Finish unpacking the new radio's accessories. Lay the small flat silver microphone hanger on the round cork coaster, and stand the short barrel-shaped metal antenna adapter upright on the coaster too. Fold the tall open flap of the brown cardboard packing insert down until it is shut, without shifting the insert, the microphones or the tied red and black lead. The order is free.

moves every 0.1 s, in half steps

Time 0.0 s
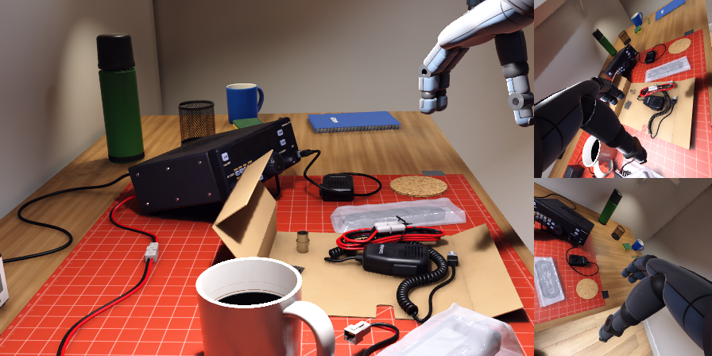C518 R593522497500600500434500575082t517489604i526592607m507592607e667476528 L556537406500600500565500424083t517511604i526408607m507408607e605514325

R503498499 L503498499t500499500i500501500m500501500
L498502503499504502500t500489501i500512500m500512500
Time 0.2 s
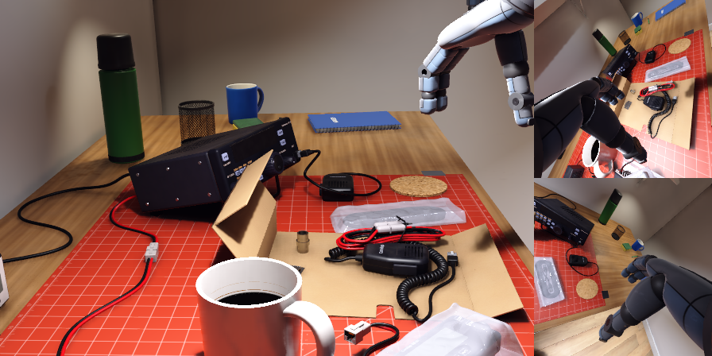C518 R593522497500600500434500575082t517489604i526592607m507592607e667476528 L556537406500600500565500424083t517510604i526409607m507409607e605514325

L489512507501508503500
L476524513500516504500t500485501i500511500m500511500
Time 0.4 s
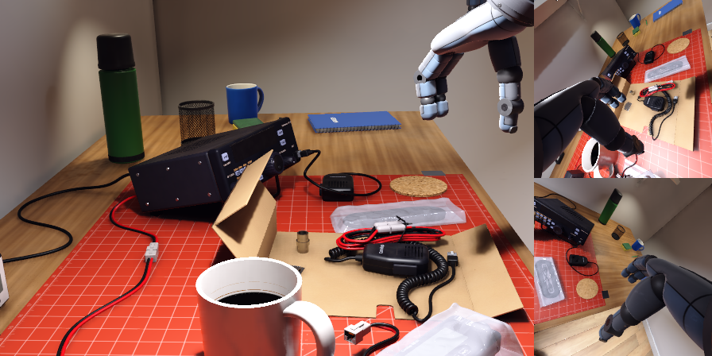C518 R593522497501600500434500575082t517489604i526592607m507592607e667476528 L554539407499600500562501422067t517501605i526419607m507419607e604514325

L465536519500524507500t500487500i500511500m500511500
L458546524499530509500t500487500i500512500m500512500
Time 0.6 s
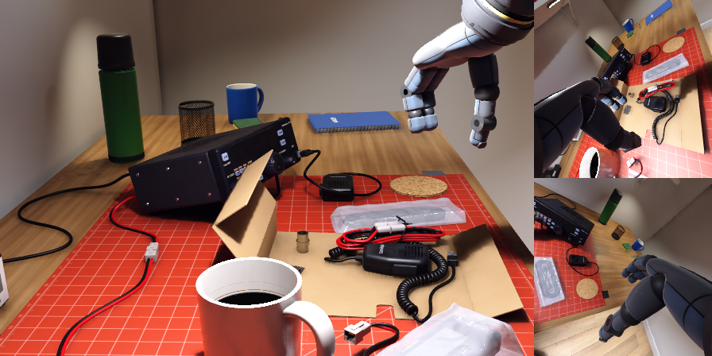C518 R593522497501600500434500575082t517489604i526592607m507592607e667476528 L549544409496600500554502416052t517493606i526425607m507425607e601513326

R504496500 L451550527498532511500t500495500i500510500m500510500
L450552528500534512500t500496500i500505500m500505500
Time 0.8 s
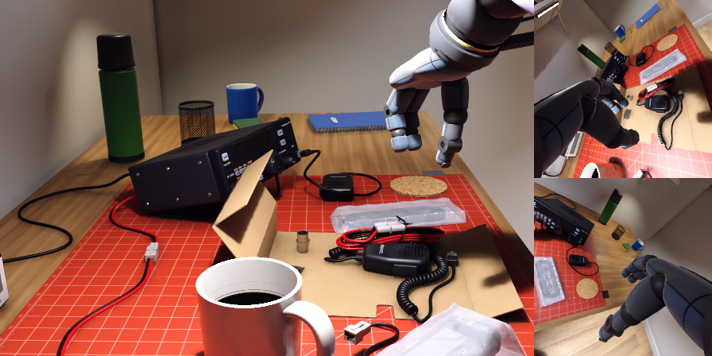C518 R593522497501600500434500575082t517489604i526592607m507592607e667476528 L545548412494600500546503411043t517489606i526430607m507430607e595512328

L452552529500534512500t500497500i500503500
L452552529501534510500t501484498i500510498m500505499
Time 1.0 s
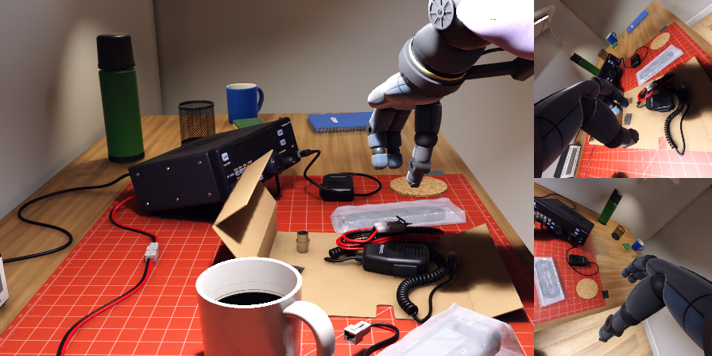C518 R593522497500600500434500575082t517489604i526592607m507592607e667476528 L538556415489599501531504405039t517487606i526432607m507432607e590511330

L452550529501532510500t500495499i500505499m500503499
L451552527500532512500t500502500i500499500m500499500
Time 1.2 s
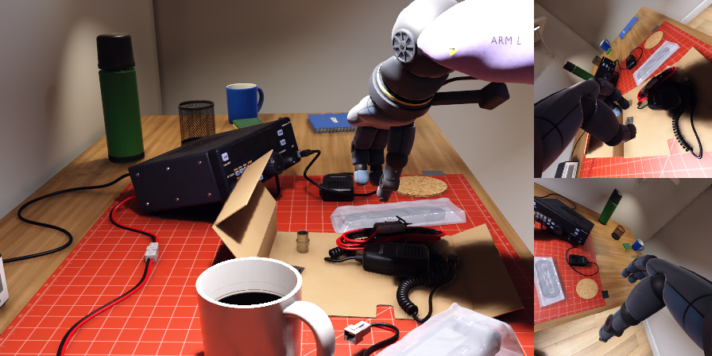C518 R593522497501600500434500575082t517489604i526592607m507592607e667476529 L532562418485599502519505402028t517480605i526436606m507436606e583509333

L451552527500534512500
R503498499 L449554530501532510500
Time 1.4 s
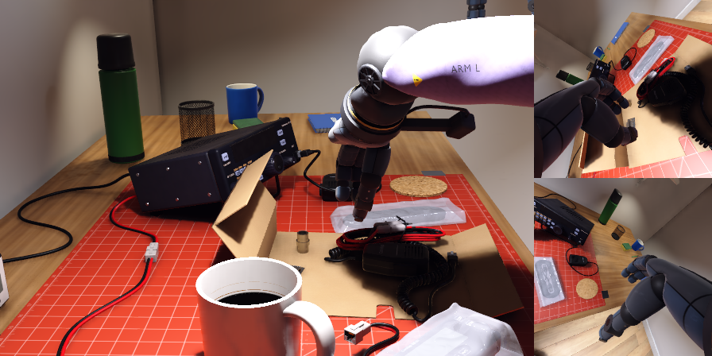C518 R593522497500600500434500575082t517489604i526592607m507592607e667476529 L526568421482598504507505400036t517485605i526433606m507433606e578510338

L445556530501530510500i500499500m500499500
L442558531500526507500
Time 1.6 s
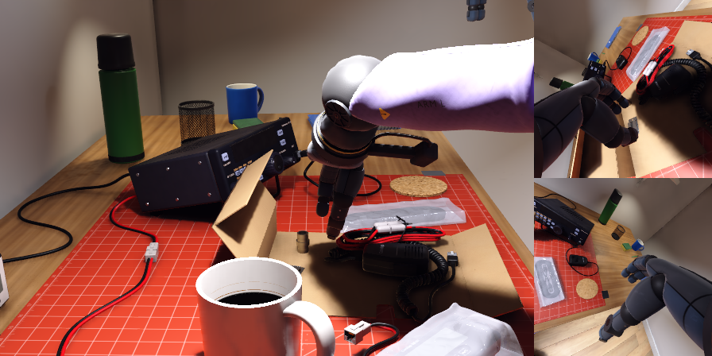C518 R593522497501600500434500575082t517489604i526592607m507592607e667476528 L519575424480598505496505400037t517486605i526433606m507433606e575514346

L443556529501516505500t500501500
L453546523500508504500
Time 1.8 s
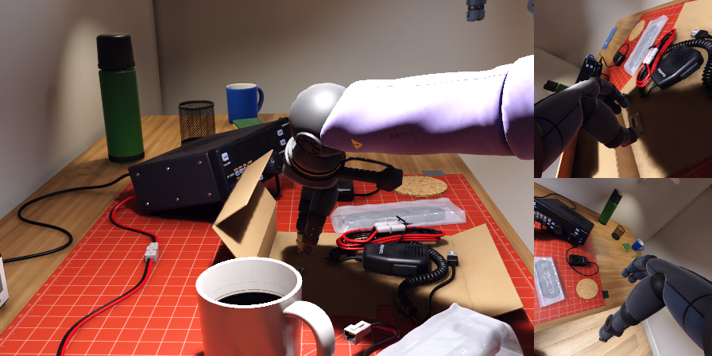C518 R593522497501600500434500575082t517489604i526592607m507592607e667476528 L512581427479597507492505400038t517486605i526433606m507433606e572520355

L467532515499504502500
L480516509
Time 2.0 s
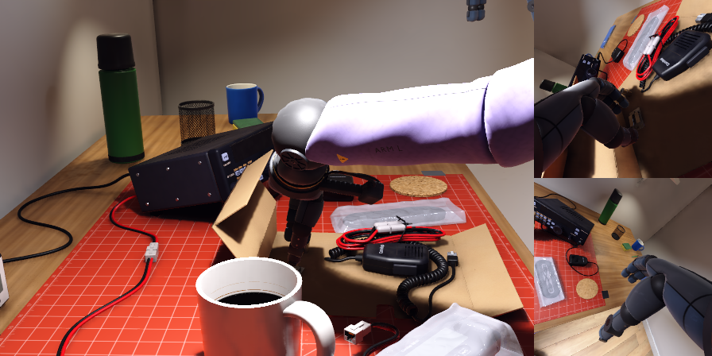C518 R593522497501600500434500575082t517489604i526592607m507592607e667476528 L509584428479597507490505401038t517486605i526433606m507433606e571522362

L493504503
hold
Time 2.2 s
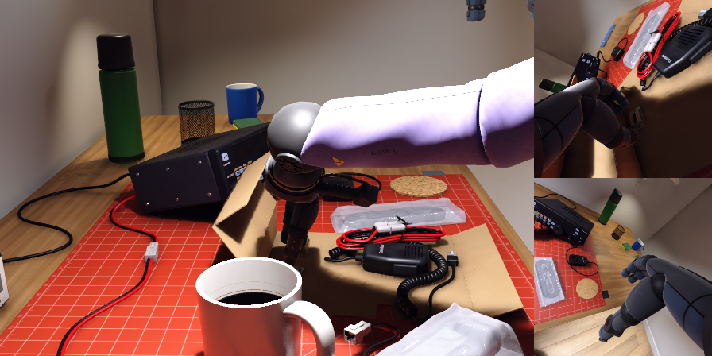C518 R593522497501600500434500575082t517489604i526592607m507592607e667476528 L508585428479597506490504401038t517486605i526433606m507433606e570522364

hold
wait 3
L504494498
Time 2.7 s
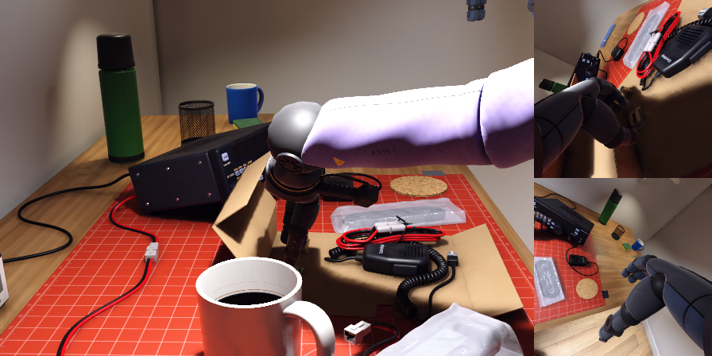C518 R593522497501600500434500575082t517489604i526592607m507592607e667476528 L508585428478597506490504401038t517486605i526433606m507433606e571522364

L505492499
hold
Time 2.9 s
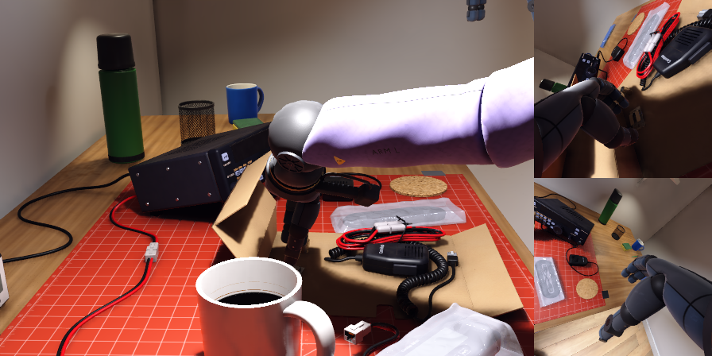C518 R593522497501600500434500575082t517489604i526592607m507592607e667476528 L508584428478597506490504401038t517486605i526433606m507433606e571522363

L503496499
hold
L502498501
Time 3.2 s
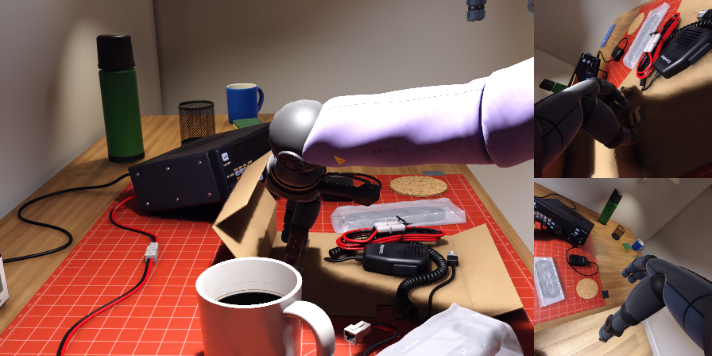C518 R593522497501600500434500575082t517489604i526592607m507592607e667476528 L508584428478597506490504401038t517486605i526433606m507433606e571522363

L502506513501502503500
L501518526502504504500
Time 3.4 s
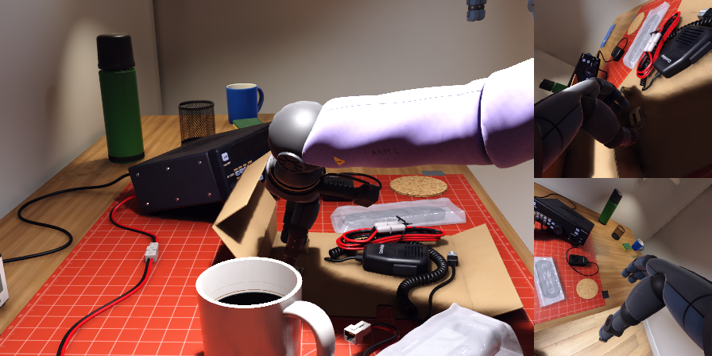C518 R593522497501600500434500575082t517489604i526592607m507592607e667476528 L508585429478597507490504401038t517486605i526433606m507433606e571523364

L495528527
L492534521501502503500
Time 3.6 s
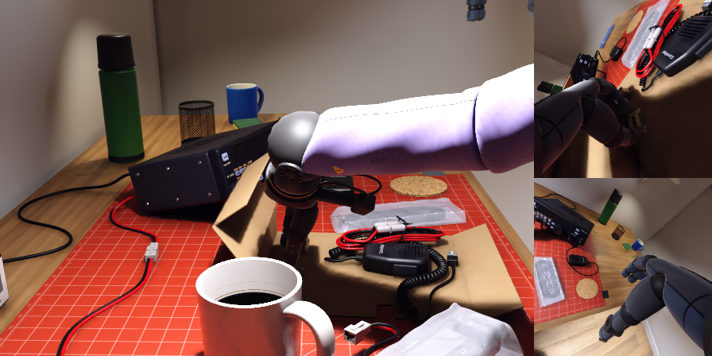C518 R593522497501600500434500575082t517489604i526592607m507592607e667476528 L507588432477597508489505401038t517486605i526433606m507433606e570524369

L496530511
L501522505
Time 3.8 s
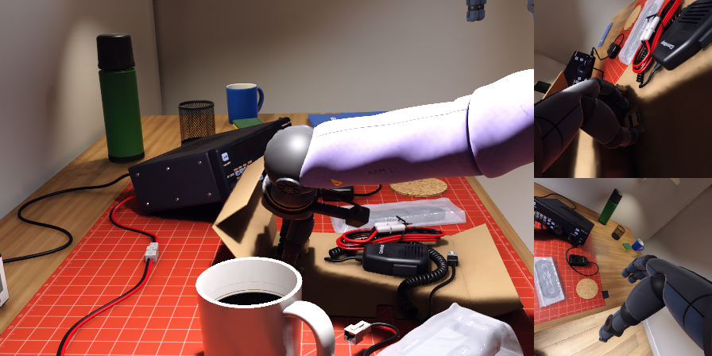C518 R593522497501600500434500575082t517489604i526592607m507592607e667476528 L507592433476597508488505401038t517486605i526433606m507433606e570526373

L504510500
L505508499500500500500
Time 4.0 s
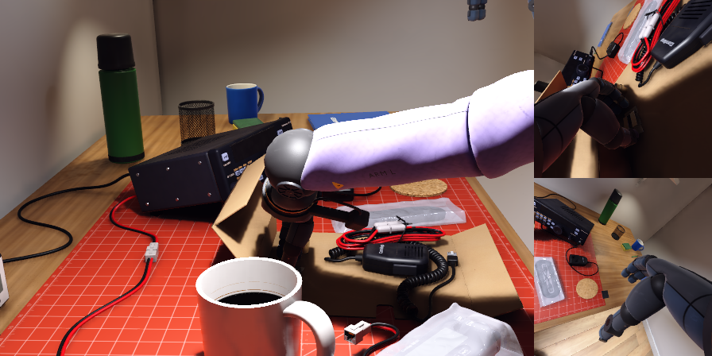C518 R593522497500600500434500575082t517489604i526592607m507592607e667476528 L506593433476597508488505401039t516487605i526433606m507433606e570526374

L504508498
hold
Lt500495500i500505500m500505500
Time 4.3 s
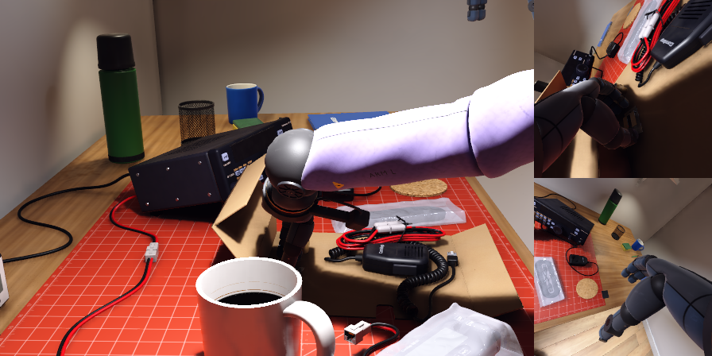C518 R593522497500600500434500575082t517489604i526592607m507592607e667476528 L506593433476597507488505401039t516487605i526433606m507433606e570526374

L504504498t500488500i500512500m500512500
L504500498i500512500m500512500
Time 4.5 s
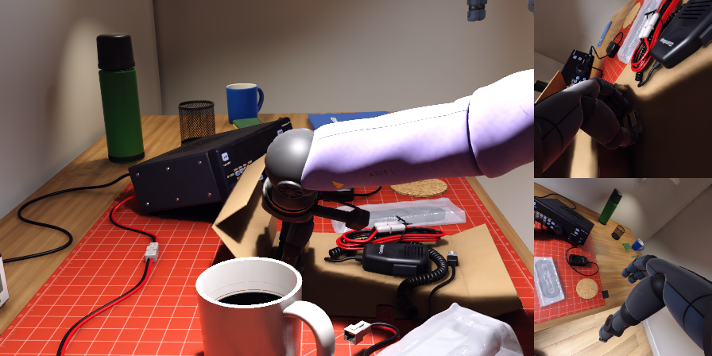C518 R593522497500600500434500575082t517489604i526592607m507592607e667476528 L506593433476597507488504401032t516486605i526438607m507438607e570526374

Lt500488500i500505500m500505500
Lt501499500
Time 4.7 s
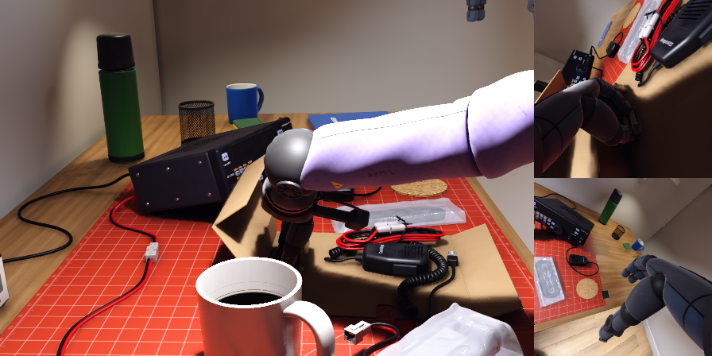C518 R593522497501600500434500575082t517489604i526592607m507592607e667476528 L506593433476597507488504401024t516482606i526443607m507443607e570526374

Lt501497499i500502499m500501499
hold
L519500495
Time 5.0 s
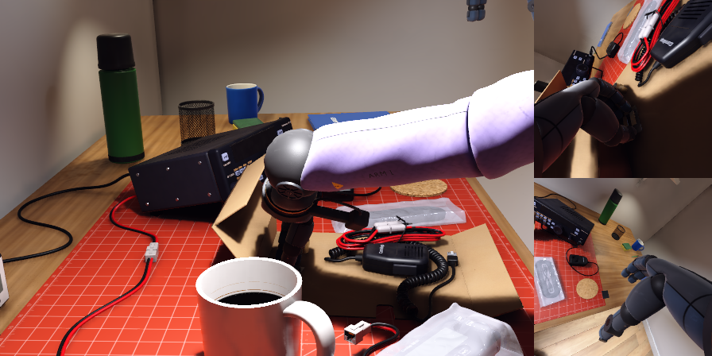C518 R593522497501600500434500575082t517489604i526592607m507592607e667476528 L506593433476597508488505401023t515482606i526443606m507443606e570526374

L535500488
L545500483
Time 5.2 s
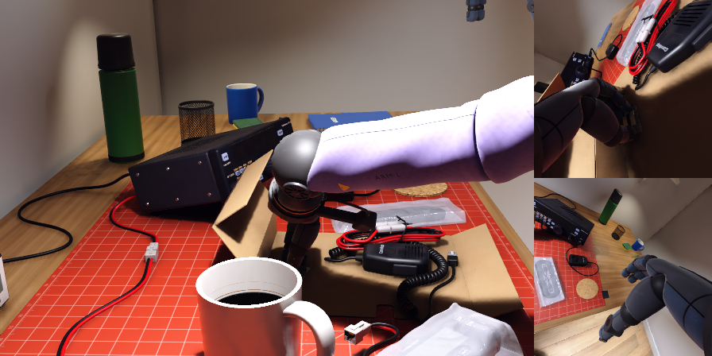C518 R593522497501600500434500575082t517489604i526592607m507592607e667476528 L509593433476597508488505401023t515482605i526443606m507443606e572526370

L547498484
L534498490
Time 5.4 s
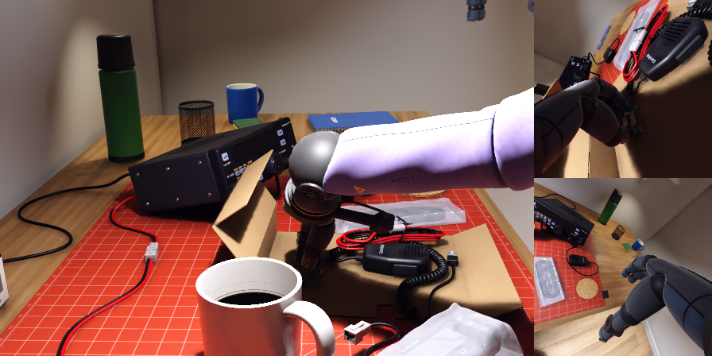C518 R593522497501600500434500575082t517489604i526592607m507592607e667476528 L514593431476597508488505401023t515482605i526443606m507443606e574527365

hold
hold
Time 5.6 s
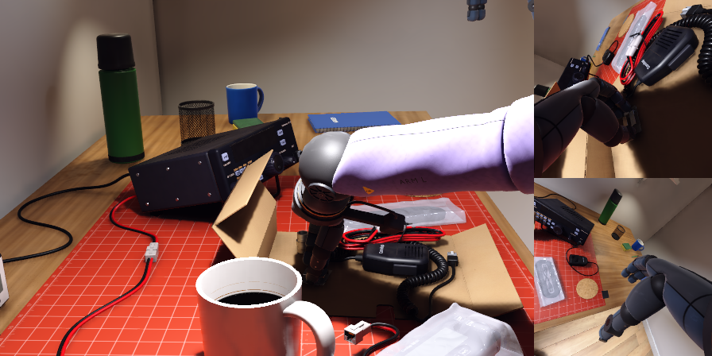C518 R593522497501600500434500575082t517489604i526592607m507592607e667476528 L516593431476597508488505401023t515482605i526443606m507443606e575527364

hold
L504496498
L503494499498500499500t502499500i500499500m500499500
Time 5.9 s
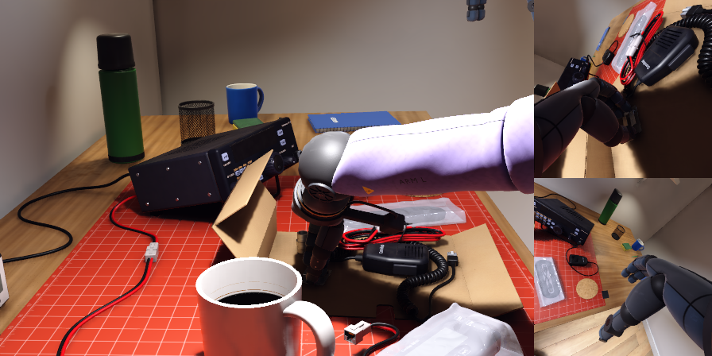C518 R593522497501600500434500575082t517489604i526592607m507592607e667476528 L516593431476597508488505401023t515482605i526443606m507443606e575527364

L502494501495508492500t502502500i500495500m500494500
L502494501493518484500t501505500i500491500m500491500
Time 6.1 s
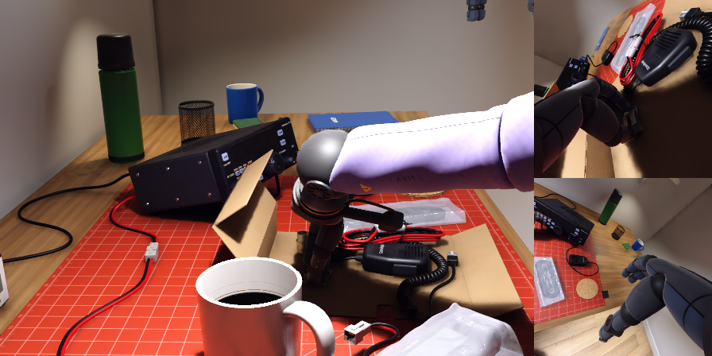C518 R593522497501600500434500575082t517489604i526592607m507592607e667476528 L516593431479597507486504401025t517482605i526441606m507441606e574526365

L502494504492522481500i500492500m500492500
L502496504492522481500
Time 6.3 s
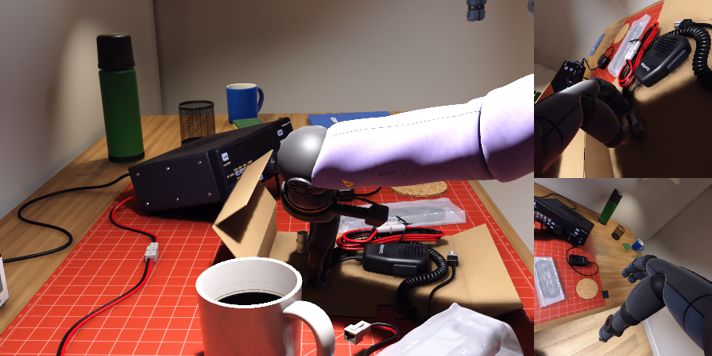C518 R593522497501600500434500575082t517489604i526592607m507592607e667476528 L516593431486599505478502402034t517485605i526435606m507435606e571525370

L502496504491522480500
L503496502492520481500
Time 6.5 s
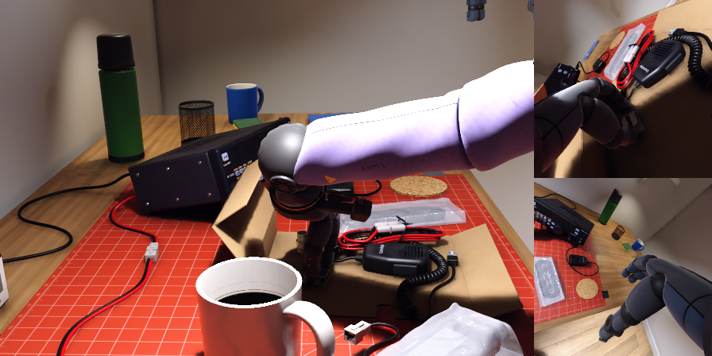C518 R593522497501600500434500575082t517489604i526592607m507592607e667476528 L516593431494600503471501404037t517486605i526433606m507433606e568524376

L505500503496512488500
L504504500
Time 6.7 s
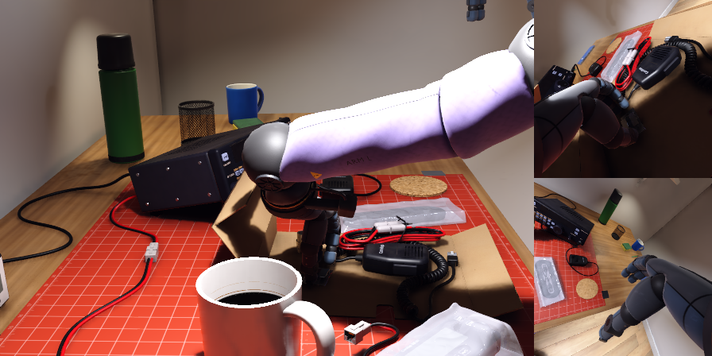C518 R593522497501600500434500575082t517489604i526592607m507592607e667476528 L516593431500600501466501406037t517486605i526433606m507433606e566522381

hold
L504502498
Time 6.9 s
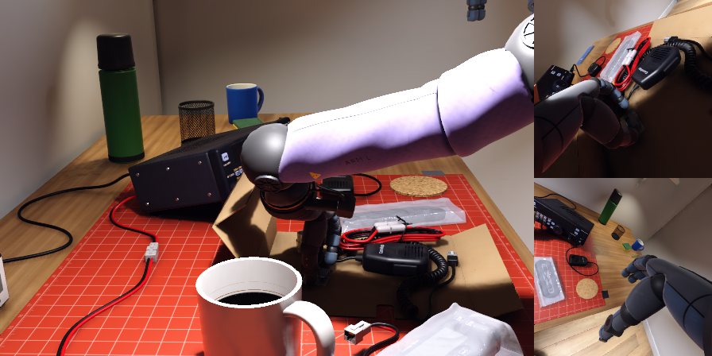C518 R593522497500600500434500575082t517489604i526592607m507592607e667476528 L516593431500600501466501406038t517486605i526433606m507433606e565522382

hold
hold
L503498495500496500500
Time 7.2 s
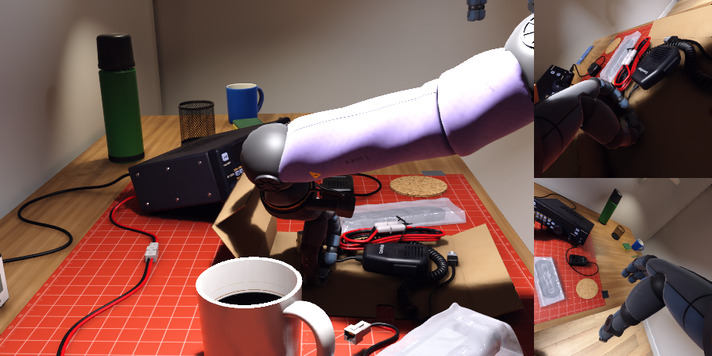C518 R593522497500600500434500575082t517489604i526592607m507592607e667476528 L516593431500600501466501406038t517486605i526433606m507433606e565522382

L502494489500494500500
L502498489
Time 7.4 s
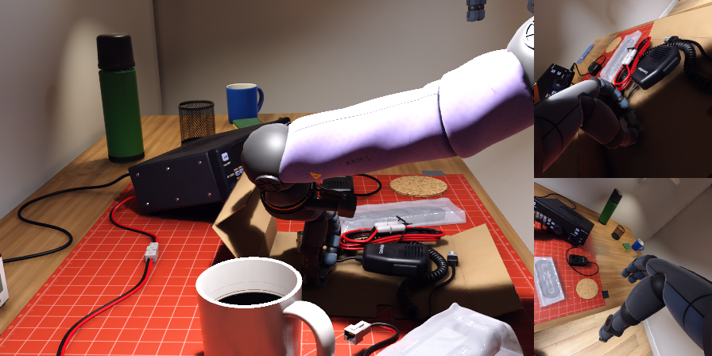C518 R593522497501600500434500575082t517489604i526592607m507592607e667476528 L516593430500600500468500405037t517486605i526433606m507433606e566522381

L502500497
L504500500
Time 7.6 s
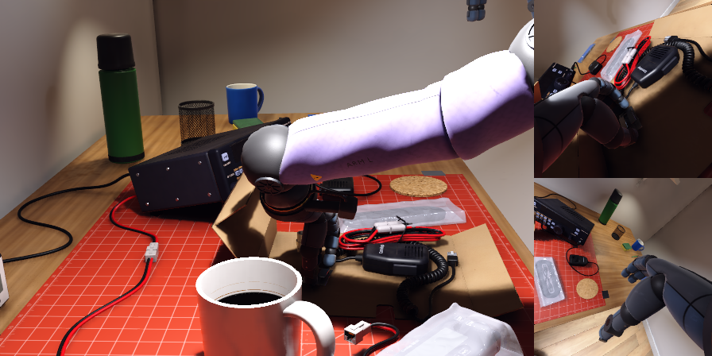C518 R593522497501600500434500575082t517489604i526592607m507592607e667476528 L515593430500600501468501405037t517486605i526433606m507433606e566522381

hold
hold
Lt500495500i500505500m500505500
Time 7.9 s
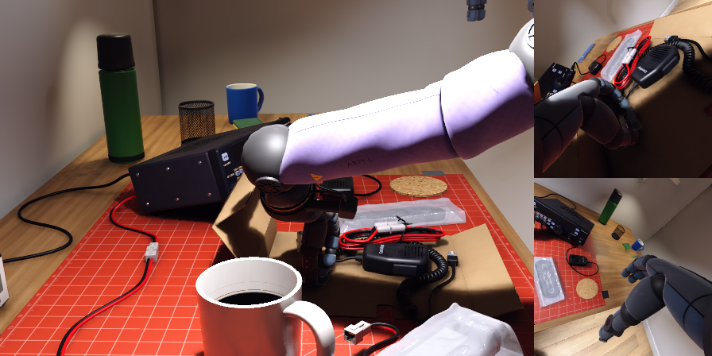C518 R593522497501600500434500575082t517489604i526592607m507592607e667476528 L515593430500600501468500405038t517487605i526433606m507433606e566522381

hold
Lt500495500i500505500m500505500
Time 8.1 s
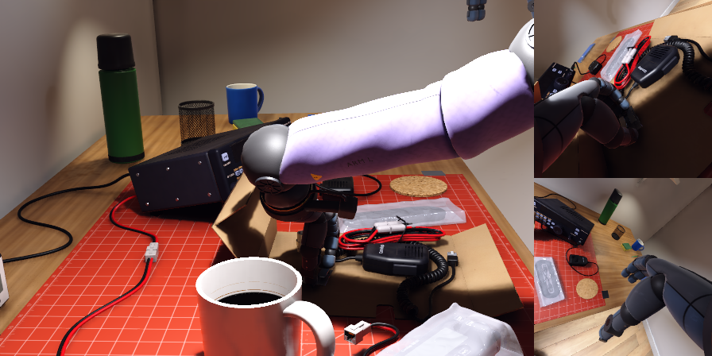C518 R593522497501600500434500575082t517489604i526592607m507592607e667476528 L515593429500600500468500405033t517486605i526437606m507437606e566522381

Lt500495500i500505500m500505500
Li500505500m500505500
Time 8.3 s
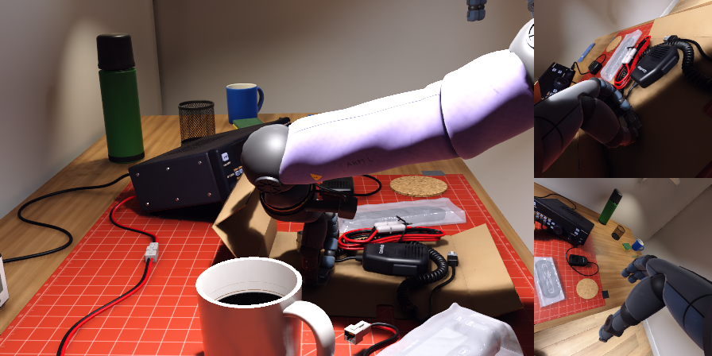C518 R593522497501600500434500575082t517489604i526592607m507592607e667476528 L515593429500600500468500405030t517485606i526439606m507439606e566522380

Lt500495500i500505500m500505500
Lt500499500i500505500m500505500
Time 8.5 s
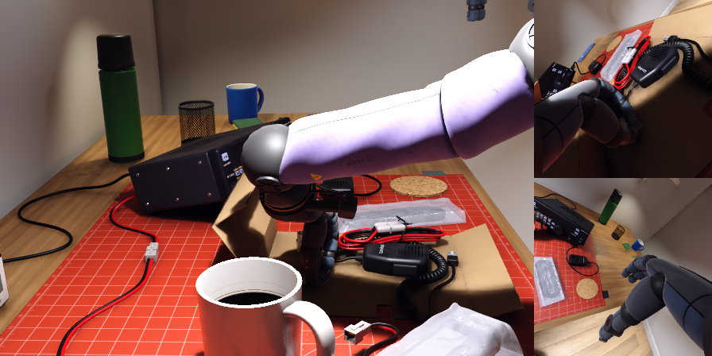C518 R593522497501600500434500575082t517489604i526592607m507592607e667476528 L515593429500600500468500405026t517484606i526443606m507443606e566522380

Li500505500m500505500
Li500505500m500505500
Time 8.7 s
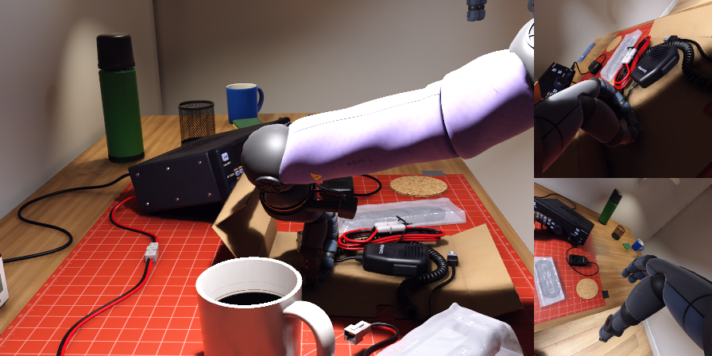C518 R593522497501600500434500575082t517489604i526592607m507592607e667476528 L515593429500600500468500405023t517484606i526445606m507445606e566522381

Li500505500m500505500
Li500505500m500505500
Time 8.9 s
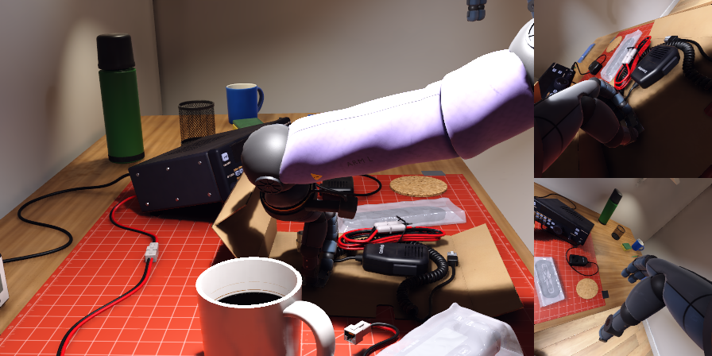C518 R593522497501600500434500575082t517489604i526592607m507592607e667476528 L515593430500600500468500405022t517485606i526448607m507448607e566522381

Lt500495500i500501500m500500499
Lt500491499i500501499
Lt500492499
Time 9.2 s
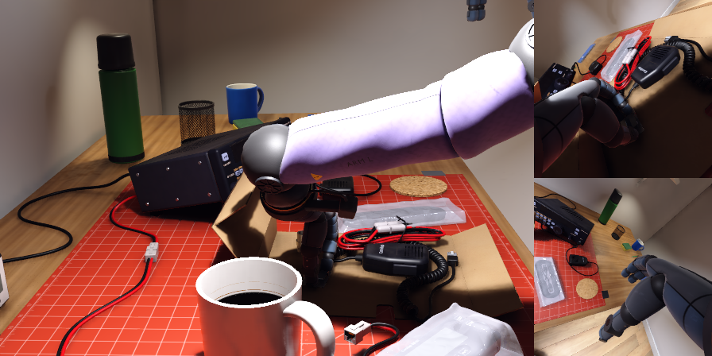C518 R593522497501600500434500575082t517489604i526592607m507592607e667476528 L515593430500600501468501405021t517485606i526448606m507448606e566522381

Lt500491499i500504499m500502500
hold
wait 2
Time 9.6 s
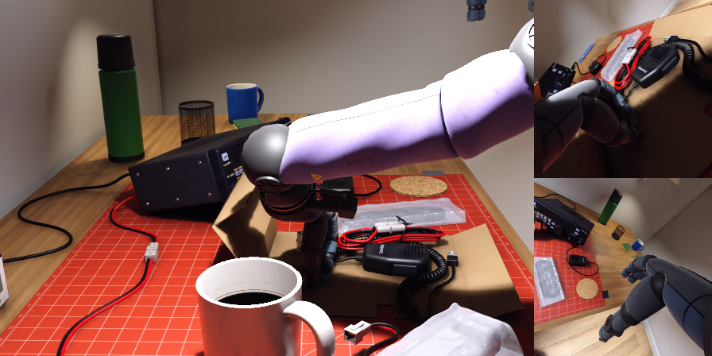C518 R593522497501600500434500575082t517489604i526592607m507592607e667476528 L515593430500600501468501405021t517485606i526448607m507448607e566522381

hold
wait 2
L504502500503500499500
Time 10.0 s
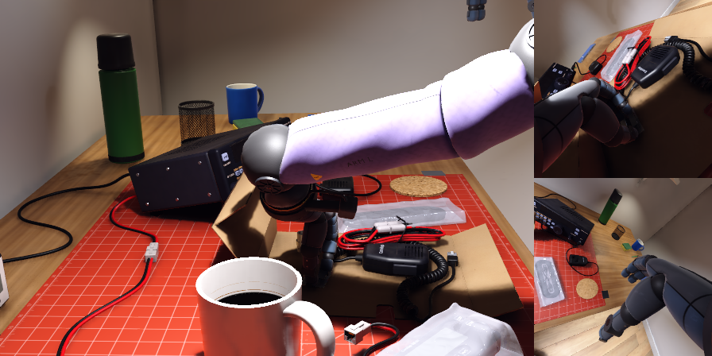C518 R593522497501600500434500575082t517489604i526592607m507592607e667476528 L515593430500600501468501405021t517485606i526448607m507448607e566522381

L503500499505500499500
hold
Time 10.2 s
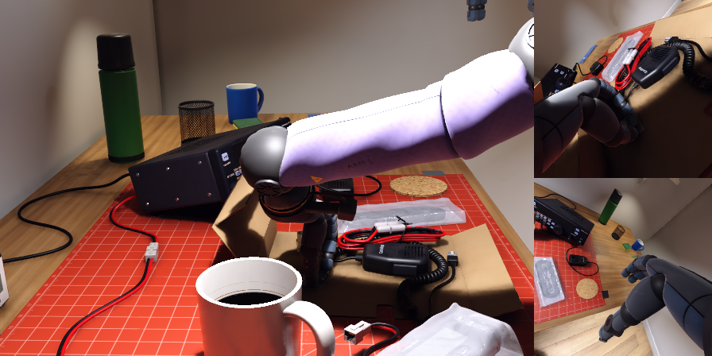C518 R593522497500600500434500575082t517489604i526592607m507592607e667476528 L515593429501600503468503405020t517484606i526448607m507448607e566522381

L504498500
hold
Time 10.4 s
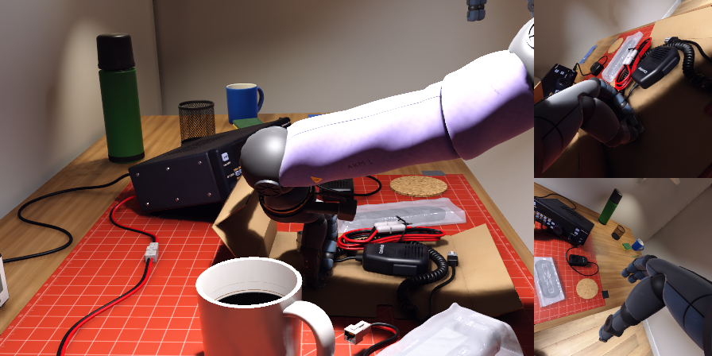C518 R593522497501600500434500575082t517489604i526592607m507592607e667476528 L515593429501600503468503405020t517484606i526448607m507448607e566522381

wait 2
Lt500496499i500502499m500501499
Lt501500500i500499500m500501500
Lt500502500i500498500m500498500
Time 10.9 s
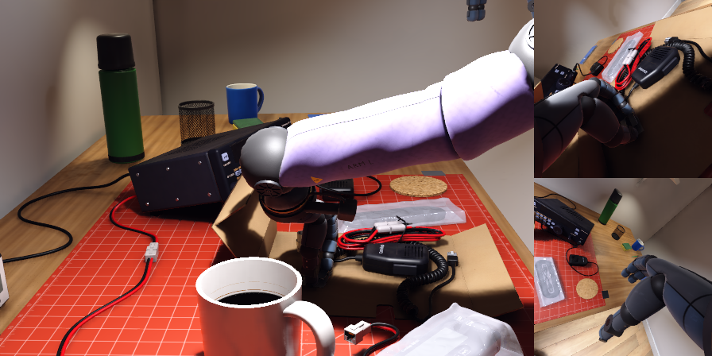C518 R593522497501600500434500575082t517489604i526592607m507592607e667476528 L515593430501600503468503405021t517485606i526448607m507448607e566522381

Lt500504500i500495500m500495500
Lt500509500i500486500m500485500
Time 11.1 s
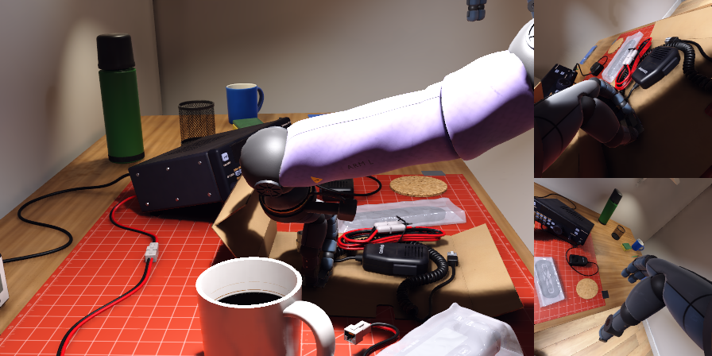C518 R593522497501600500434500575082t517489604i526592607m507592607e667476528 L515593430501600503468503405024t517485606i526446607m507446607e566522381

Lt500510500i500486500m500486500
Lt500509499
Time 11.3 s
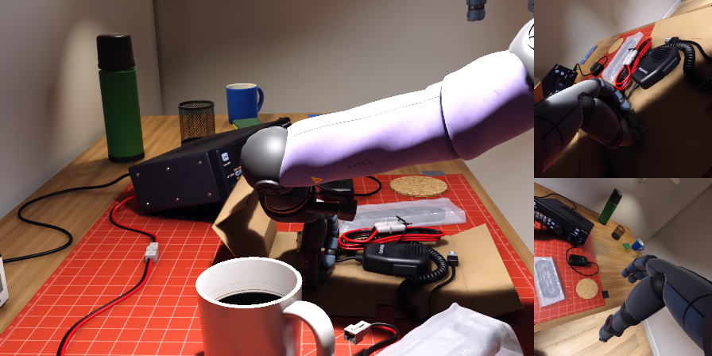C518 R593522497501600500434500575082t517489604i526592607m507592607e667476528 L515593430501600503468503405038t517490606i526436607m507436607e566522381

Lt500506499
hold
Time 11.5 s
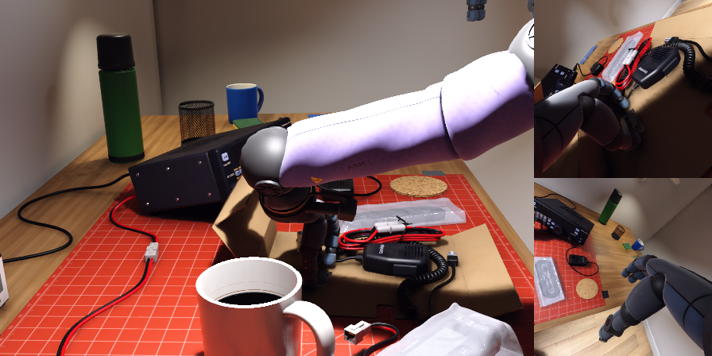C518 R593522497501600500434500575082t517489604i526592607m507592607e667476528 L515593430501600503468503405045t517494605i526432607m507432607e566522381

hold
Lt500501500
hold
Lt500499500
hold
Lt500498501
hold
Lt500498501
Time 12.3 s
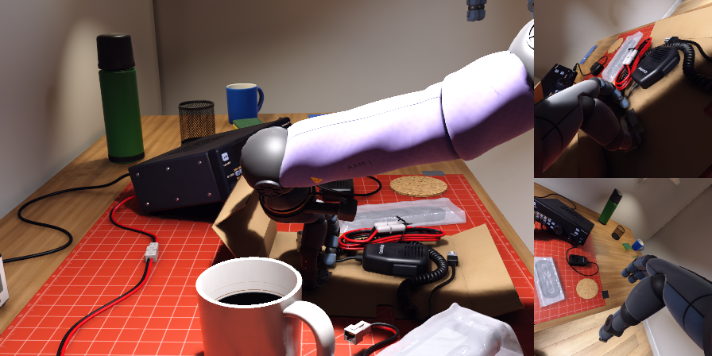C518 R593522497501600500434500575082t517489604i526592607m507592607e667476528 L515593430501600503468503405045t517493606i526432607m507432607e566522381

Lt500498500
Lt500497500
hold
hold
Lt500497500
hold
Lt500496500
hold
Lt500496499
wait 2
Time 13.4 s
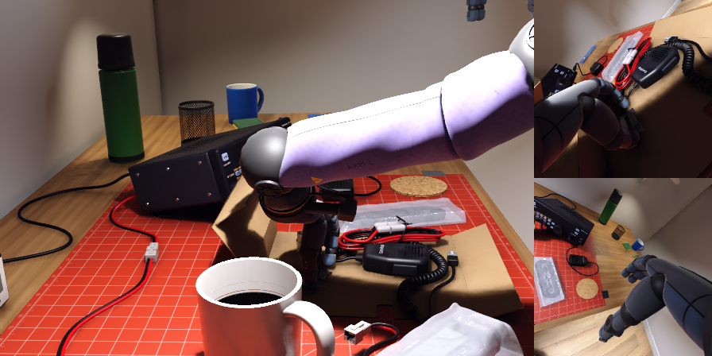C518 R593522497501600500434500575082t517489604i526592607m507592607e667476528 L515593429500600503468503405043t517490605i526432607m507432607e566522381

L504496500499500502500
L504492500496500502500
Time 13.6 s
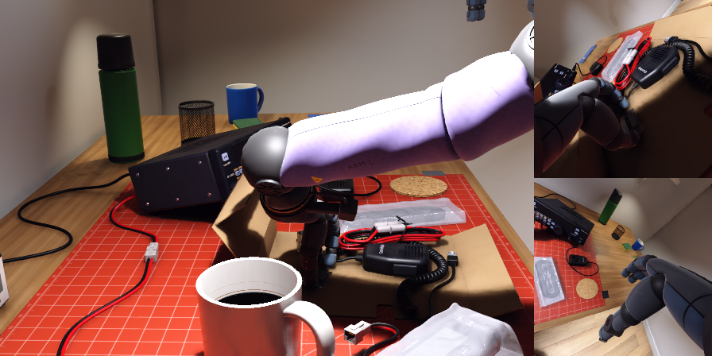C518 R593522497501600500434500575082t517489604i526592607m507592607e667476528 L516593430500600502468502405041t517489605i526432607m507432607e566522380

L502492497495500501500
L502494492t500498501
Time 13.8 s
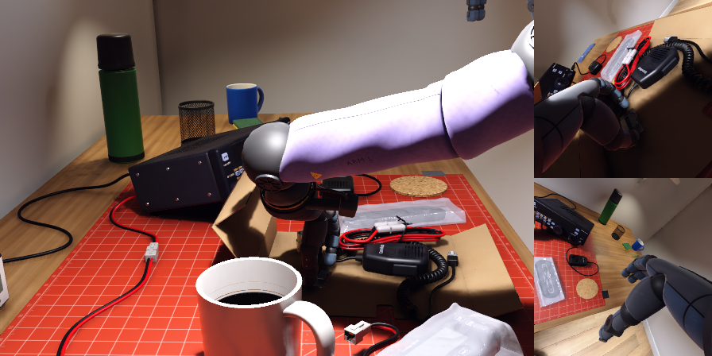C518 R593522497501600500434500575082t517489604i526592607m507592607e667476528 L515593429500600500468500405041t517489605i526432607m507432607e566522380

L501498491
L502504497
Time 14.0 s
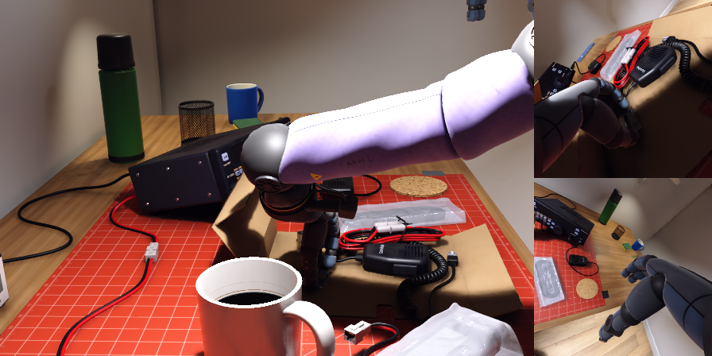C518 R593522497501600500434500575082t517489604i526592607m507592607e667476528 L515593428500600500468500405040t517488606i526432607m507432607e566522379

L503504499
L504502500
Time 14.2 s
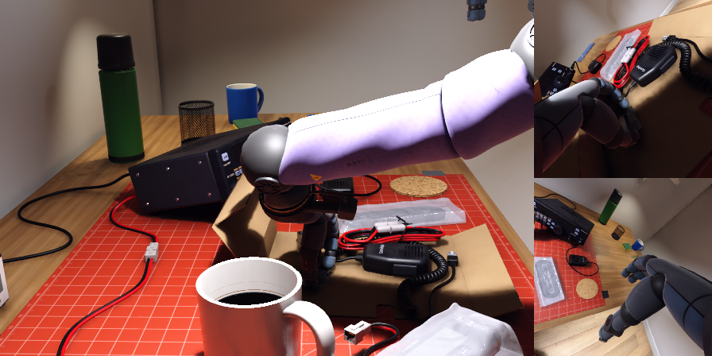C518 R593522497500600500434500575082t517489604i526592607m507592607e667476528 L515593428500600500468500405040t518488606i526432607m507432607e566522380

hold
Lt499499500
hold
Lt499495500i500506500m500506500
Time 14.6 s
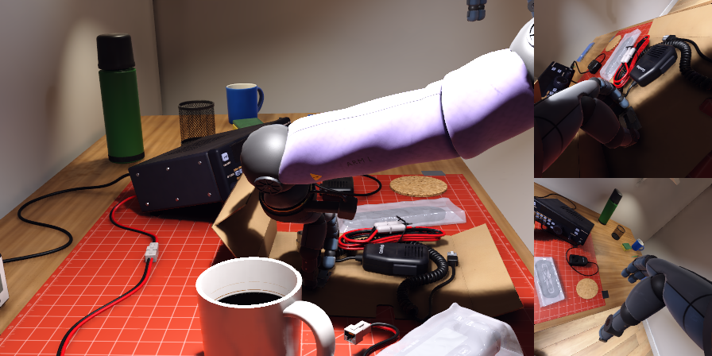C518 R593522497501600500434500575082t517489604i526592607m507592607e667476528 L515593428500600499468499405040t518488606i526432607m507432607e566522380

hold
L504500498i500506500m500506500
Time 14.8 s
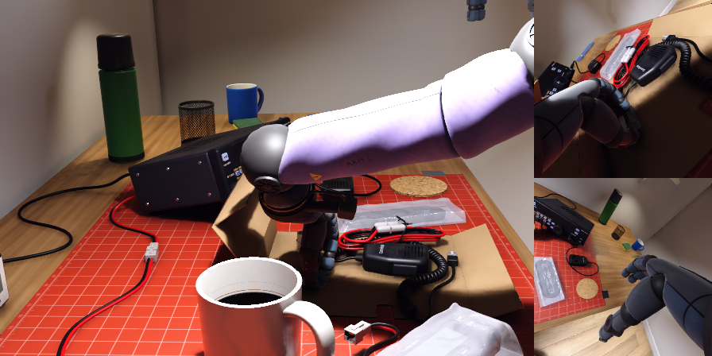C518 R593522497501600500434500575082t517489604i526592607m507592607e667476528 L515593428499600499468499405035t518487606i526436607m507436607e566522380

Lt499495500i500506500m500506500
Lt499495500i500506500m500506500
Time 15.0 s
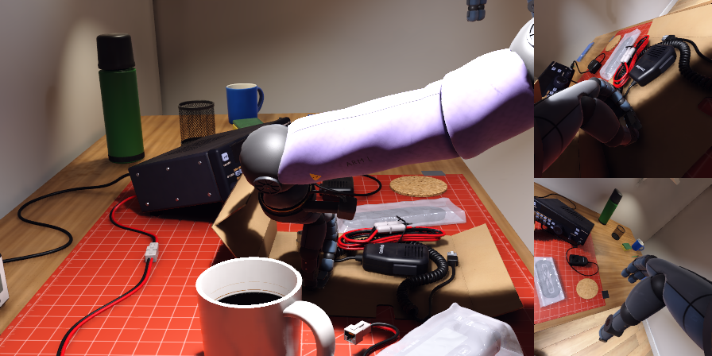C518 R593522497501600500434500575082t517489604i526592607m507592607e667476528 L515593428500600499468499405030t518486606i526441607m507441607e566522380

Lt499494500i500506500m500506500
Li500506500m500506500
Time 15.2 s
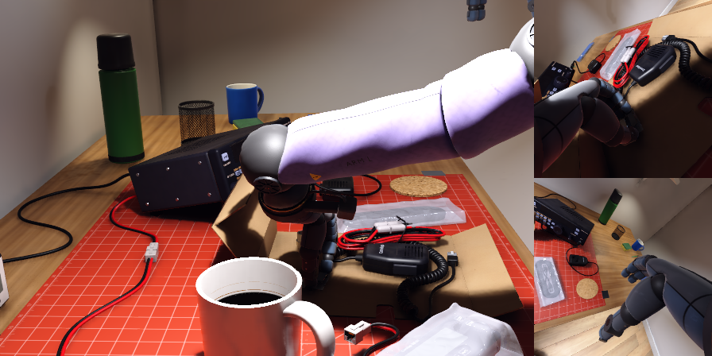C518 R593522497501600500434500575082t517489604i526592607m507592607e667476528 L515593428500600499468499405026t517485606i526444607m507444607e566522380

Lt499492499i500506499m500506499
Lt499495499i500502499m500502499
L504502500t500492498i500504498m500502498
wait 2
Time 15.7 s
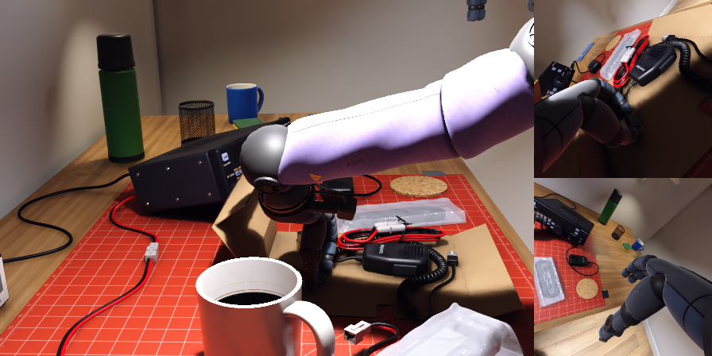C518 R593522497501600500434500575082t517489604i526592607m507592607e667476528 L515593428500600499468499405025t517486606i526445607m507445607e566522380

hold
L506484501
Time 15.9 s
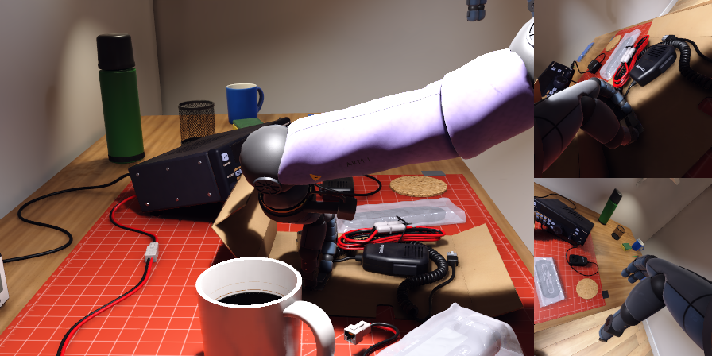C518 R593522497501600500434500575082t517489604i526592607m507592607e667476528 L515593428500600499468499405025t517486606i526444607m507444607e566522380

L507468500
L509458496
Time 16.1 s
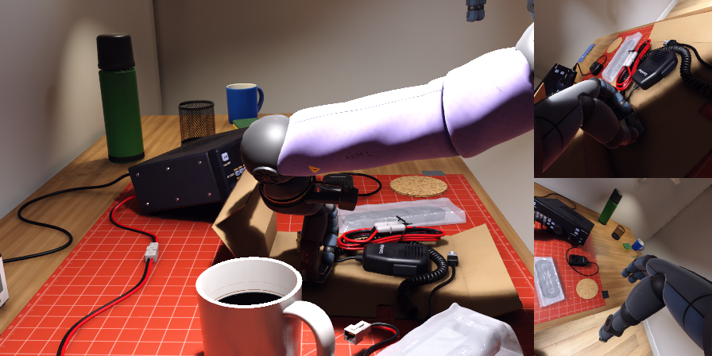C518 R593522497501600500434500575082t517489604i526592607m507592607e667476528 L515590428500600500468500405026t517486606i526444607m507444607e566522377

L514460497500498500500
L511474497
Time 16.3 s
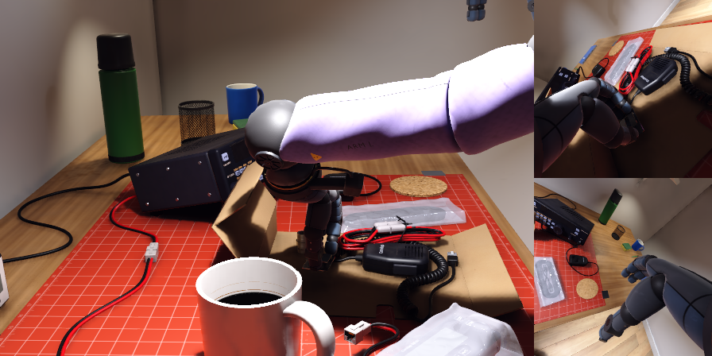C518 R593522497501600500434500575082t517489604i526592607m507592607e667476528 L517586428500600499469499405026t517486606i526444607m507444607e566521373

L507488500
hold
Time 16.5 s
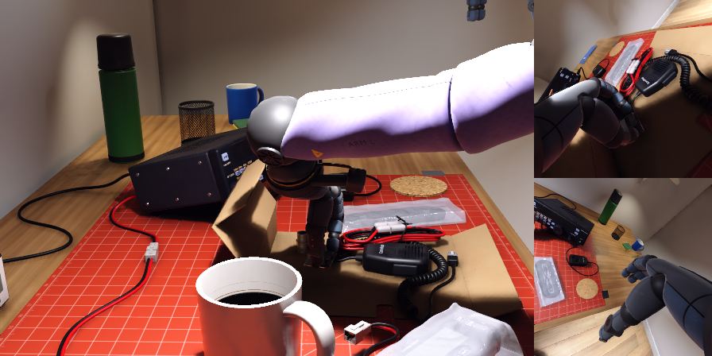C518 R593522497501600500434500575082t517489604i526592607m507592607e667476528 L517586428500600500469500405026t517486606i526444607m507444607e567521372

hold
L513484501
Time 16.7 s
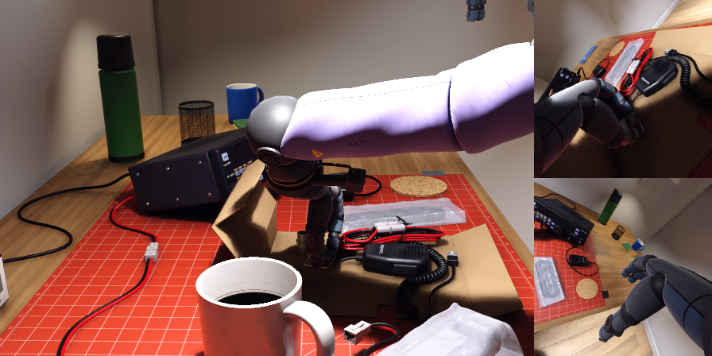C518 R593522497501600500434500575082t517489604i526592607m507592607e667476528 L517586428500600500469500405026t517486606i526444607m507444607e567521372

L525468508
L540454522
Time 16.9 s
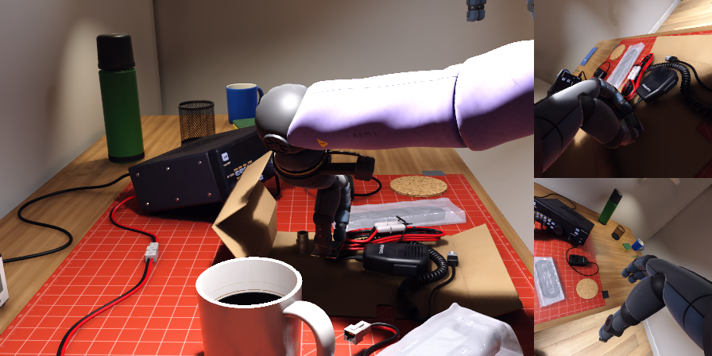C518 R593522497501600500434500575082t517489604i526592607m507592607e667476528 L521582430500600500469500405026t517486606i526444607m507444607e567521369

L551450540499498502500
L552462564500496500500
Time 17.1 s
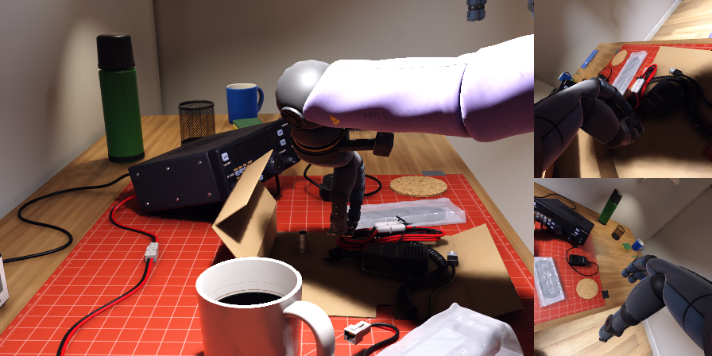C518 R593522497501600500434500575082t517489604i526592607m507592607e667476528 L526577435499600499470499405026t517485606i526444607m507444607e568520365

L550480584500494500500
L548492594500494500500
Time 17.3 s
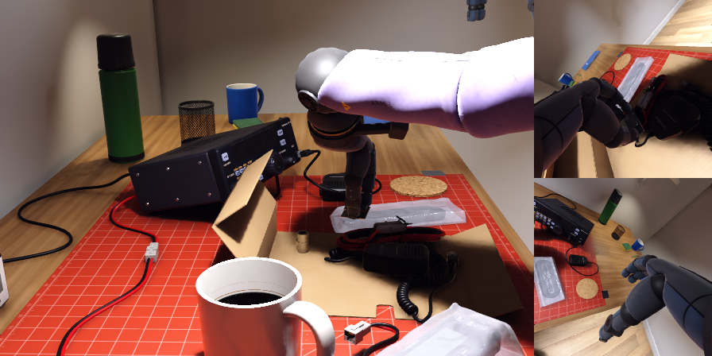C518 R593522497501600500434500575082t517489604i526592607m507592607e667476528 L531576445499600500472499404026t517485606i526444607m507444607e568522368

L545496597500494500500
L543498596500494500500
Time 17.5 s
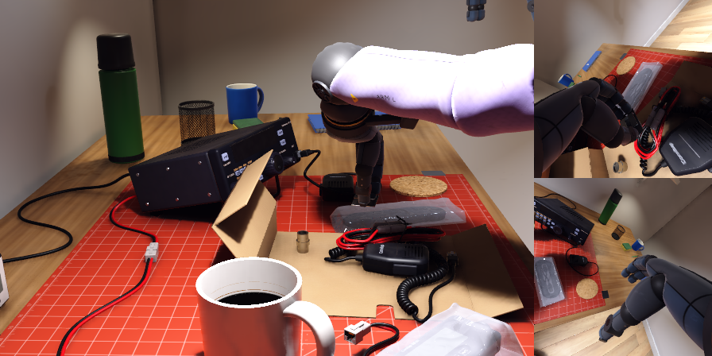C518 R593522497501600500434500575082t517489604i526592607m507592607e667476528 L534576453500600499474499403026t517485606i526444607m507444607e569524374

L544498594500494500500
L544498594500494500500
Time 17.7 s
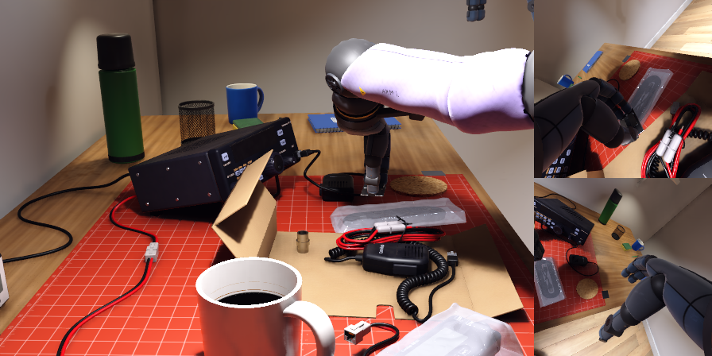C518 R593522497501600500434500575082t517489604i526592607m507592607e667476528 L540576465500600499477499403026t517485606i526444607m507444607e569526381

L545498597500494500500
L544498594500494500500
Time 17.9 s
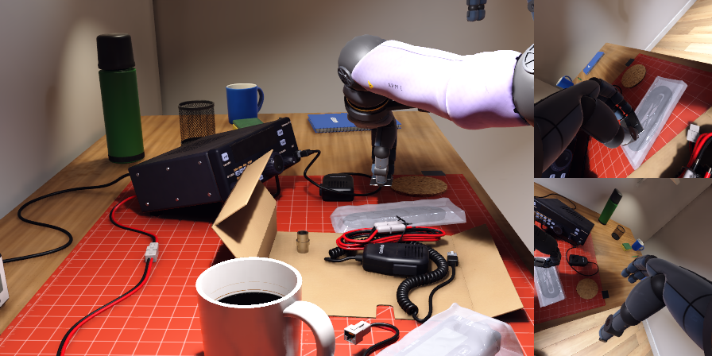C518 R593522497501600500434500575082t517489604i526592607m507592607e667476528 L544576476500600499479499402026t517485606i526444607m507444607e570528389

L544500594500494500500
L546500595500494500500
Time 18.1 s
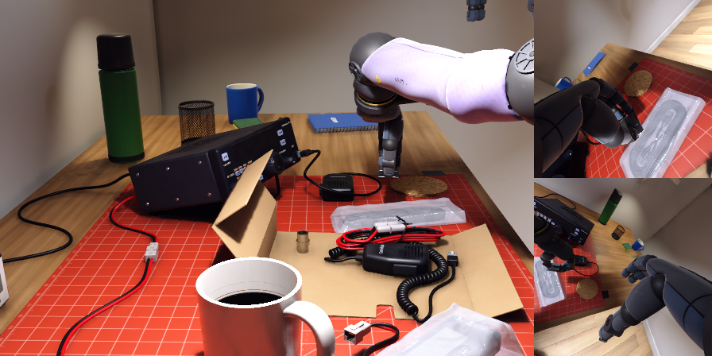C518 R593522497501600500434500575082t517489604i526592607m507592607e667476528 L548577486500600499481499402026t517485606i526444607m507444607e572529397

L545498592500494500500
L545502592500494500500
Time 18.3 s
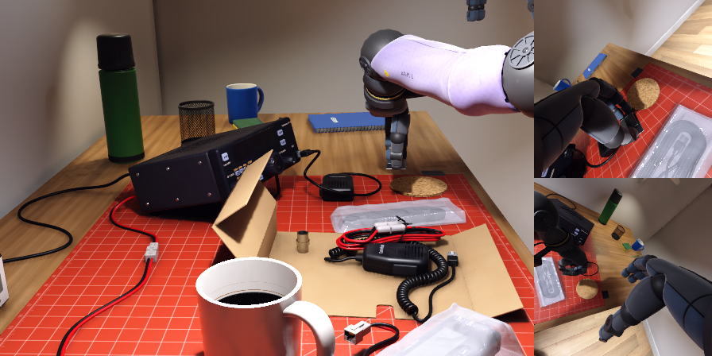C518 R593522497501600500434500575082t517489604i526592607m507592607e667476528 L553577497500600499483499401026t517485606i526444607m507444607e574529406

L545510592502494501500
L544520587
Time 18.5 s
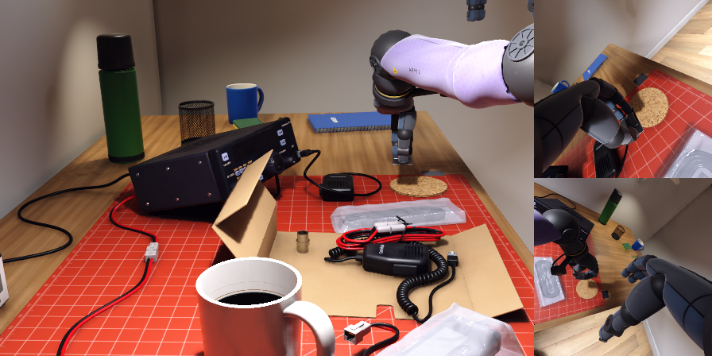C518 R593522497501600500434500575082t517489604i526592607m507592607e667476528 L557579507500600500485500401025t517485606i526444607m507444607e577528415

L543526577499498502500
L534526556
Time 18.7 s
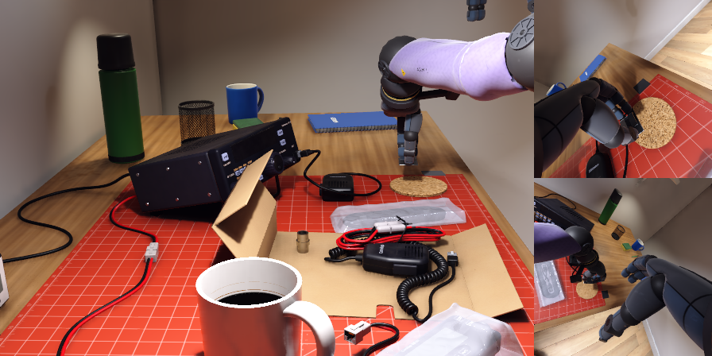C518 R593522497500600500434500575082t517489604i526592607m507592607e667476528 L561582515500600499486499401025t517485606i526444607m507444607e581526424

L523520535
L511510516
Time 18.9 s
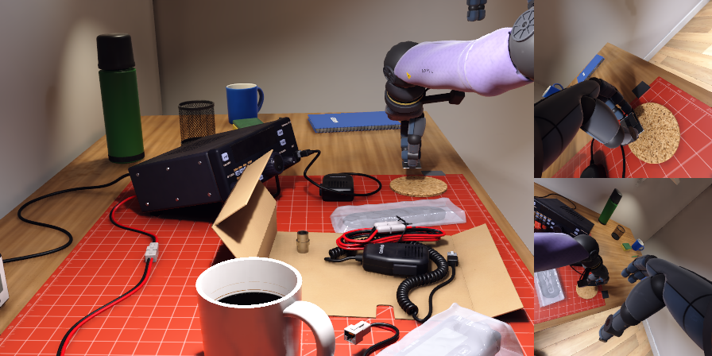C518 R593522497500600500434500575082t517489604i526592607m507592607e667476528 L563585518500600499486499401025t517485606i526444607m507444607e584524429

hold
hold
hold
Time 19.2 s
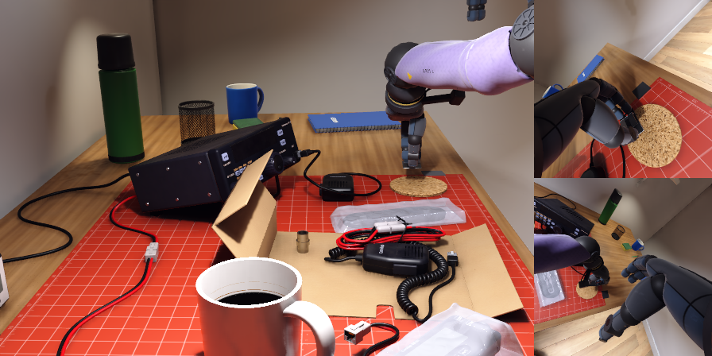C518 R593522497500600500434500575082t517489604i526592607m507592607e667476528 L563585518499600499486499401025t517485606i526444607m507444607e584523430

hold
hold
L501506491
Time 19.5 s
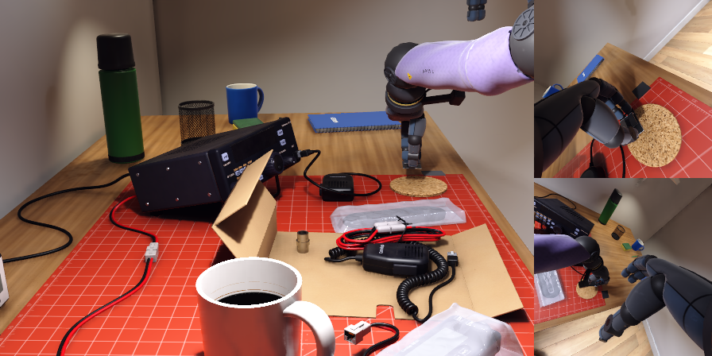C518 R593522497500600500434500575082t517489604i526592607m507592607e667476528 L563585518499600499486499401025t517485606i526444607m507444607e584523430

L499516486
L499526483500498500500
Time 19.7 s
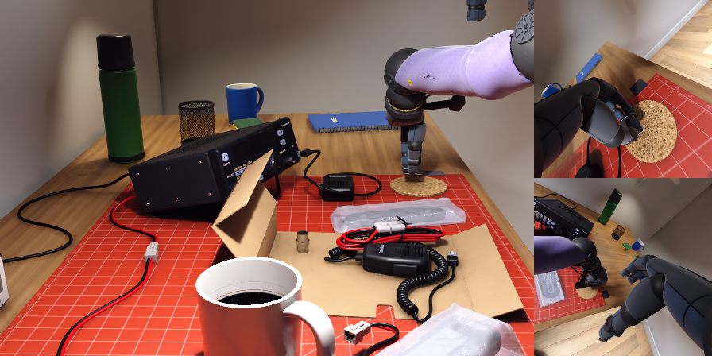C518 R593522497500600500434500575082t517489604i526592607m507592607e667476528 L562588516499600499486499401025t517485606i526444607m507444607e584524429

L498528485
L502524489
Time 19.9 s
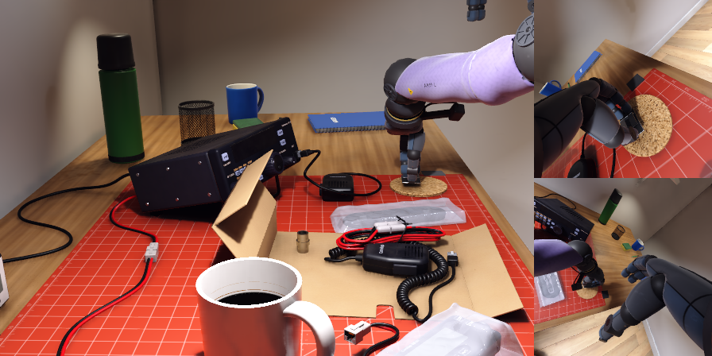C518 R593522497500600500434500575082t517489604i526592607m507592607e667476528 L562591515499600499487499401025t517485606i526444607m507444607e585525429

L502516497
L504508498
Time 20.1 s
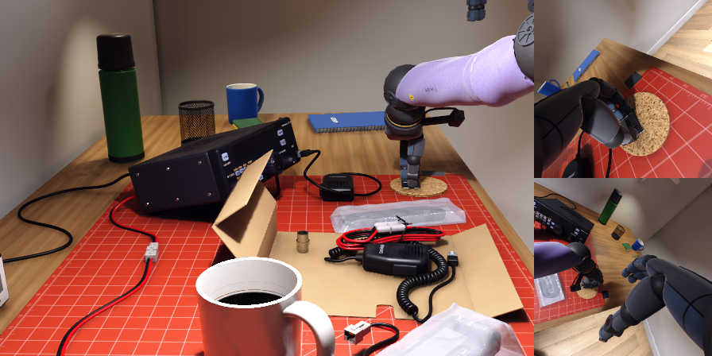C518 R593522497500600500434500575082t517489604i526592607m507592607e667476528 L562593515499600499487499401026t517486606i526444607m507444607e586525430

hold
hold
L502498497t500492499i500504499m500503499
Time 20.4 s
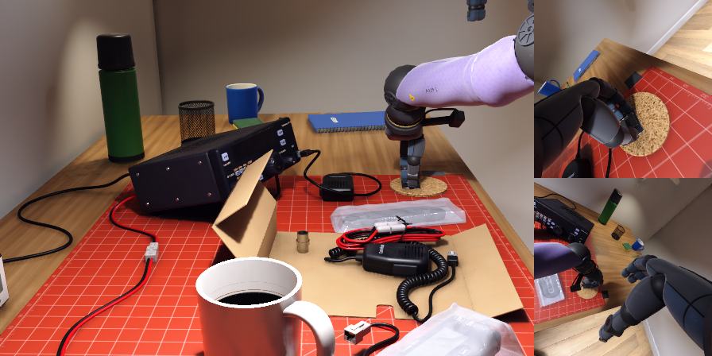C518 R593522497500600500434500575082t517489604i526592607m507592607e667476528 L562593515499600500487499401026t517485606i526444607m507444607e586525430

L502496497t500494500i500500499m500499500
Lt500499500i500493500m500493500
Lt499502500i500489500m500489500
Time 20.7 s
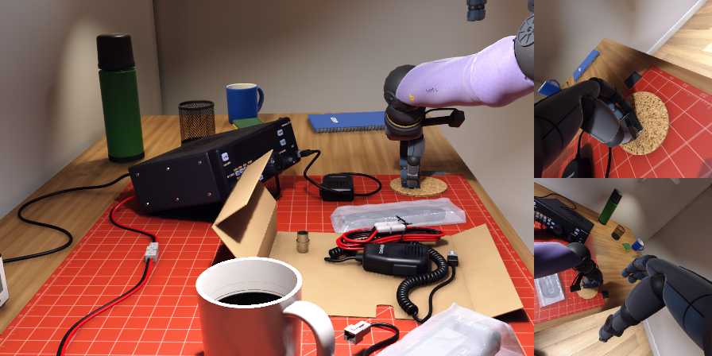C518 R593522497500600500434500575082t517489604i526592607m507592607e667476528 L562593515499600499487499401028t517484606i526441607m507441607e586525430

Lt499504500i500490500m500489500
Lm500491500
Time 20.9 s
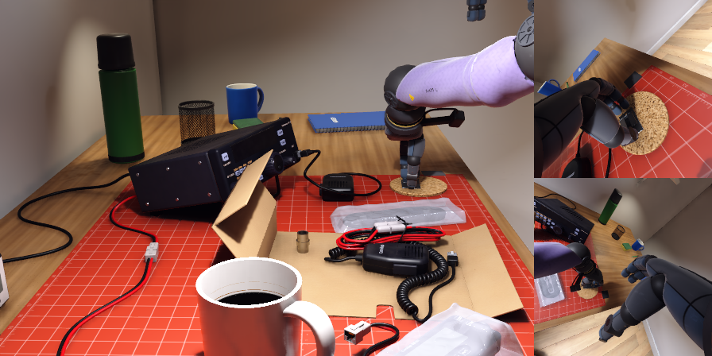C518 R593522497500600500434500575082t517489604i526592607m507592607e667476528 L562593515499600499487499401037t517487606i526434607m507434607e586525430

Lm500494500
hold
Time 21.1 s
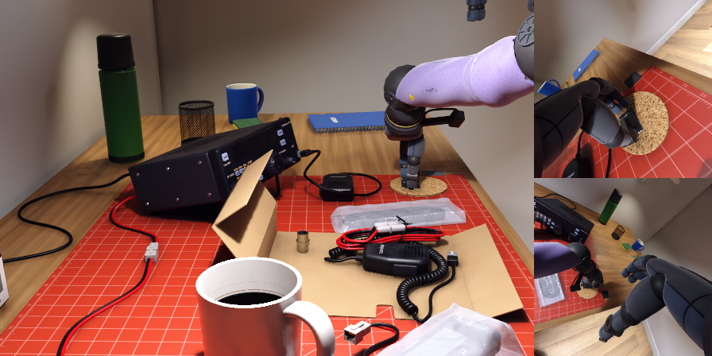C518 R593522497500600500434500575082t517489604i526592607m507592607e667476528 L562593515499600499487499401041t517487606i526431607m507431607e586525430

L503492499t500501500i500499500
L501476498m500499500
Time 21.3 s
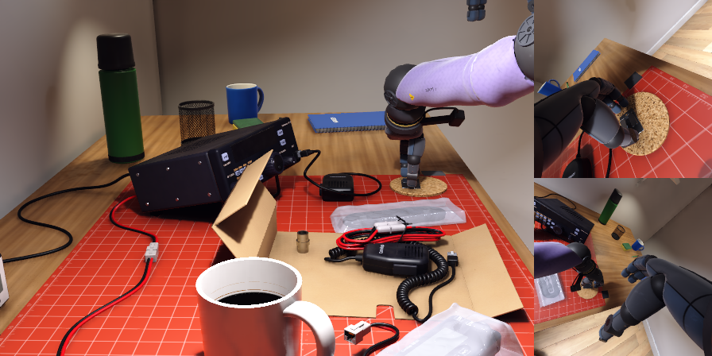C518 R593522497500600500434500575082t517489604i526592607m507592607e667476528 L562592515499600499487499401042t517488606i526431607m507431607e586525430

L499456497
L500428493m500501500
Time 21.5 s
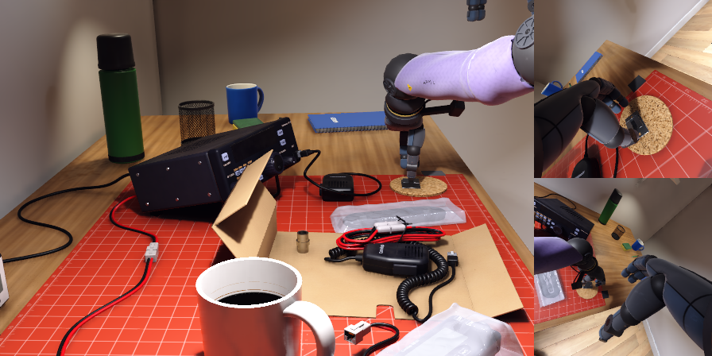C518 R593522497500600500434500575082t517489604i526592607m507592607e667476528 L562587515499600499487499401042t517488606i526430607m507430607e584525428

L493410484500498500500
L475422460502494501500
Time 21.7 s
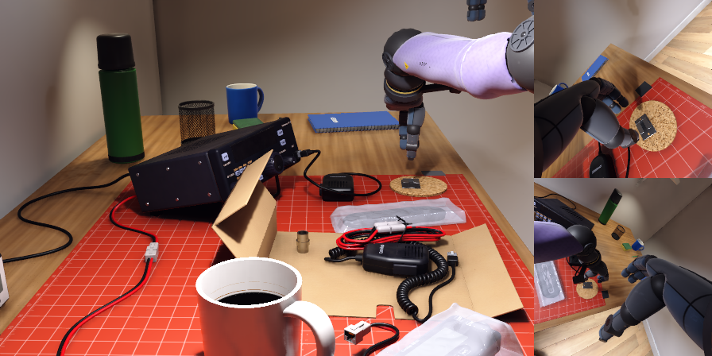C518 R593522497500600500434500575082t517489604i526592607m507592607e667476528 L561577513499600500488500401042t517488606i526431607m507431607e581526423

L457450432502492501500e459506429
L446476411499490502500
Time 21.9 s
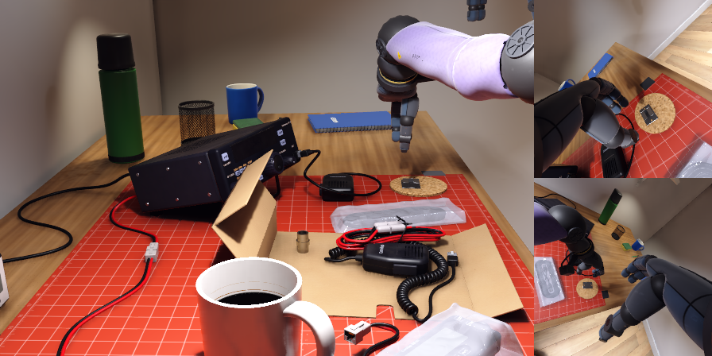C518 R593522497500600500434500575082t517489604i526592607m507592607e667476528 L555573505498600500491500400042t517488606i526431607m507431607e577527415

L442490407499488502500
L442496407500488500500
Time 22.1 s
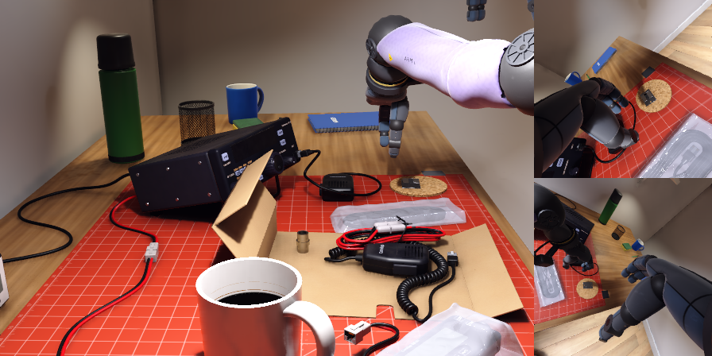C518 R593522497501600500434500575082t517489604i526592607m507592607e667476528 L549572494498600500496500400042t517488606i526431607m507431607e574528406

L442498407502488501500
L443498408501488503500
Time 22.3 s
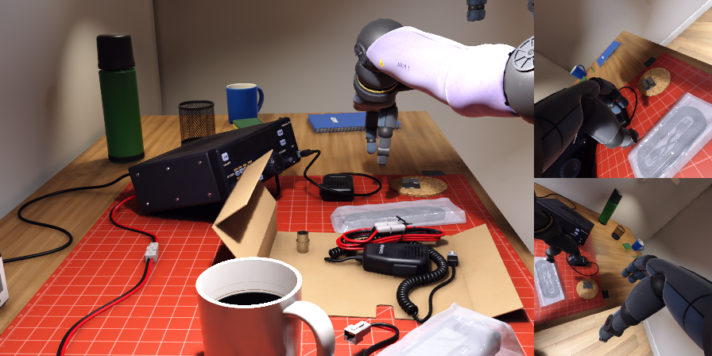C518 R593522497500600500434500575082t517489604i526592607m507592607e667476528 L544573487498600500499500400042t517488606i526431607m507431607e572528397

L442498407499488502500
L442498407499488502500
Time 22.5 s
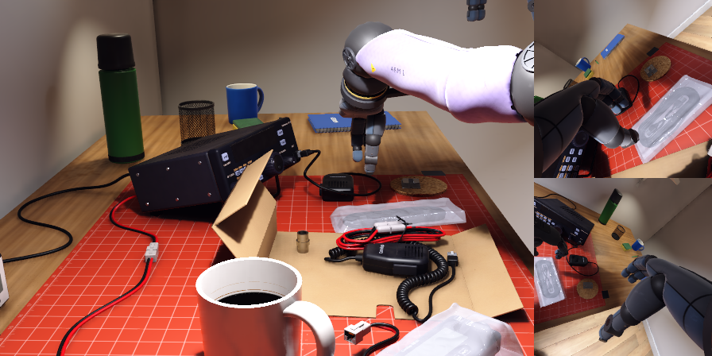C518 R593522497500600500434500575082t517489604i526592607m507592607e667476528 L538573477497600500504500400042t517488606i526431607m507431607e570527388

L443500408501488503500
L443502408501488503500
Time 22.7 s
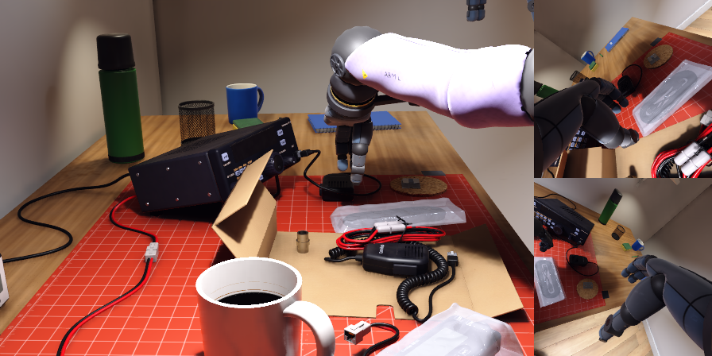C518 R593522497501600500434500575082t517489604i526592607m507592607e667476528 L530573464496600500509500400042t517488606i526431607m507431607e569526380

L441506411499490502500
L438516421499492502500
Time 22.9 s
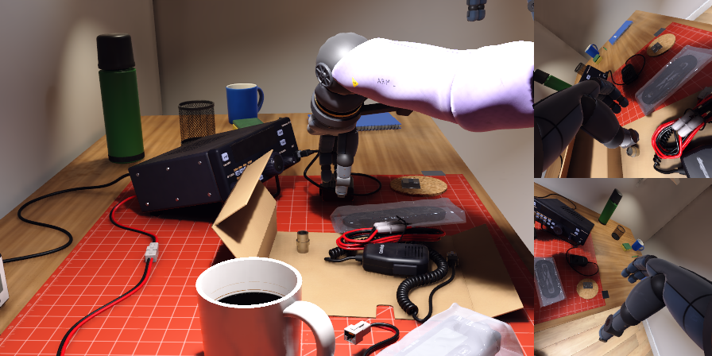C518 R593522497501600500434500575082t517489604i526592607m507592607e667476528 L523574455495600499513500401042t517488606i526431607m507431607e569524374

L438528432500494500500
L452530452
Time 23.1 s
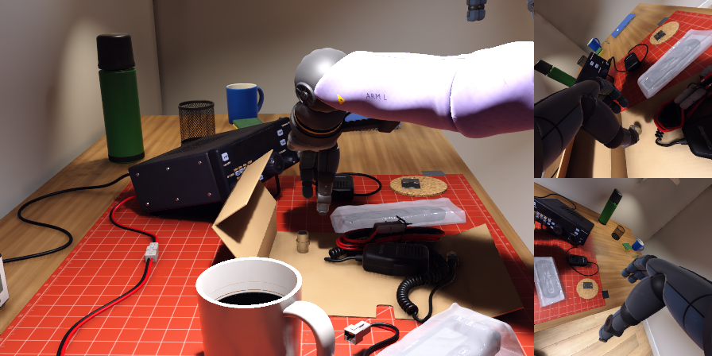C518 R593522497501600500434500575082t517489604i526592607m507592607e667476528 L516578448496600499515500401042t517488606i526431607m507431607e568523372

L469524470
L487510487
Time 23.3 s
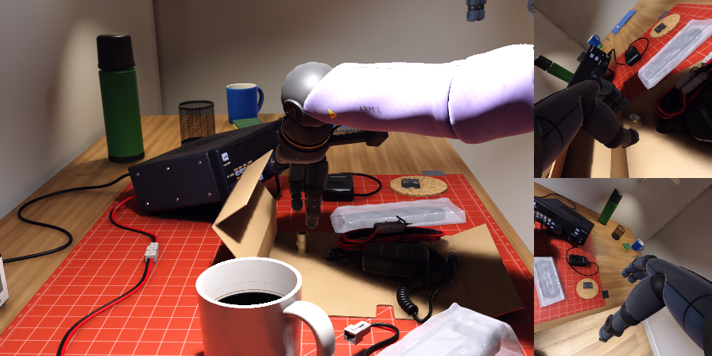C518 R593522497501600500434500575082t517489604i526592607m507592607e667476528 L513580445496600499515500401042t517488606i526431607m507431607e568523373

L498500496
hold
hold
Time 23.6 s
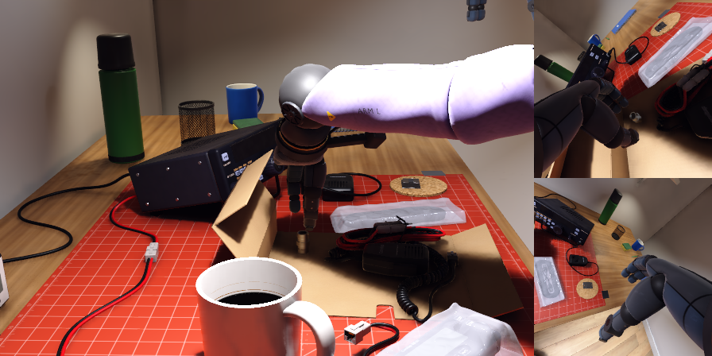C518 R593522497501600500434500575082t517489604i526592607m507592607e667476528 L513580445495600499515500401042t517488606i526431607m507431607e568523373

L501506510t500499500i500501500
L498518520501500503500t500495500i500503500m500502500
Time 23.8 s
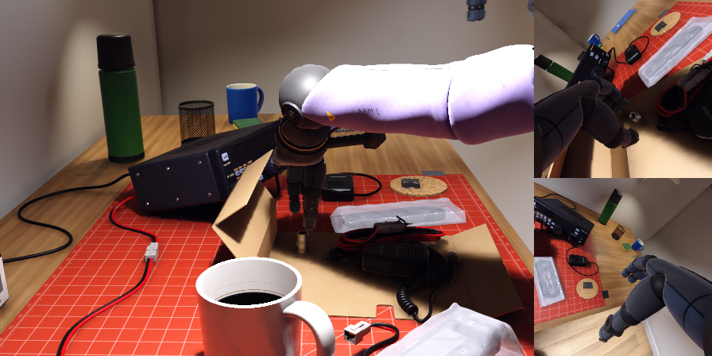C518 R593522497501600500434500575082t517489604i526592607m507592607e667476528 L513581446495600499515500401042t517488606i526431607m507431607e568523374

L497530521t500499500i500501500m500501500
L498534515t500495499i500504499m500502499
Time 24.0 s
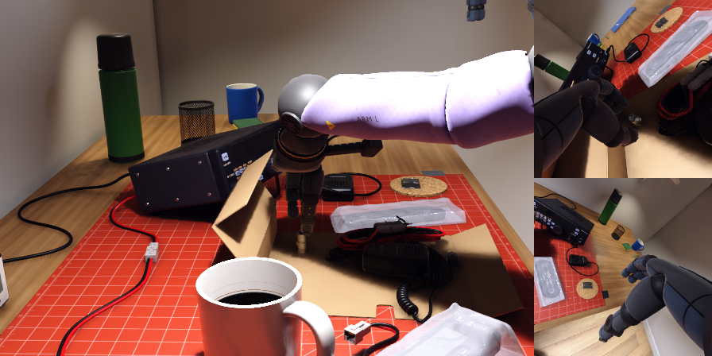C518 R593522497501600500434500575082t517489604i526592607m507592607e667476528 L512584448494600499515500401038t517486606i526432607m507432607e568524378

L500530507t500498500i500504500m500504500
L503520502t500497500i500503500m500501500
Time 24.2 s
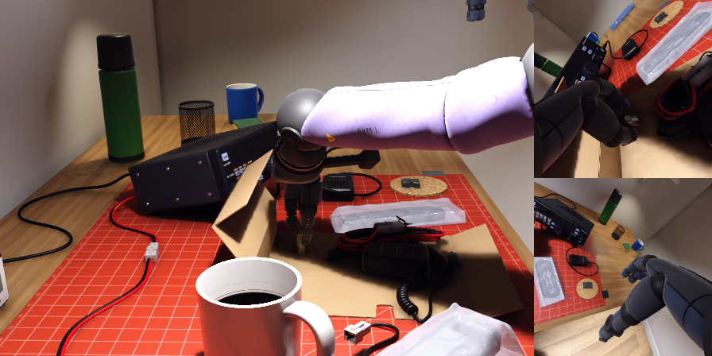C518 R593522497501600500434500575082t517489604i526592607m507592607e667476528 L512588449494600499515500401034t517484605i526434606m507434606e569525381

L503508499t500499500m500502500
L503502499t500497500i500502500
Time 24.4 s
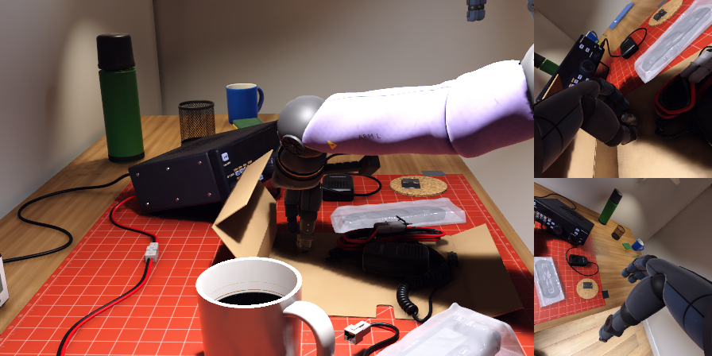C518 R593522497501600500434500575082t517489604i526592607m507592607e667476528 L512590449494600499514500401032t517483606i526435606m507435606e569526381

Lt500501500i500501500m500501500
Lt500501500
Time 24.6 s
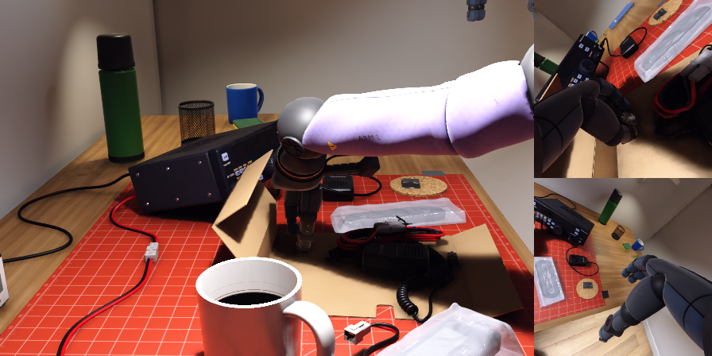C518 R593522497501600500434500575082t517489604i526592607m507592607e667476528 L512590449494600499515500401031t517483606i526436606m507436606e569526382

Lt500496500i500505500m500505500
L503496499
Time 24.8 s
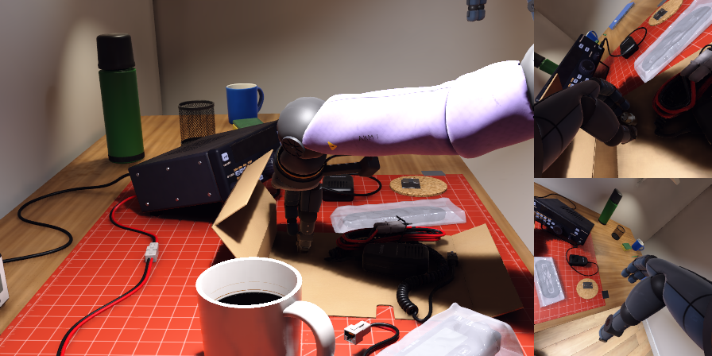C518 R593522497501600500434500575082t517489604i526592607m507592607e667476528 L512590449494600499515500401027t517481606i526438606m507438606e569526382

L503498499i500505500m500505500
Lt500496500i500505500m500505500
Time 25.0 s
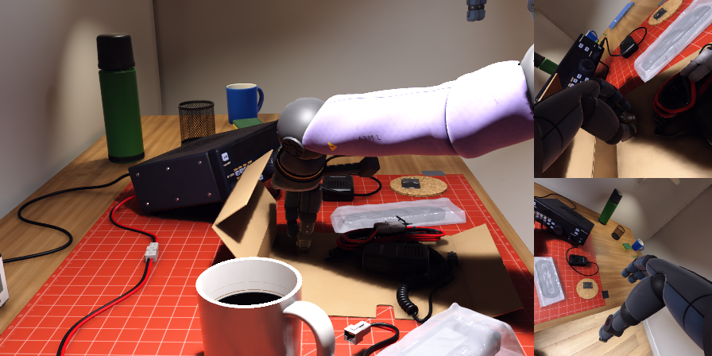C518 R593522497501600500434500575082t517489604i526592607m507592607e667476528 L512590449494600499515500401022t517479606i526441606m507441606e569526382

Lt500496500i500505500m500505500
Lt500496500i500505500m500505500
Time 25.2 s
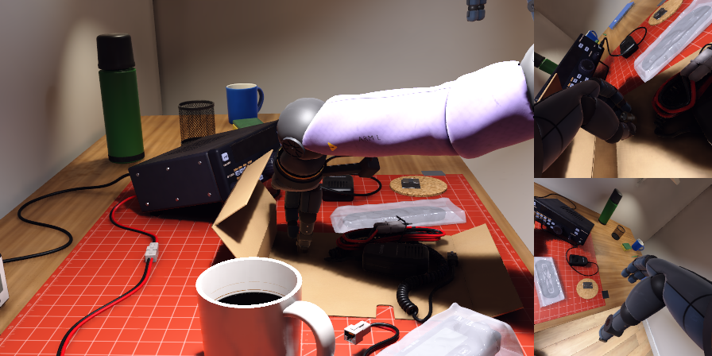C518 R593522497501600500434500575082t517489604i526592607m507592607e667476528 L512590449494600499515500401016t517476606i526445606m507445606e569526382

Lt500496500i500505500m500505500
Lt500496500i500505500m500505500
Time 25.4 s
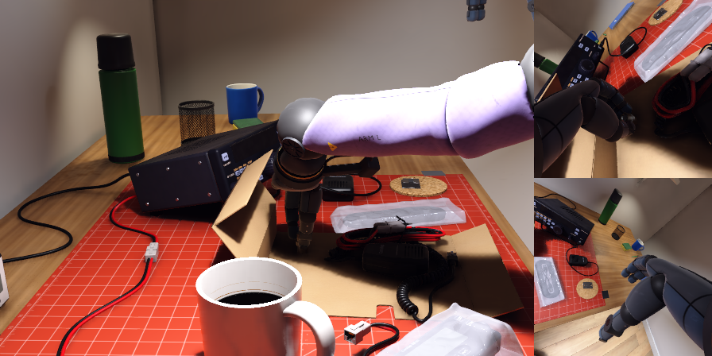C518 R593522497501600500434500575082t517489604i526592607m507592607e667476528 L512590449494600499515500401011t517474606i526448606m507448606e569526382

Lt500495500i500505500m500505500
Lt499500500i500499500m500505500
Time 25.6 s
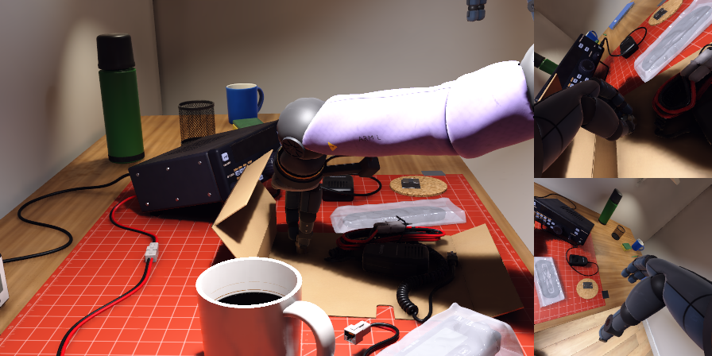C518 R593522497501600500434500575082t517489604i526592607m507592607e667476528 L512590449494600499515500401008t517474606i526449607m507450607e569526382

Lt500501500m500503500
L503494499t500495498i500503498m500501499
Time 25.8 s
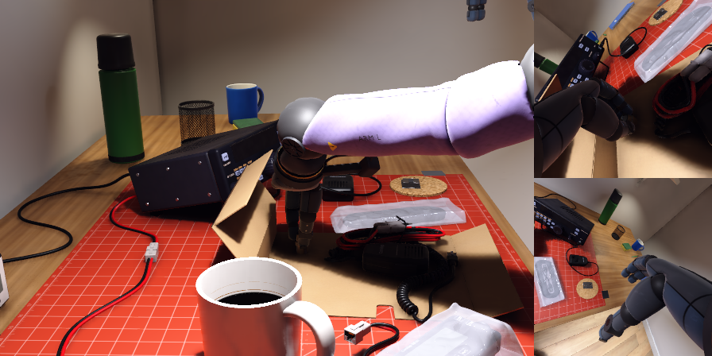C518 R593522497501600500434500575082t517489604i526592607m507592607e667476528 L512590449494600499515500401009t517475606i526450607m507450607e569526382

L504482498t501490497i500505498m500503499
L505468499
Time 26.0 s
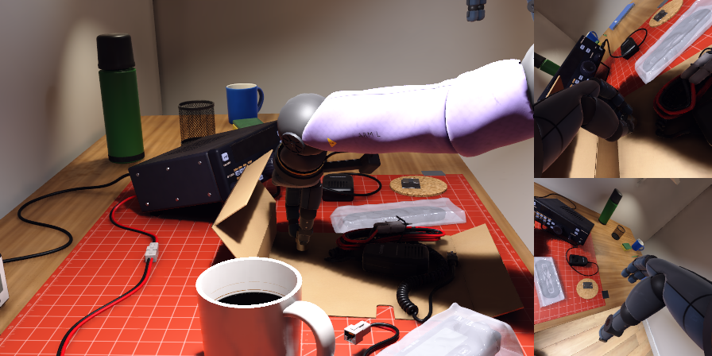C518 R593522497501600500434500575082t517489604i526592607m507592607e667476528 L512588449494600499515500401007t516473605i526450606m507450606e569526381

L511462497
L514464497i500505498
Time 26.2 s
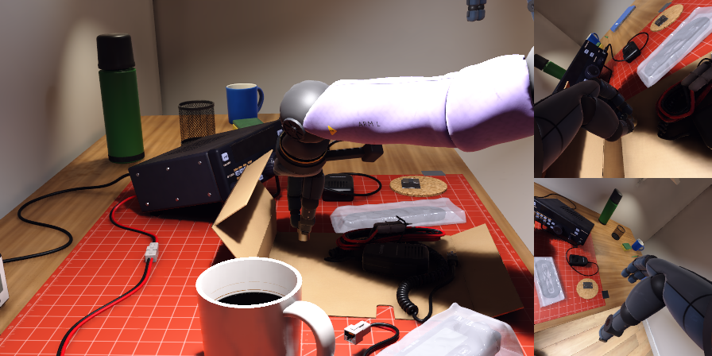C518 R593522497501600500434500575082t517489604i526592607m507592607e667476528 L513584449494600499515500401007t516472605i526450607m507450607e568525378

L511476497m500503499
hold
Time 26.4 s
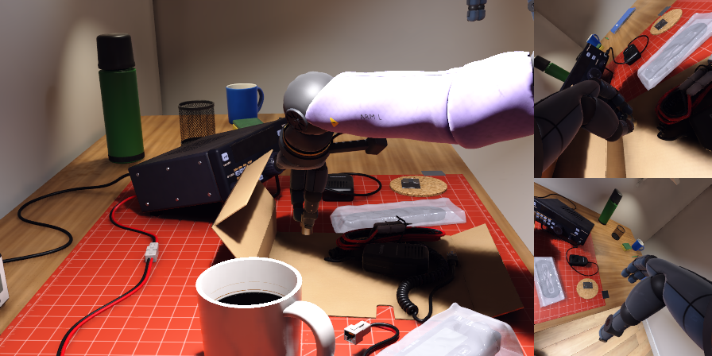C518 R593522497501600500434500575082t517489604i526592607m507592607e667476528 L514583449494600499514500401007t516472605i526450607m507450607e568524376

hold
hold
L515480502
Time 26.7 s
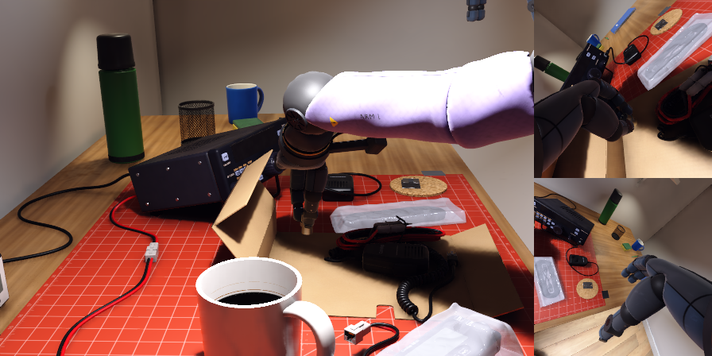C518 R593522497501600500434500575082t517489604i526592607m507592607e667476528 L514583449494600499515500401007t516472605i526450607m507450607e568524376

L528464508
L549452520500502500500
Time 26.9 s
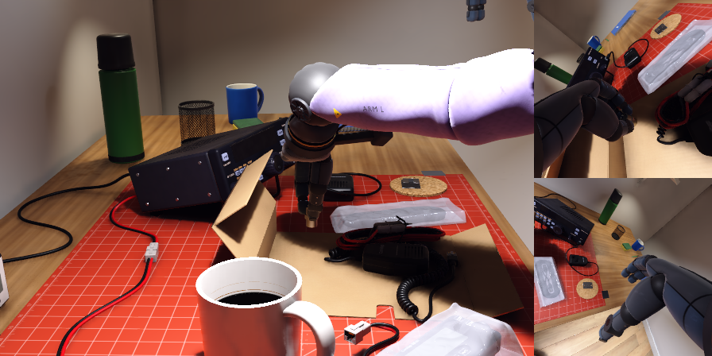C518 R593522497501600500434500575082t517489604i526592607m507592607e667476528 L516579450494600500515500401007t516472605i526450607m507450607e568524374

L566450537500504500500
L573464560498508499500
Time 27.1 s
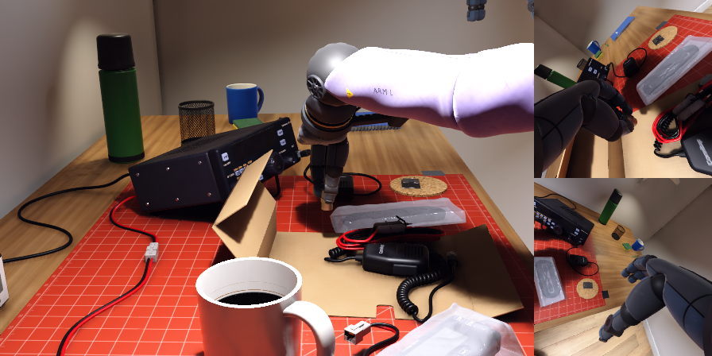C518 R593522497501600500434500575082t517489604i526592607m507592607e667476528 L523574454494600500513501401007t516472605i526450607m507450607e569524372

L575482578498512499500
L572494585500514500500
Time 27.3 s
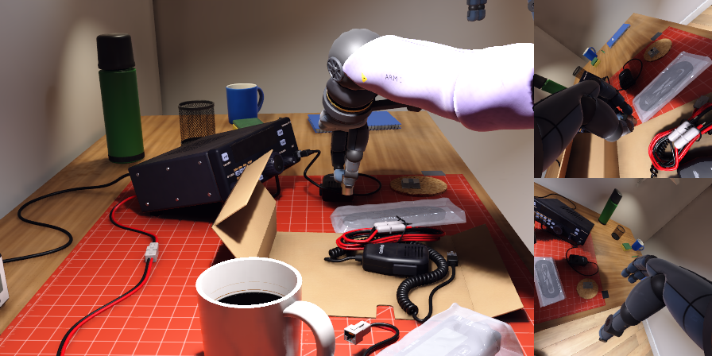C518 R593522497501600500434500575082t517489604i526592607m507592607e667476528 L531573462495600499509500400007t516472605i526450607m507450607e569525376

L571498587500514500500
L571498587500514500500
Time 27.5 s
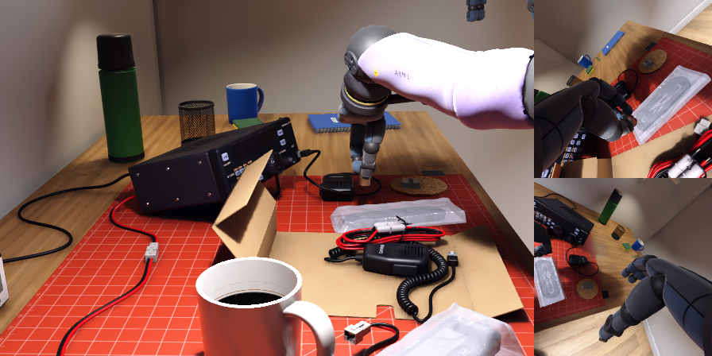C518 R593522497501600500434500575082t517489604i526592607m507592607e667476528 L538573471495600500504500400007t516472605i526450607m507450607e570528383

L571498587502512501500
L571498587502512501500
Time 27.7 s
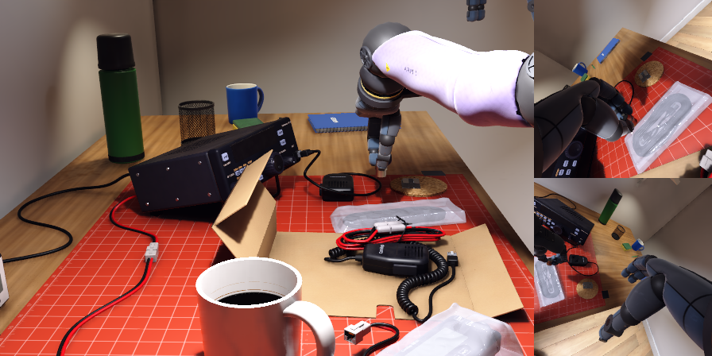C518 R593522497501600500434500575082t517489604i526592607m507592607e667476528 L545573481494600500499500400007t516472605i526450607m507450607e572529390

L571500587500514500500
L572504585500514500500t502493499
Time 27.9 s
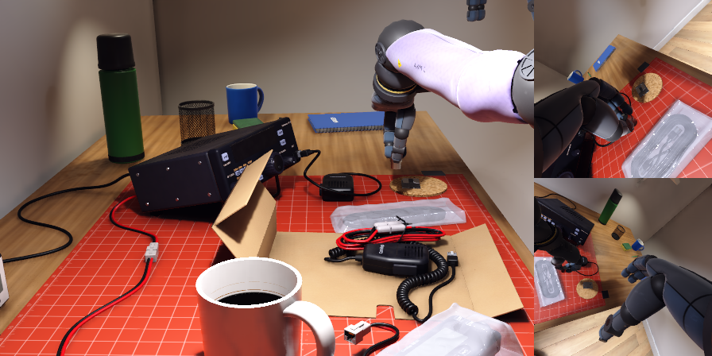C518 R593522497501600500434500575082t517489604i526592607m507592607e667476528 L553574491495600500494500400007t516472605i526450607m507450607e574530398

L572508583500512500500
L569520579500508500500
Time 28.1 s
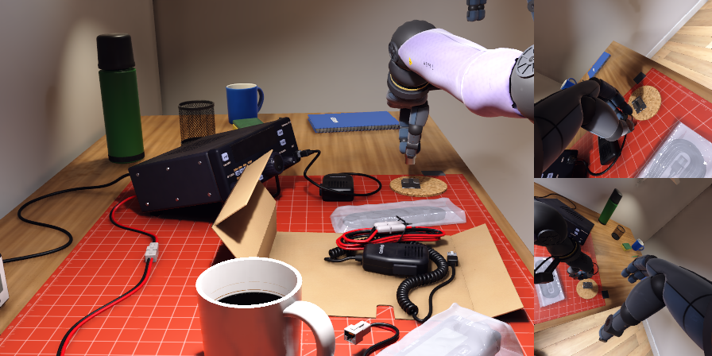C518 R593522497501600500434500575082t517489604i526592607m507592607e667476528 L560575500495600501489500401007t517472606i526450607m507450607e577531407

L563530570500506500500
L550530553
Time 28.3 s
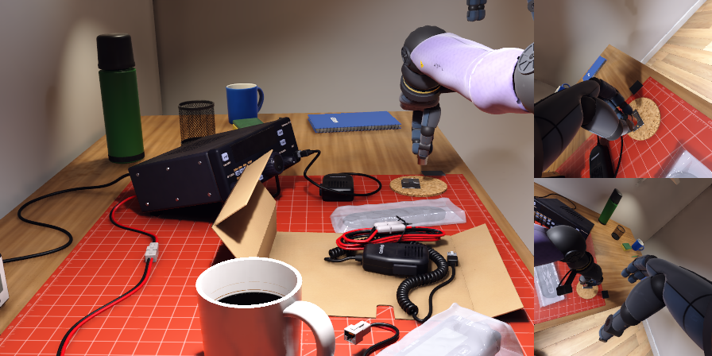C518 R593522497501600500434500575082t517489604i526592607m507592607e667476528 L567579508495600500487500401007t517472606i526450607m507450607e581531414

L533522534
L518514513
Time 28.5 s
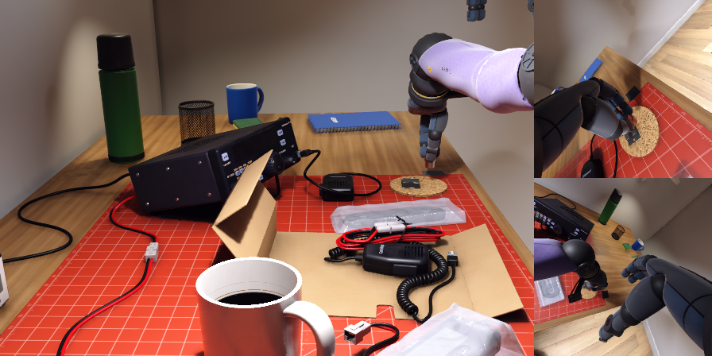C518 R593522497500600500434500575082t517489604i526592607m507592607e667476528 L570581511495600500487500401007t517472606i526450607m507450607e583531418

L507502504502500501500
hold
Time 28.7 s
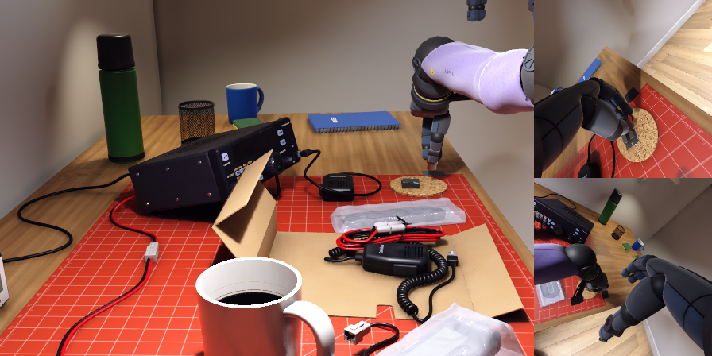C518 R593522497500600500434500575082t517489604i526592607m507592607e667476528 L571582513495600501486500401007t517472606i526450607m507450607e584531419

hold
L504508498
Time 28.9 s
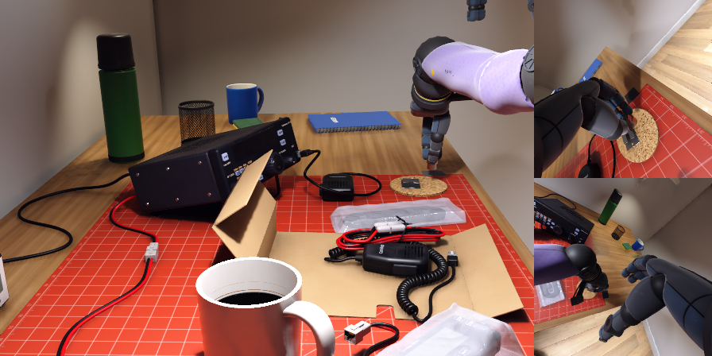C518 R593522497500600500434500575082t517489604i526592607m507592607e667476528 L571582513494600501486500401007t517472606i526450607m507450607e584531419

L505520499
L506528501
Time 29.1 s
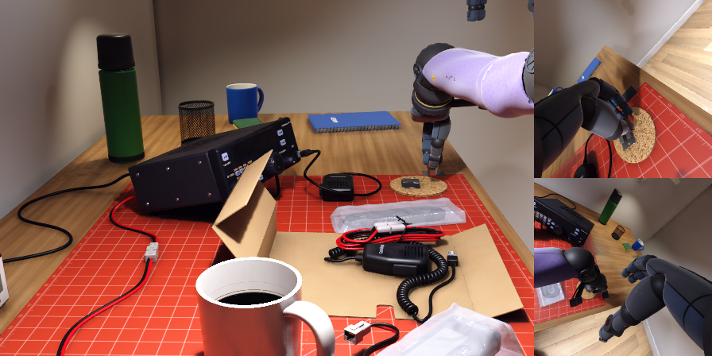C518 R593522497500600500434500575082t517489604i526592607m507592607e667476528 L571585513495600501487500401007t517472606i526450607m507450607e585531419

L506528501
L504522500
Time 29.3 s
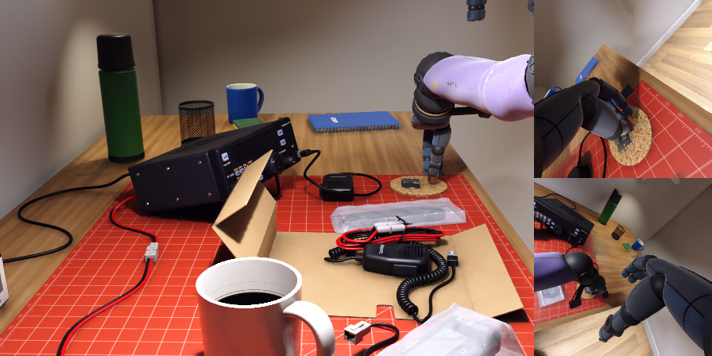C518 R593522497500600500434500575082t517489604i526592607m507592607e667476528 L572589513495600501487500401007t517472606i526450607m507450607e586532420

L503516499
hold
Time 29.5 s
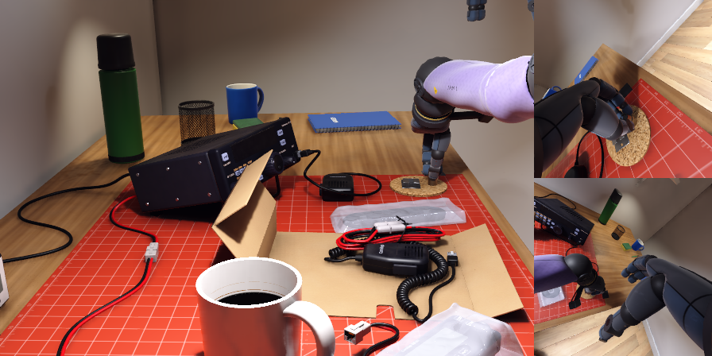C518 R593522497500600500434500575082t517489604i526592607m507592607e667476528 L572590513494600501486501401006t517472606i526450606m507450606e587532421

L502502497
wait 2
L502500497t502494498i500504498m500502499
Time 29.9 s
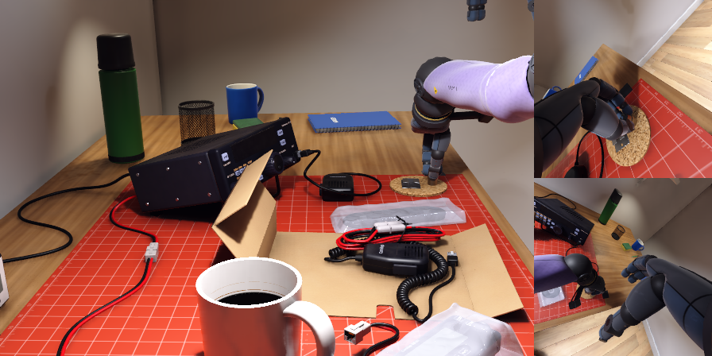C518 R593522497500600500434500575082t517489604i526592607m507592607e667476528 L572590513494600501486501401006t517472606i526450606m507450606e587532421

L502496497t501498499i500501499m500501499
Lt500501500i500499500m500499500
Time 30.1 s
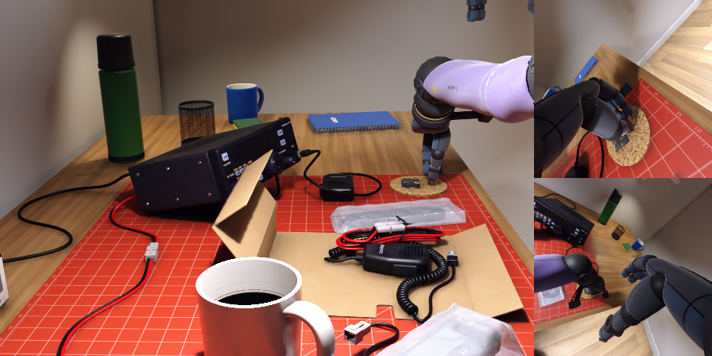C518 R593522497501600500434500575082t517489604i526592607m507592607e667476528 L572590513494600501486500401008t517473606i526450606m507450606e586532421

Lt500503500i500497500m500497500
Lt500505500i500495500m500495500
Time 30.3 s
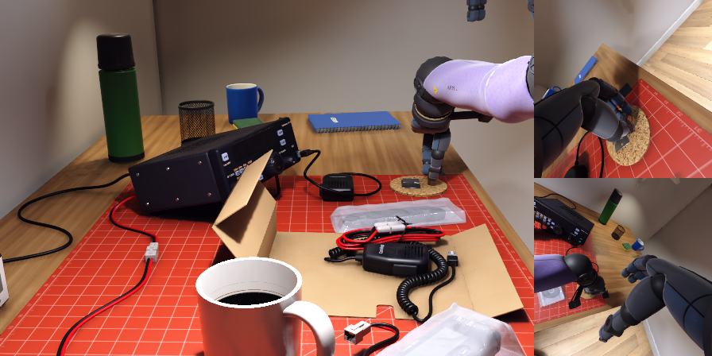C518 R593522497501600500434500575082t517489604i526592607m507592607e667476528 L572590513494600501486500401011t517475606i526448606m507448606e586532421

Lt500515500i500483500m500485500
Lt500512500m500485500
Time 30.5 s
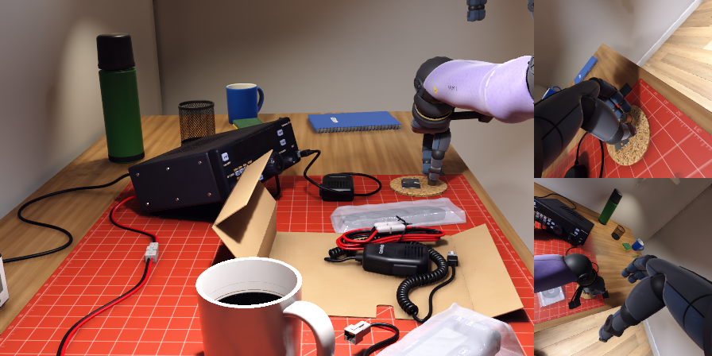C518 R593522497500600500434500575082t517489604i526592607m507592607e667476528 L572590513494600501486500401027t517482606i526439607m507439607e586532421

Lt500508500i500490500m500490500
hold
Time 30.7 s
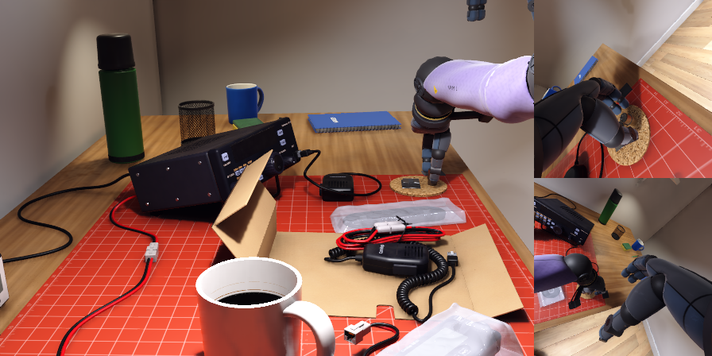C518 R593522497500600500434500575082t517489604i526592607m507592607e667476528 L572590513494600501486500401038t517487606i526433607m507433607e586532421

hold
L503476499t500509500i500491500m500491500
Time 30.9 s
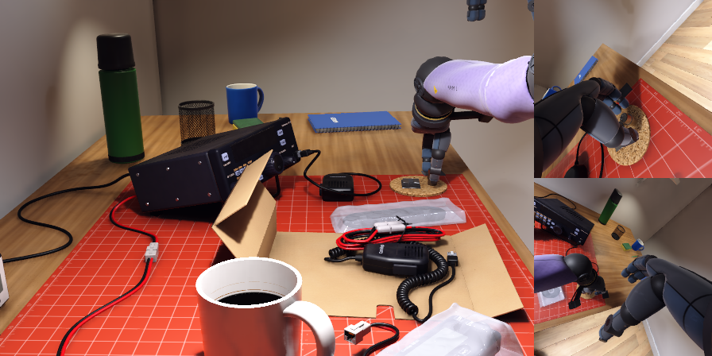C518 R593522497500600500434500575082t517489604i526592607m507592607e667476528 L572589513495600501486500401039t517487606i526433607m507433607e586532421

L500454496500498500500t500520500i500479500m500479500
L488436481500492500500t500522498i500477500m500479500
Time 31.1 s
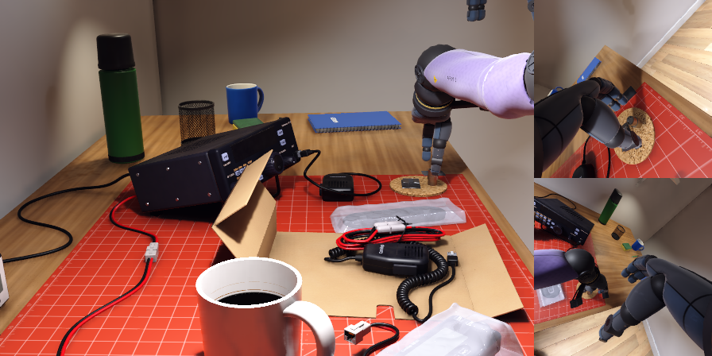C518 R593522497500600500434500575082t517489604i526592607m507592607e667476528 L571584512494600501488500401065t516500607i526420607m507420607e585532419

L473428463500484500500m500484500
L457440439502474501500
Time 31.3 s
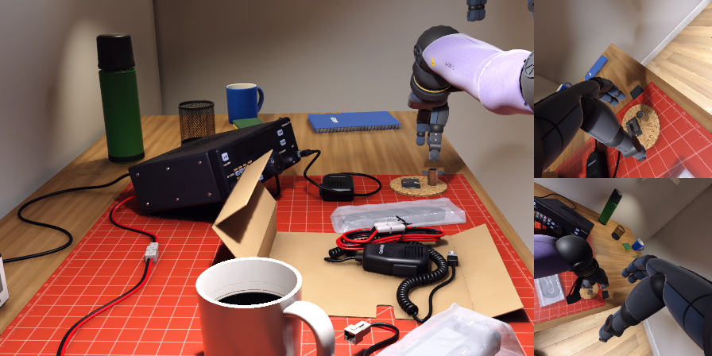C518 R593522497500600500434500575082t517489604i526592607m507592607e667476528 L568576508494600501495501400083t517509605i526410607m507410607e582532415

L444460422503464499500t500503499
L438472414503460499500
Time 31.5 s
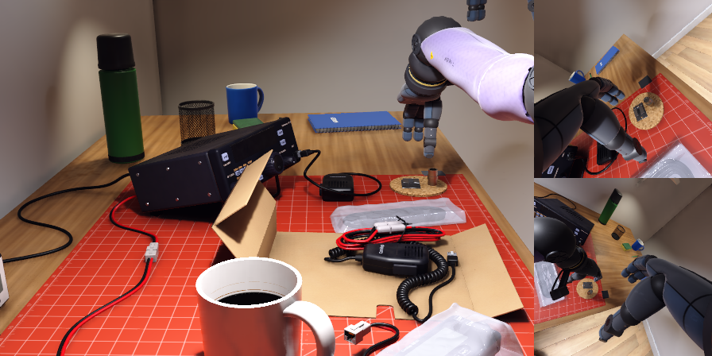C518 R593522497500600500434500575082t517489604i526592607m507592607e667476528 L562573499495600502509502400083t517511604i526409607m507409607e580534406

L438472414501460498500
L439472415501462498500
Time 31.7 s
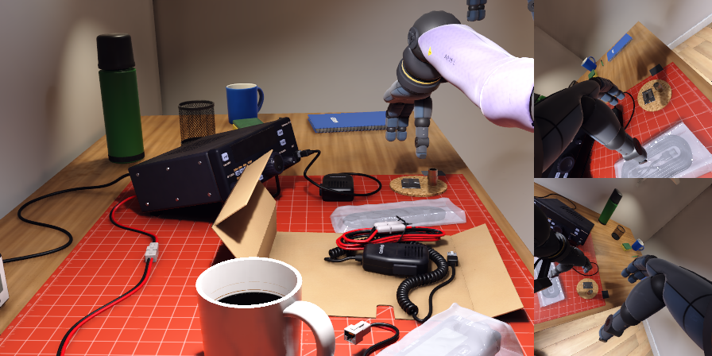C518 R593522497500600500434500575082t517489604i526592607m507592607e667476528 L556570492495600502520503402083t517511604i526409607m507409607e579534397

L440474413502462501500
L439474412502462501500
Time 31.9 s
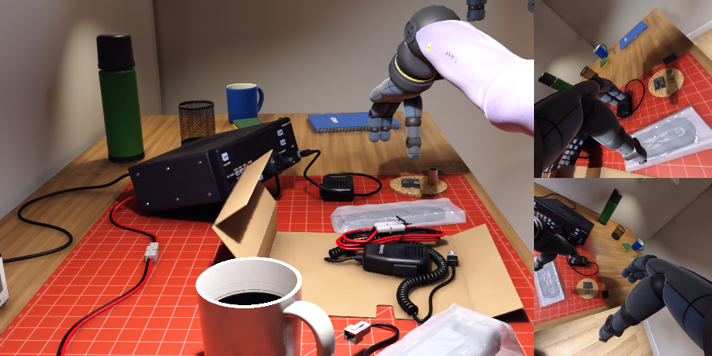C518 R593522497501600500434500575082t517489604i526592607m507592607e667476528 L548567480494600502537504407083t517511604i526409607m507409607e578534389

L439472415503462499500
L439472415501460498500
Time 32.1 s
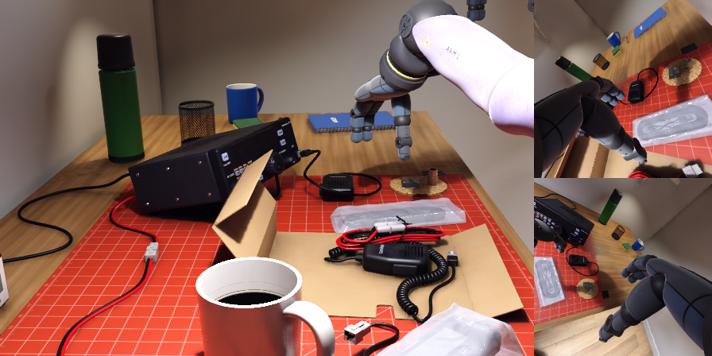C518 R593522497501600500434500575082t517489604i526592607m507592607e667476528 L541564471495600502550505414083t517511604i526409607m507409607e578534382

L439472415500460500500
L438472414502462501500
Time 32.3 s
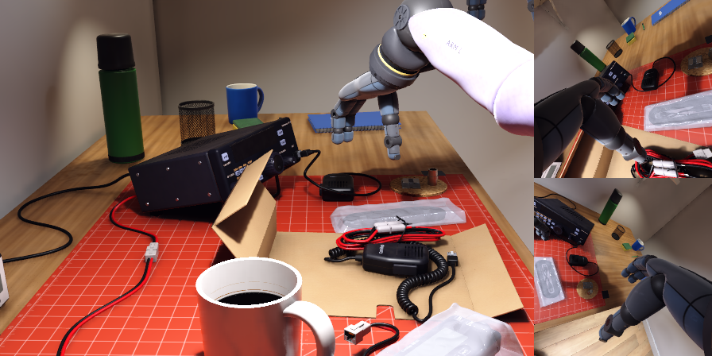C518 R593522497501600500434500575082t517489604i526592607m507592607e667476528 L534561462494600502562505422083t517511604i526409607m507409607e577533376

L437474415503462499500
L429478420503462499500
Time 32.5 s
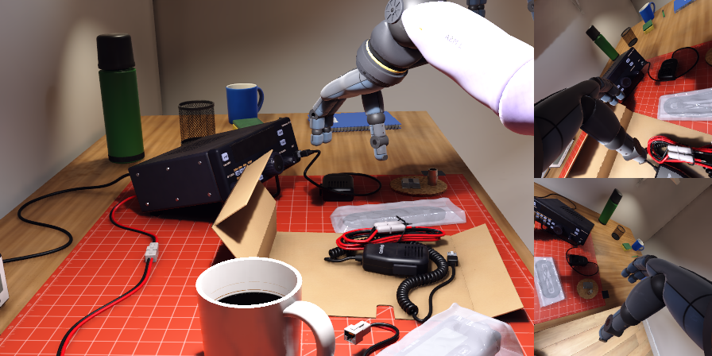C518 R593522497501600500434500575082t517489604i526592607m507592607e667476528 L527559453494600503573506432083t517511604i526409607m507409607e577531370

L420482427502464501500
L414488434500468500500
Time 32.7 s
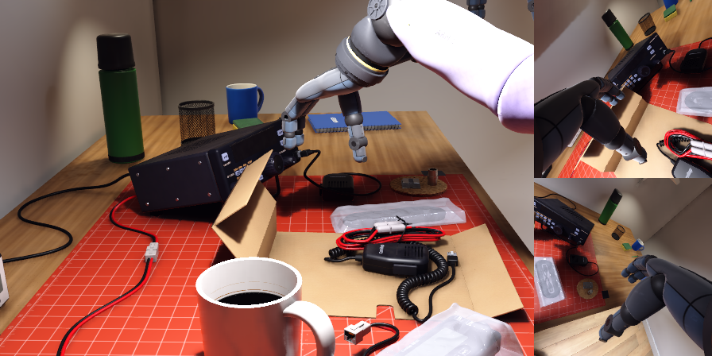C518 R593522497501600500434500575082t517489604i526592607m507592607e667476528 L518557445494600502581507442083t517511604i526409607m507409607e577530367

L408494443501472498500
L406498451503474499500
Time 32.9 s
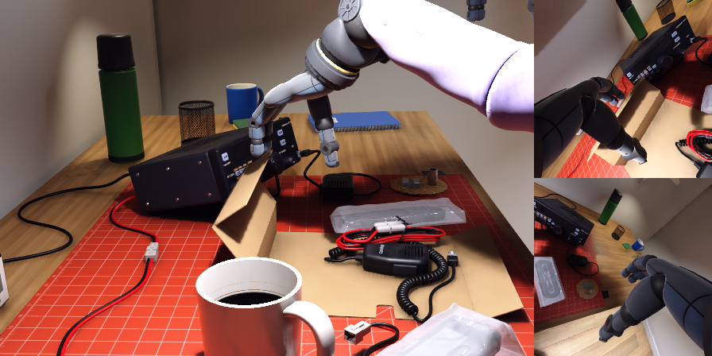C518 R593522497501600500434500575082t517489604i526592607m507592607e667476528 L507557439494600503587506451083t517511604i526409607m507409607e575528367

L408508454502476501500
L434536465500482500500
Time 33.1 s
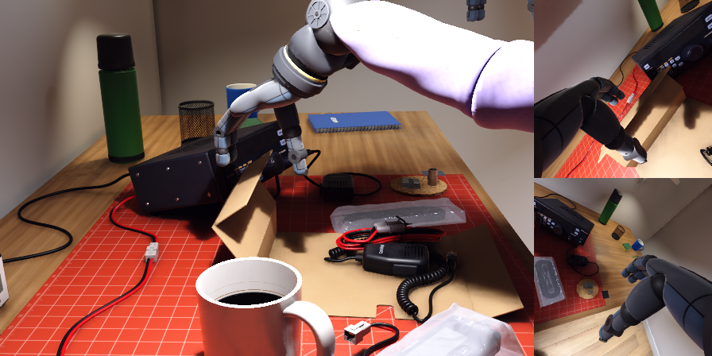C518 R593522497501600500434500575082t517489604i526592607m507592607e667476528 L497559434494600503591507458083t517511604i526409607m507409607e572526368

L463562480500488500500
L489564491
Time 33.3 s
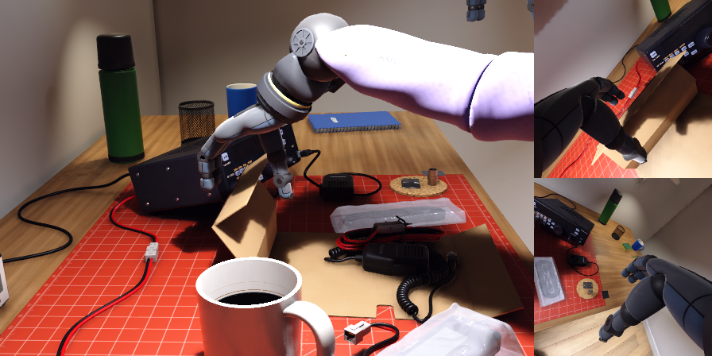C518 R593522497501600500434500575082t517489604i526592607m507592607e667476528 L494567433494600502592506461083t517511604i526409607m507409607e573527371

L502548497
L505524499
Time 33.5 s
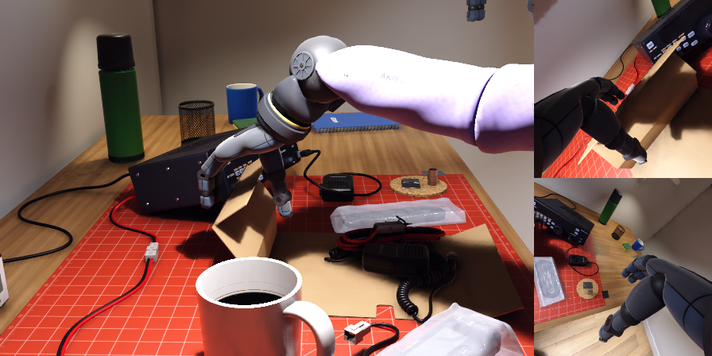C518 R593522497501600500434500575082t517489604i526592607m507592607e667476528 L494571432494600502592506461083t517511604i526409607m507409607e574529371

L504508500
hold
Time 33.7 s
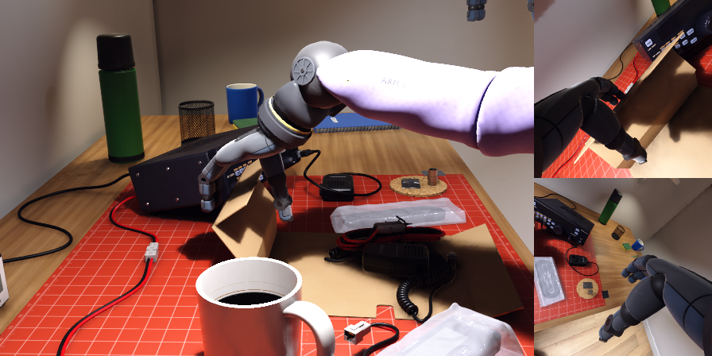C518 R593522497501600500434500575082t517489604i526592607m507592607e667476528 L494572432494600502592506461083t517511604i526409607m507409607e574529372

L504496500
L507494500
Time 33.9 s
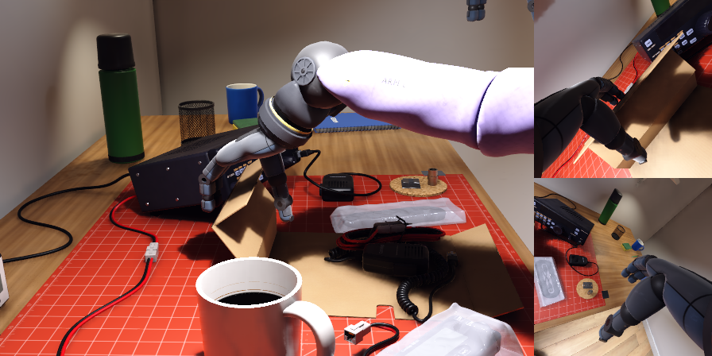C518 R593522497501600500434500575082t517489604i526592607m507592607e667476528 L495572432494600502592507461083t517511604i526409607m507409607e574529372

L521492496500498500500
L538488495498498499500
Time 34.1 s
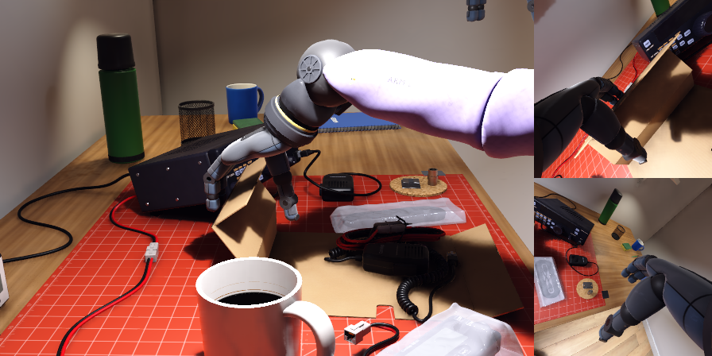C518 R593522497501600500434500575082t517489604i526592607m507592607e667476528 L497571432494600502592506462083t517511604i526409607m507409607e575529371

L554484492499500497500
L563484491498500496500
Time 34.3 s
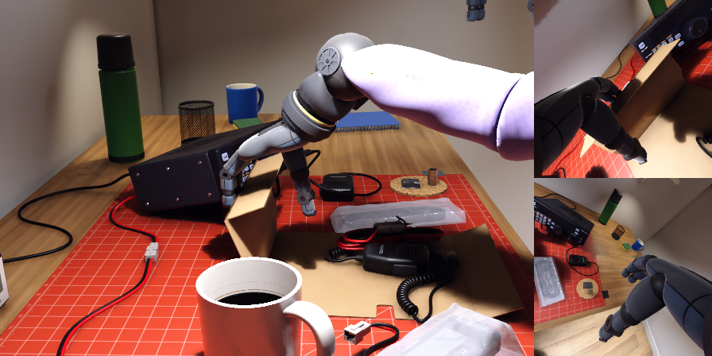C518 R593522497501600500434500575082t517489604i526592607m507592607e667476528 L503570431495600502592505462083t517511604i526408607m507408607e577530367

L569490490497500493500
L568494492496500491500
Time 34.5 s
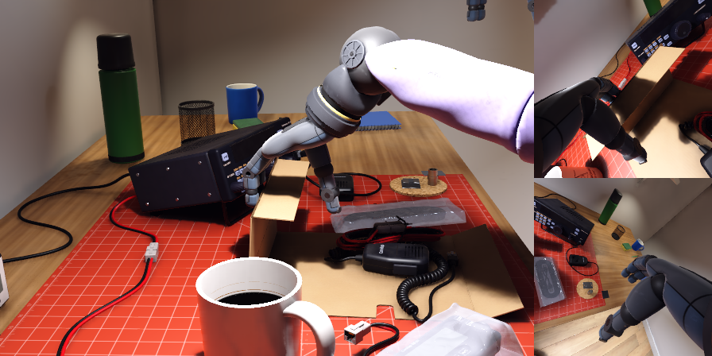C518 R593522497501600500434500575082t517489604i526592607m507592607e667476528 L509569431497600501592503462083t517511604i526408607m507408607e580531364

L565508492495500485500
L560522494492500481500
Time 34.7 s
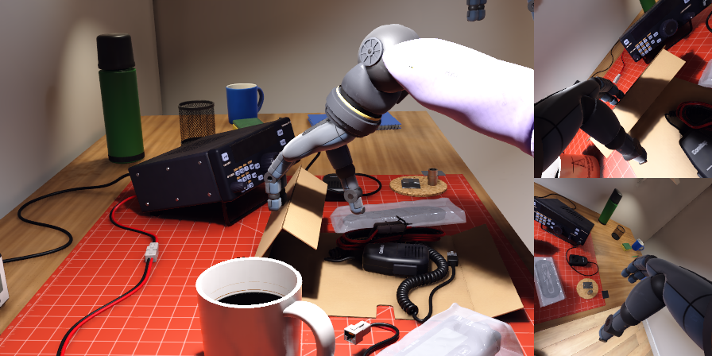C518 R593522497501600500434500575082t517489604i526592607m507592607e667476528 L517571430504600498592496462083t517511604i526408607m507408607e582532362

L547534496493500484500
L534540497494500487500
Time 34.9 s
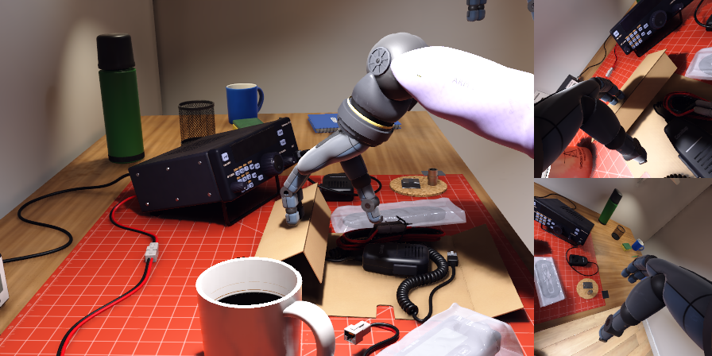C518 R593522497501600500434500575082t517489604i526592607m507592607e667476528 L522575429509599496592490462083t517511604i526408607m507408607e584533361

L521538496496500491500
L510526499
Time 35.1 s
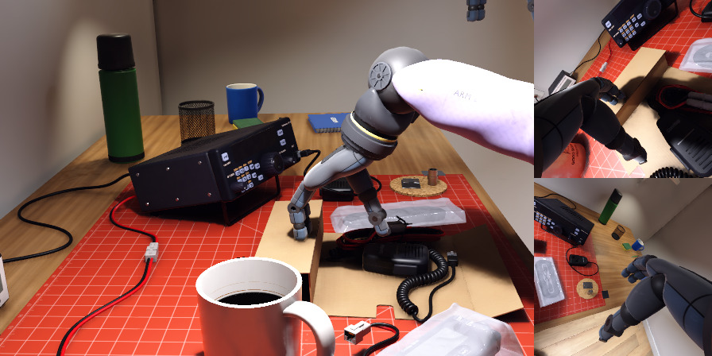C518 R593522497501600500434500575082t517489604i526592607m507592607e667476528 L524579429512599495592487463083t517511604i526408607m507408607e585534362

L504512500
Lm500499500
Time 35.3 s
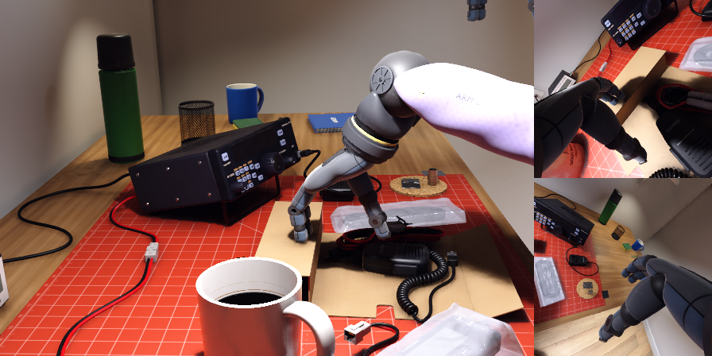C518 R593522497500600500434500575082t517489604i526592607m507592607e667476528 L523579429511599495592488463083t517511604i526409607m507409607e585534362

L504506500
Li500499500
L504504500
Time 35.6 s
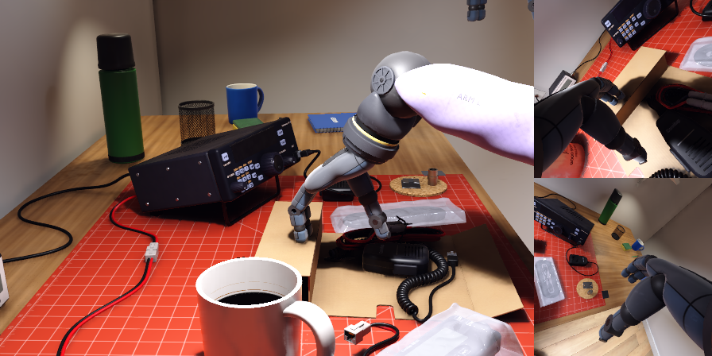C518 R593522497500600500434500575082t517489604i526592607m507592607e667476528 L523579429511599495592488463083t517511604i526409607m507409607e586534362

L504492500
L504476500m500498499
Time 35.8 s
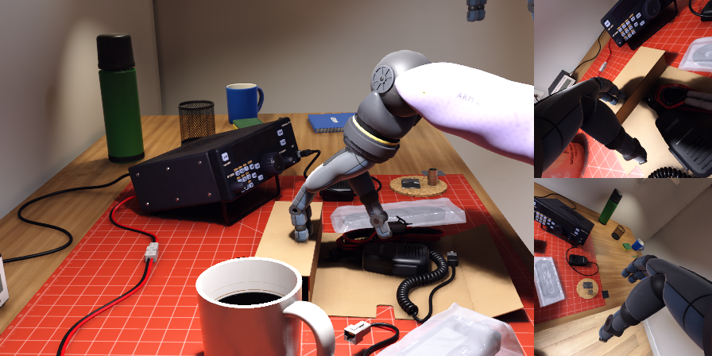C518 R593522497501600500434500575082t517489604i526592607m507592607e667476528 L524579429512599495592487463083t517511604i526408607m507408607e585534362

L504448498
L511426497m500500499
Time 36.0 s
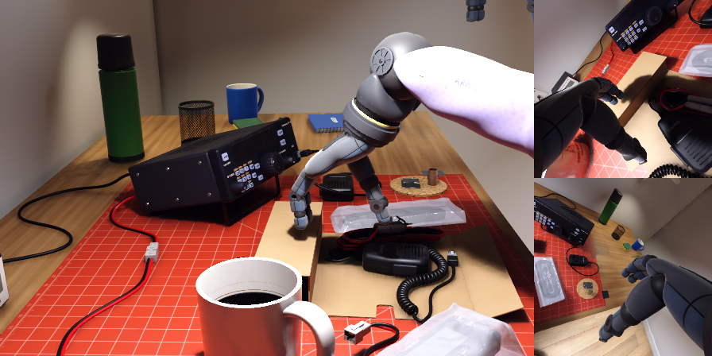C518 R593522497501600500434500575082t517489604i526592607m507592607e667476528 L524573429512599495592487463083t517511604i526407606m507407606e584533361

L526418495m500501500
L539420493
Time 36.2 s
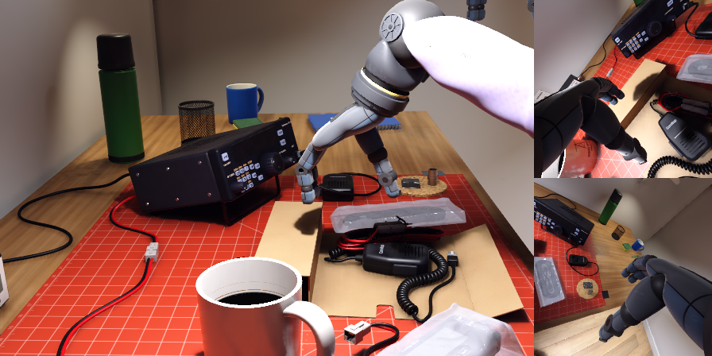C518 R593522497501600500434500575082t517489604i526592607m507592607e667476528 L527564429512599495592487463083t517511604i526408606m507408606e583532359

L549428492
L549438492498502499500
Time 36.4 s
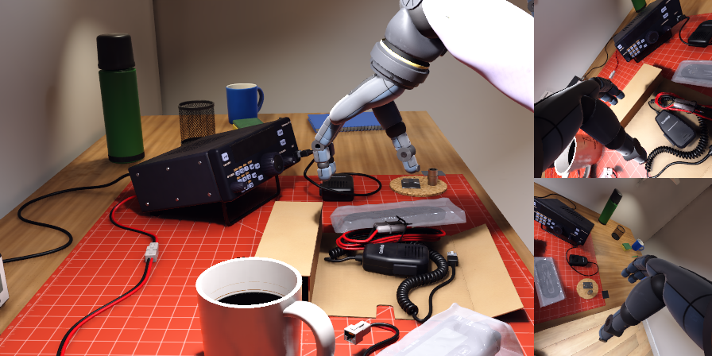C518 R593522497501600500434500575082t517489604i526592607m507592607e667476528 L533557428512599495592487462083t517511604i526408607m507408607e583531357

L541454494
L528468496
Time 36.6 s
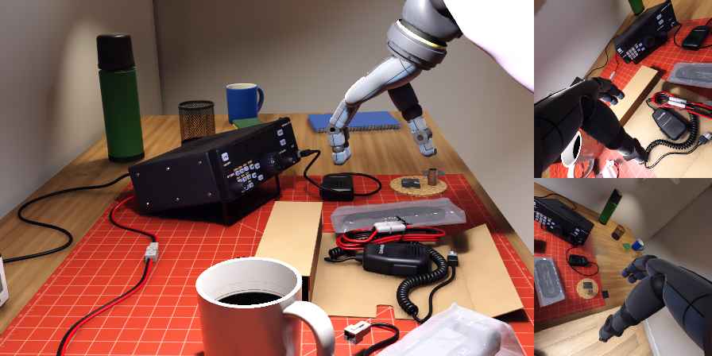C518 R593522497501600500434500575082t517489604i526592607m507592607e667476528 L536553427512599495591486462083t517511604i526408607m507408607e583530356

L515484498
hold
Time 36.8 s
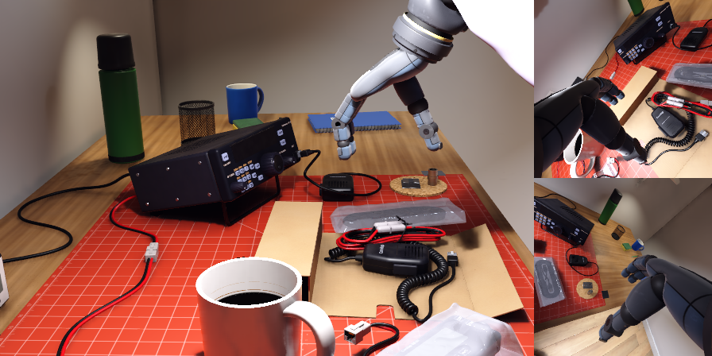C518 R593522497501600500434500575082t517489604i526592607m507592607e667476528 L537552427512599495591486462083t517511604i526408607m507408607e583530356

hold
L503496499
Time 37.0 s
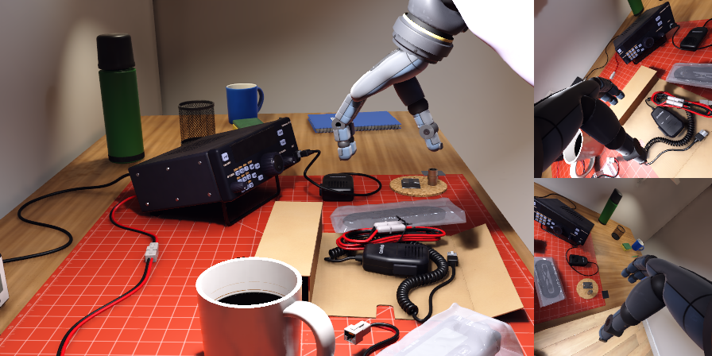C518 R593522497501600500434500575082t517489604i526592607m507592607e667476528 L537552427513599495591486462083t517511604i526408607m507408607e583530356

hold
hold
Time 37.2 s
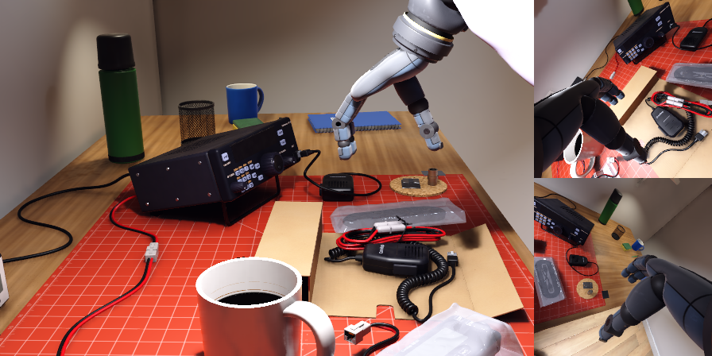C518 R593522497501600500434500575082t517489604i526592607m507592607e667476528 L537552427513599495591486462083t517511604i526408607m507408607e583530356

hold
hold
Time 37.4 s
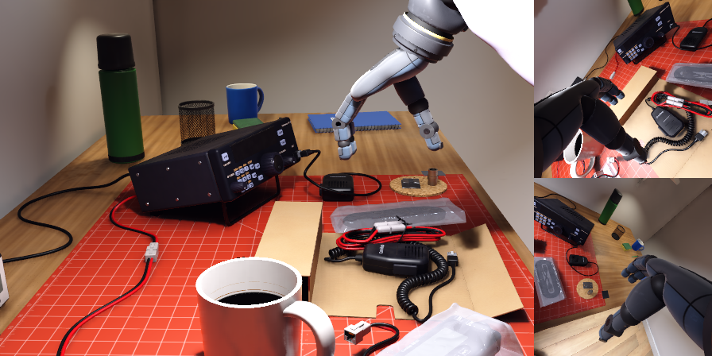C518 R593522497501600500434500575082t517489604i526592607m507592607e667476528 L537552427513599495591486462083t517511604i526408607m507408607e583530356

done
